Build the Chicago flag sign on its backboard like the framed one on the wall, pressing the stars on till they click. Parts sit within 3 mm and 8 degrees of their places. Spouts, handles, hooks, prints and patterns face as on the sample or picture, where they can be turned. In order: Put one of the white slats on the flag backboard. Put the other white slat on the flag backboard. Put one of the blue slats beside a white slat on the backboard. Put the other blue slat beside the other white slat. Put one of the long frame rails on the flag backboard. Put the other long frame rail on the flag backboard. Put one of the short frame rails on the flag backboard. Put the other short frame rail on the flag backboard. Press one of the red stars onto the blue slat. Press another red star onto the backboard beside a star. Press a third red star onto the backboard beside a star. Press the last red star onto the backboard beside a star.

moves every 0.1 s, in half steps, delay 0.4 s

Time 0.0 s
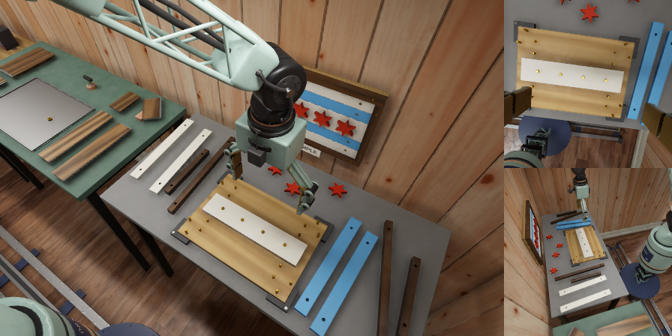C551 R508658358500600500583500444176e425502313

hold
R500506500
R500520500e500518500
R500536500e500536500
R500550500e502548501
R500550500e503546503
R500548500e502544501
R500538500e497540497
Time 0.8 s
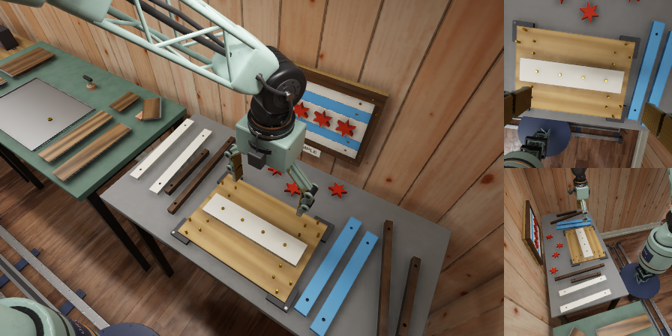C551 R508661358500600500583500444176e426504313

R500522500e493532496
hold
hold
hold
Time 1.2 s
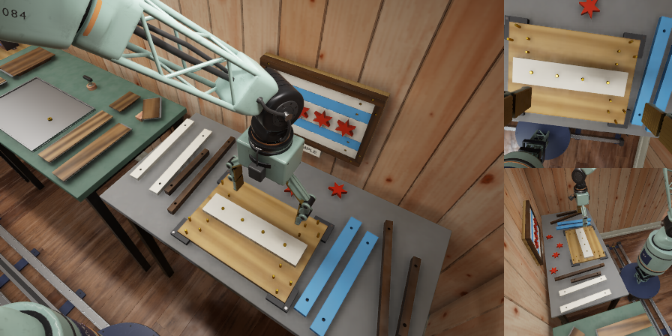C551 R508672358500600500583500444176e426516314

hold
hold
R495500506500500500460
R488500514500500500460
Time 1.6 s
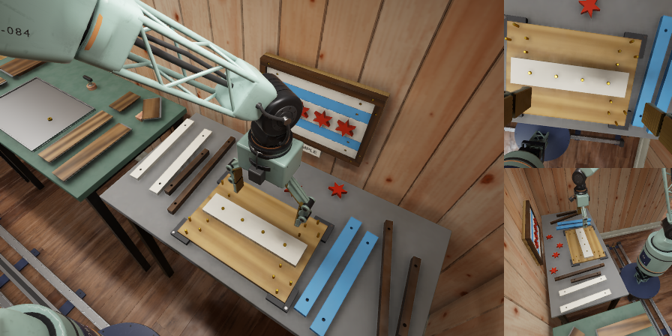C551 R508673358500600500583500444176e425517313

R478500523500500500460
R469502534500498500460
R456502546500498500460
R447500557500498500460
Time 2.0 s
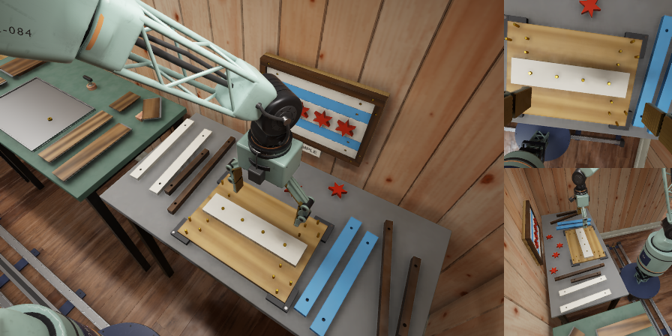C551 R508673359500600500583500444174e425517313

R441500563500498500460
R440500565502498501460
R439500566502498501460
R439498566503498503460
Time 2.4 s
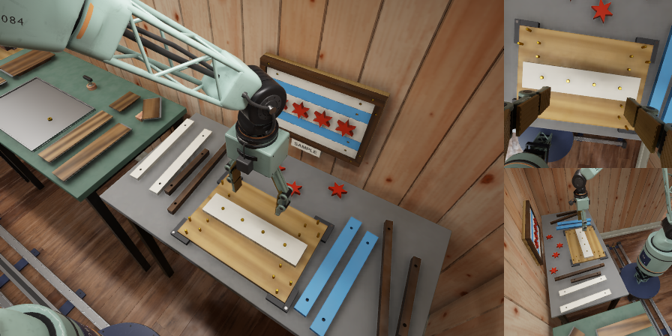C551 R500673367500600500583499445120e422517316

R439500566503498503500
R440502565
R439500566500498503500
R439500566
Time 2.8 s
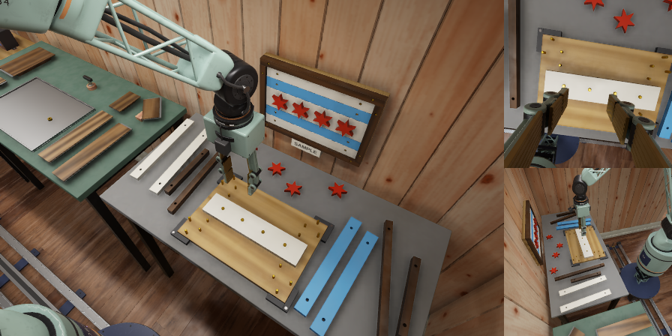C551 R488673381501600499584498446062e415516322

R439500566503496503500
R440500565
R440504565503498503500
R439510566
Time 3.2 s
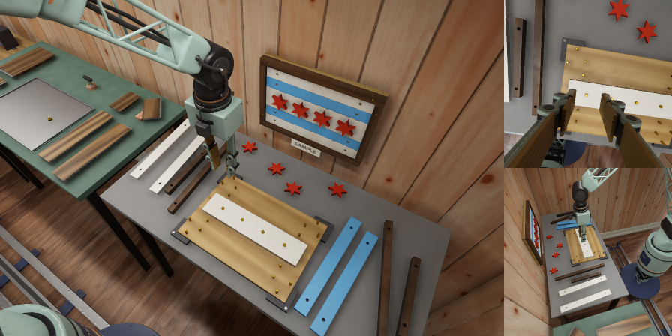C551 R474673397501600498585498447044e408516330

R439522566503498503500
R439534566
R442548566503498503500
R442558566
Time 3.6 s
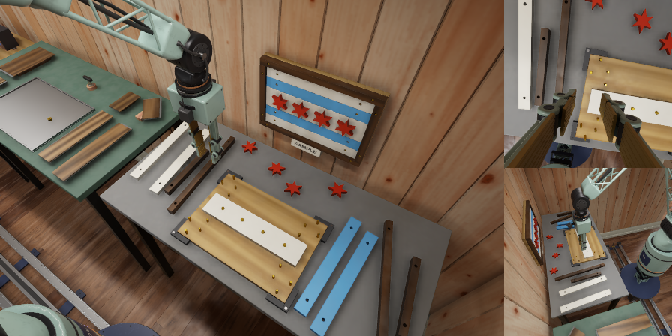C551 R462673409501600499586499448044e404516335

R440568565502496501500
R439570566
R440570565
R443572562503498503500
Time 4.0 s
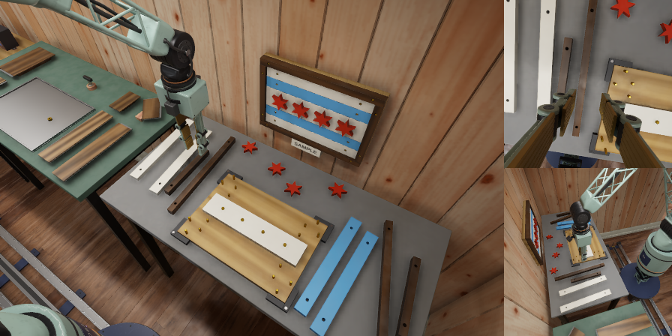C551 R450681423501600499586499449044e401520345

R451570555
R460566547
R470556532
R480544520504498501500
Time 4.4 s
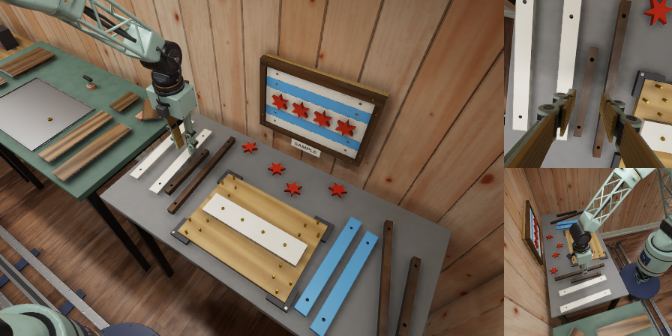C551 R437696436501600498587498451044e399528360

R492530509
R499518502
R503510500
hold
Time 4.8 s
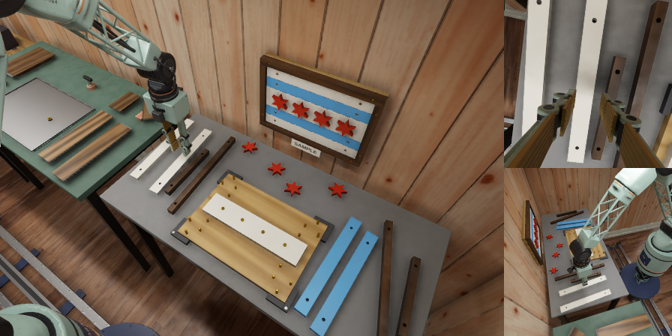C551 R429708445500600498587499451044e398536373

R500500500
hold
hold
hold
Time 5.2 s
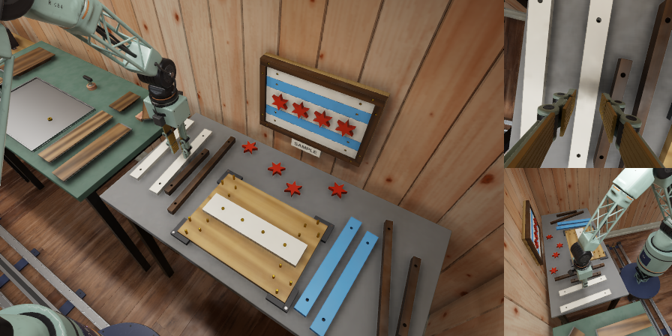C551 R429712446500600500588500452044e398538375

R500522503
R500542503
R500546503
R500530500
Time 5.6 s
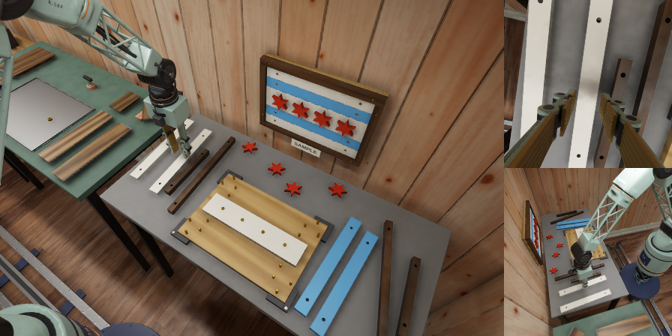C551 R429712446500600500588500452044e398538375

R500518500
R500512500
hold
hold
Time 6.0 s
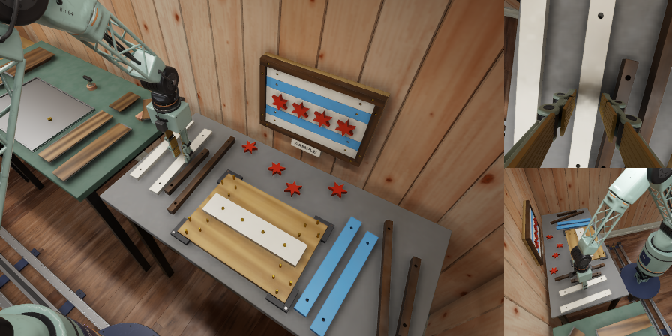C551 R429720446500600500588500452044e400542379

hold
R500500500500500500485
hold
hold
hold
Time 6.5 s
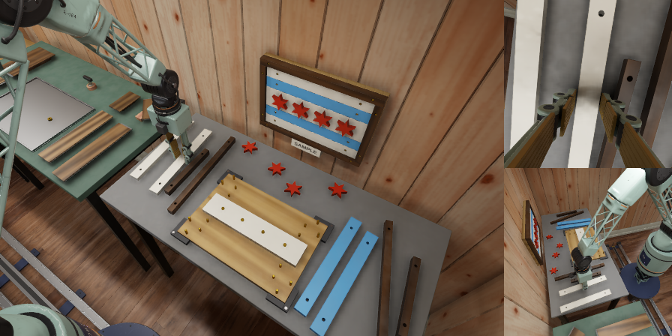C551 R429721446500600500588500452044e401543380

hold
hold
hold
hold
R500492500
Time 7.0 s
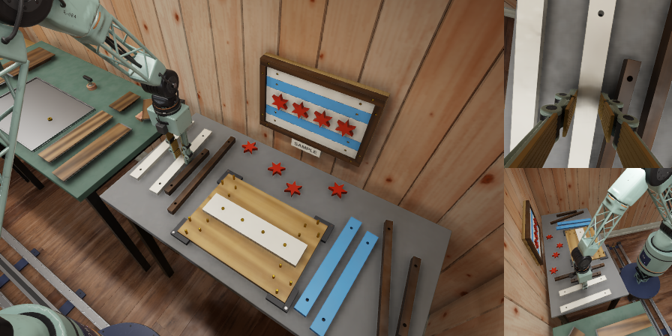C551 R429721446500600500588500452038e401543380

R500480500
R500460500
R501444498
R507436495500498500500
R516438490500492500500
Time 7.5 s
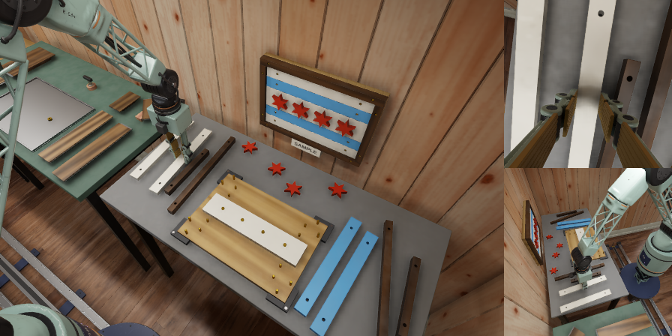C551 R429720446500600500588500452037e400543380

R531452479499484502500
R547468469499476502500
R562486458500470500500
R571496450500464500500
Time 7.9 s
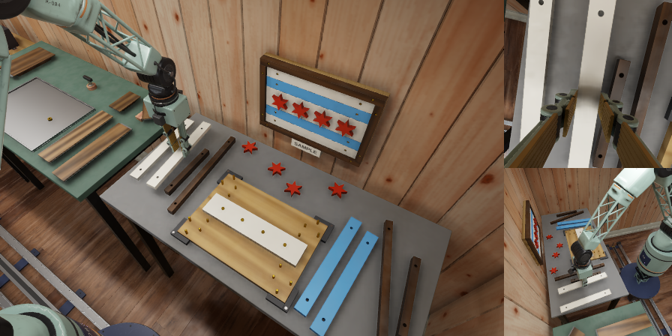C551 R430709446500600501588500453037e398537374

R575500448498462499500
R577500450498462499500
R575498448498462496500
R575500448498462496500
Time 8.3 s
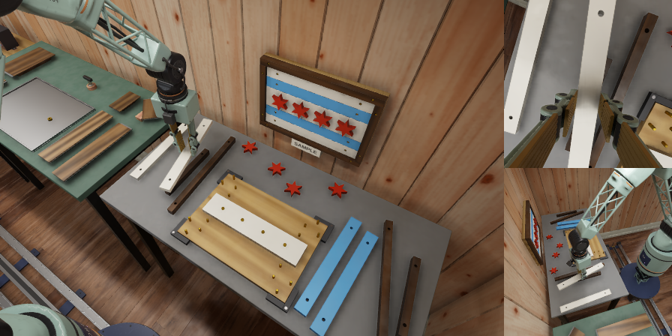C551 R440703438499600501596501471037e402533367

R574500450497462497500
R575500448498462499500
R575498448498464499500
R575498448500464497500
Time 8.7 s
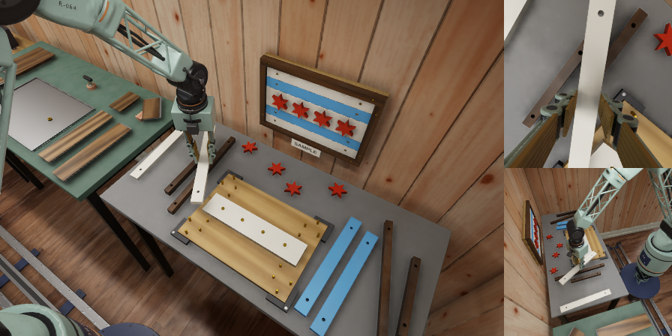C551 R458703426499600501600501503037e413532359

R574500450500462497500
R574500450498462496500
R574500450498462496500
R575500448500462497500
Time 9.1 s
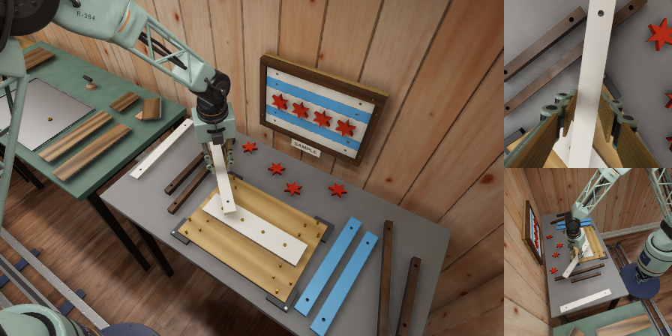C551 R472703416499600501596501527037e420532354

R575500448498462499500
R575498448498464499500
R574500453498464496500
R571500453500464497500
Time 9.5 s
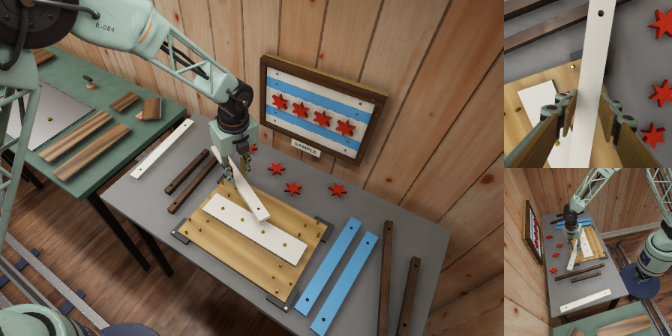C551 R489703404499600501583500556037e430534347

R559504461500470497500
R546510468500478497500
R525524482498486496500
R512536492
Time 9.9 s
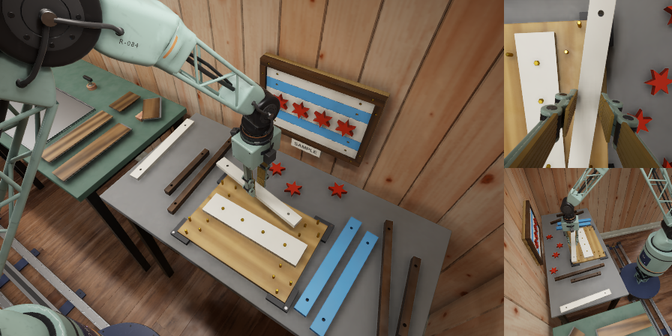C551 R504703394499600501565500576037e439536341

R503536500
R498524499
R498510499500500500500
R500504500
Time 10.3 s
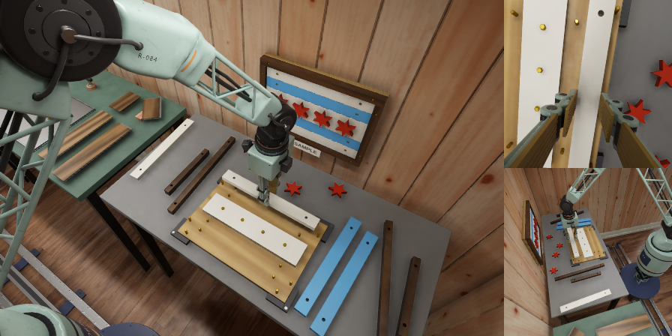C551 R511708389500600500555500583037e445539340

hold
hold
hold
R500502500
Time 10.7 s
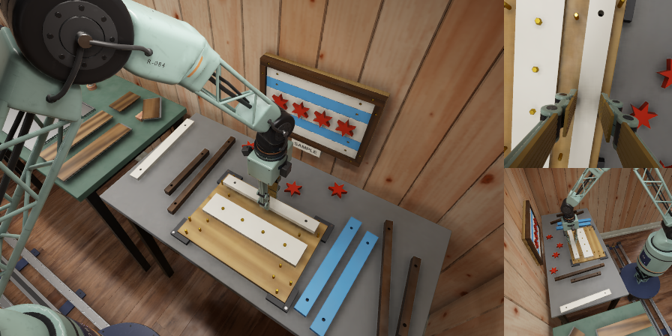C551 R511711389500600500555500583037e446541341

R500506500
R500510500
R500510500
R500508500
R500508500
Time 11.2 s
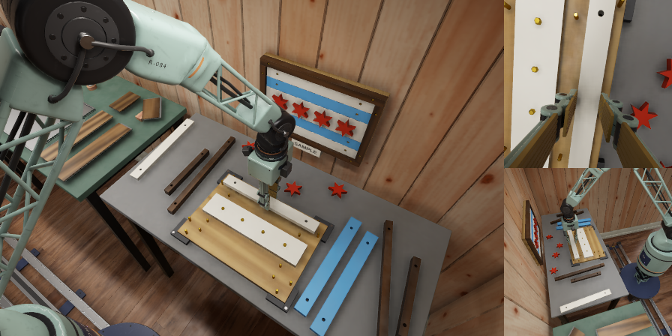C551 R511712389500600500555500583037e446541341

R500508500
R500510500
R500510500
R500508500
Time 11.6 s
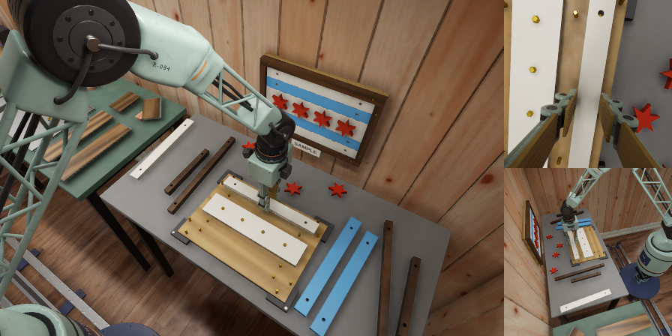C551 R511714389500600500555500583037e447542342

R500504500
hold
hold
R500502500500500500510
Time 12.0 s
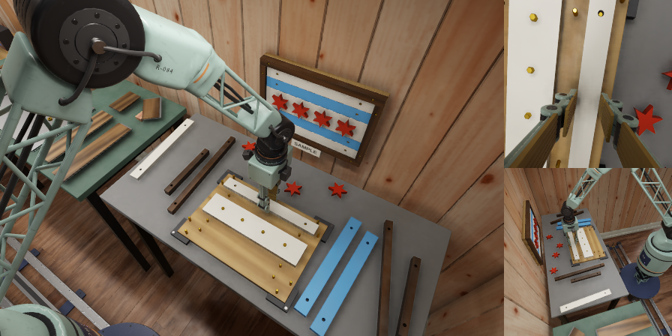C551 R511716389500600500555500583037e448543343

R500502500500500500508
hold
hold
R500494500
R500486500
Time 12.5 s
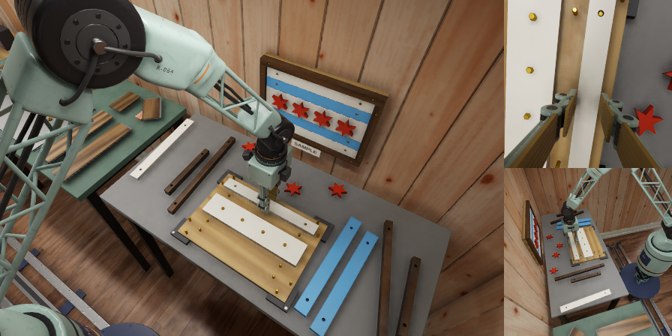C551 R511717389500600500555500583045e448543343

R499470502
R499456502
R492450506500504500500
R478458513500508500500
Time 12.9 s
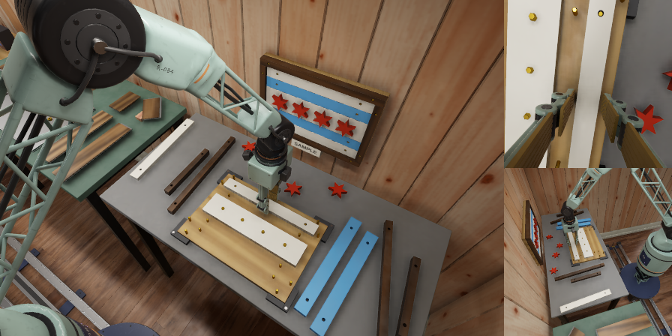C551 R511716389500600500555500583046e448543343

R460476529500516500500
R437488544500526500500
R421498556499532502500
R410500563499536502500
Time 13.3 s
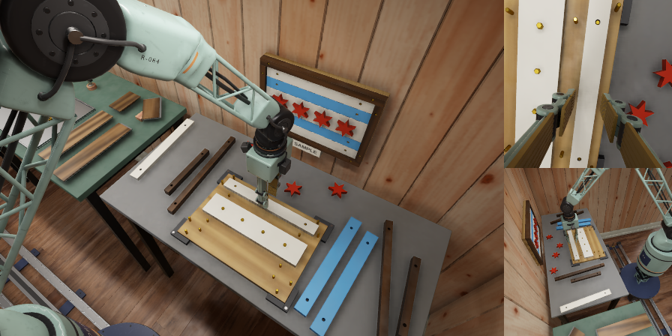C551 R509707390500600500558500582046e442538340

R408500566500538503500
R405500566502538501500
R406500565502538501500
R405500566500538503500
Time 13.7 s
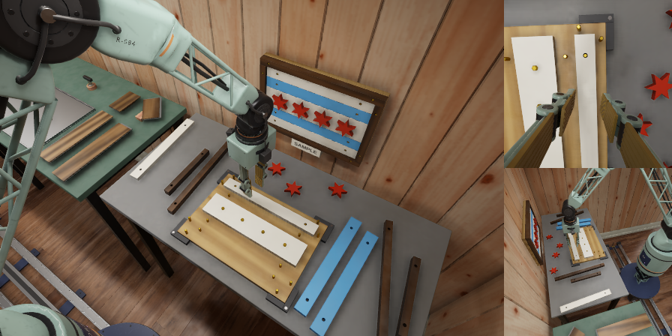C551 R494705401501600500574500567046e433535346

R406500565502538504500
R405502566502538504500
R406500565503538503500
R406500567503538503500
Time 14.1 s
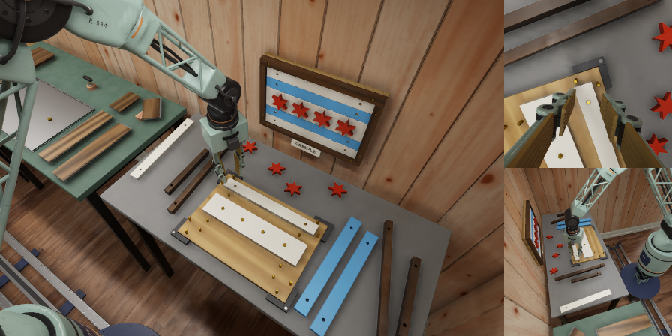C551 R474705415502600499590499544046e422533354

R405500566502540504500
R405500566502540504500
R406502567502538504500
R405500566503538503500
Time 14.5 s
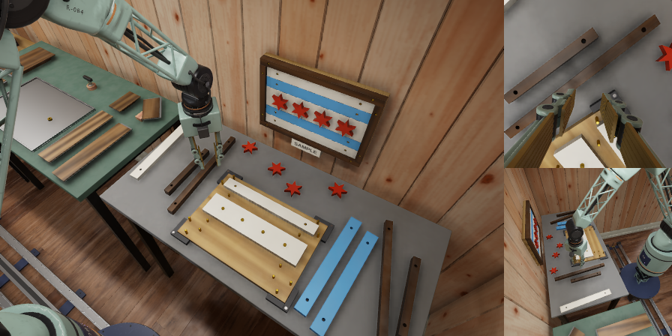C551 R457705428502600499598499520046e414533360

R406502567503538503500
R406500565503538503500
R409500564502536504500
R413502563502536504500
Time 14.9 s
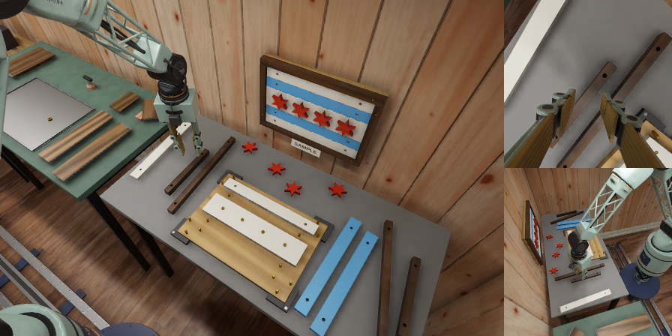C551 R435705443501600499599499488046e400535370

R425512554502530504500
R442526540503522503500
R467530524503514503500
R485528511
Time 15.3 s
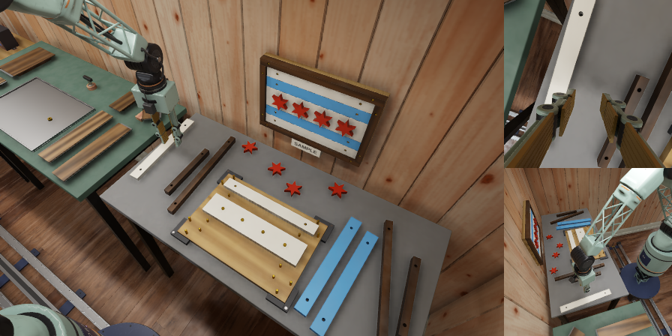C551 R418705455501600499594499465046e392536376

R497518503
R500510500502500501500
hold
hold
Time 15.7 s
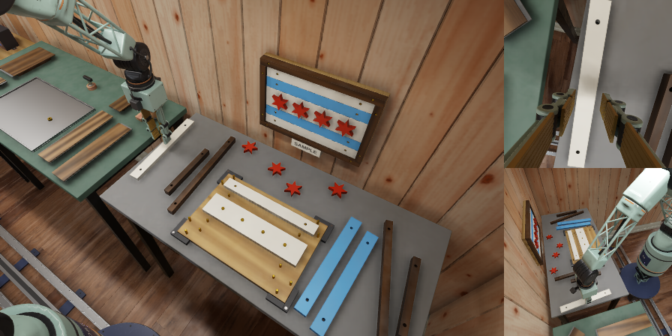C551 R407710463501600499587499451046e385541383

hold
R502520501
R502542501
R500546500
R498532499
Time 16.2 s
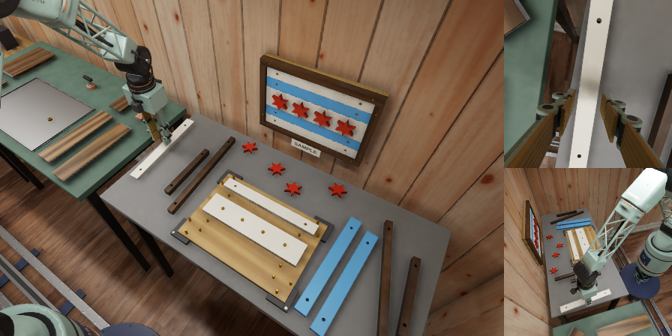C551 R407712463500600500587500451046e386542384

R500518500
R500512500
hold
R500502500
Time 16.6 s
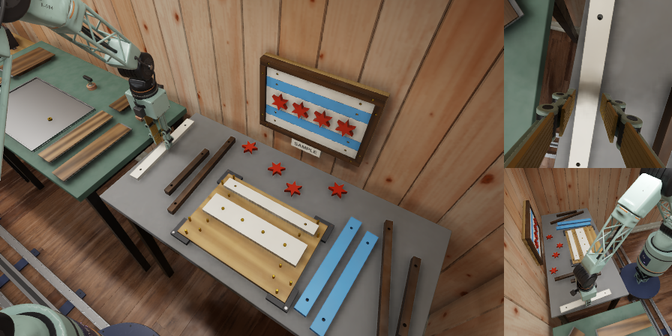C551 R407719463500600500587500451046e387546388

R500502500500500500484
hold
hold
hold
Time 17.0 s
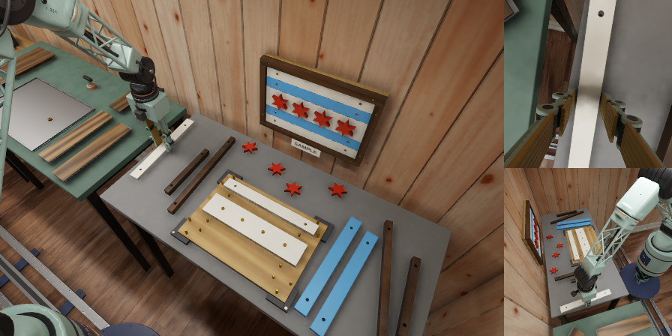C551 R407721463500600500587500451046e387547389

hold
hold
hold
hold
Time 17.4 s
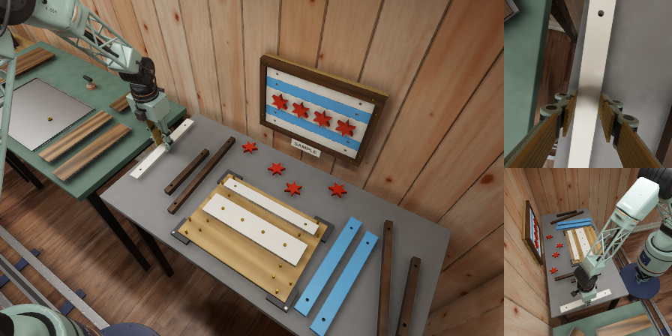C551 R407721463500600500587500451038e387547389

R500490500
R500478500
R500458500
R501444498
R506434490500496500500
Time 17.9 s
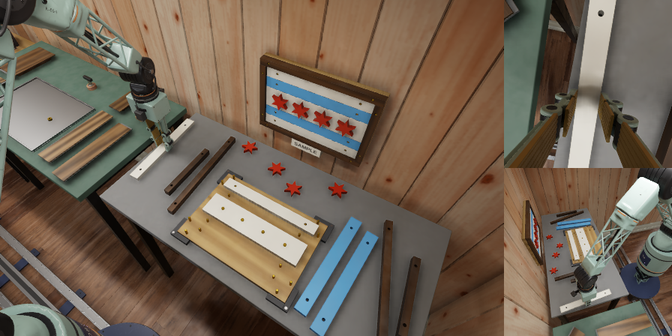C551 R407721463500600500587500451037e387547389

R515438479500492500500
R531452458499484502500
R542470438499478502500
R553488422499472502500
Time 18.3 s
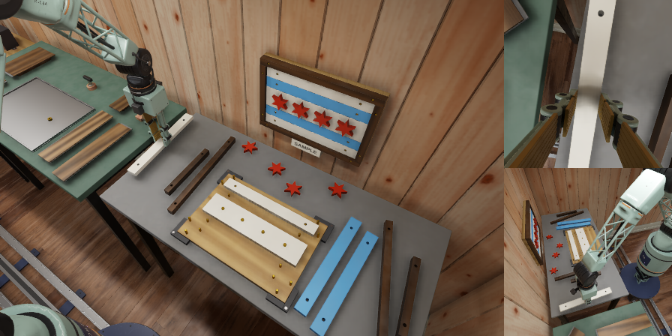C551 R407712463500600500587500451037e386543385

R561494410498468499500
R564500405497466497500
R562500405496466499500
R562500405496466499500
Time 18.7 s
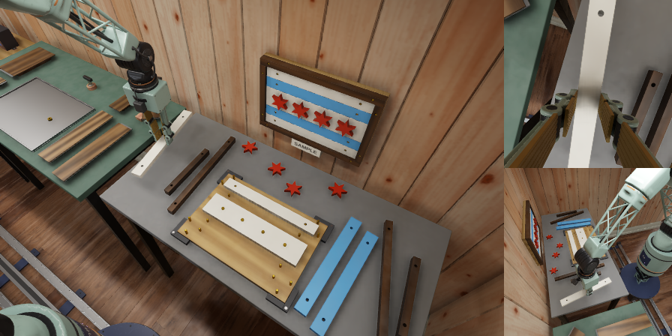C551 R414703453499600501593501463037e388535375

R563498407496464499500
R563498407497464497500
R564500405497466497500
R563500404497466497500
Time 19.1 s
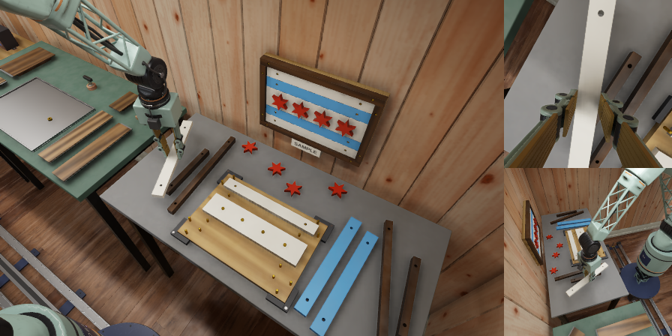C551 R427703433499600502599501487037e395529364

R563498407497466497500
R563500407495466496500
R564500405494466498500
R564500405496466499500
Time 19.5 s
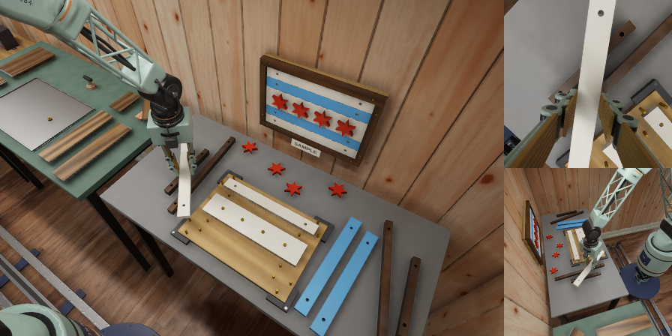C551 R440703413499600502599501513037e403524353

R564500405497466497500
R564498405497464497500
R563500407495464496500
R565500408495466496500
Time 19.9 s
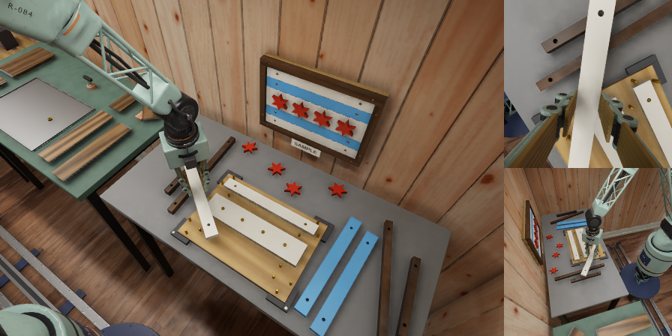C551 R453703393499600502592500538037e410521342

R564500405495466496500
R564500405497466497500
R561500410497468497500
R552504423494472498500
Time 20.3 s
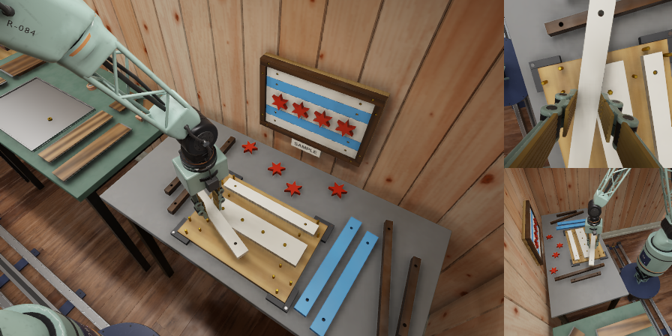C551 R466703374499600502579500561037e418520331

R539510441494478498500
R527524465494488498500
R514536483497494497500
R507536495
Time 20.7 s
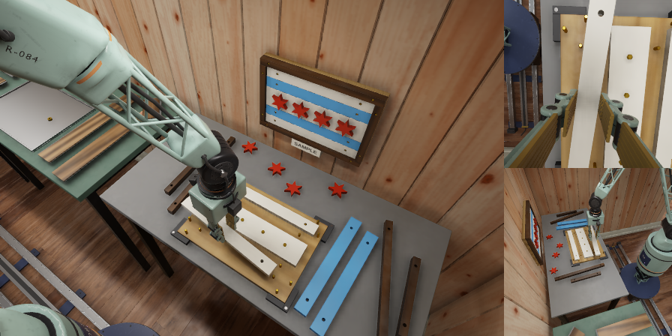C551 R479703354499600503562499578037e425519320

R501526498
R499512502
hold
R500498500
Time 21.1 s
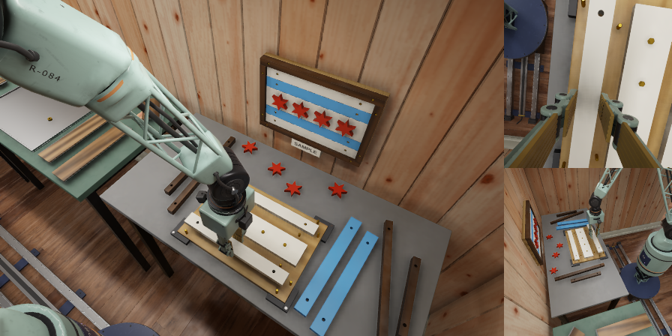C551 R483709347499600501555500583037e431522317

hold
hold
R500504500
R500508500
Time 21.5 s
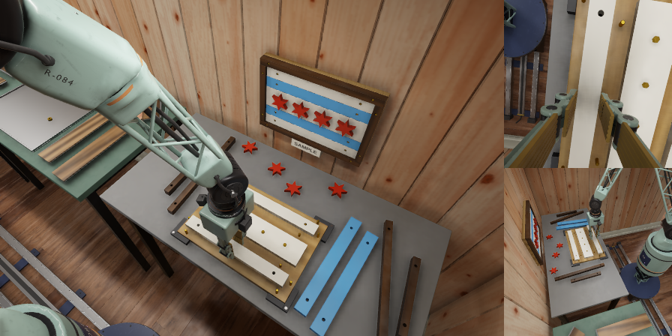C551 R483711348500600500555500583037e433523319

R500510500
R500510500
R500510500
R500510500
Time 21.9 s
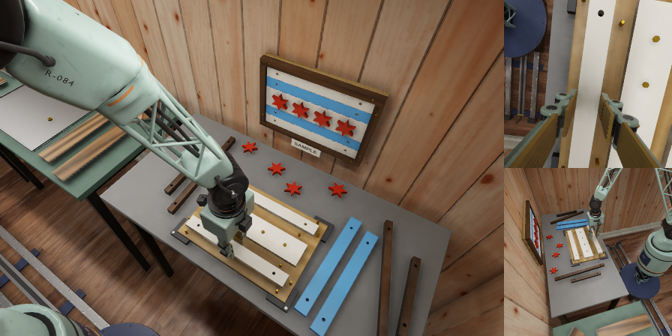C551 R483712347500600500555500583037e434524319

R500508500
R500510500
R498510499
R498508499
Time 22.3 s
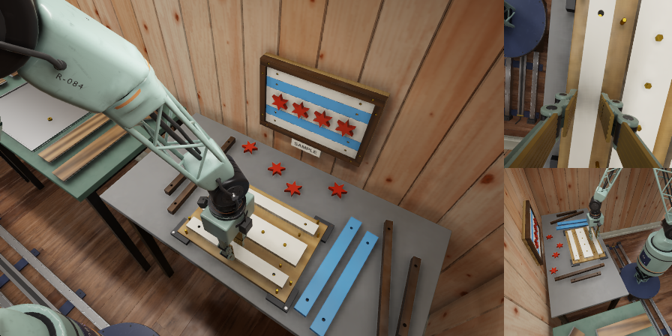C551 R483714347500600500555500583037e436525320

R500504500
hold
hold
R500502500500500500510
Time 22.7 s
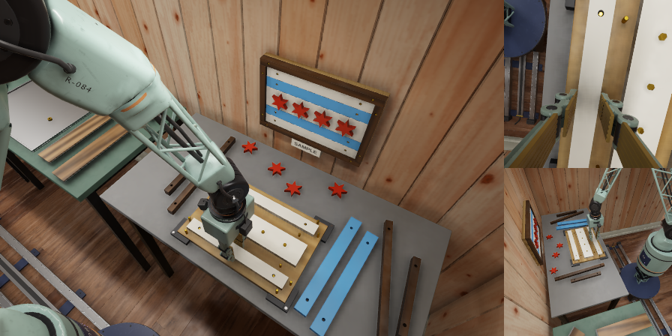C551 R483717347500600500555500583037e437526321

R500502500500500500508
hold
hold
hold
hold
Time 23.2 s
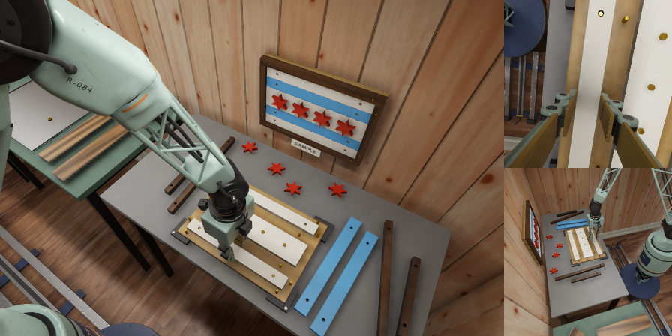C551 R483717347500600500555500583037e437526321

R500496500
R500486500
R500472500
R500456500
R506452500500502500500
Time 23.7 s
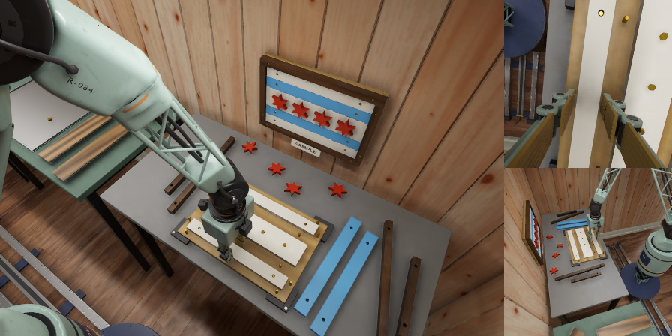C551 R483717347500600500555500583046e437526321

R513458498500508500500
R525474498499516502500
R538488498499524502500
R549498497500532500500
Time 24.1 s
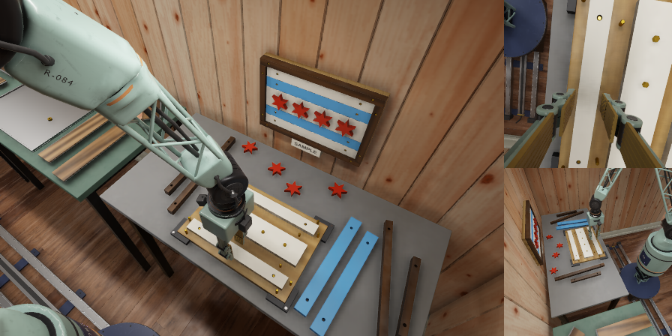C551 R484709347500600500556500583046e432522318

R559500495500536500500
R562502495500538500500
R562502495500538500500
R560500494500540497500
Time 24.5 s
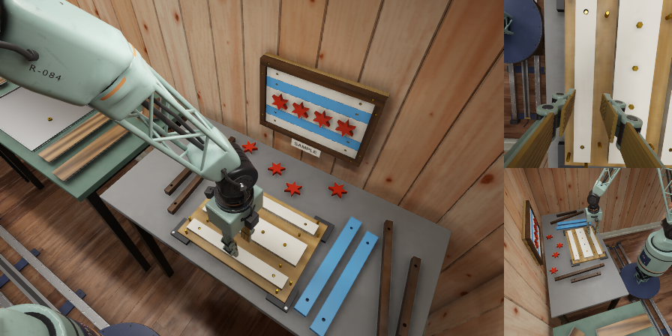C551 R490705347500600500566500575046e432521316

R562500495500540497500
R561500496500538497500
R562502495500538497500
R560500494500538497500
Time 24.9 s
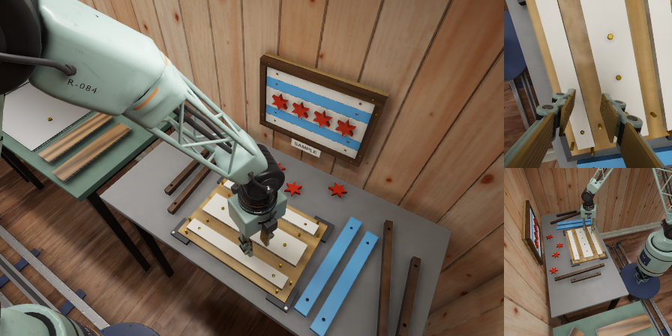C551 R504705345499600500586501550046e440526315

R560500494500538497500
R562500495500538497500
R562502495500538497500
R562500495500538497500
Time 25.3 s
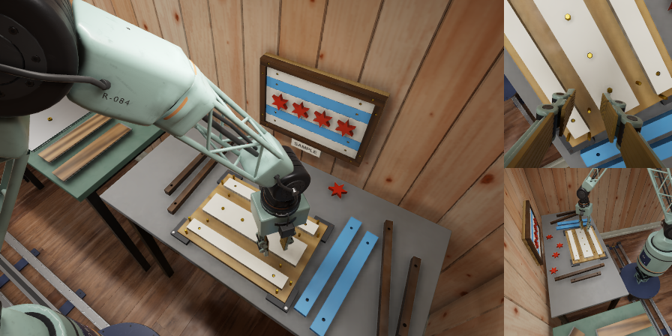C551 R515705344499600500596501527046e446529314

R560500494500538497500
R562500495500540497500
R560502494498540499500
R562502495498538499500
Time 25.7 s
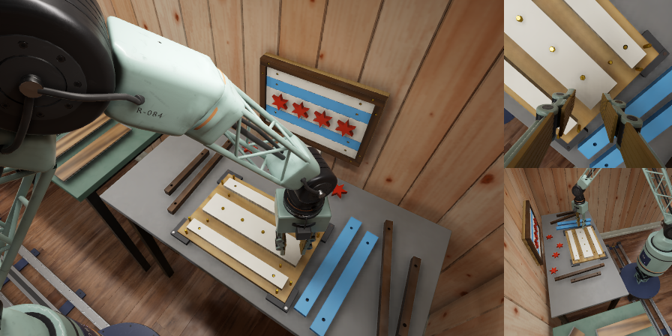C551 R528705343499600500600501499046e452534314

R561500496500538497500
R558500497500538497500
R556504495500536497500
R548514493500530497500
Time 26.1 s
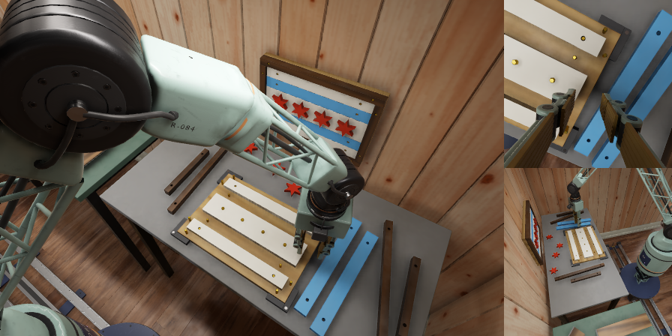C551 R543705342499600500595501467046e461541313

R535524496501522496500
R521530500500512497500
R510528501500506497500
R504518501
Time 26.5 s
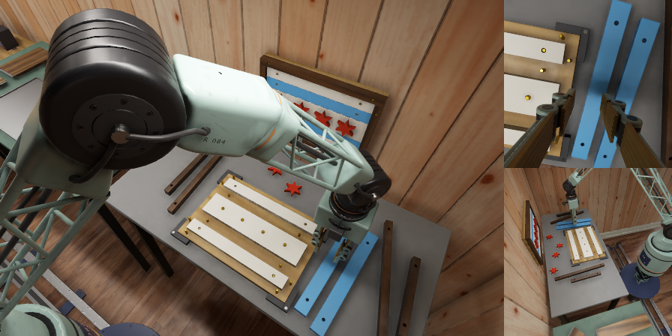C551 R553706341499600500584501446046e466546312

hold
hold
R497500500
hold
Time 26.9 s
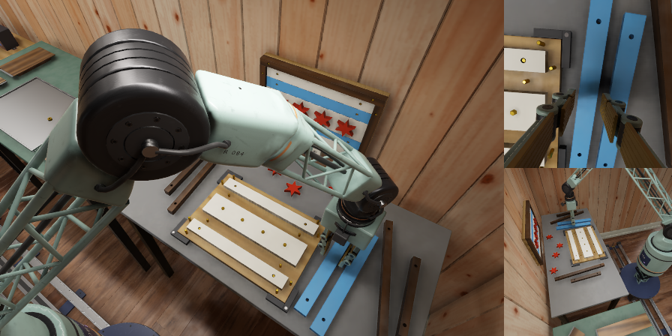C551 R557711340499600500579500439046e471551313

R500514500
R500534500
R500544500
R500536500
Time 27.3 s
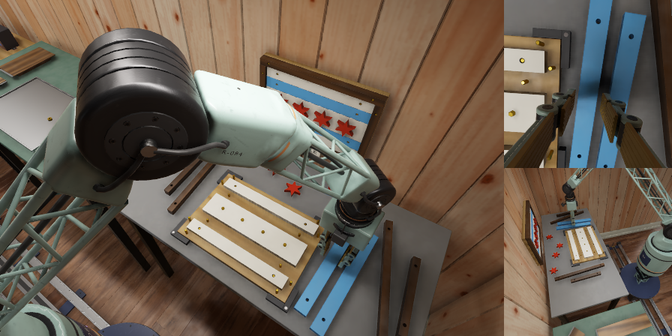C551 R557712340500600500579500439046e471551313

R500518500
R500510500
hold
R500502500
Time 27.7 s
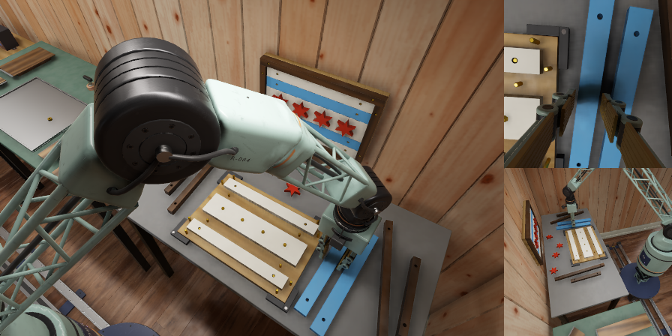C551 R557719340500600500579500439046e474554314

R500500500500500500484
hold
hold
hold
hold
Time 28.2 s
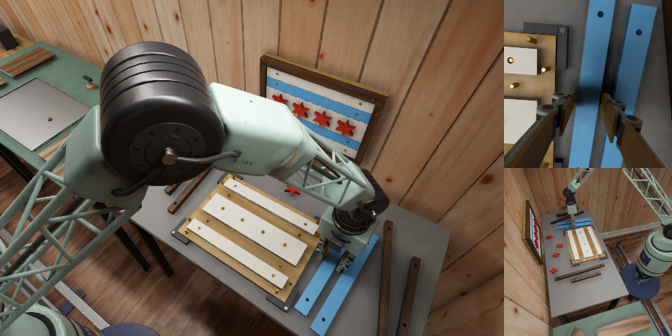C551 R557720340500600500579500439046e475555314

hold
hold
hold
R500492500
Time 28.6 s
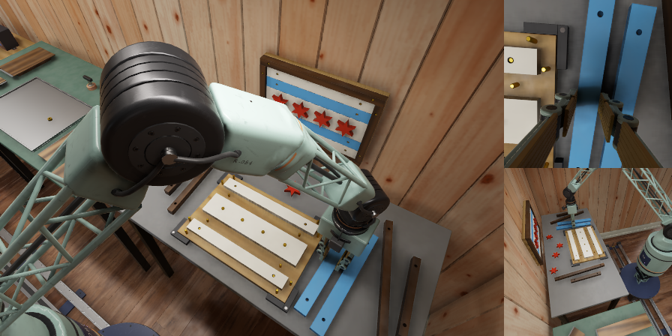C551 R557720340500600500579500439038e475555314

R500480500
R500460500
R500444500
R496434505502504501500
R491436508502508501500
R480452514499516502500
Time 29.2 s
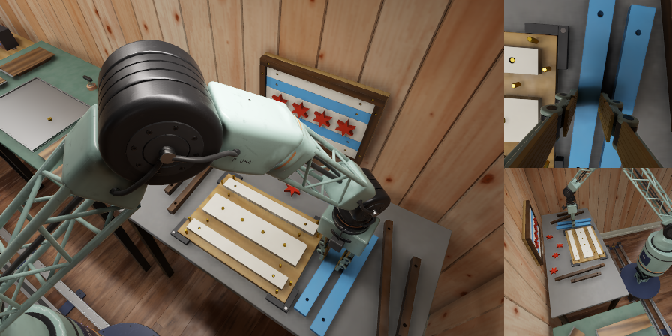C551 R557718340500600500579500439037e473553313

R469470521499524502500
R461488530500532500500
R456494533500536500500
R453498537502538501500
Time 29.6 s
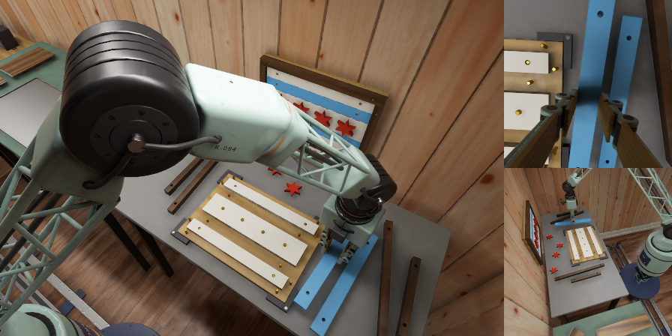C551 R556705341500600501577500436037e467546312

R453500537500538503500
R453498537500538503500
R453498537500538503500
R453500534500538503500
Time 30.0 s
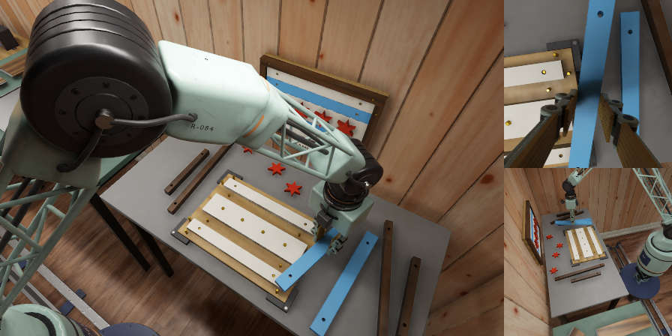C551 R549702347501600500562499421037e462543315

R453500537502538501500
R453498537502538501500
R453498537502536501500
R453498534500536503500
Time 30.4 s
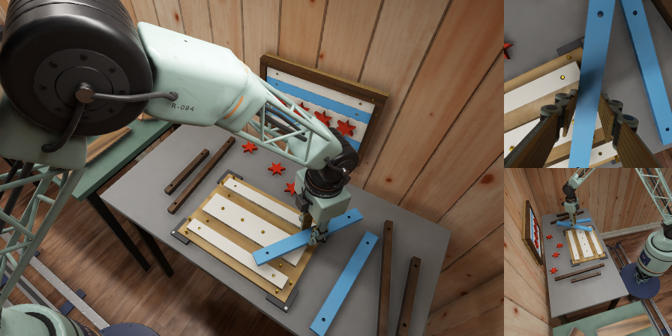C551 R538702355500600500534499406037e456539320

R452500535500538503500
R453498537502538501500
R453498537502538501500
R455498535502538501500
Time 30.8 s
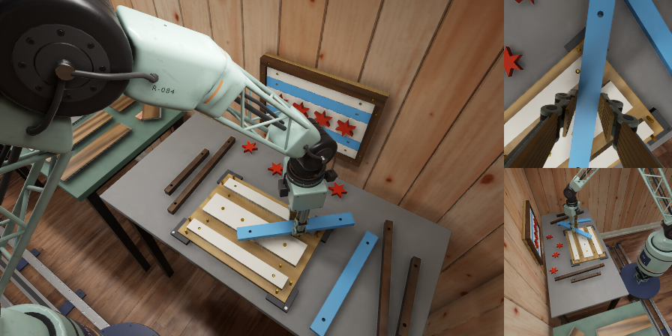C551 R529702362501600500510500400037e451537324

R453500534500538503500
R455500535502538501500
R457500535502536501500
R463502529502530501500
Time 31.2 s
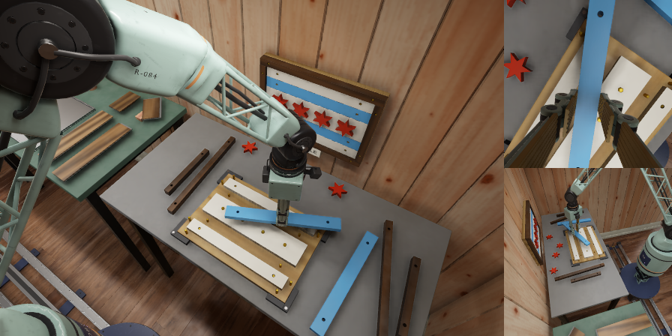C551 R519702370501600500481500402037e446535328

R471508522500522503500
R481522513500514503500
R492536506
R499536502502502501500
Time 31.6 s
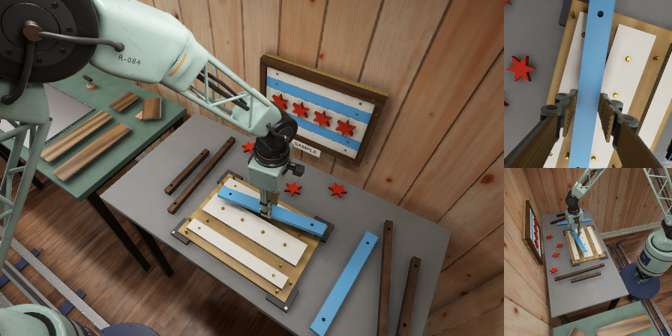C551 R509702378501600500452500412037e440532333

R500524500
R500510500
hold
hold
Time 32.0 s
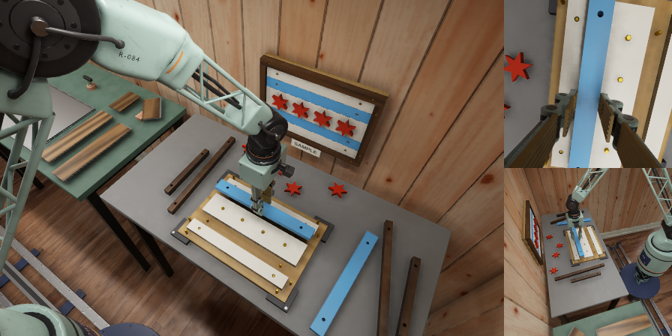C551 R506708380500600499445499417037e442535336

hold
R498502499
R498506499
R500508500
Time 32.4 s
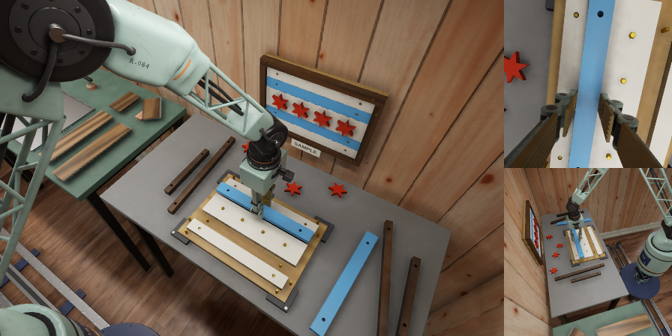C551 R506710381500600500445500417037e443536336

R502508501
R500510500
R500510500
R500510500
R500508500
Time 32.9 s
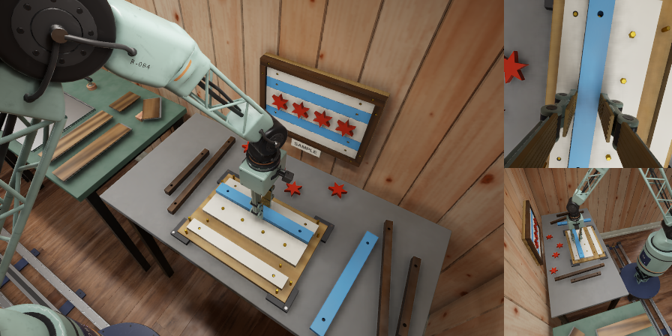C551 R506711380500600500445500417037e443537337

R500506500
R500502500
hold
hold
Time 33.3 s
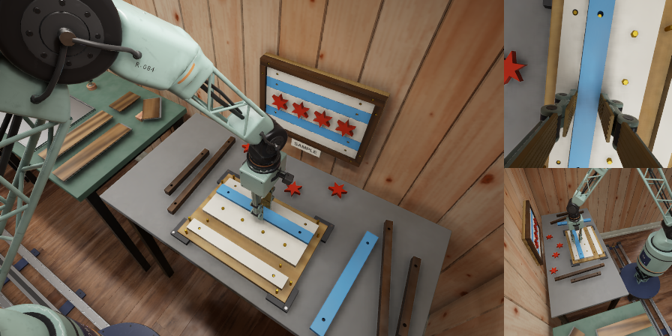C551 R506714381500600500445500417037e445538338

R500500500500500500510
R500500500500500500508
hold
hold
R500500500
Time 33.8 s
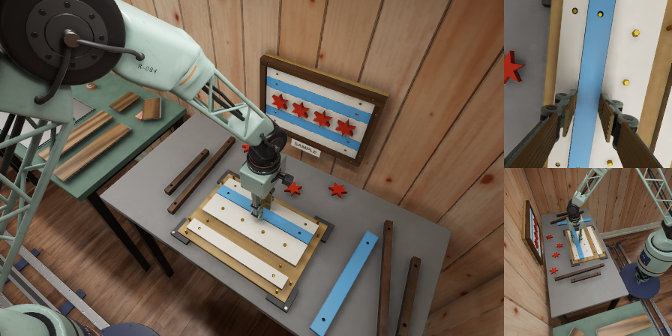C551 R506715380500600500445500417037e445538338

R500492500
R500482500
R501466498
R503458497500498500500
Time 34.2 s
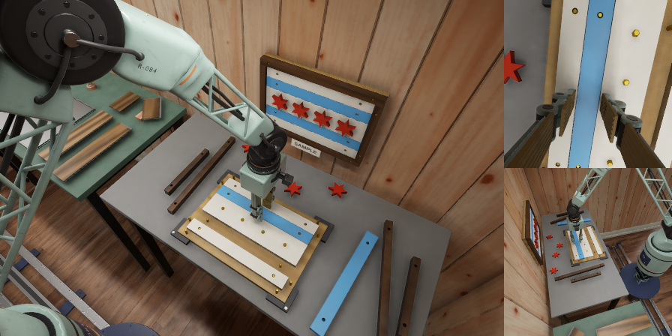C551 R506715380500600500445500417046e445538338

R512464489500492500500
R522476480500484500500
R536490470500476500500
R545496462500468500500
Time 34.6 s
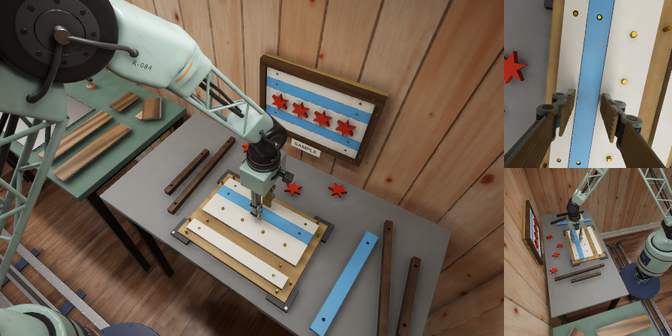C551 R506711380500600500445500417046e443536336

R553500456500464500500
R556502453498462499500
R556500453498462499500
R554500454498462499500
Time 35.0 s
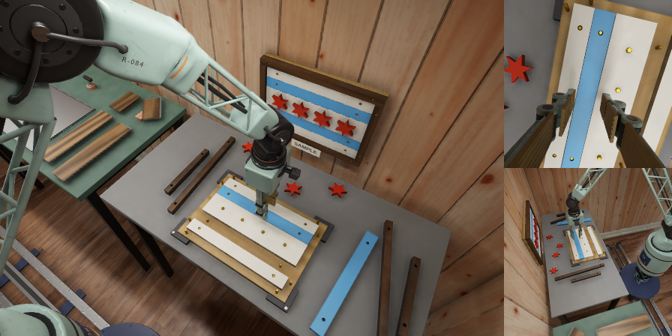C551 R510705377500600501454501411046e443534332

R554500451498462499500
R556502453498464499500
R556500453500464497500
R556500453500462497500
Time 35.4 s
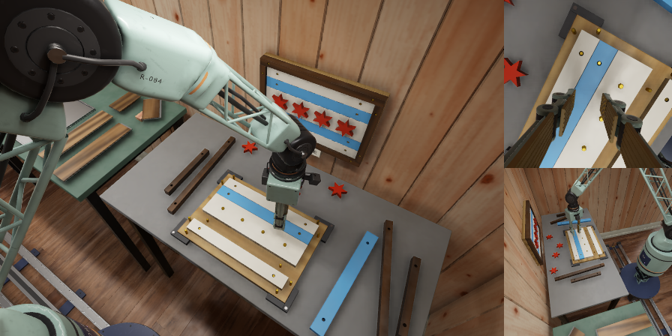C551 R523705366499600501483501401046e451537325

R553500453498462499500
R554502454498462499500
R556502453500462497500
R556498453500462497500
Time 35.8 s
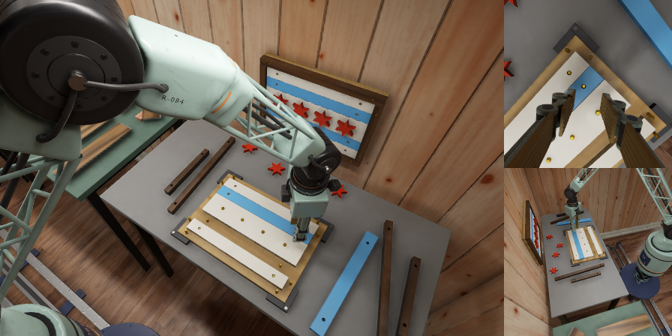C551 R534705356499600501510501401046e457540319

R556500453498462496500
R554502454497462497500
R554500451498464499500
R554500454500464497500
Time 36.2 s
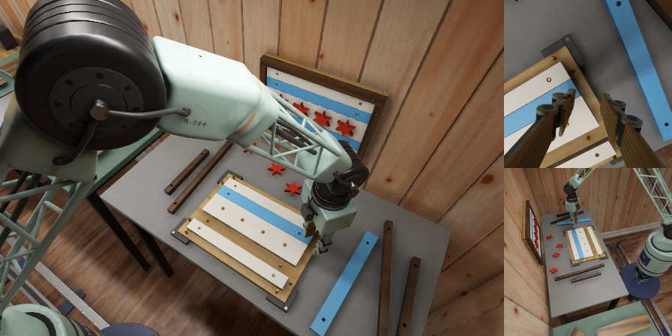C551 R544705347499600501535501406046e462543315

R552502455500466497500
R546508461500468497500
R537520469498474499500
R525528479498482499500
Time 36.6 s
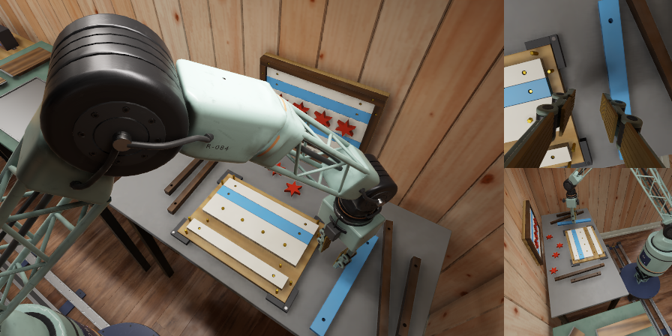C551 R555705337499600500559501419046e468547310

R513532490
R504522495500498497500
R498510499
R500504500
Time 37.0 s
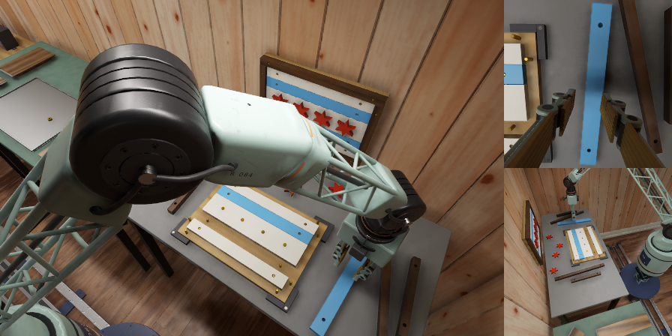C551 R565707328499600501576501435046e474552305

R500500500498500499500
R500500500
hold
hold
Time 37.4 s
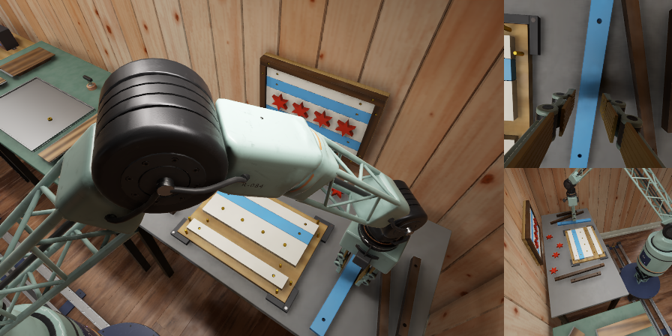C551 R567712327499600501579501438046e477554305

hold
R500522500
R500542500
R500544500
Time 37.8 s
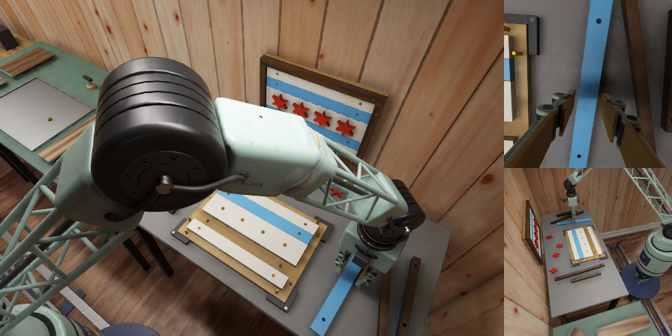C551 R567712327500600500579500439046e477554305

R498528499
R498512499
R500508500
hold
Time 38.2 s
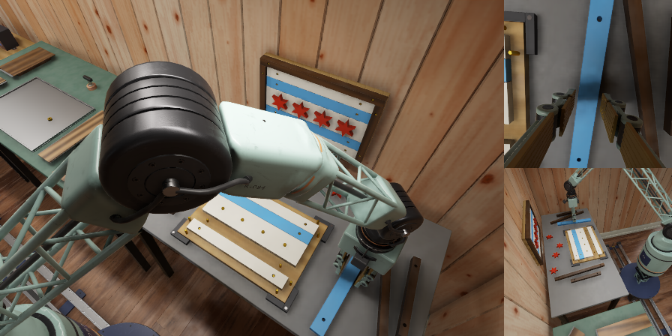C551 R567718327500600500579500439046e479558306

R500500500500500500484
hold
hold
hold
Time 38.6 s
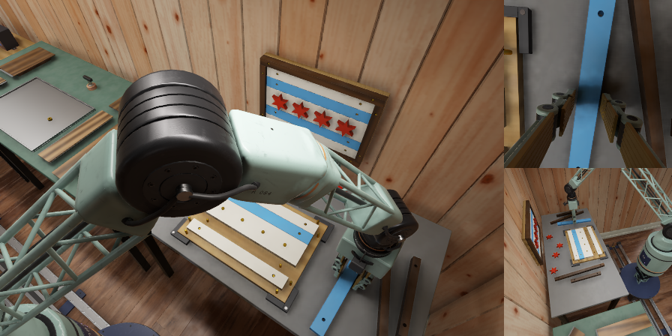C551 R567720327500600500579500438046e480558306

hold
hold
hold
hold
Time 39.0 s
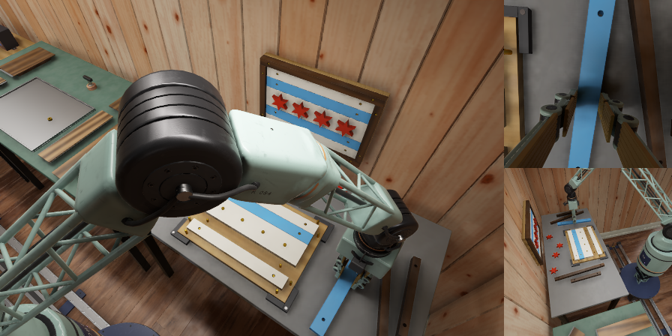C551 R567720327500600500579500439038e480558306

R500492500
R500480500
R500460500500500500490
R500444500
R493434502500504500500
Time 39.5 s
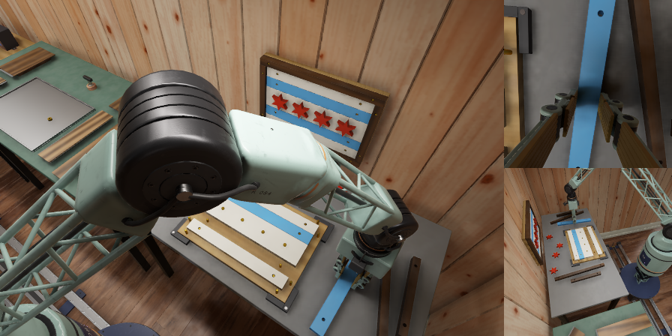C551 R567720327500600500579500439037e480558306

R485436506500508500500
R470452511500516500500
R455468517499524502500
R442486522500532503500
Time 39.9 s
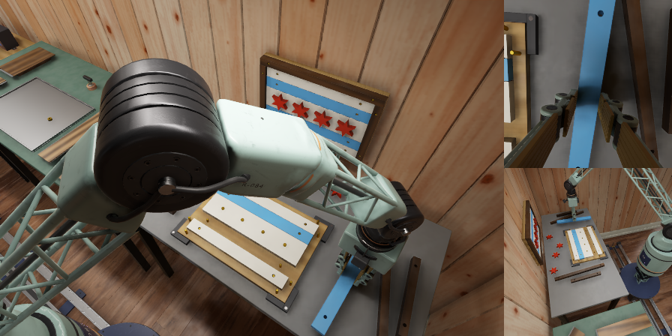C551 R567711327500600500579500438037e477555305

R434494525500536503500
R431498526500538503500
R428498526500538503500
R430498524500536503500
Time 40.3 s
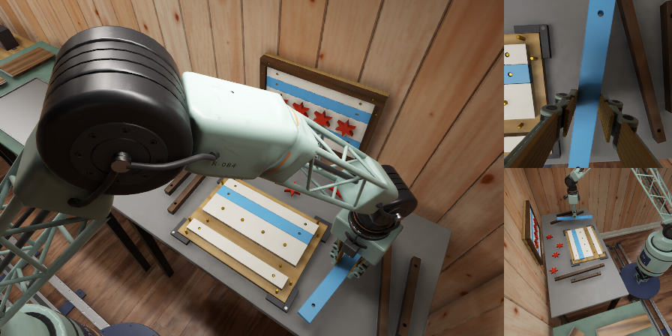C551 R558702330501600500567499425037e467545306

R430500524500536503500
R430498524500538503500
R430498524500538503500
R430498524502538504500
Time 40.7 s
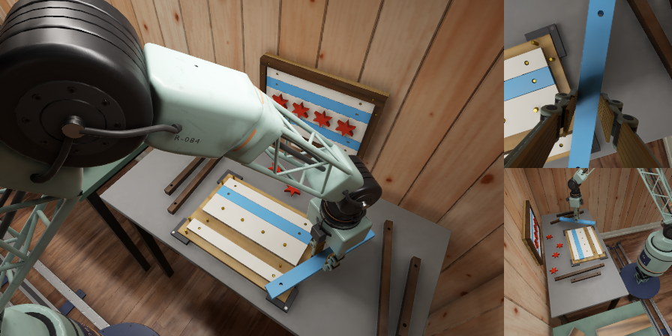C551 R543702336501600500543499410037e459538309

R428500526502538504500
R430500524500538503500
R428498526500538503500
R428498526500538503500
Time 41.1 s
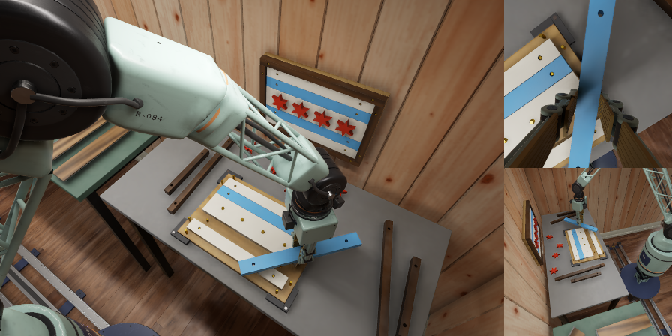C551 R528702341501600500516500401037e451532312

R430498524500536503500
R430498524500536503500
R431500526502538504500
R431498526502538504500
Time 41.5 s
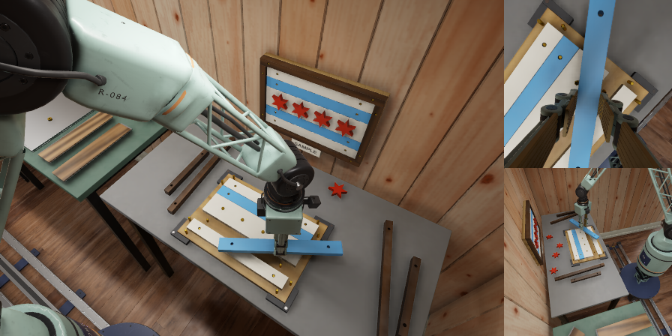C551 R515702346501600500491500400037e445529314

R434500523500536503500
R444504520500530503500
R457508516500522503500
R474522509502514504500
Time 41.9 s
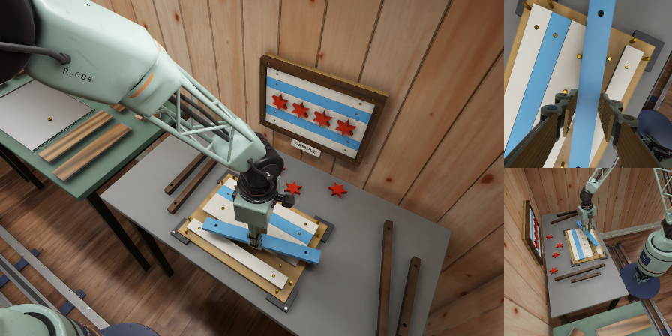C551 R499702352501600500461500408037e435524318

R488536505
R497536500502502501500
R498524499
R498510499
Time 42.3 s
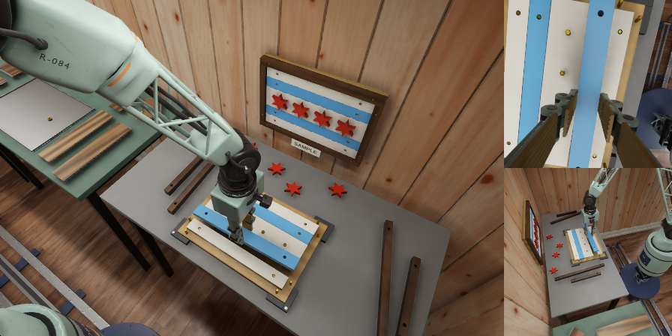C551 R490703355501600499446500416037e431522320

hold
hold
hold
hold
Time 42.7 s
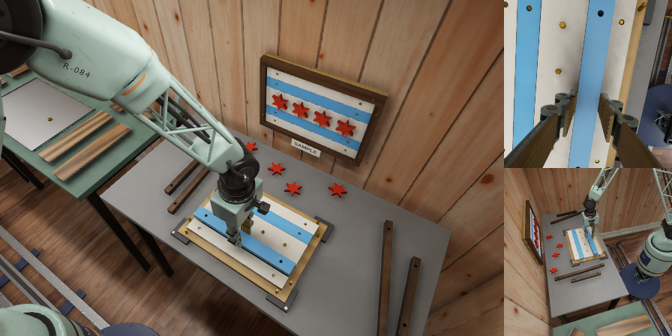C551 R489710356500600500444500417037e435526323

R500502500
R502508501
R502510501
R500510500
R500508500
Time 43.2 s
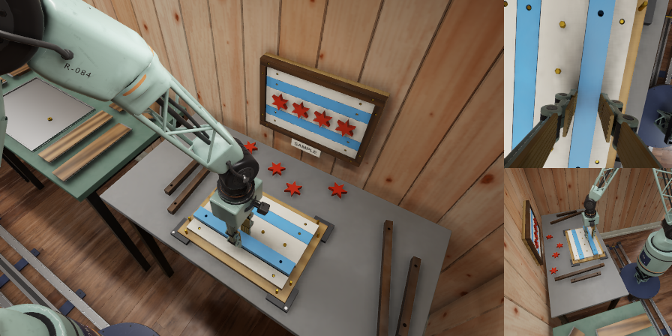C551 R489710356500600500445500417037e435526323

R500510500
R500510500
R500508500
R500504500
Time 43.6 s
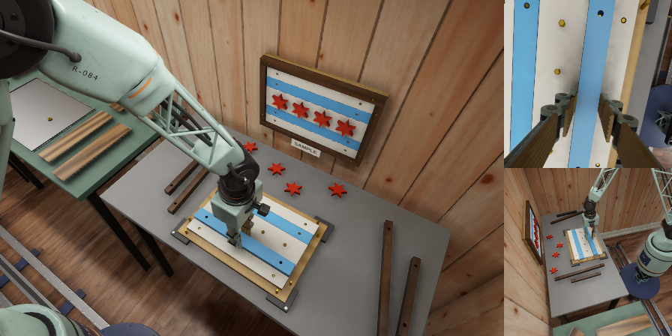C551 R489712356500600500445500417037e436527324

hold
hold
R500500500500500500510
R500500500500500500508
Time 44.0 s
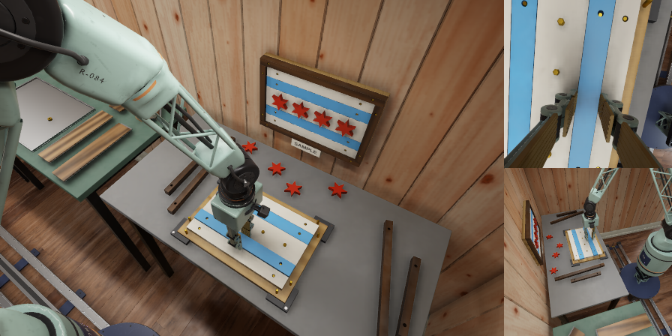C551 R489714356500600500445500417037e438528325

hold
hold
hold
R500492500
R500480500500500500485
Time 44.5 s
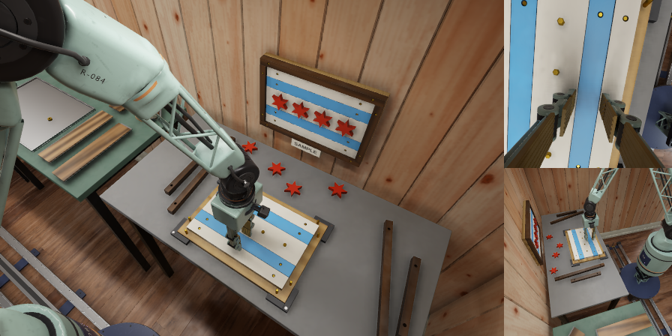C551 R489714356500600500445500417046e438528325

R499464502500498500500
R498456506500496500500
R490464518500490500500
R483480530500480500500
R477494546499470502500
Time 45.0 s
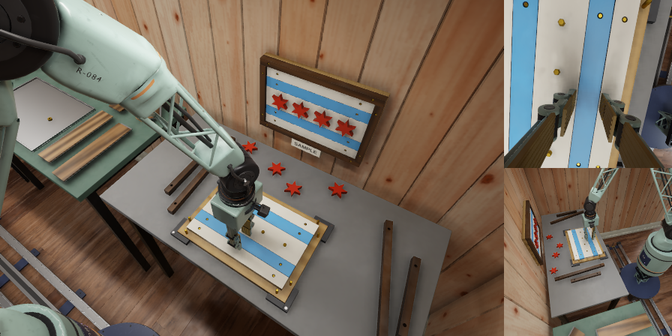C551 R489712356500600500445500417031e435526323

R471496556499464502500
R468500562500462500500
R467500564502460501500
R467500564502460501500
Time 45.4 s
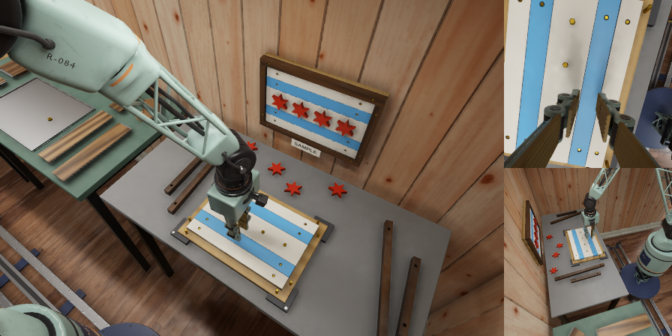C551 R487705360500600500454500411031e430523325

R469502565502458501500
R467500564502458501500
R467500564502460501500
R467500564504460501500
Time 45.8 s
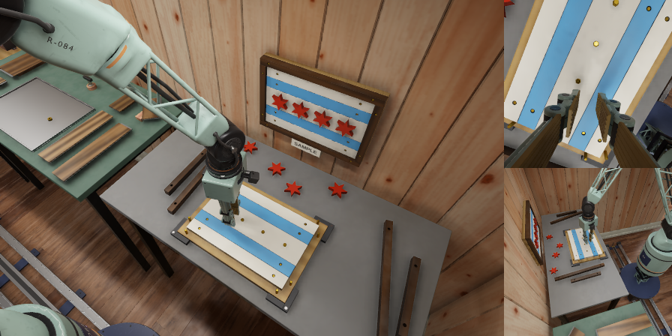C551 R480705373500600499480499402031e426524332

R467502564504460501500
R467500564503460503500
R467500564502460501500
R467500564502460501500
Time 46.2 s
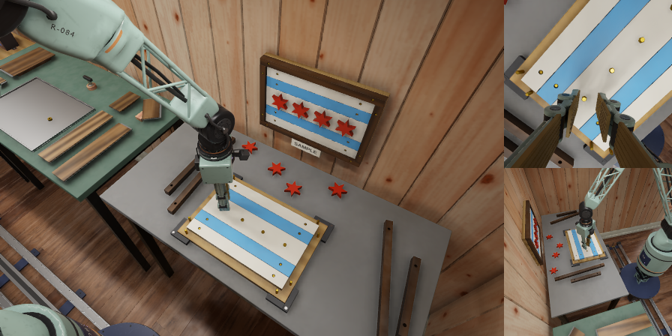C551 R474705385500600498507498400031e423525338

R467500564502460501500
R469500565502460501500
R465500562503460503500
R467500564504460501500
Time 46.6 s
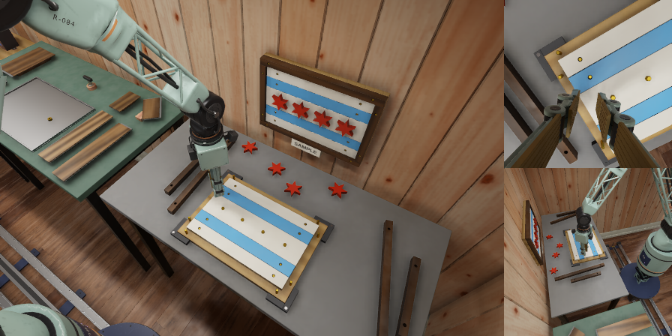C551 R466705400500600499539499408031e418527348

R468500562503460500500
R468502562503462500500
R472506555502466501500
R477518543503472503500
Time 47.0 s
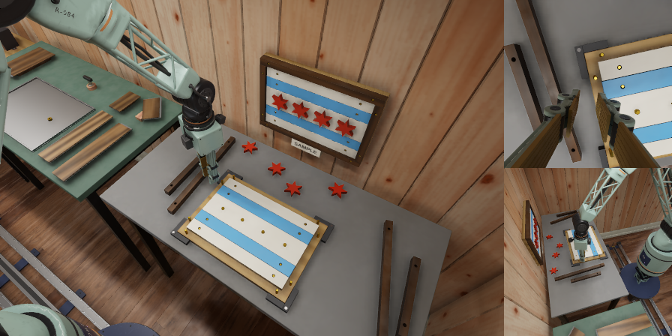C551 R460705412500600499561499421031e415529353

R484528528503480503500
R493532515
R498526506503496500500
hold
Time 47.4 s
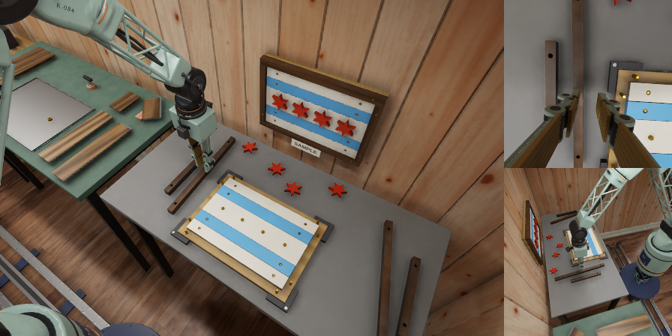C551 R454705425501600499581499441031e411532360

R500502500
R500500500
hold
R500502500
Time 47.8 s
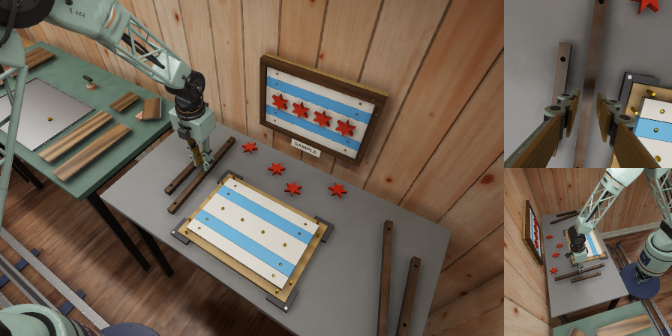C551 R452711429500600499586500449031e412536365

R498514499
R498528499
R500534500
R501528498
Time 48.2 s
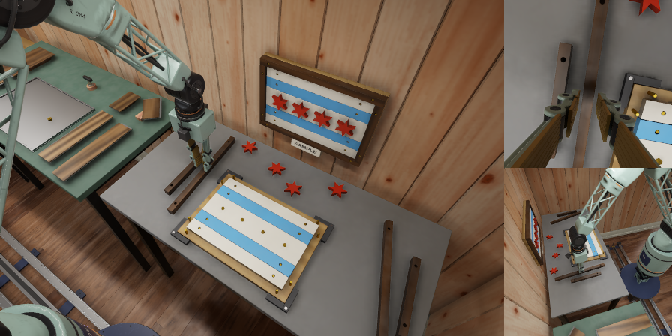C551 R452712429500600500586500449031e412536365

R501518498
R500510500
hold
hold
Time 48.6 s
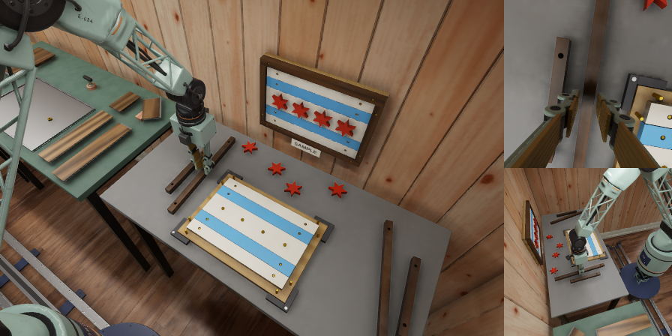C551 R452717429500600500586500449031e413538368

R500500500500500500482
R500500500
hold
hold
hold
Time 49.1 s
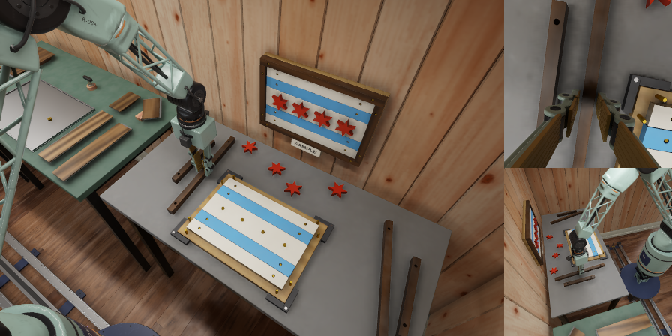C551 R452719429500600500586500449031e414540369

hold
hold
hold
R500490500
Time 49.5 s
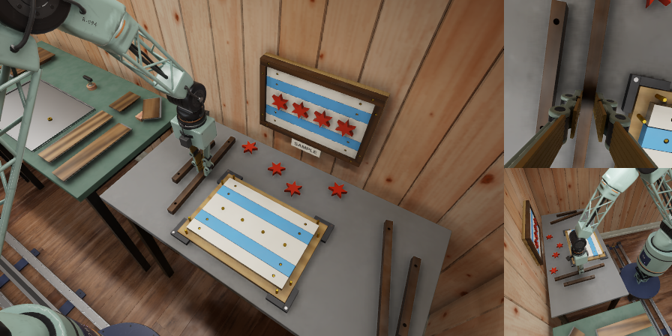C551 R452719429500600500586500449021e414540369

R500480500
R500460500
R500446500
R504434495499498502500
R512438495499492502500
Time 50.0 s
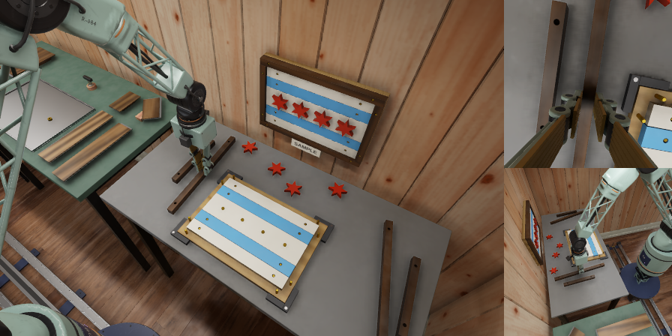C551 R452718429500600500586500449020e414539368

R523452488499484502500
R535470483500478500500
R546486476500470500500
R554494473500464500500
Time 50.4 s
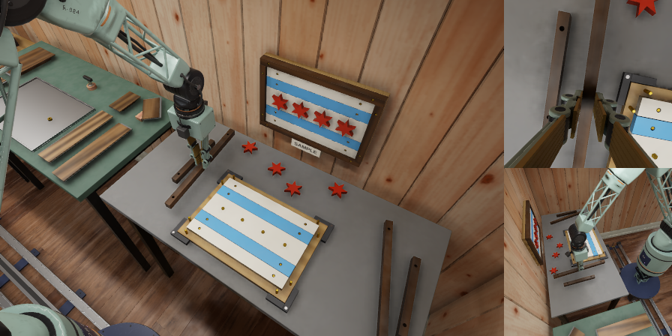C551 R453705428500600500587500452020e411533361

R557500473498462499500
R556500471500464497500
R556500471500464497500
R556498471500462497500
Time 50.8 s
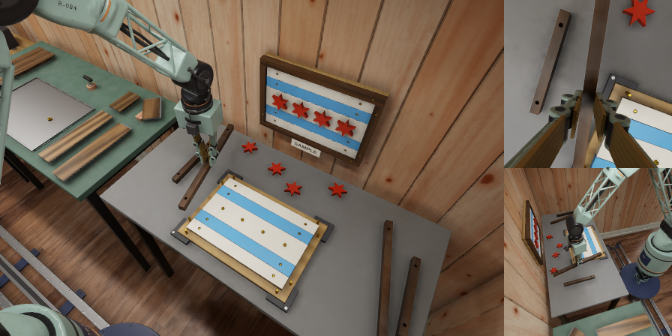C551 R460701424499600501595501468020e413531358

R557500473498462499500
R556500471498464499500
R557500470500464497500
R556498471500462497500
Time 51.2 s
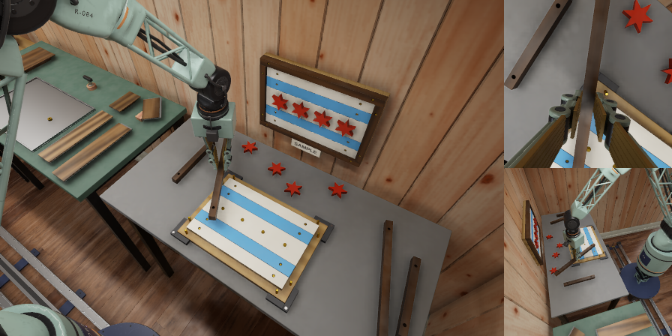C551 R474701418499600501600501499020e421532353

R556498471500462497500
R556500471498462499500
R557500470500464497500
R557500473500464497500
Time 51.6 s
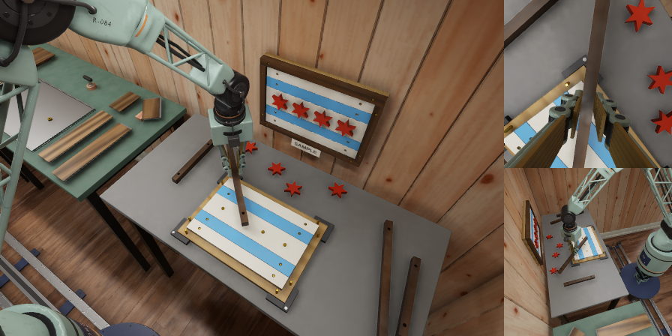C551 R484701412499600500597501523020e426534351

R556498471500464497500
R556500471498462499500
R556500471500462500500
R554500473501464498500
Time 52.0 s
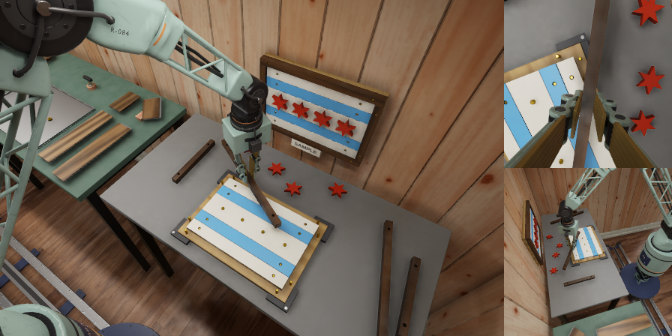C551 R496701406499600500587501549020e432535348

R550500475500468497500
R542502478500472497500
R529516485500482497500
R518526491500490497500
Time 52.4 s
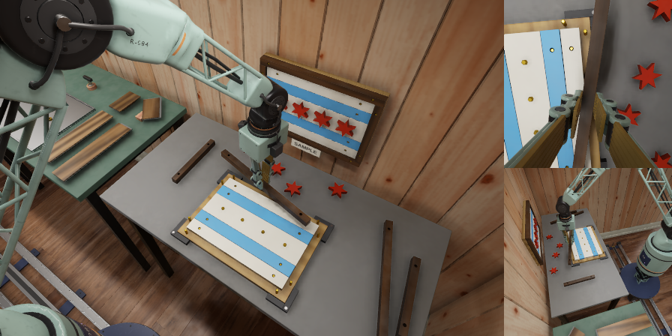C551 R509701399499600500568501574020e441538343

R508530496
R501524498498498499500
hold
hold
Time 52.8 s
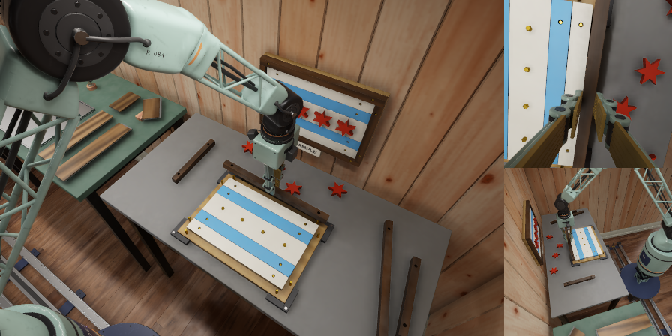C551 R515703396499600501557500582020e444540342

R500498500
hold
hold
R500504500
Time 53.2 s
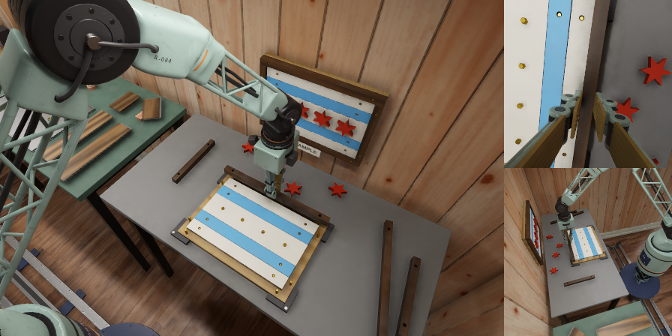C551 R516707395500600500555500583020e446542343

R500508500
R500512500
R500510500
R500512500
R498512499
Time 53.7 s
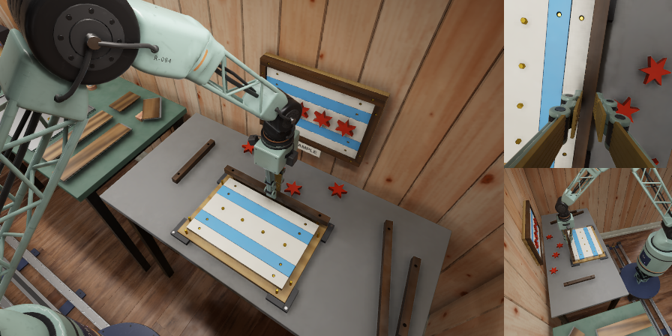C551 R516708395500600500555500583020e447543344

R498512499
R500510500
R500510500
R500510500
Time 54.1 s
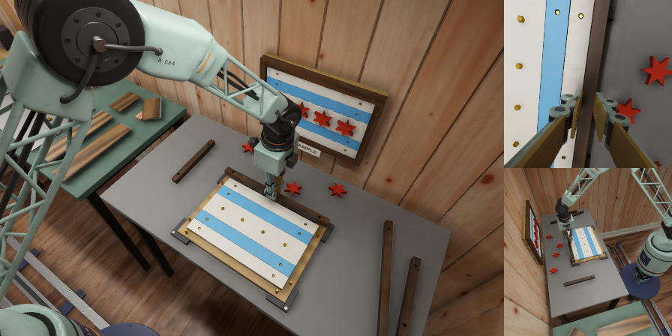C551 R516710396500600500555500583020e448544345

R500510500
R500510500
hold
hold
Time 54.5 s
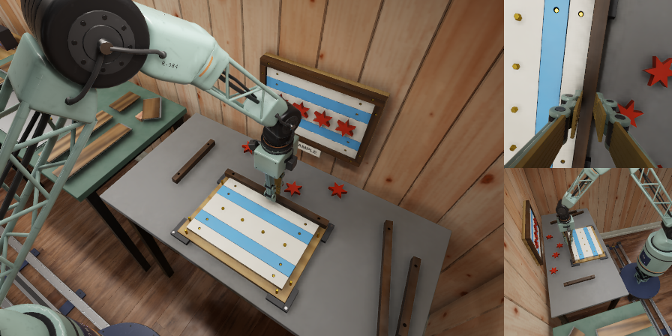C551 R516713395500600500555500583020e448545345

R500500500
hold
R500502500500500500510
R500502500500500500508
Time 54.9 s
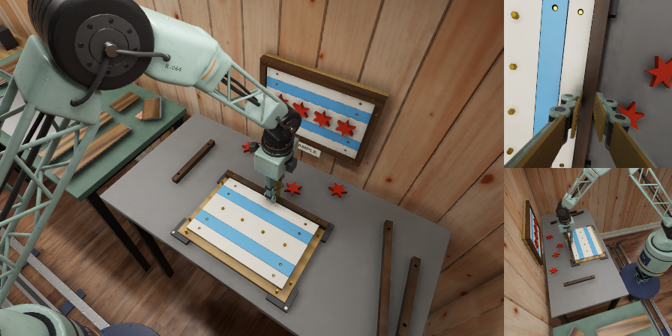C551 R516715395500600500555500583020e449546346

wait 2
R500498500
R500490500
R500480500
R503464497
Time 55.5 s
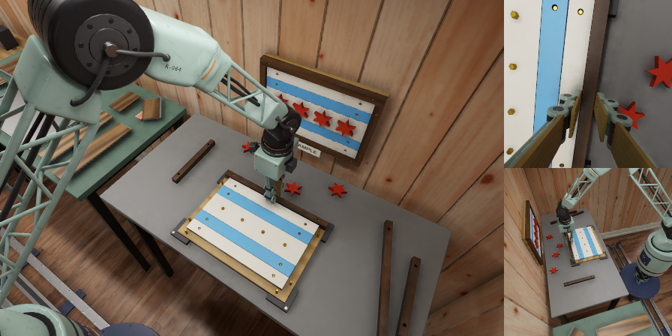C551 R516715395500600500555500583029e449546346

R508456494500504500500
R522462480500510500500
R538480467500518500500
R560492448500528500500
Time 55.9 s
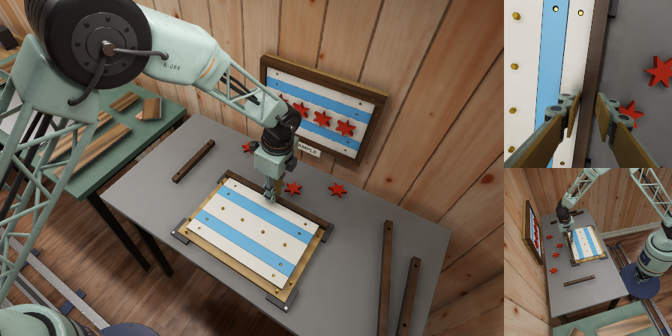C551 R516712395500600500555500583029e448544344

R574498437500536500500
R583500426499538502500
R586502426500540500500
R586502423498540499500
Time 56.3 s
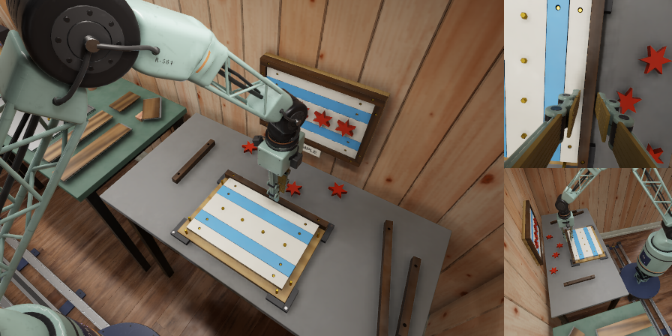C551 R520706391500600500561500579029e448542341

R585500425498540499500
R586500426498540499500
R587502425498540496500
R587500425498540496500
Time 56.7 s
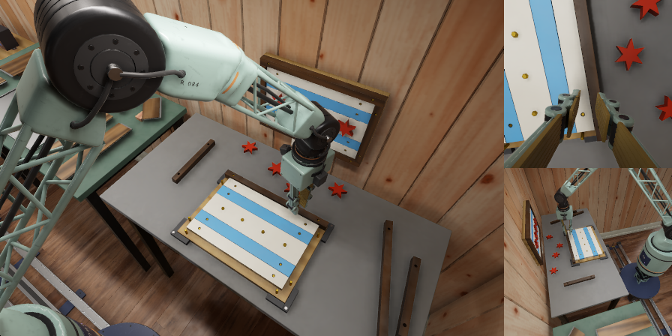C551 R538705375499600501582501557029e460547330

R585500425498540496500
R585502425497540497500
R585502425498540499500
R586502426500540497500
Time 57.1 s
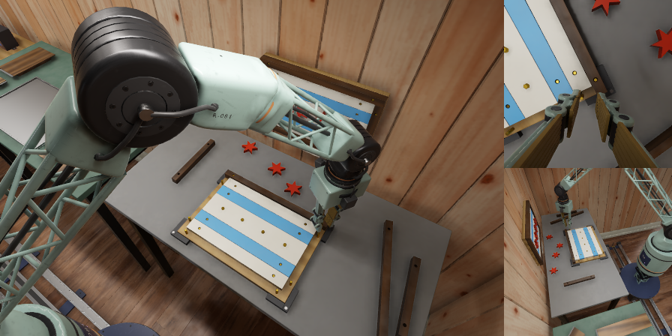C551 R554705361498600501594501534029e468551323

R586502426498540496500
R582502431498538496500
R576506436498534496500
R558518450498528496500
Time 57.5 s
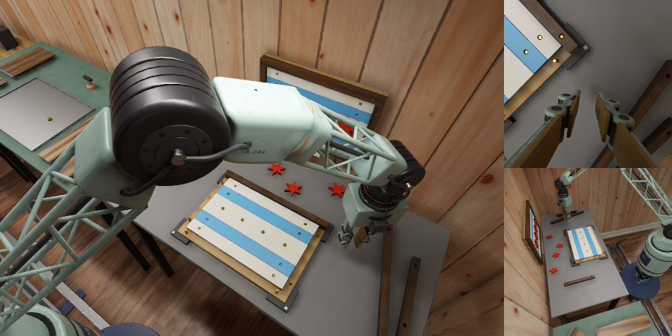C551 R572705345498600501600502505029e477558314

R540530465498520496500
R521534484
R508526494
R502512501
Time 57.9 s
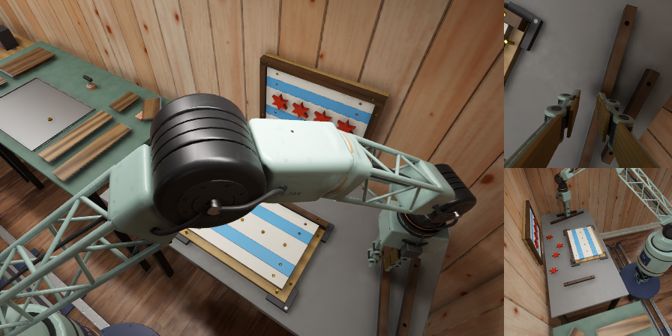C551 R590706329499600501597501475029e489570304

R499504502498500499500
hold
R500500500
R500502500
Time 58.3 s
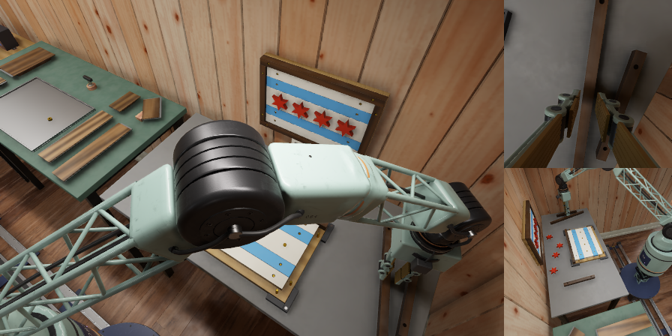C551 R594712325499600500595501469029e492574304

R500514500
R500528500
R500532500
R498526499
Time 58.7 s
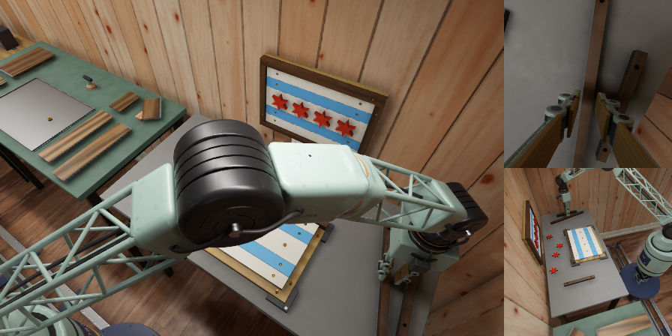C551 R594712325500600500595500469029e492574304

R500518500
R500510500
R500504500
hold
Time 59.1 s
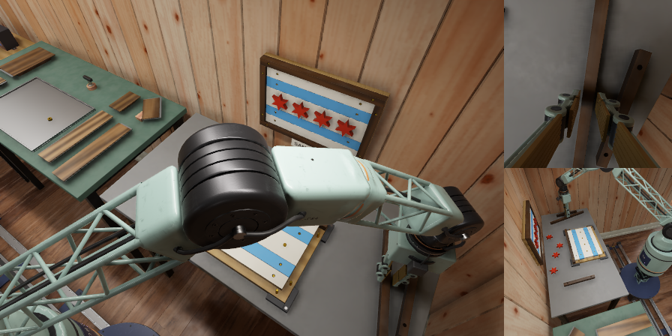C551 R594716325499600500595500469029e493576304

R500500500501500498483
hold
R500500500500500500500
hold
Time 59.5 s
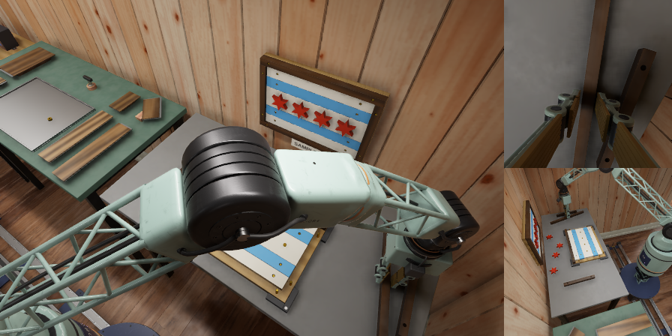C551 R594719325500600500595500469029e493577304

hold
hold
hold
hold
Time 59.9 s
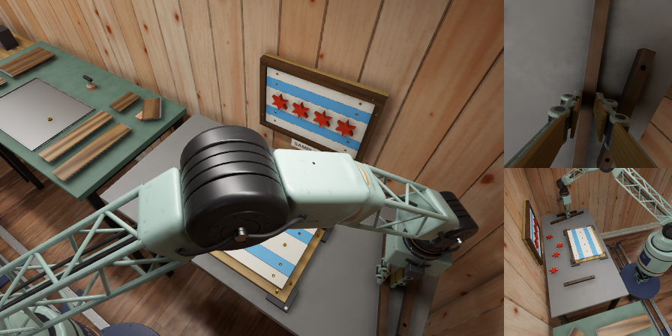C551 R594719325500600500595500469021e493576304

R500492500
R500480500
R500460500
R500444500
R490434502500498500500
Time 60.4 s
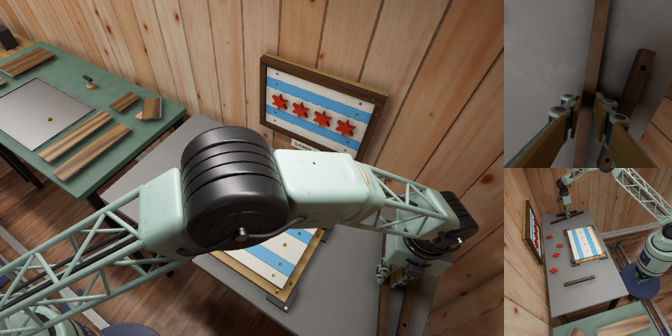C551 R594719325500600500595500469020e493577304

R476436503500492500500
R451452506499484502500
R430468509499478502500
R409484512500472503500
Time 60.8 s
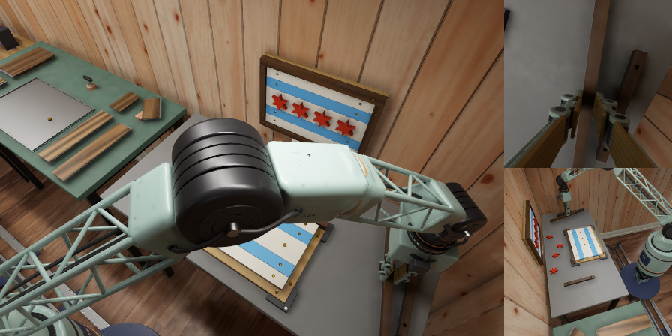C551 R594710325500600500595500469020e491573304

R395492513500466503500
R389498514499464504500
R389498514499464504500
R391500515499466504500
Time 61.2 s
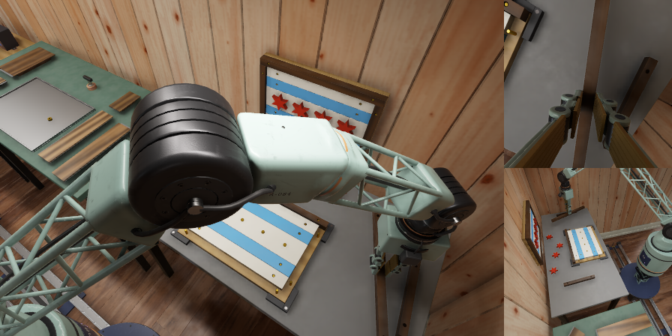C551 R583702327501600500598499481020e483561304

R389500514499466504500
R389498514498464506500
R389496514499464507500
R391498515500464506500
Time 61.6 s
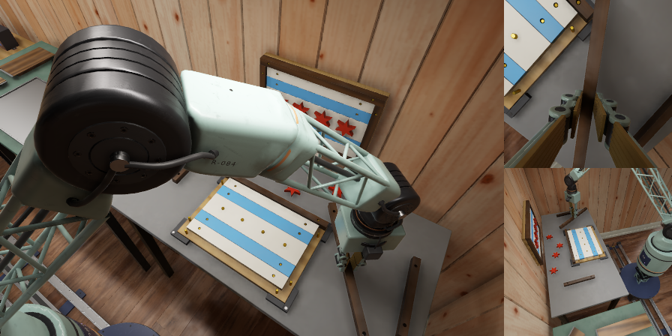C551 R560701330502600500600498507020e469546305

R392500513500464506500
R389500514499464504500
R391498515499466504500
R391498515499466504500
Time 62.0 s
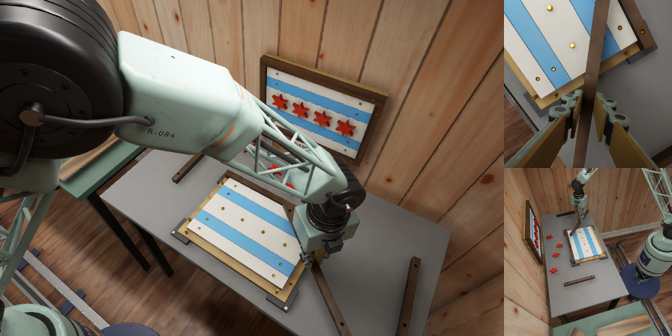C551 R537701333502600500595498533020e456535307

R389498514500464506500
R389500514500464506500
R392498513499466504500
R402500514499468504500
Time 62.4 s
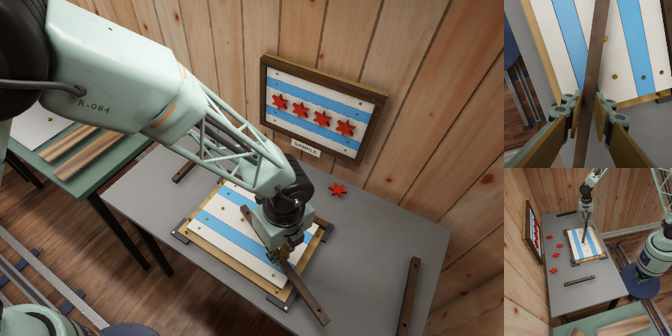C551 R514701336502600500583498556020e443526309

R417502511500472506500
R441516508500480506500
R462526505500488506500
R483530504
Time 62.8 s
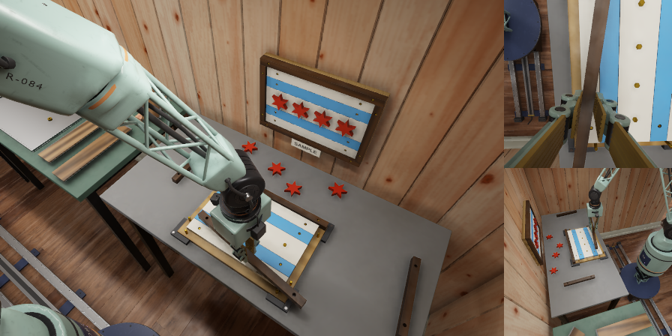C551 R491701339502600500566499575020e431519310

R494522500
R500510500
hold
hold
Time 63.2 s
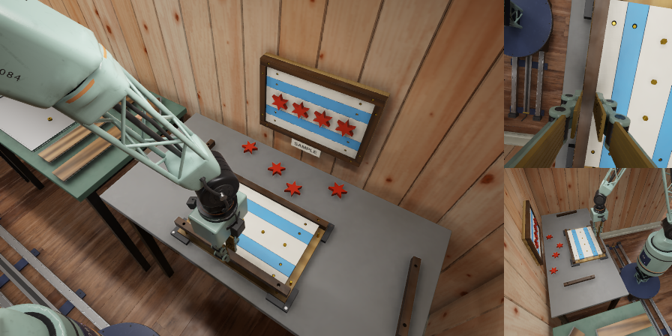C551 R479705341500600500555500583020e426518313

R502500501
hold
hold
R500502500
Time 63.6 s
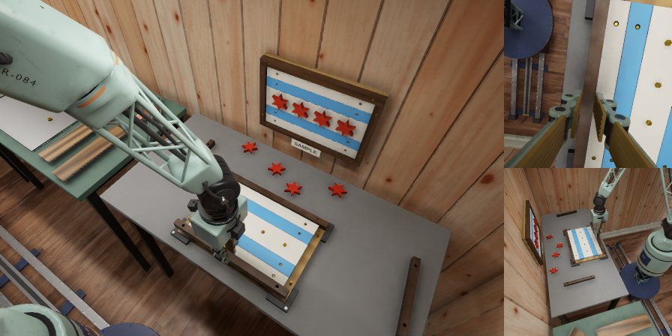C551 R479707341499600500556500583020e429519314

R500506500
R500508500
R500508500
R500508500
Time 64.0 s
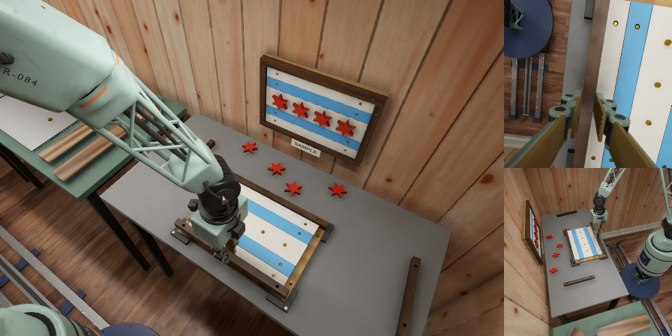C551 R479707341500600500556500583020e429519314

R500510500
R500510500
R500510500
R500508500
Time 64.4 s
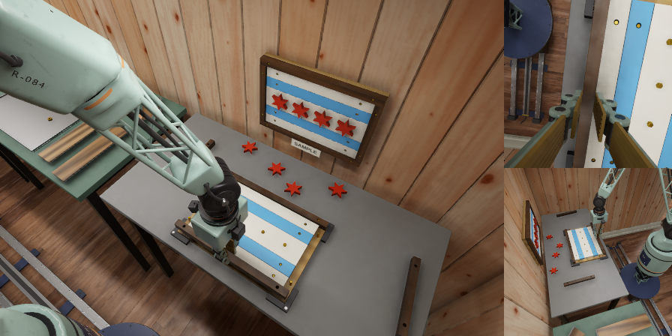C551 R479709341499600500556500583020e430520315

R500510500
R500510500
R500510500
R500508500
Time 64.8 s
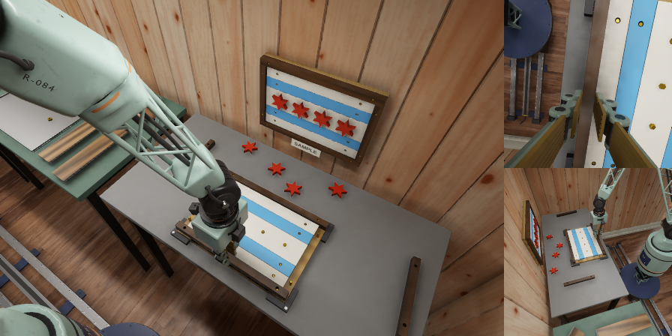C551 R479711341500600500556500583020e432521316

R500508500
R500508500
hold
hold
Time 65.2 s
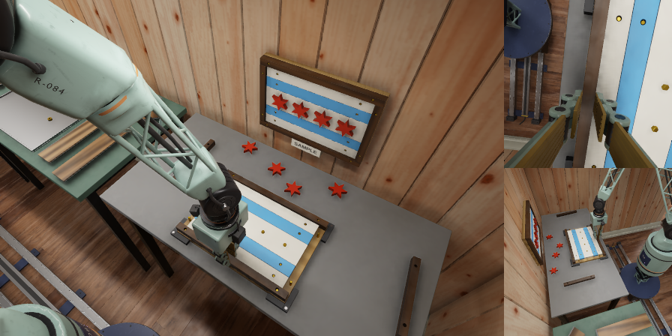C551 R479714341499600500556500583020e434523317

hold
R500502500500500500510
R500502500500500500508
hold
hold
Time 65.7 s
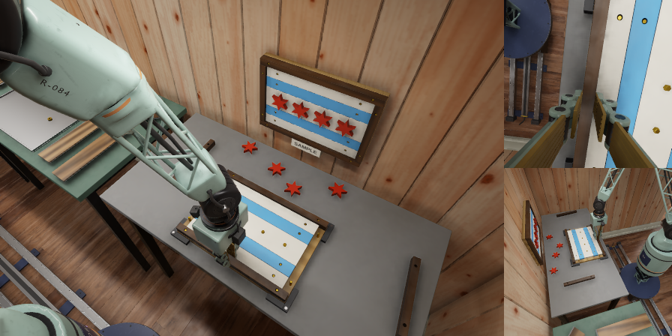C551 R479715341500600500556500583020e435523317

R500500500
R500492500
R500482500
R499464502
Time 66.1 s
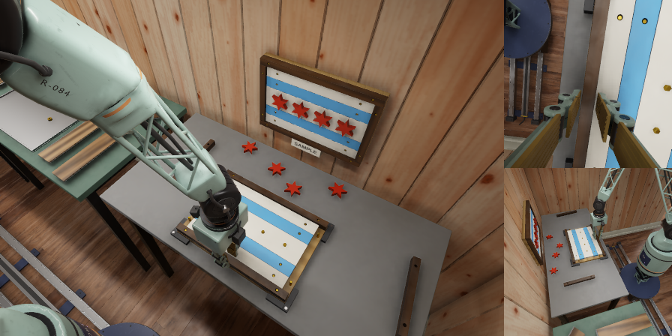C551 R479715341500600500556500583028e435523317

R498456509500502500500
R492462522500510500500
R485476540500518500500
R475490560500526500500
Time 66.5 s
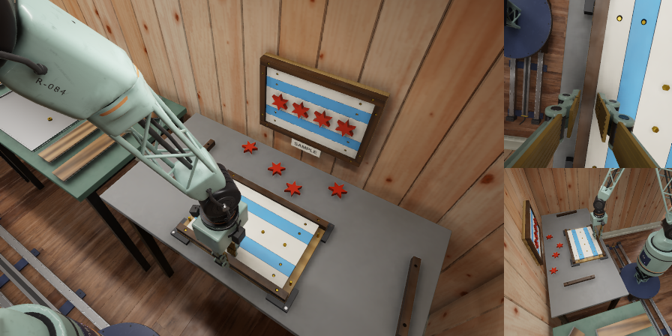C551 R479712341500600500556500583029e432521316

R469498576500532500500
R466502587500536500500
R465502591502538501500
R464500592503540503500
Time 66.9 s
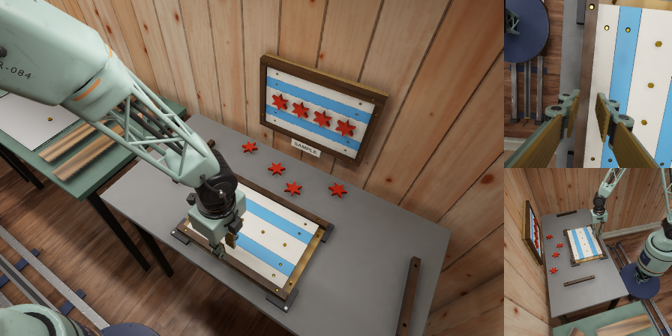C551 R478705345500600500561500579029e426519316

R467500592503540503500
R465500594504540501500
R464500592504540501500
R464500592504540501500
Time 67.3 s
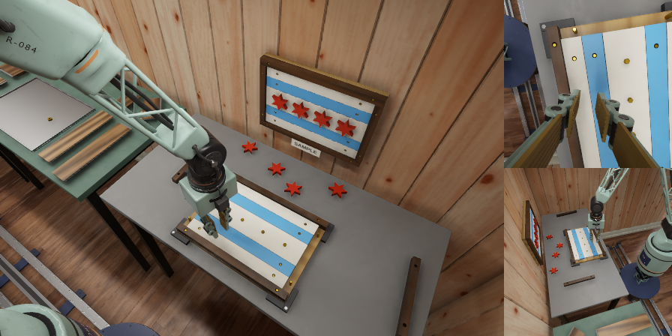C551 R470705365501600499581500558029e421520329

R465502591503538503500
R464502592503538503500
R465500594504540501500
R464500592504540501500
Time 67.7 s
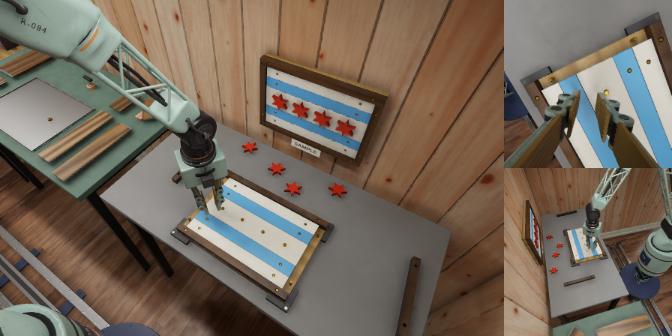C551 R463705384501600499595500532029e416523339

R465502591504540501500
R465502591504540501500
R465500591504540501500
R465500594504538501500
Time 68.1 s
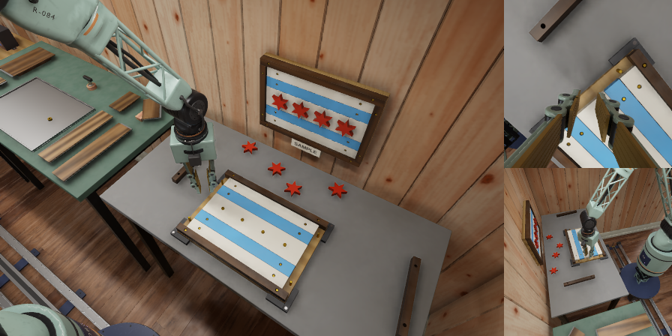C551 R457705401501600498600500507029e413525347

R465500594503538503500
R468502588503538503500
R470508579504534501500
R477520559504526501500
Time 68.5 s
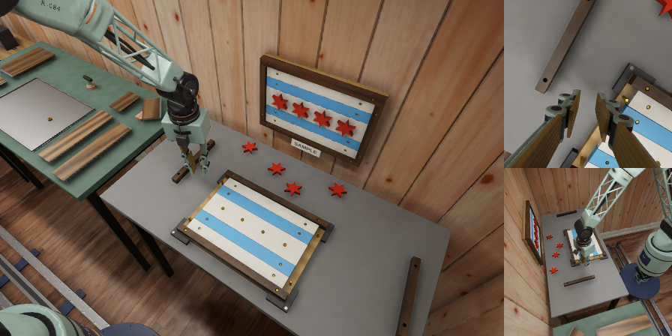C551 R449705420501600499598499478029e408529358

R485532542504518501500
R493532523
R498524509503502500500
R500512500
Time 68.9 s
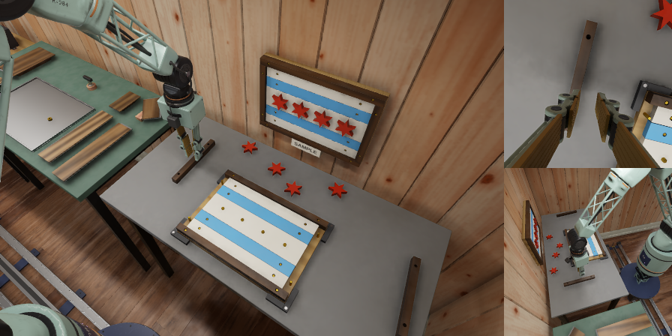C551 R442706440500600499587499451029e404536370

hold
hold
hold
R502516501
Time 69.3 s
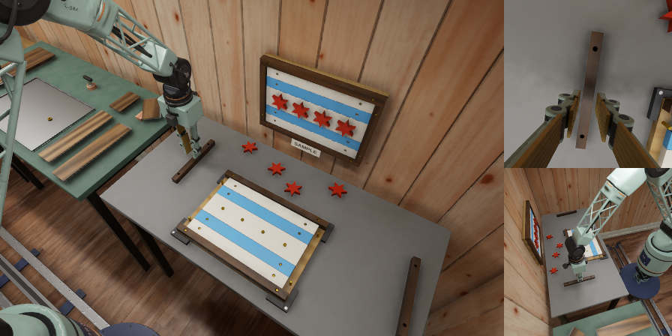C551 R440711444500600499584499446029e405539374

R502528501
R502534501
R500526500
R500518500
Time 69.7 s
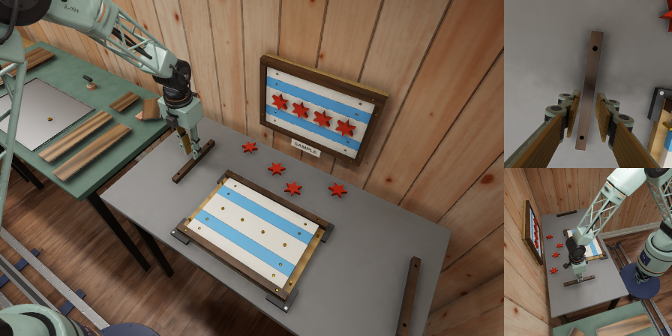C551 R440712444500600500584500446029e405539373

R500510500
hold
R500502500
R500502500500502500484
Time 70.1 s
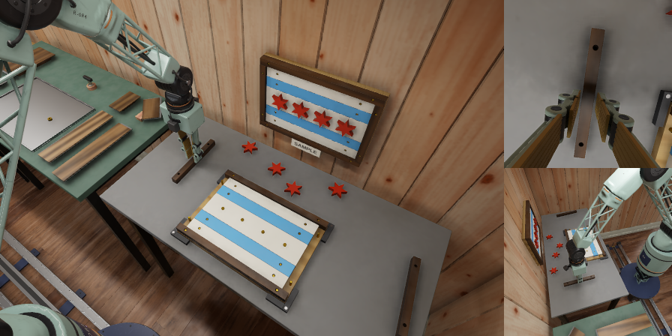C551 R441718444500600500584500446029e407543377

hold
hold
hold
hold
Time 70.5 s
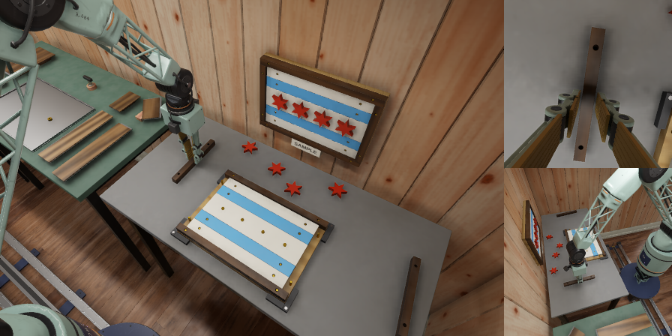C551 R441719444500600500584500446029e407543377

hold
hold
R500500500500500500490
hold
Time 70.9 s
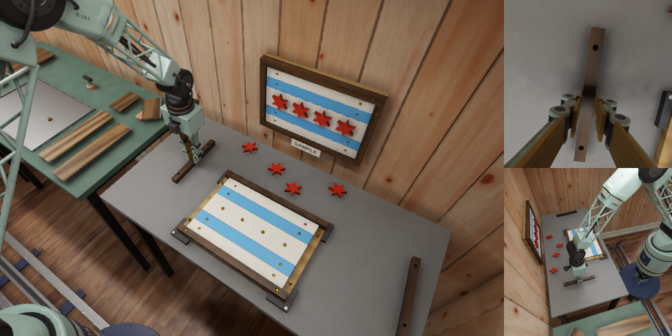C551 R441719444500600500584500445021e407543377

hold
hold
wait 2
R500490500
R500478500
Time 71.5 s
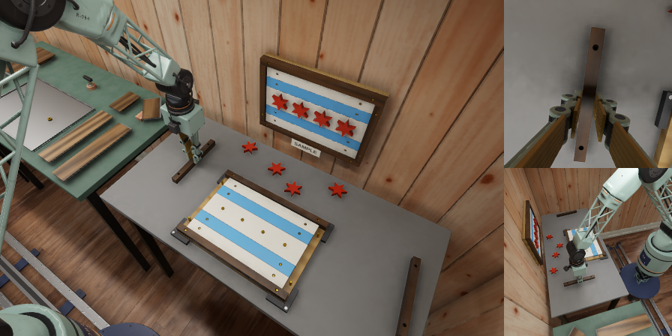C551 R441719444500600500584500445020e407543377

R498456499
R501438498
R506432487
R512438471
R519458443
R527474421
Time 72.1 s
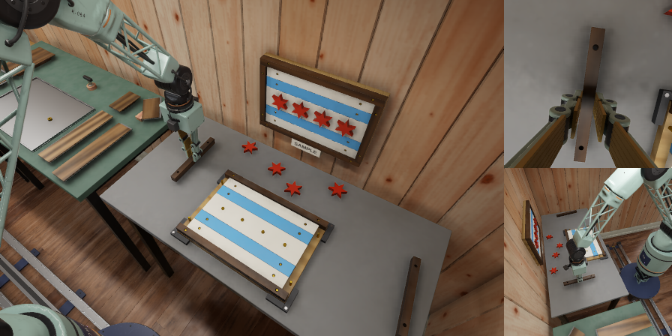C551 R441715444500600500584500445020e406541375

R535492403
R538496393
R541500390
R541500390
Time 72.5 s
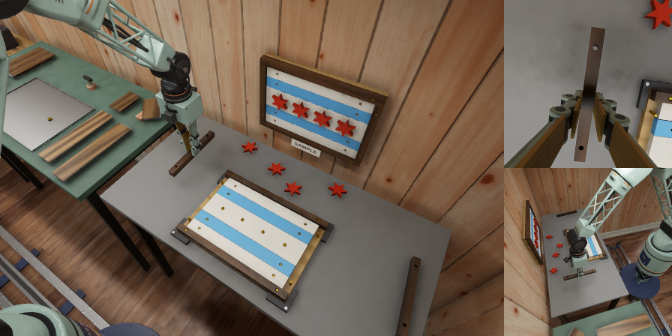C551 R443702435500600501584500445020e405531362

R537500398496502499500
R532502409
R526514433
R516526456
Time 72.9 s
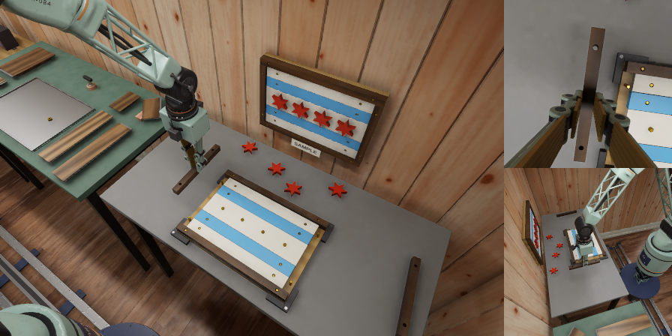C551 R450701416500600502584501445020e408526352

R507530480
R501524496
R500512503
R502506501500500500500
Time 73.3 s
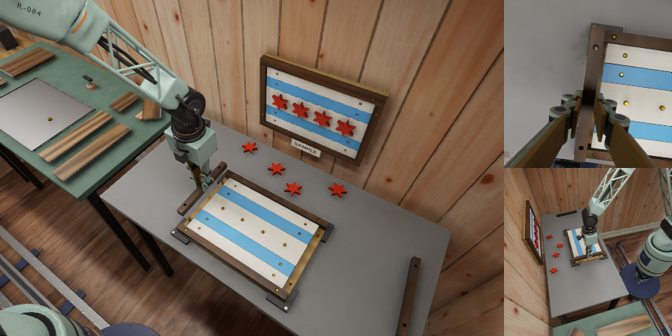C551 R457703396500600502583501444020e413523342

R500500500
hold
hold
R500504500
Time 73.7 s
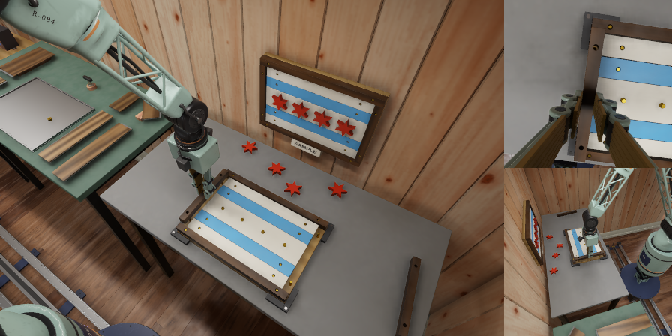C551 R458707395500600500583500444020e415525345

R500508500
R500510500
R500510500
R500510500
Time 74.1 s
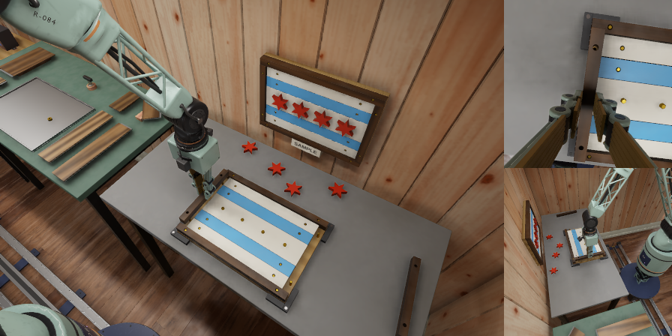C551 R458707395500600500583500444020e415525345

R500510500
R500508500
R500510500
R500510500
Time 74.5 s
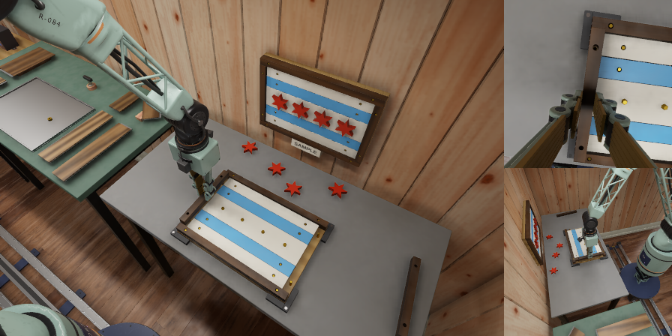C551 R458709395500600500583500444020e416526346

R500510500
R500510500
R500510500
R500510500
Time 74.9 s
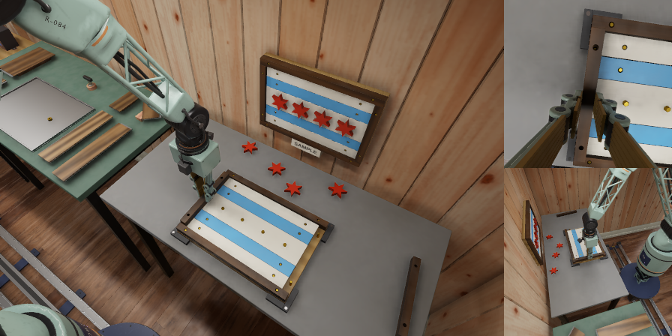C551 R458712395500600500583500444020e417527347

R500508500
R500506500
hold
hold
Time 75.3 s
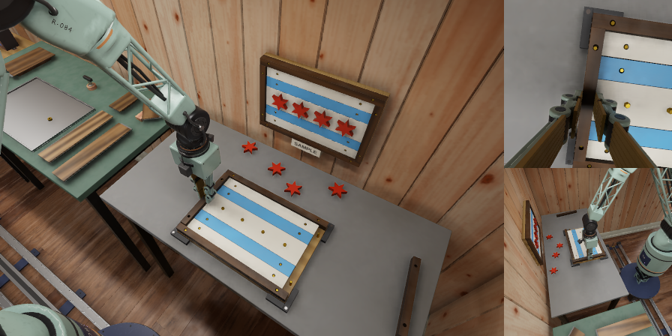C551 R458714395500600500583500444020e418528349

hold
R500502500500500500510
R500502500500500500508
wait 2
R498500499
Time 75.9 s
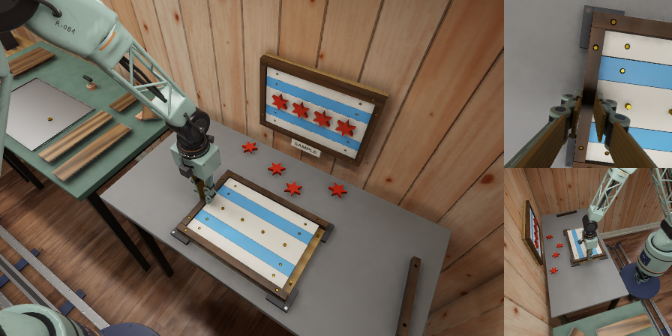C551 R458715395500600500583500444020e419529349

R498492499
R500482500
R503466500
R508458496
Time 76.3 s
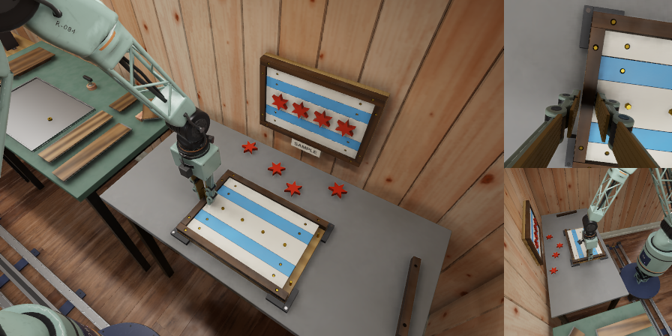C551 R458715395500600500583500444028e419529349

R522462487
R541474480
R564490468500498500500
R582498459
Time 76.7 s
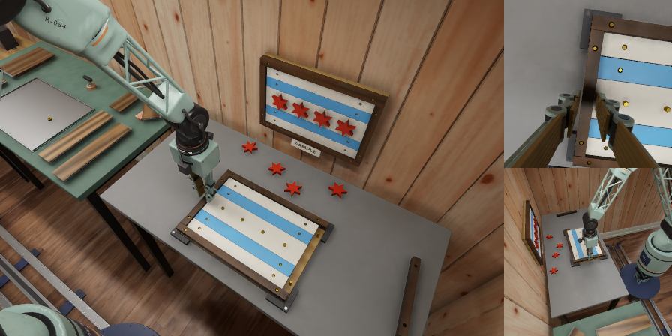C551 R458710395500600500583500444028e417527347

R593502453500498500500
R597500451
R599500448498498499500
R601500449
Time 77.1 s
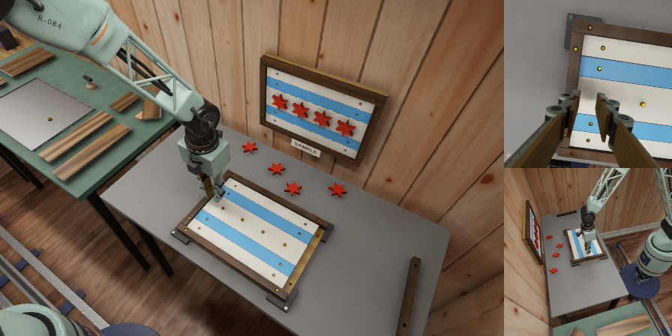C551 R470705388500600501584501445028e421525339

R598502449498498496500
R598500449498498496500
R599500448
R601502449498498496500
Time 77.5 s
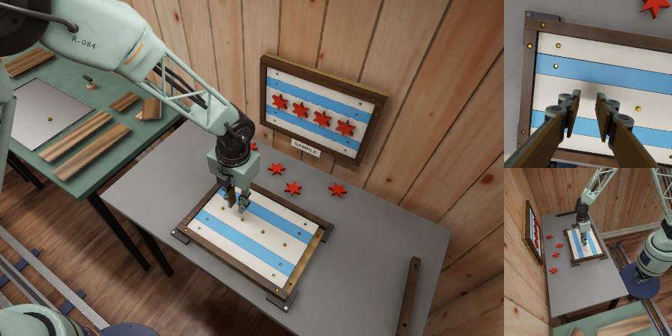C551 R488705379498600501584502446028e430527334

R598502449
R599500451498498496500
R601500449
R601500449498498496500
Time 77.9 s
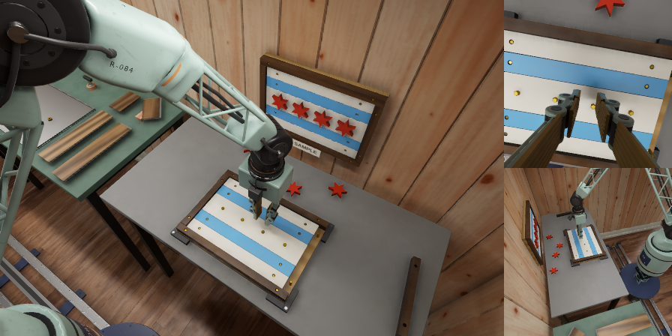C551 R511705366498600501585502448028e444533326

R598500449
R599502451498498496500
R599502451
R599502451498498496500
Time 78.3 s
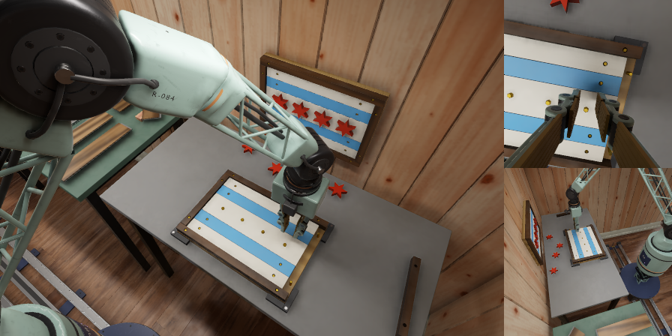C551 R529705357498600501586502449028e453537322

R598502449
R599502451498498496500
R601502449
R601500449500498494500
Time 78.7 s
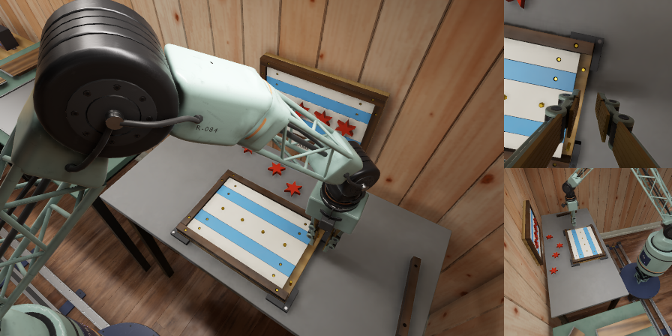C551 R550705346498600501586502450028e464545316

R599500451
R598502449498498496500
R599504451498498496500
R599504451
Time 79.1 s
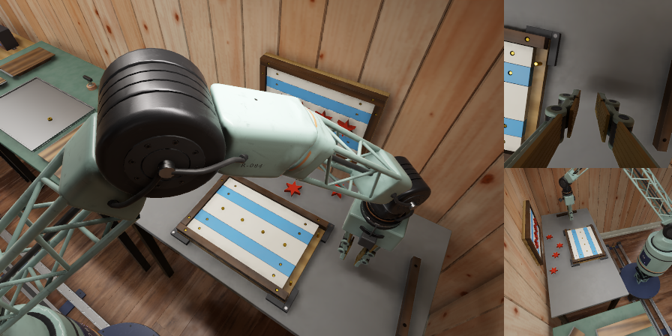C551 R573705334498600501587502451028e478557308

R594502454500498494500
R585508459
R566520469
R544532479
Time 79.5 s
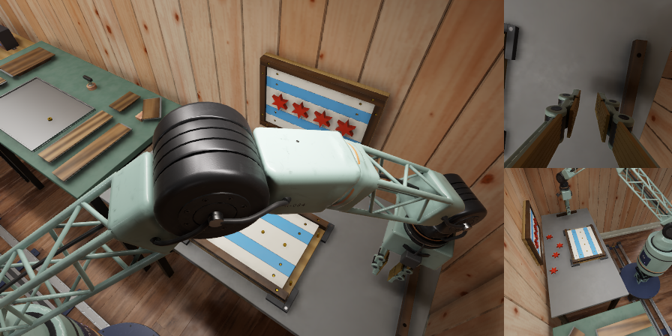C551 R593705323498600500588502452028e490571302

R523534491
R508524499
R503512503500498497500
hold
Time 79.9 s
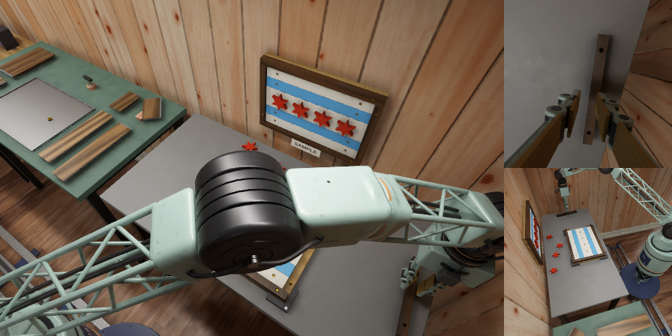C551 R606708316498600500588502453028e497581298

hold
hold
R499514502
R499528502
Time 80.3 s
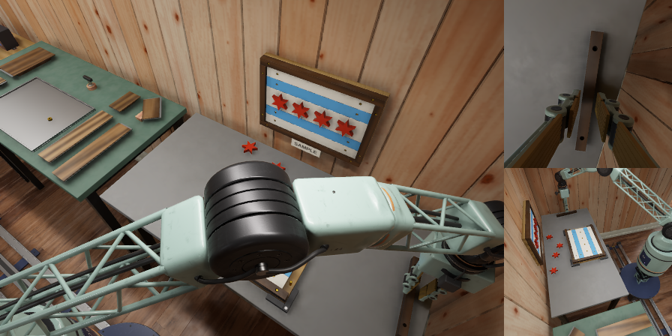C551 R608712315499600500589501454028e500586298

R500534500
R500526500
R500516500
R500512500
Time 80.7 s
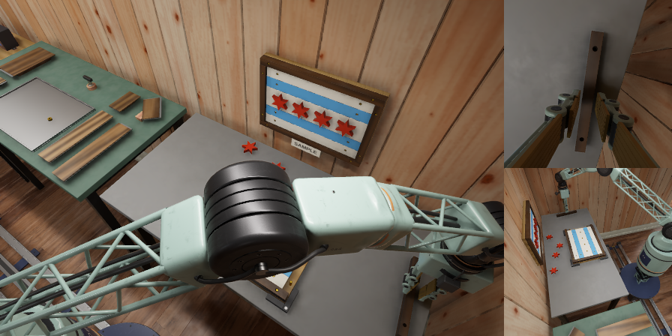C551 R608715315500600500589500454028e500587298

hold
hold
hold
R500500500500502500484
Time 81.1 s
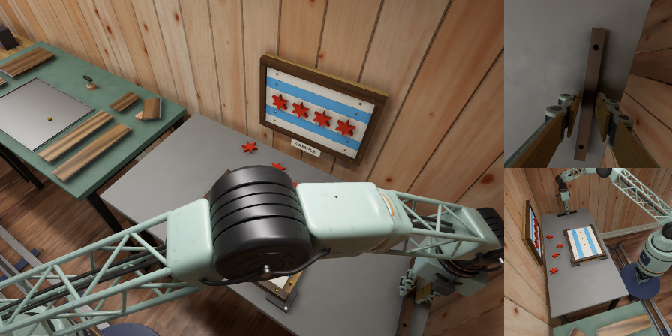C551 R608719315500600500589500454028e501589298

hold
R500500500500500500500
hold
hold
hold
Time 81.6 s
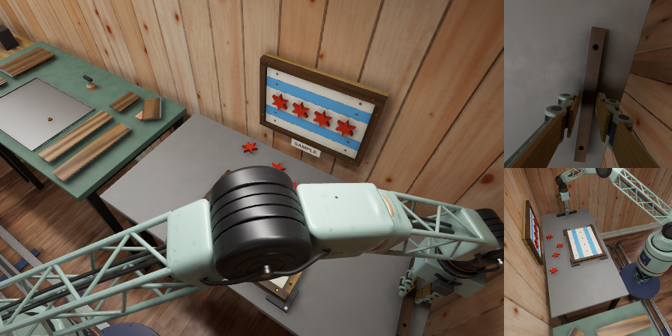C551 R608719315500600500588500453028e501589298

hold
hold
hold
hold
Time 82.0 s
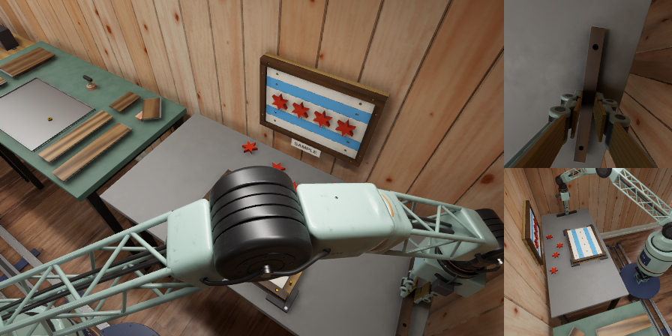C551 R608719315500600500588500453020e501589298

R500490500
R500478500
R500456500
R497440500
R485432506
R470438511
R446456520499502502500
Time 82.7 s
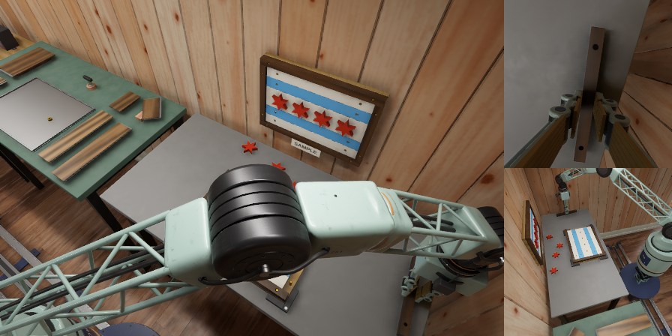C551 R608716315500600500588500453020e500588298

R421474528499504502500
R402490535499506502500
R392494537
R390496540500504503500
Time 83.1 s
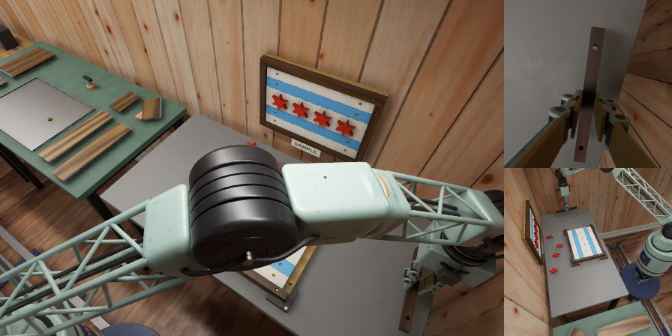C551 R602703317501600500588500453020e493575299

R391498539500504506500
R391498539500504506500
R391500539500504506500
R390498540500506506500
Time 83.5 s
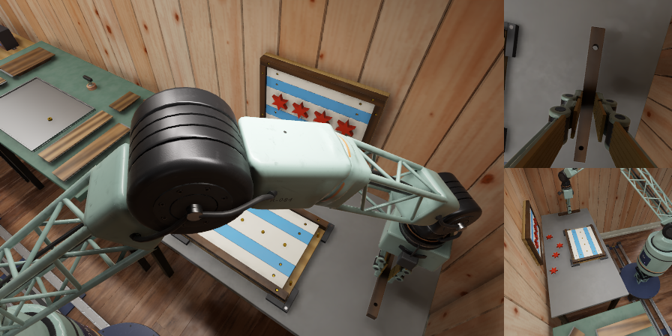C551 R581702325503600500587498450020e479557303

R393498540500506506500
R401500537500504506500
R410502532500504506500
R434514523
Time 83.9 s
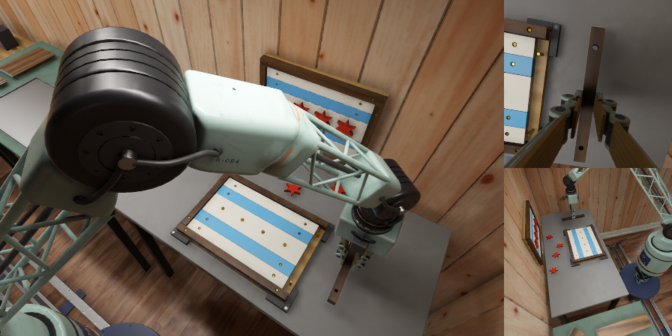C551 R561702333503600500585498447020e470547307

R459524515
R482530509
R495526503
hold
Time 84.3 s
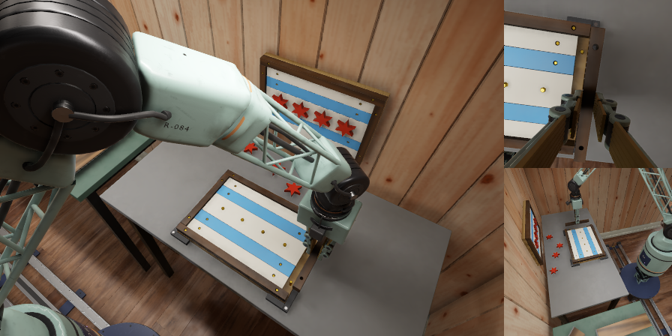C551 R541702340502600500583498445020e458538311

R503504500
hold
hold
hold
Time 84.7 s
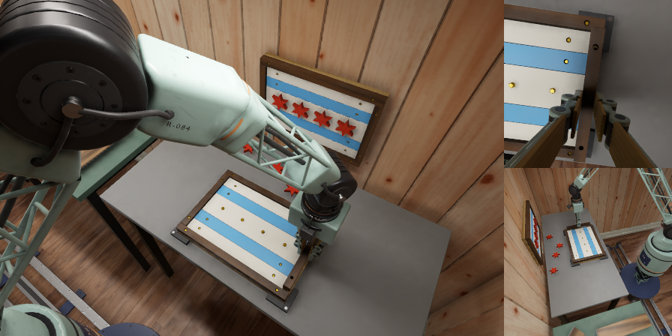C551 R537708342500600500583500445020e459539313

R500504500
R500508500
R500510500
R497510500
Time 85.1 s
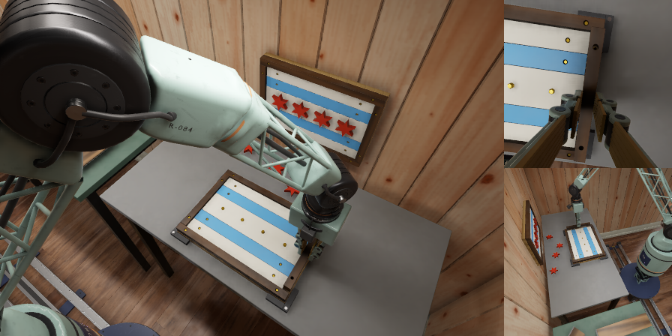C551 R537707342500600500583500445020e459539313

R500510500
R500510500
R500510500
R500512500
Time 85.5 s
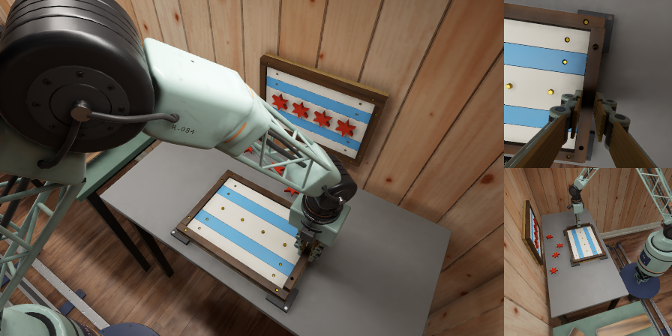C551 R537709342500600500583500445020e460540313

R500510500
R500510500
R500508500
R500510500
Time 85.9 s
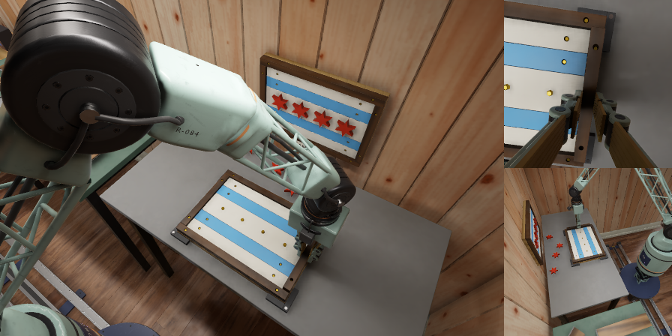C551 R537711342500600500583500444020e461541314

R500510500
R500508500
R500506500
R500502500
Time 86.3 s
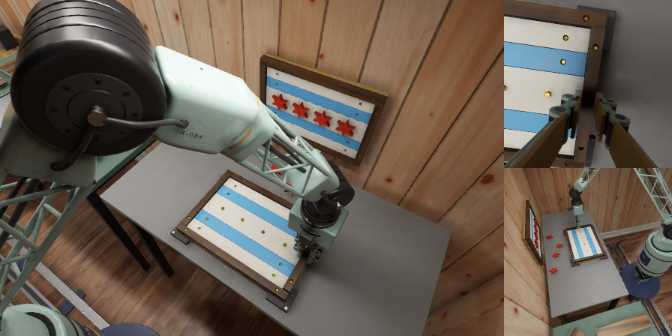C551 R537714342500600500583500445020e462542314

hold
hold
R500502500500500500510
R500502500500500500508
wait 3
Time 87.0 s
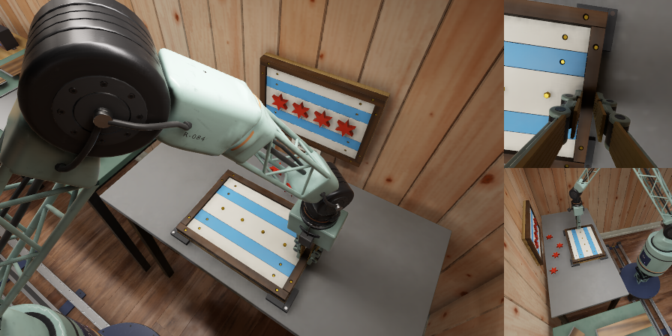C551 R537715342500600500583500445020e463543314

hold
R500498500
R500490500
R499474502500500500539
R499458504
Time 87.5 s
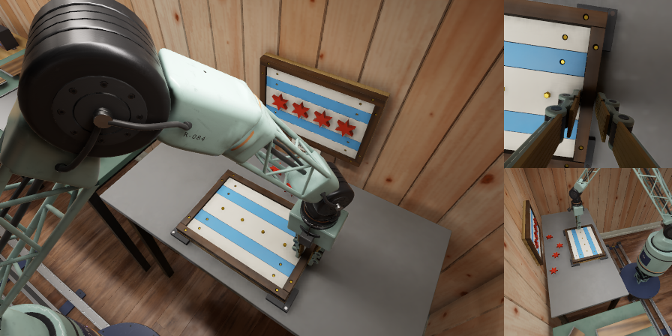C551 R537715342500600500583500445029e463543314

R499456517500498500500
R499468536500496500500
R498484561500492500500
R499494585500488500500
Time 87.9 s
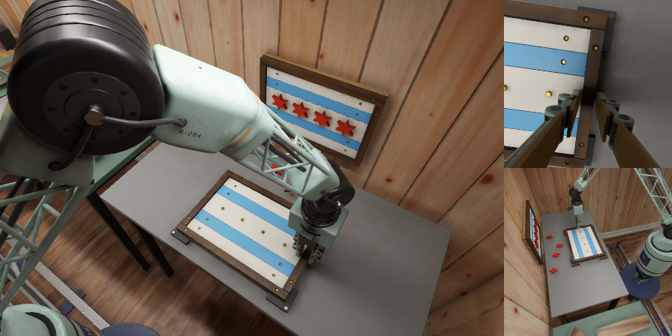C551 R537711342500600500583500445034e461542314

R496500604500486500500
R494502613500486500500
R492500614500486500500
R494500613501484498500
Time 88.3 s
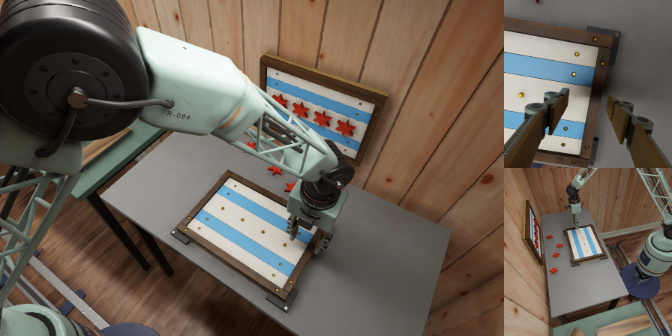C551 R537705354500600500586500449068e457540319

R495502614503484500500
R495500614503486500500
R495502611503486500500
R494504603503486500500
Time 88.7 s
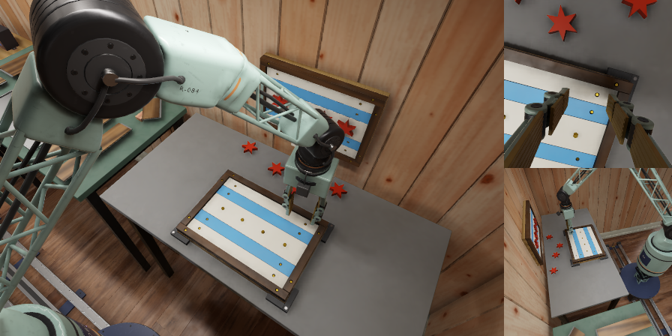C551 R536705377500600499591500459068e457545333

R496512583504488498500
R498528558504492498500
R498534533
R501532514504498501500
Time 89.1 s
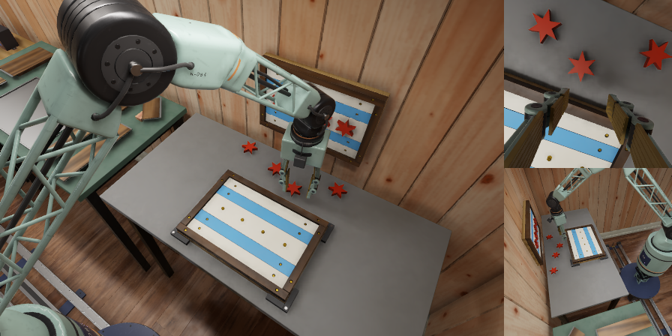C551 R535705400500600498595500468068e456553346

R500518503
hold
R500502500501500498500
hold
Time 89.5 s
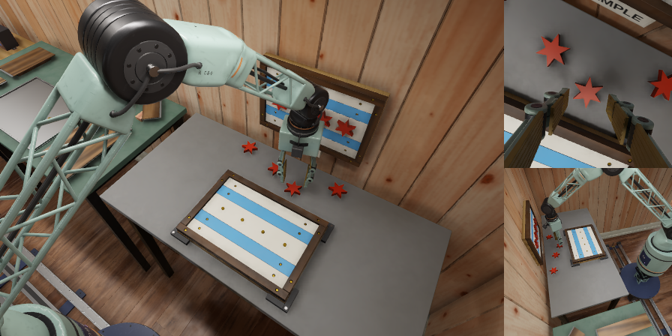C551 R534711409500600499596500472068e458558352

hold
R498522499
R498542499
R500548500
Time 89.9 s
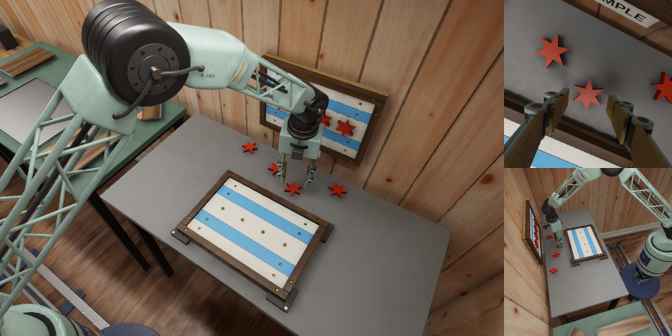C551 R535712409500600500596500472068e458558352

R501534498
R500520500
R500514500
R500508500
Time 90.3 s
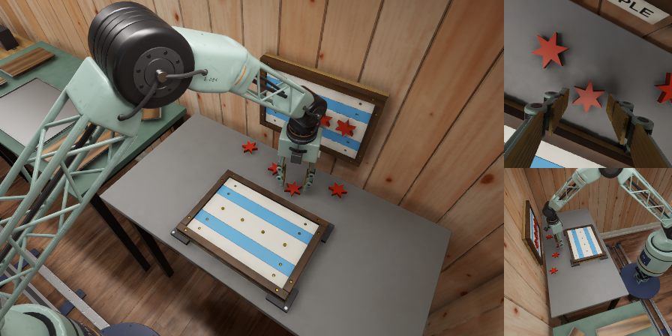C551 R534719409500600500596500472068e460562354

hold
hold
R500500500500500500477
hold
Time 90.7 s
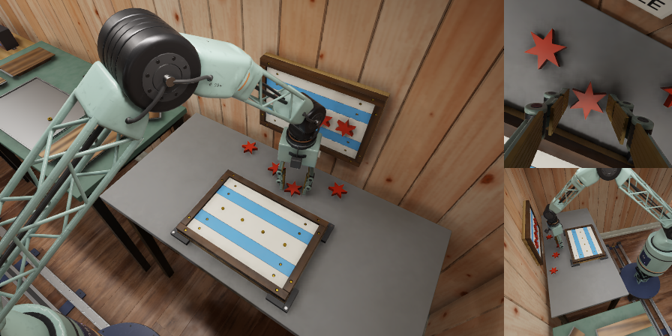C551 R534722409500600500596500472068e461563354

hold
hold
hold
hold
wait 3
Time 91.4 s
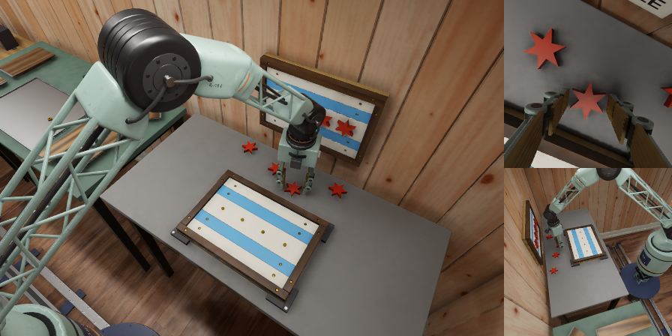C551 R535722409500600500596500472059e461563354

hold
hold
hold
R500490500
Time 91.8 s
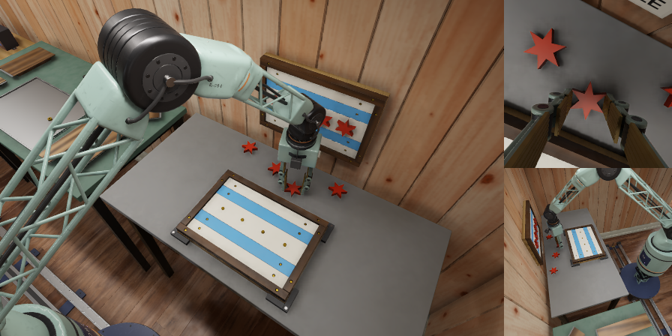C551 R534722409500600500596500472054e461563354

R500480500
R500460500
R500448500
R495436493
R492438485500504500500
R480452468499508502500
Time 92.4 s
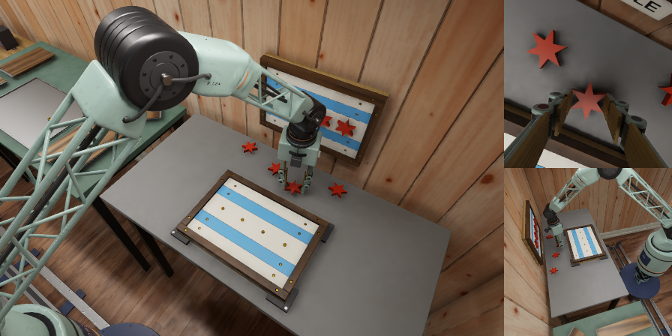C551 R534720409500600500596500472054e460562354

R467468449499510502500
R456486428499512502500
R447496414499516502500
R443500407500518503500
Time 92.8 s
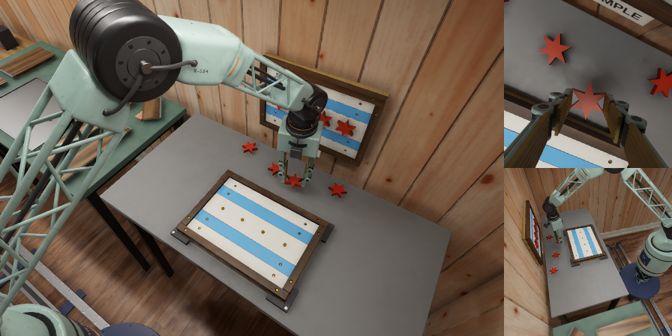C551 R533707407501600500596499471054e456555350

R442500404497518503500
R442498404497518503500
R444500408496518505500
R450500416496516505500
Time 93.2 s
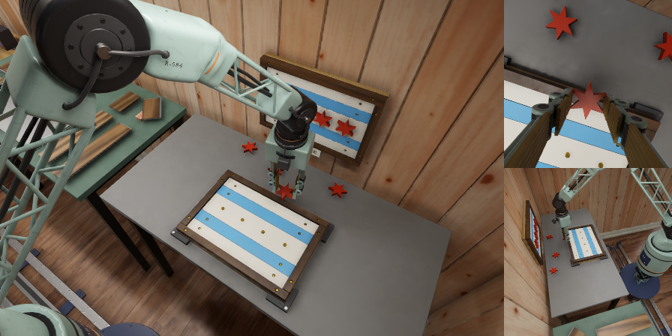C551 R522705389502600501591499460054e448541338

R459504431496512505500
R470518451496508502500
R483528470496506502500
R492532488
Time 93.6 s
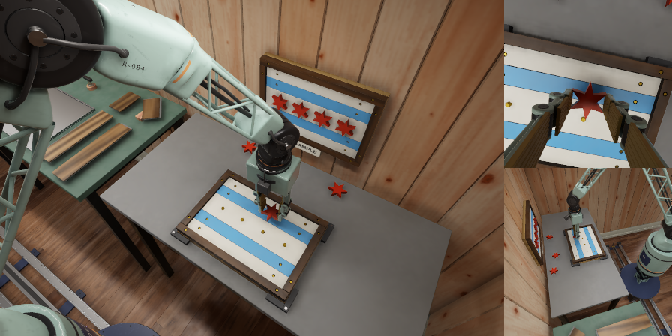C551 R510704370501600502586500448054e442532328

R498524496
hold
hold
hold
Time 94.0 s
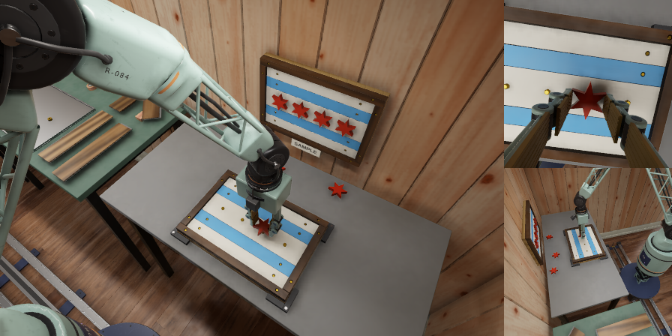C551 R506708363500600501583500444054e442531325

hold
R500506500
R500510500
R500512500
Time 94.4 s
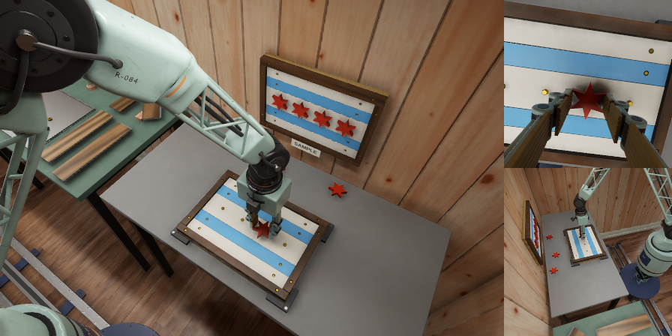C551 R506711363500600500583500444054e444532327

R498510499
R500510500
R500508500
R500508500
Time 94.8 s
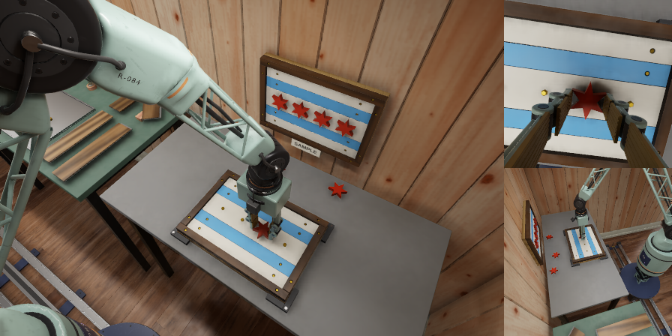C551 R506712363500600500583500444054e444533327

R499510502
R500516500
R500520500
hold
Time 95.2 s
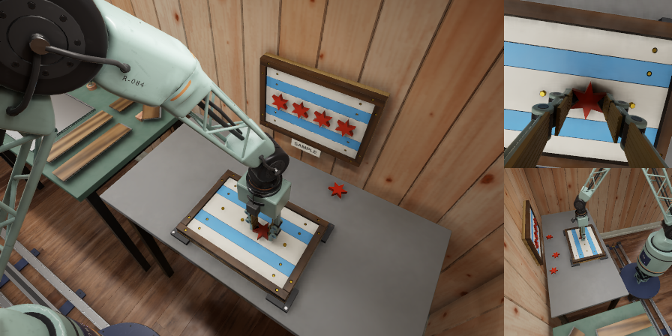C551 R506714363500600500583500444054e445534328

hold
R500512500
R500504500
R500500500
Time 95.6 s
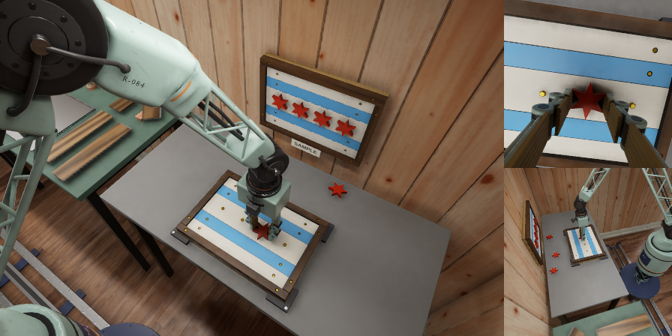C551 R506714363500600500583500444054e445534328

hold
hold
R500500500500500500511
hold
hold
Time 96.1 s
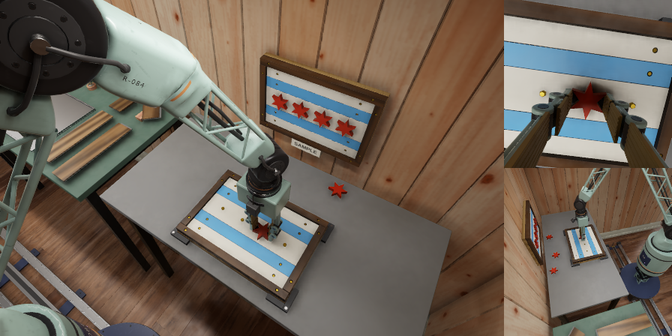C551 R506714363500600500583500444054e445534328

hold
hold
hold
R500494500
R500486500
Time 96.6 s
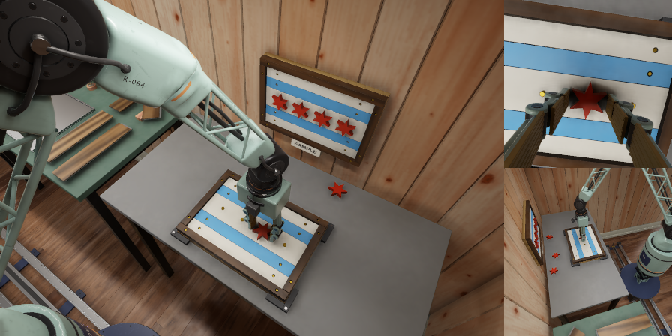C551 R506714363500600500583500444066e445534328

R500474503
R502462510
R505462525
R510474547
R516492574500498500500
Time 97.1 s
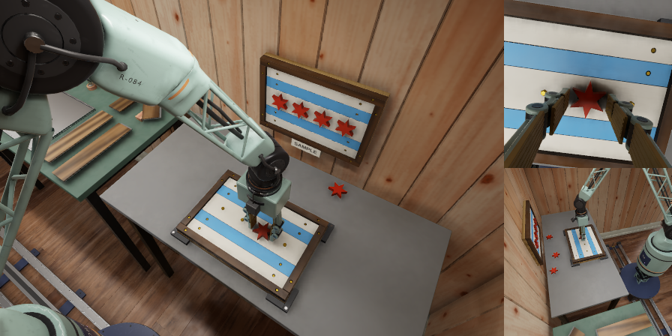C551 R506711363500600500583500444066e444532327

R519500595
R520500609500498500500
R522502613500496500500
R524500614503496500500
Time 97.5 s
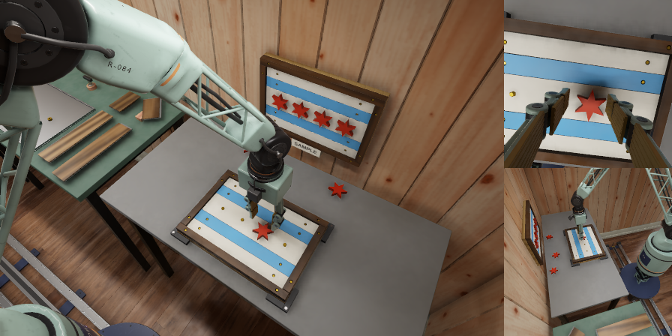C551 R508705372500600500583500445066e441532330

R525500613
R525502613504498498500
R524502614504496498500
R522502610
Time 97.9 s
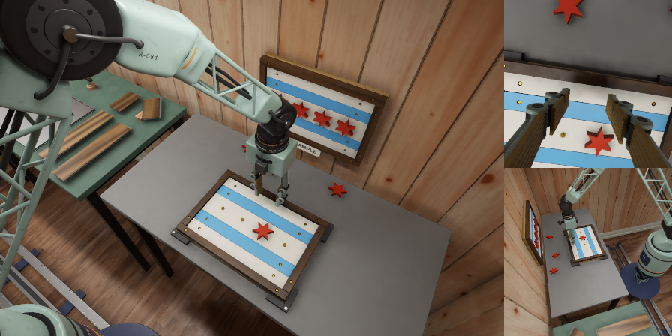C551 R512705392499600498584500446066e443538340

R521504602
R519514586504498498500
R515528563
R509534536
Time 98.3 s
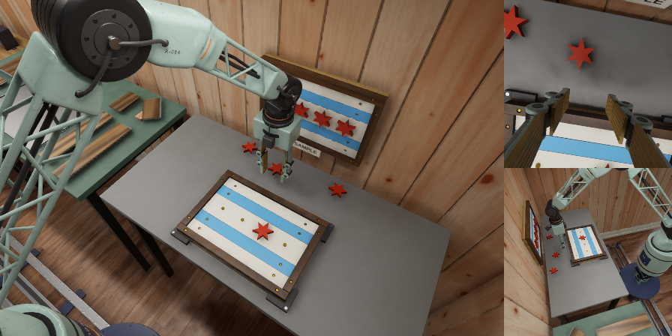C551 R517705416499600498585500448066e446548353

R504532517
R503520503
hold
hold
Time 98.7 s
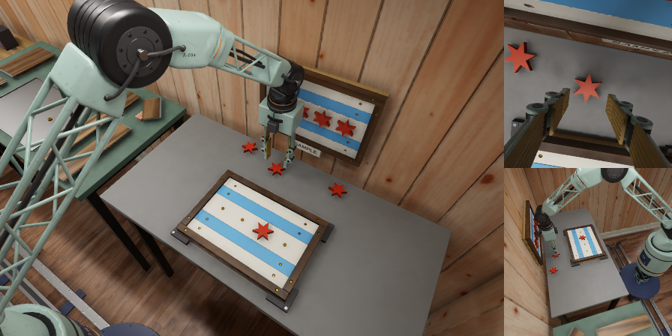C551 R520709432499600498586500449066e449559364

hold
hold
R500522500
R497544500
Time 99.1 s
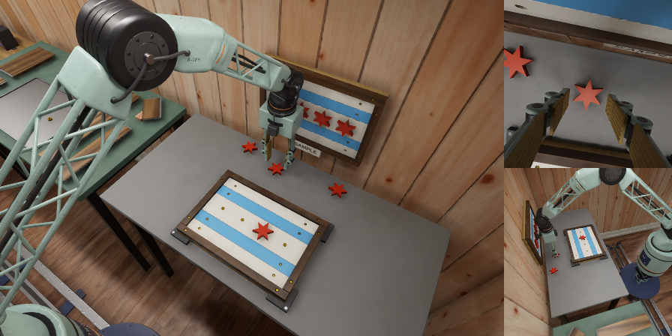C551 R521712433500600500586500449066e450562365

R499550502
R500534500
R501520498
R498514499
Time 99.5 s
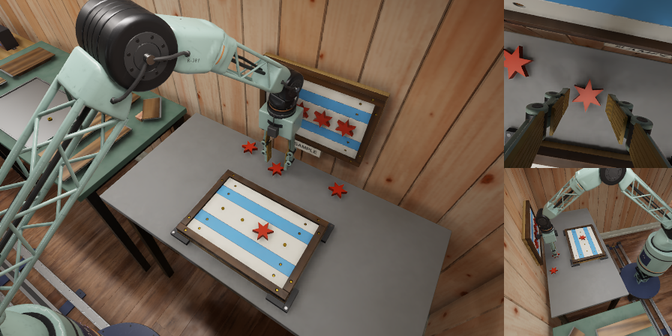C551 R521715433500600500586500449066e451562365

hold
hold
hold
R502500501500500500479
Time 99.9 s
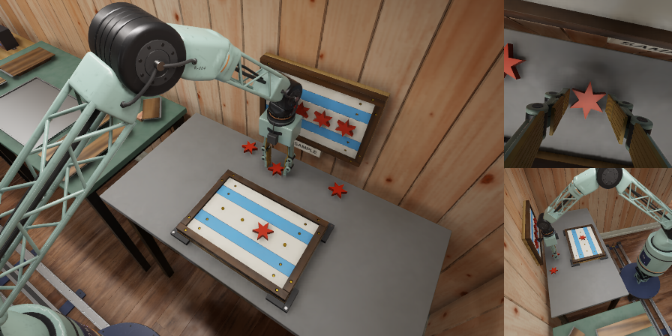C551 R521722433500600500586500449066e453566367

hold
hold
hold
hold
hold
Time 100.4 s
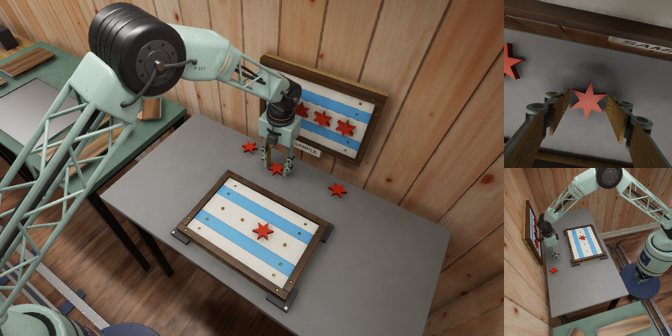C551 R521722433500600500586500449066e453566368

hold
hold
R500492500
R500482500
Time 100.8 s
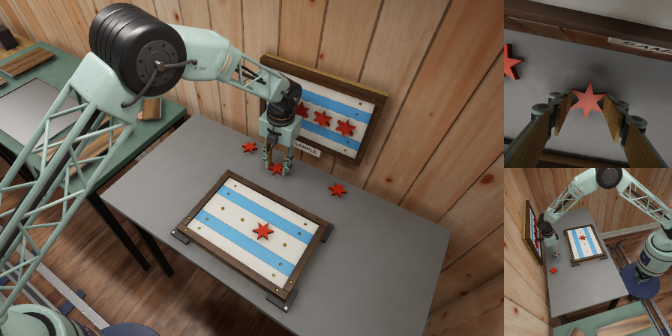C551 R521722433500600500586500449055e453566368

R498460499
R500444497
R496434492
R493440486
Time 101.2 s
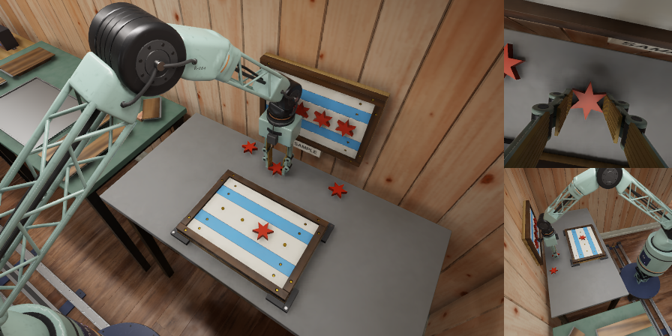C551 R521721433500600500586500449054e453566368

R482454466
R471470447
R461484425500502500500
R453494410499504502500
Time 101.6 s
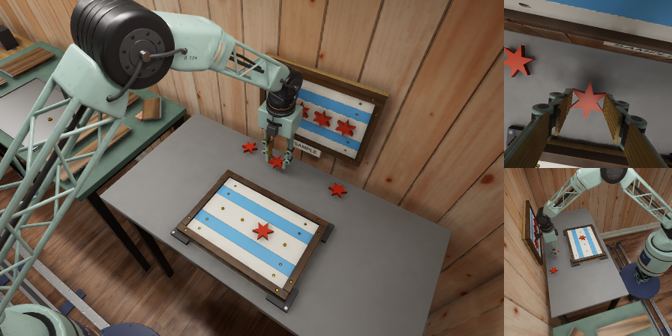C551 R520710432500600500586500449054e449560364

R448498401
R448500401497502503500
R448500401
R448500401495504503500
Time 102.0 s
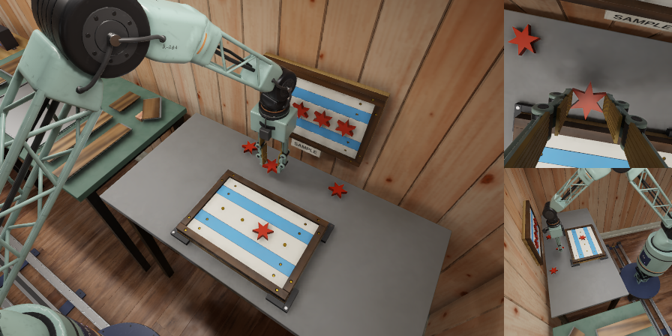C551 R512704417501600502585500448054e443546354

R449500399
R449500402
R454502412497502503500
R463504426
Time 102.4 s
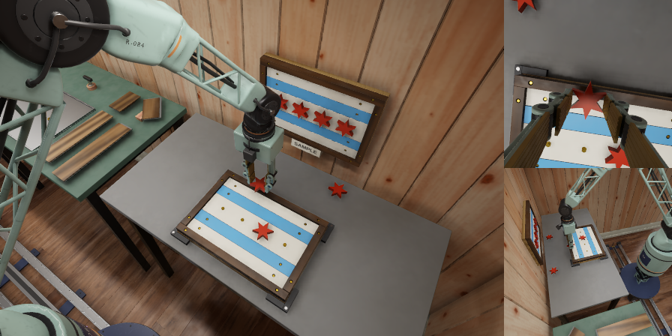C551 R502704399501600502585500447054e438537345

R475516450496502502500
R485528469
R493532486
R497524495
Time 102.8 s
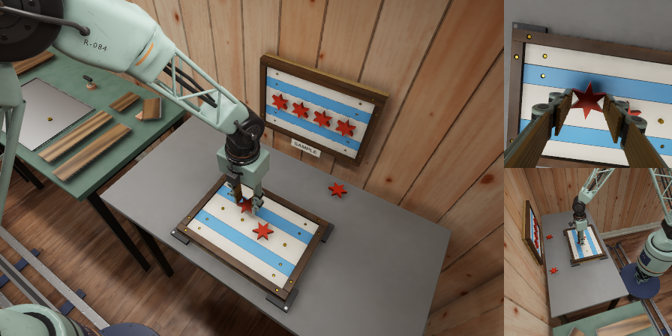C551 R492704380501600502583500445054e433529334

R500512500
hold
hold
hold
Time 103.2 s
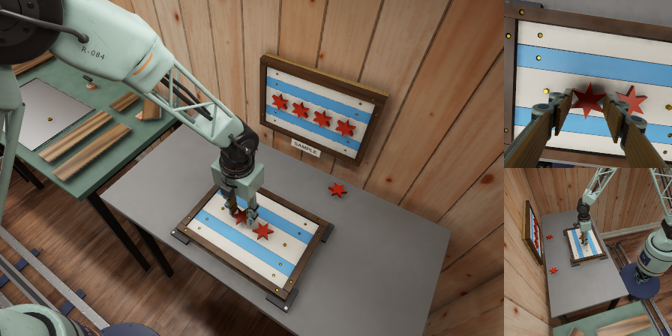C551 R489709374500600500583500444054e433528333

hold
R499504502
R499510502
R500512500
R500510500
R500508500
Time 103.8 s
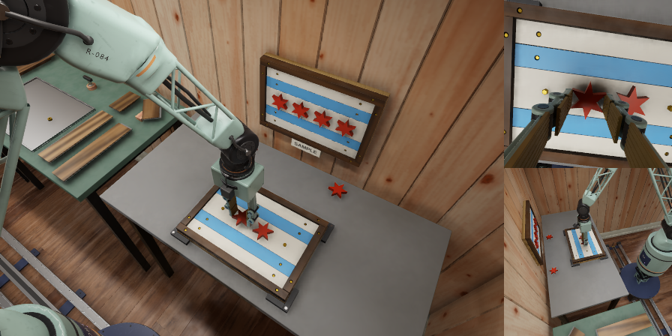C551 R489710374500600500583500444054e434529333

R500508500
R500508500
R500510500
R500516500
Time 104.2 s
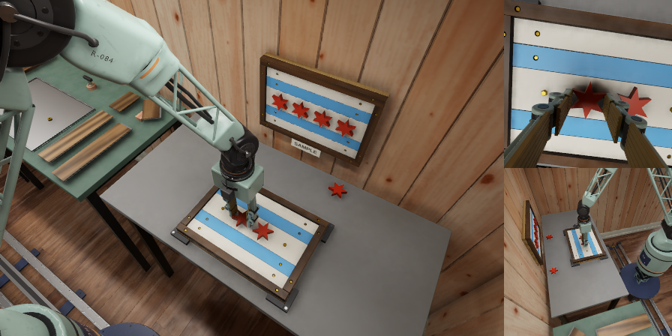C551 R489713374500600500583500444054e435530334

R500522500
hold
hold
R500512500
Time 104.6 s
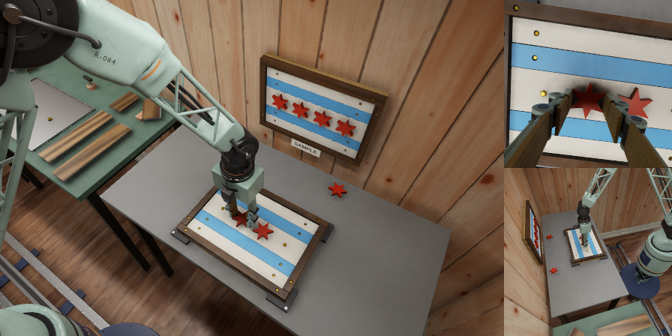C551 R489713374500600500583500444054e436531335

R500502500
R499500502
hold
hold
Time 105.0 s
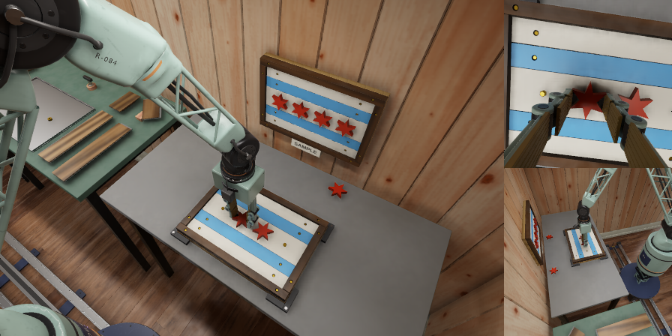C551 R489713374500600500583500444054e436531335

R500500500
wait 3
R500500500500500500500
hold
hold
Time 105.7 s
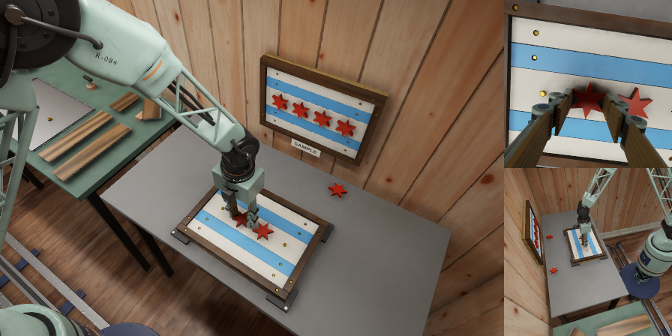C551 R489713374500600500583500444054e436531335

hold
R500500500500500500511
hold
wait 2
R500498500
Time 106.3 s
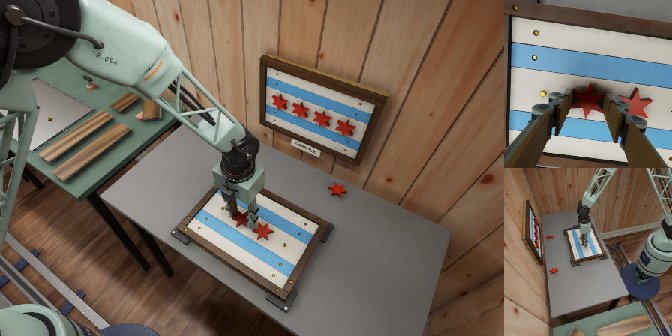C551 R489713374500600500583500444054e436531335

R500490500
R500478503
R501466508
R502462520501502498500
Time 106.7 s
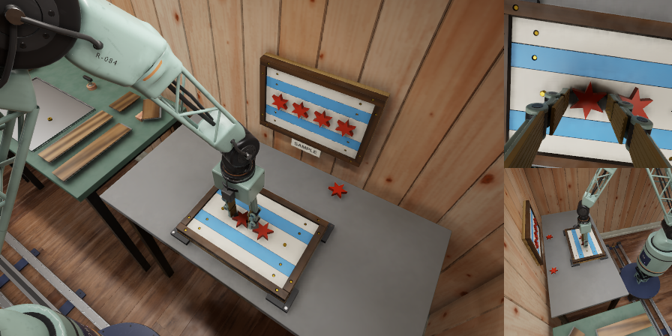C551 R489713374500600500583500444066e436531334

R501470543501504498500
R501484567503504497500
R505498593503506497500
R505500606505508497500
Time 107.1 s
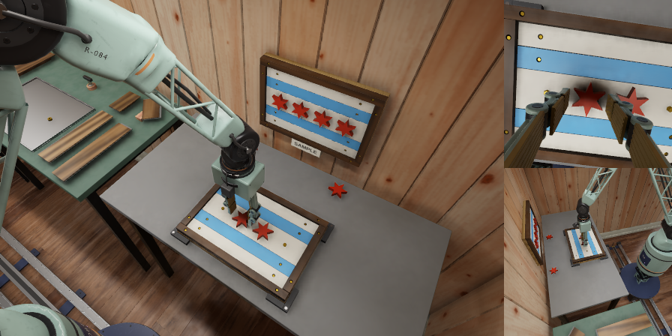C551 R489708375500600500583500444066e434529333

R507500616507508495500
R506500617508506496500
R506502617510506495500
R506502617510508495500
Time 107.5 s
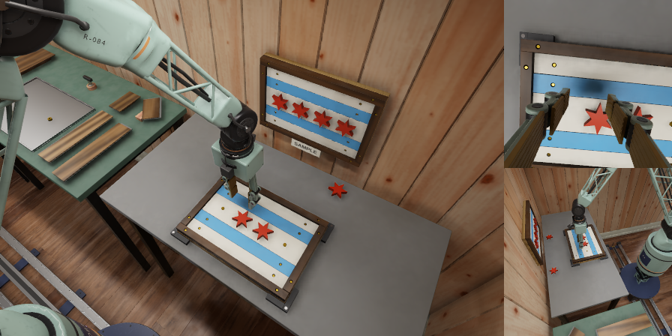C551 R490705393502600502580499440066e430531341

R506500617510508495500
R507500619510508495500
R506500617510508495500
R506502617511508493500
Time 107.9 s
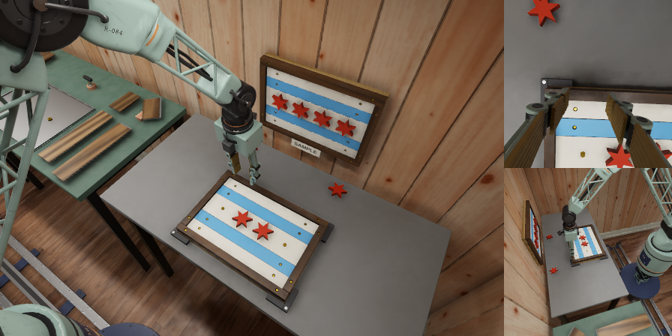C551 R491705417505600505577499436066e430537353

R508502611511506493500
R506506602510506495500
R504518579507504495500
R503532555507504495500
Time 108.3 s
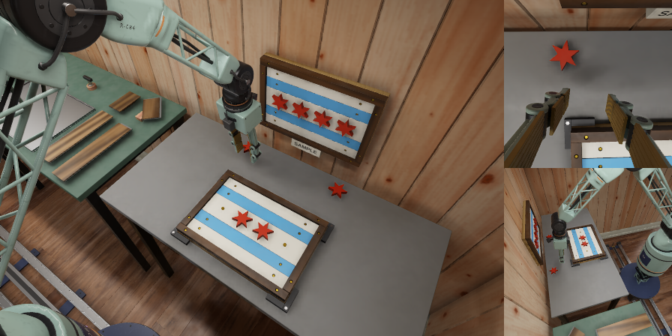C551 R493705442509599508573499431066e429545365

R502532528
R502524510
R500512500
hold
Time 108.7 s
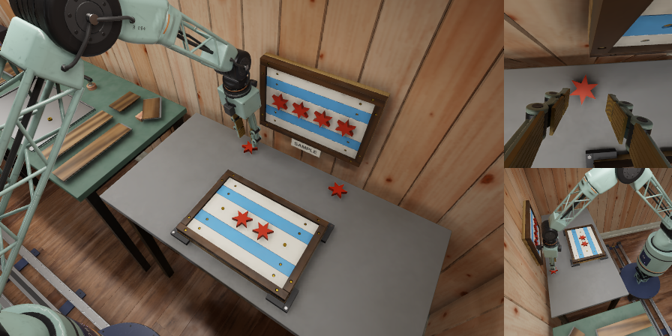C551 R494707458511599510570499429066e428551373

hold
hold
R502522501
R502542501
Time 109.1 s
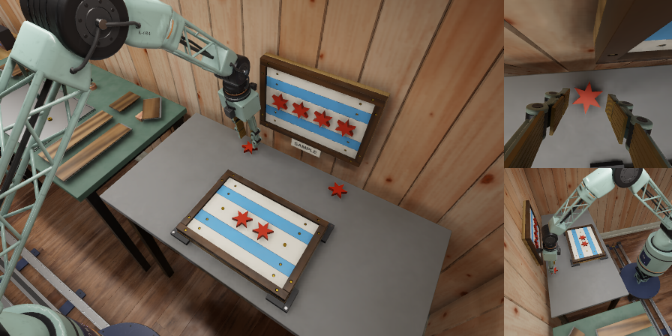C551 R494712460513599512570500428066e429554376

R502548501
R500534500
R498520499
R500516500
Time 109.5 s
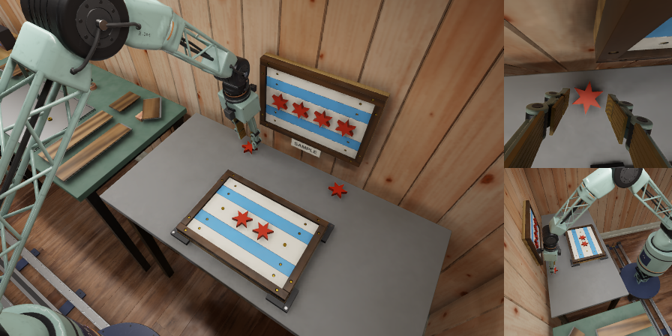C551 R494716460512599512570500428066e430556377

hold
hold
R500500500500500500479
hold
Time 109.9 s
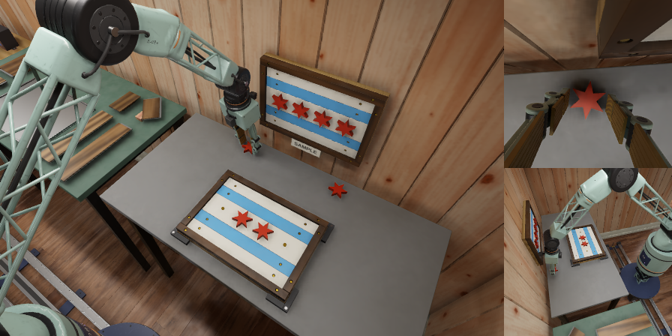C551 R494721460512598512570500428066e431559379

hold
hold
hold
hold
hold
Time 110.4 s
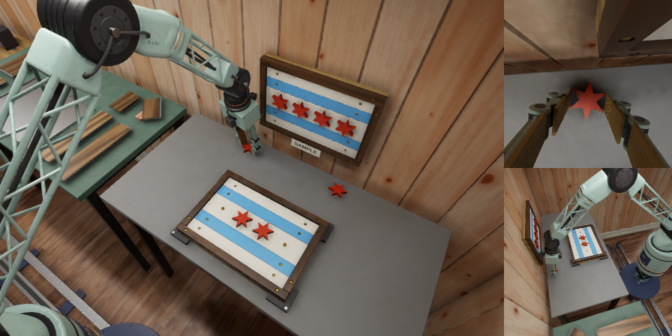C551 R494722460513598512570500428057e432559379

hold
R500492500
R500480500
R500460500
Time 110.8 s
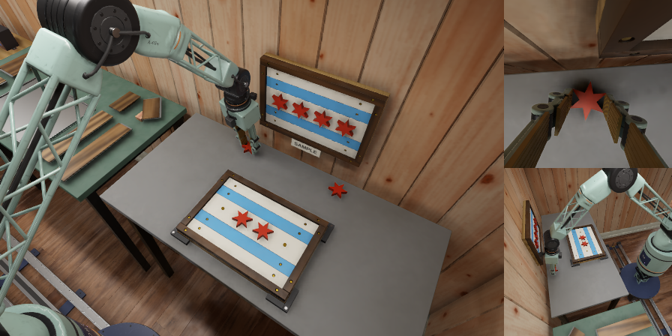C551 R494722460513598512570500428055e432559379

R498444499
R498434493
R496436483499498502500
R490454463499496502500
R484470439499494502500
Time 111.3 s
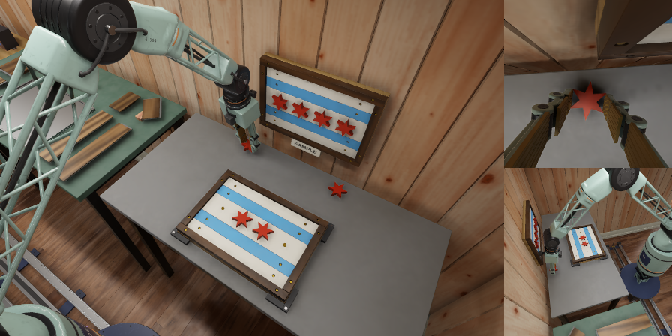C551 R494716460513598512570500428055e430555377

R477486415500494500500
R473496399499492502500
R470500393499492502500
R470500393497492503500
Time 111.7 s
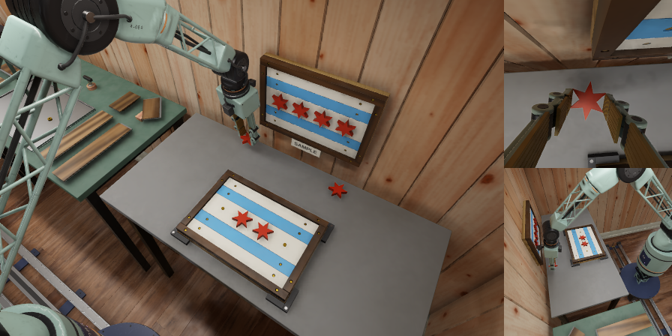C551 R493705457512598512571500429055e427549371

R470500390496492502500
R470502390495492503500
R470502390495492503500
R470500393495492503500
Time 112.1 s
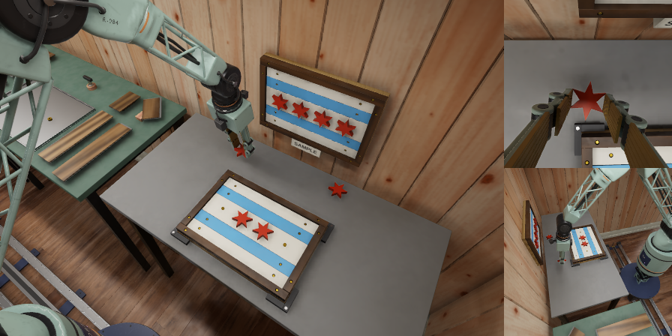C551 R487704437513598515575501433055e424538359

R470500393496492502500
R470500393496492502500
R473502401496494502500
R478504418496494502500
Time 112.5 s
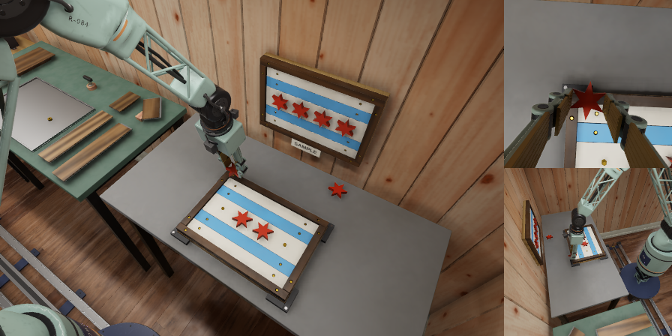C551 R481704414512598516579501438055e421529347

R484518445
R490530465
R497532485496500502500
R500524494
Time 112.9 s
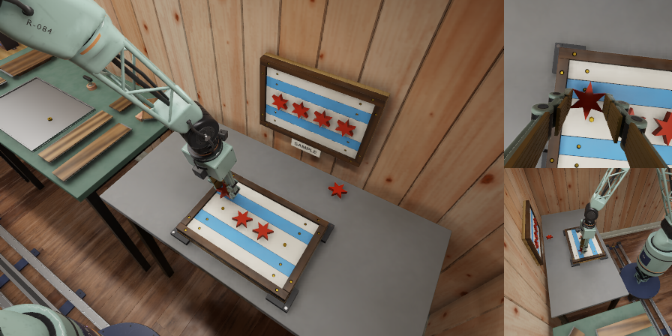C551 R475704393511598516582500443055e418522335

R500512500
hold
hold
hold
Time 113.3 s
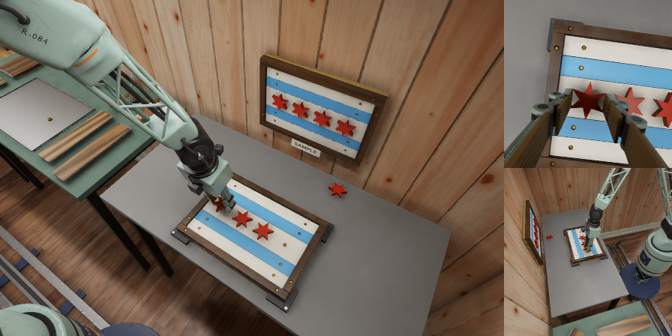C551 R472708384510598515583500444055e421522333

R499506502
R499510502
R500512500
R500508500
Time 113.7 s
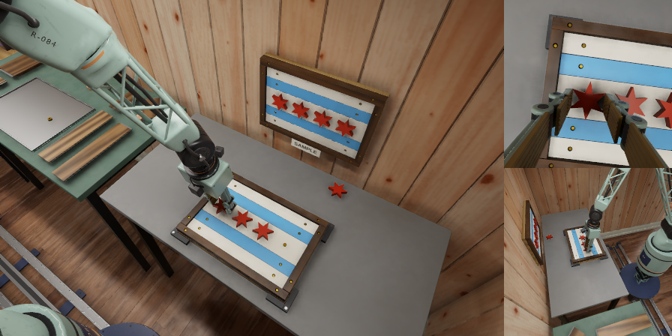C551 R472710384510598514583500444055e422523334

R500508500
R500508500
R500510500
R500510500
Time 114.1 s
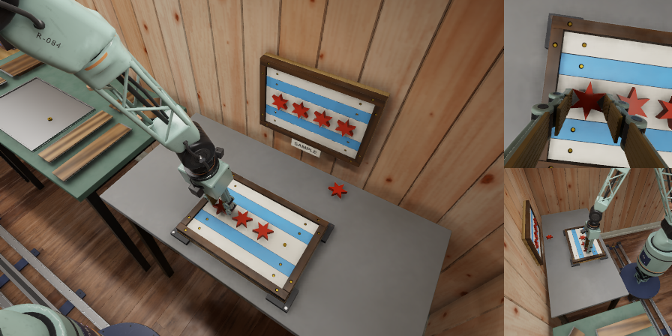C551 R472712384510598514583500444055e423524335

R500516500
R500518500
R500520500
hold
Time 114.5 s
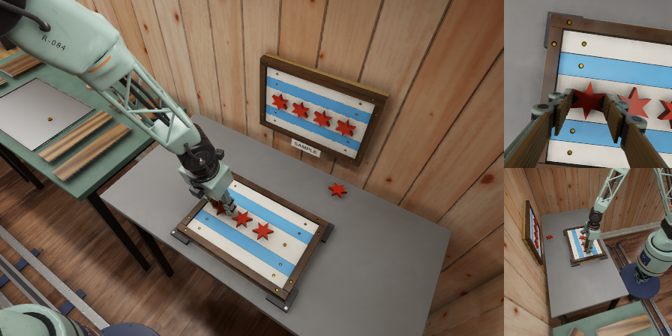C551 R472713384510598515583500444055e424525336

hold
R500510500
R500502500
R500500500
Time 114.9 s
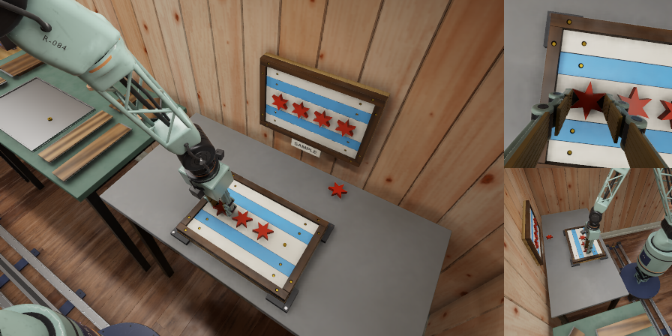C551 R472713384510598514583500444055e424525336

hold
R500498500
hold
hold
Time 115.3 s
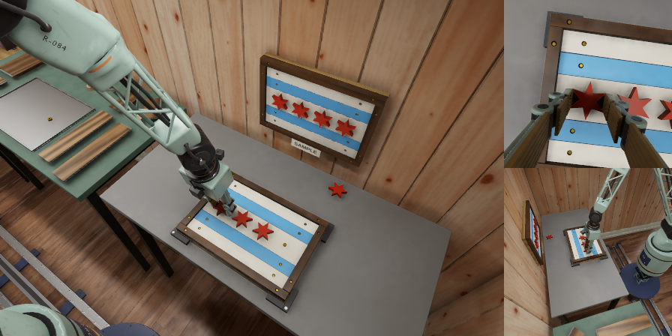C551 R472713384510598514583500444055e424525336

R500498500500498500511
hold
hold
hold
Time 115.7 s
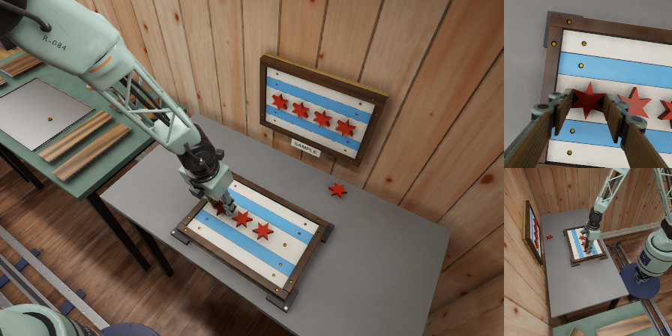C551 R472713384510598514583500444055e424525336

R500496500
R500488500
R504476501
R509466502500502500500
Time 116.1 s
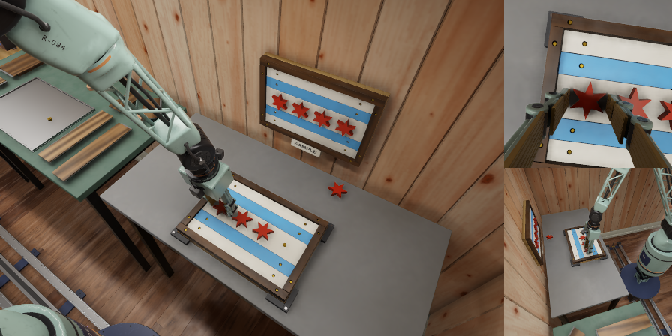C551 R472713384510598514583500445066e423524336

R525466505
R545476509500504500500
R571490518500506500500
R590498521500508500500
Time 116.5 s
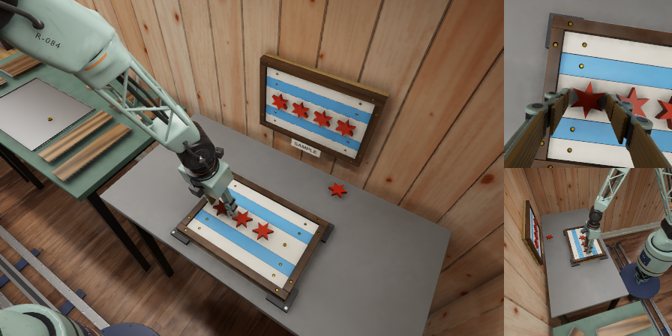C551 R472710384510598514583500445066e422523335

R604502523500508500500
R608502524501508498500
R609500526501510498500
R607500525501510496500
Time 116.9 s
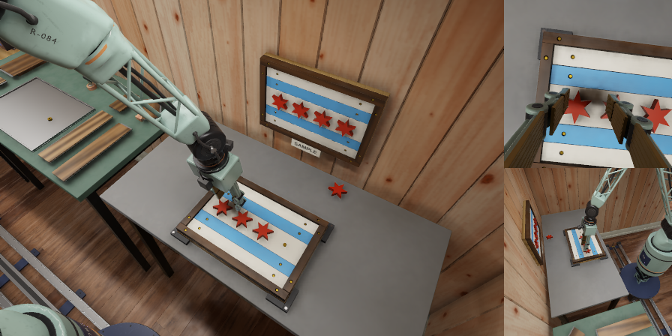C551 R481705386510598514582500442066e423523332

R610502525501510496500
R608502524501508496500
R609500526501508496500
R607500525501510496500
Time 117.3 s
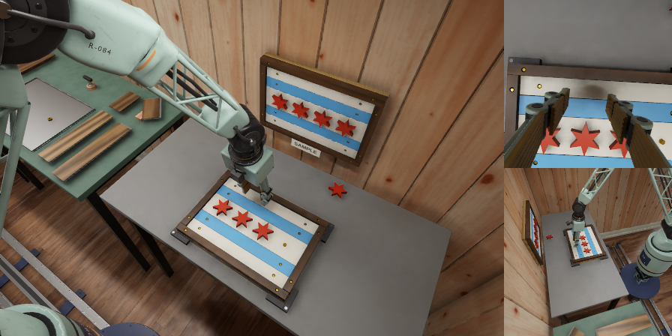C551 R503705391509599513578501437066e435530335

R609500526502510494500
R610502525502510494500
R610502525501508496500
R609502526501508496500
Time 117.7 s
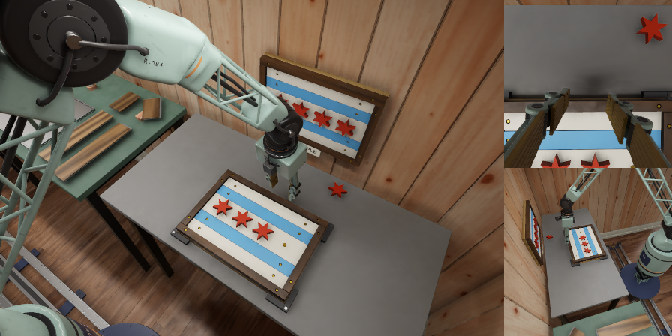C551 R529705396510599512573501432066e450542338

R604502525502508494500
R598504523502508494500
R584512519502508494500
R562528516
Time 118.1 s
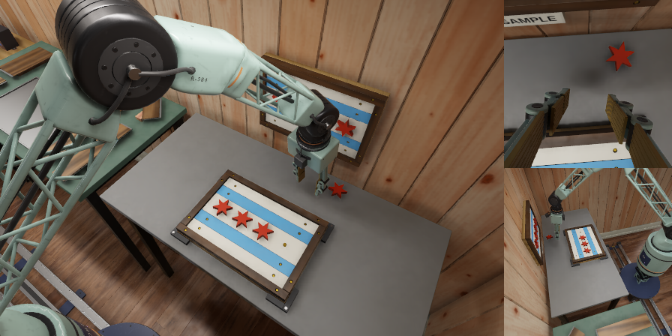C551 R549705401510599511569501428066e459551340

R536534510502504494500
R516528506
R505516504
R499506502
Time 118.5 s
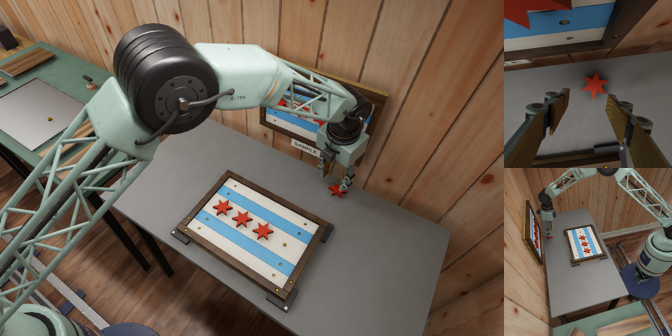C551 R569706405511599510565501424066e470565343

hold
hold
hold
R500524500
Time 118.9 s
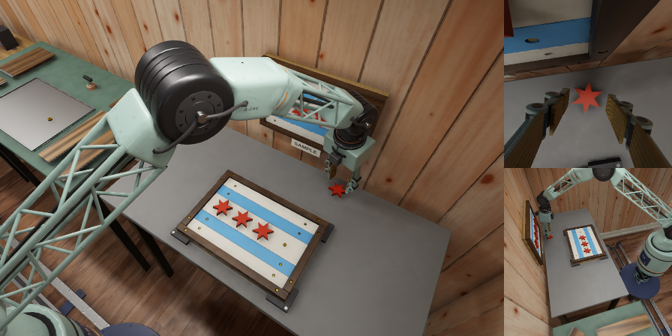C551 R574711406513599511564500423066e474571345

R500544500
R500550500
R500534500
R500518500
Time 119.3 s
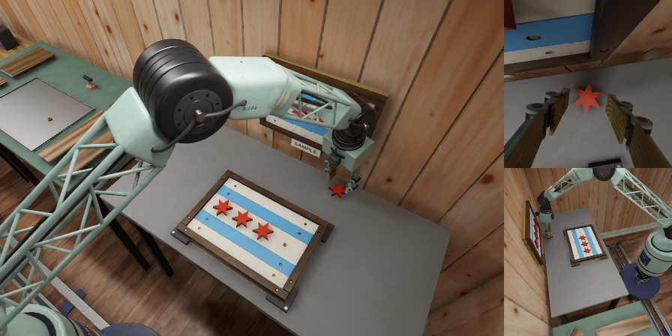C551 R574712406514598511564500423066e474571345

R500514500
hold
hold
R500500500500500500479
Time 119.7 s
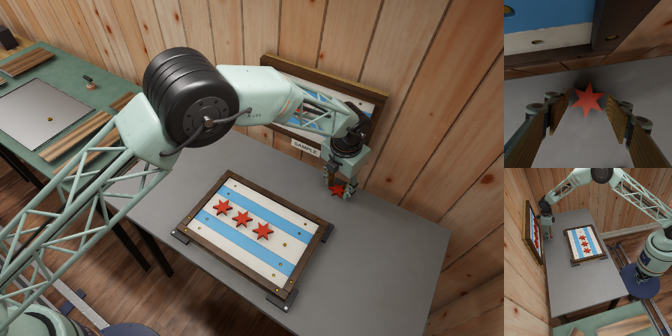C551 R574720406514598511564500423066e476574346

hold
hold
hold
hold
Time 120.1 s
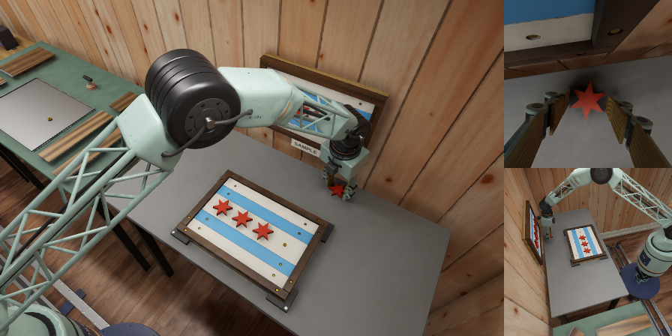C551 R574722406514598511564500423066e476575346

hold
hold
hold
R500492500
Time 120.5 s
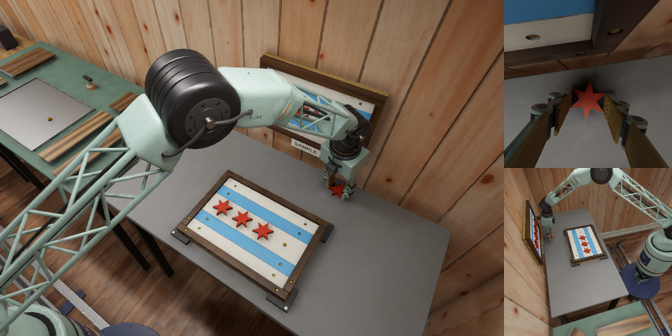C551 R574722406514598511564500423056e476575346

R500482500
R500462500
R500446500
R495436496
R491438489500498503500
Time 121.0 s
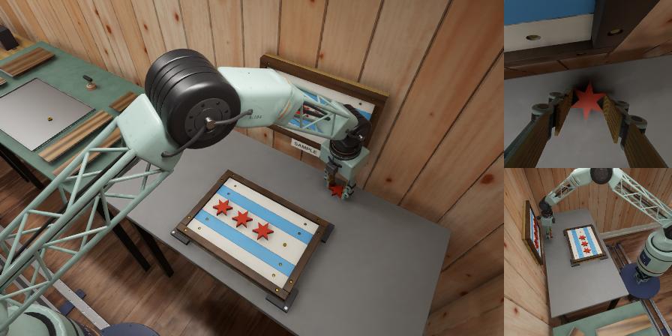C551 R574721406514598511564500423054e476574346

R477452475500496503500
R461466456499494502500
R444484439500492500500
R434494426499490502500
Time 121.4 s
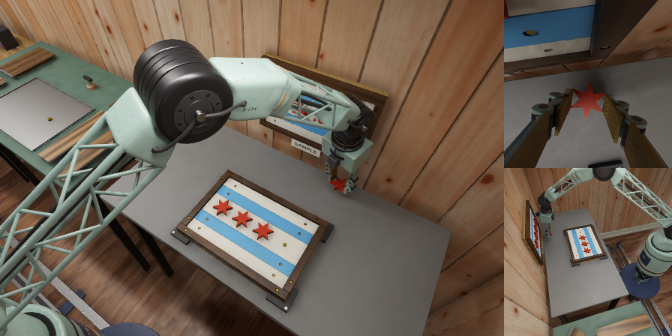C551 R573711406514598511564500423054e473569344

R427500420497488503500
R425500418498488506500
R425500418496488505500
R425500418496488505500
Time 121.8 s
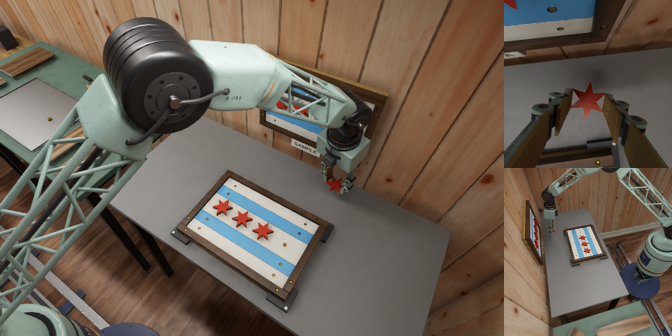C551 R566704398514598512567500426054e467558338

R425500418496488505500
R427500420498488506500
R427500420499488504500
R428502421497488503500
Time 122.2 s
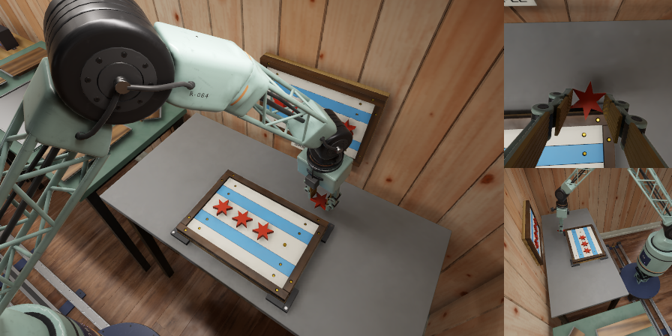C551 R550704381514598514573500432054e458545328

R434502429497490503500
R445506441496492505500
R461518459496494505500
R478530476496496505500
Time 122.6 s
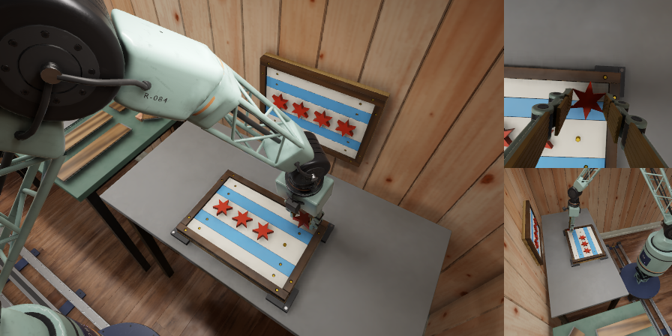C551 R533704362512598516580500439054e449532316

R492530491
R497524497
hold
hold
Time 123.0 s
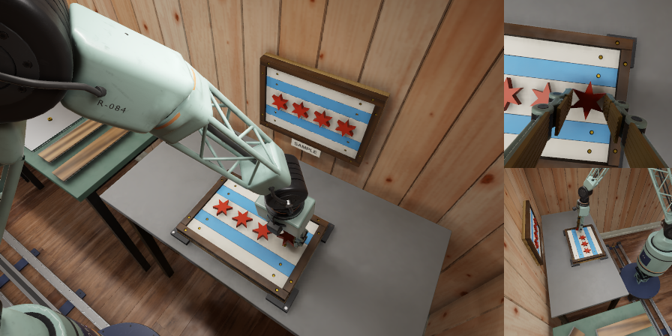C551 R523705352511598515582499443054e446529312

hold
R500500500
hold
R500504500
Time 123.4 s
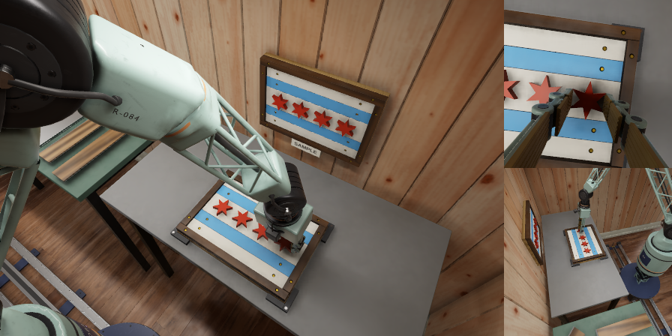C551 R522710351509599514583500444054e449531313

R500508500
R500510500
R500510500
R500510500
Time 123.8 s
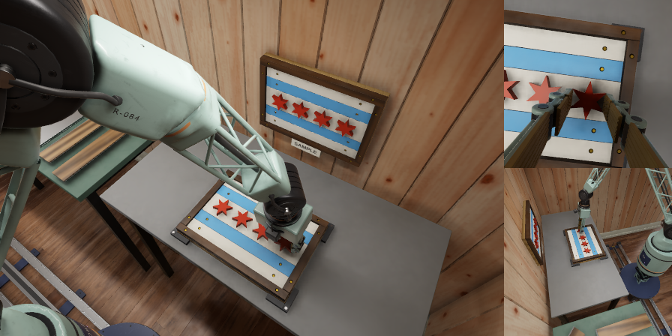C551 R522710351510599514583500444054e449531313

R500508500
R500508500
R500508500
R500512500500498500500
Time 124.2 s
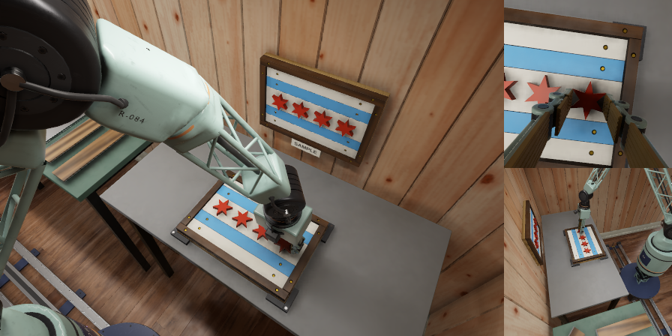C551 R522712351509599514583500444054e450533313

R500518500
R500520500
hold
hold
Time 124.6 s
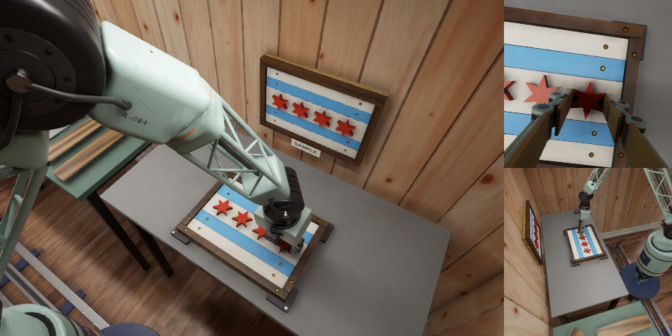C551 R522713351510599514583500444054e451533314

R500512500
R500504500
R500500500
hold
hold
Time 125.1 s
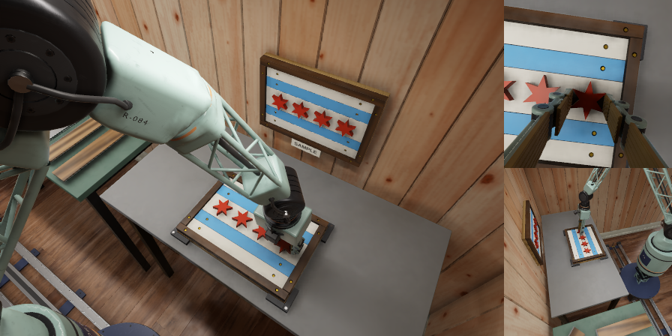C551 R522713351510599514583500444054e451533314

R500500500500498500511
hold
hold
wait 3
R500496500
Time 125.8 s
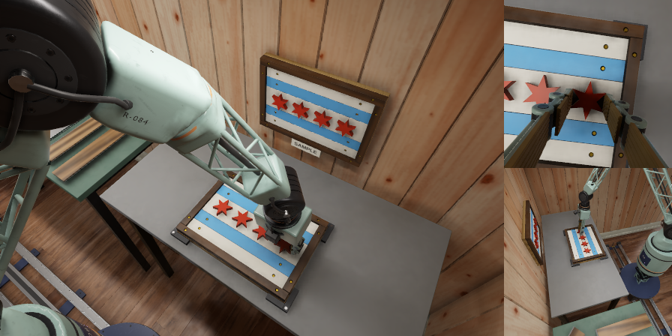C551 R522713351510599514583500444061e451533314

R500490500
R500480500500500500540
R500468500500500500540
R496454502500500500540
R488442505499500502540
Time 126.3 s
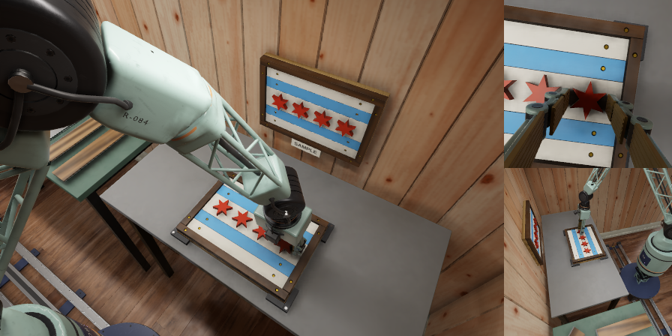C551 R522713351509599514583500445066e450532313

R475436511497500503540
R459430518493500505540
R445430524492500506540
R430430533488500508540
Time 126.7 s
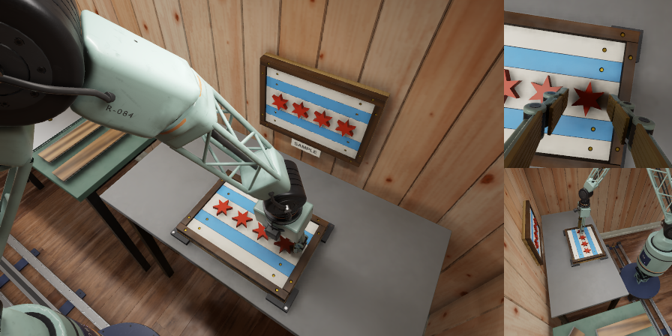C551 R521705351510599514583500445083e444528312

R423430532487500510540
R425430533488500511540
R436438527489500509528
R449450523492500509500
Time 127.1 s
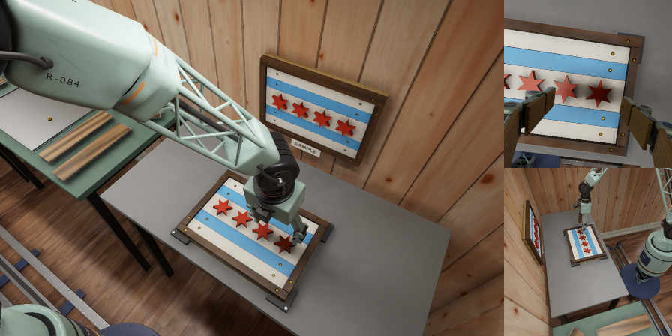C551 R514692354508599511583500445120e434522312

R466464516
R482476509498500506500
R493488505
R497496503
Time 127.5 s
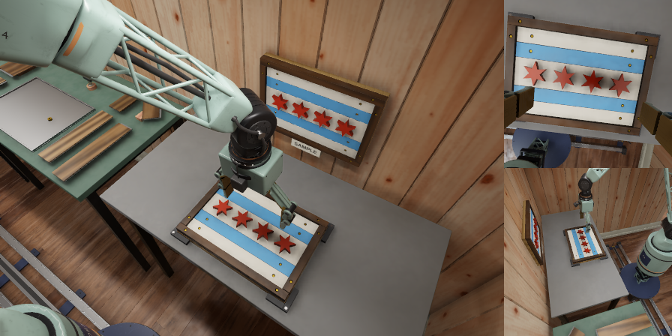C551 R498677361503600502583498444176e418514314

hold
hold
hold
hold
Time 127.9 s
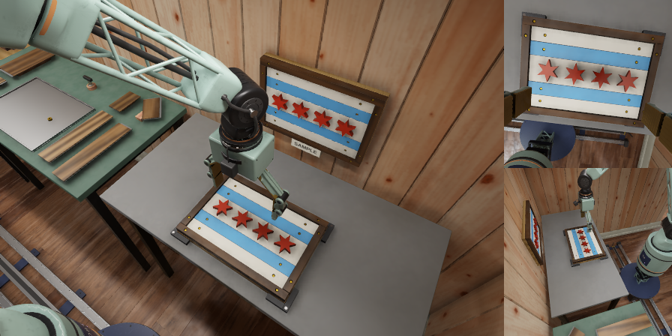C551 R494672363501600500583499444176e416513314

hold
hold
hold
hold
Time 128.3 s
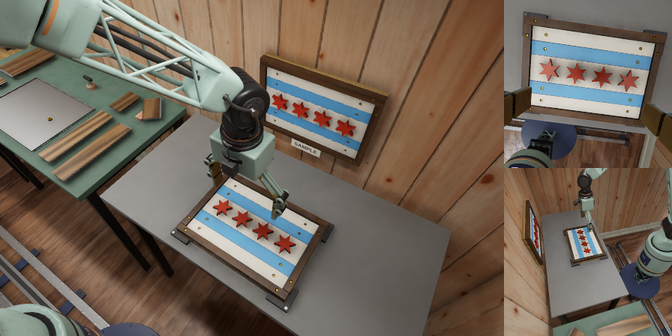C551 R494672363500600500583500444176e416513314

hold
hold
hold
hold
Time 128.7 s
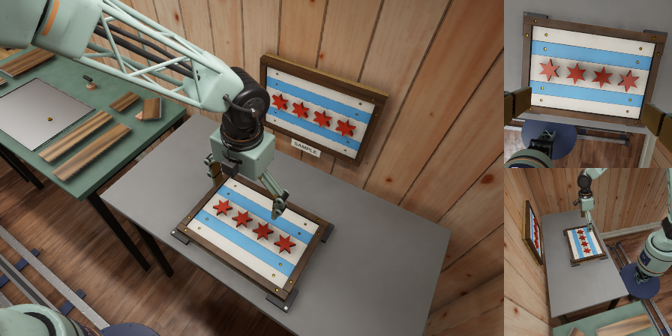C551 R494672363500600500583500444176e416513314

hold
hold
hold
hold
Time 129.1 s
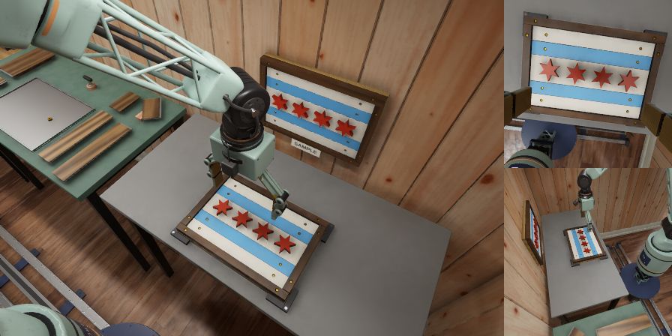C551 R494672363500600500583500444176e416513314

done
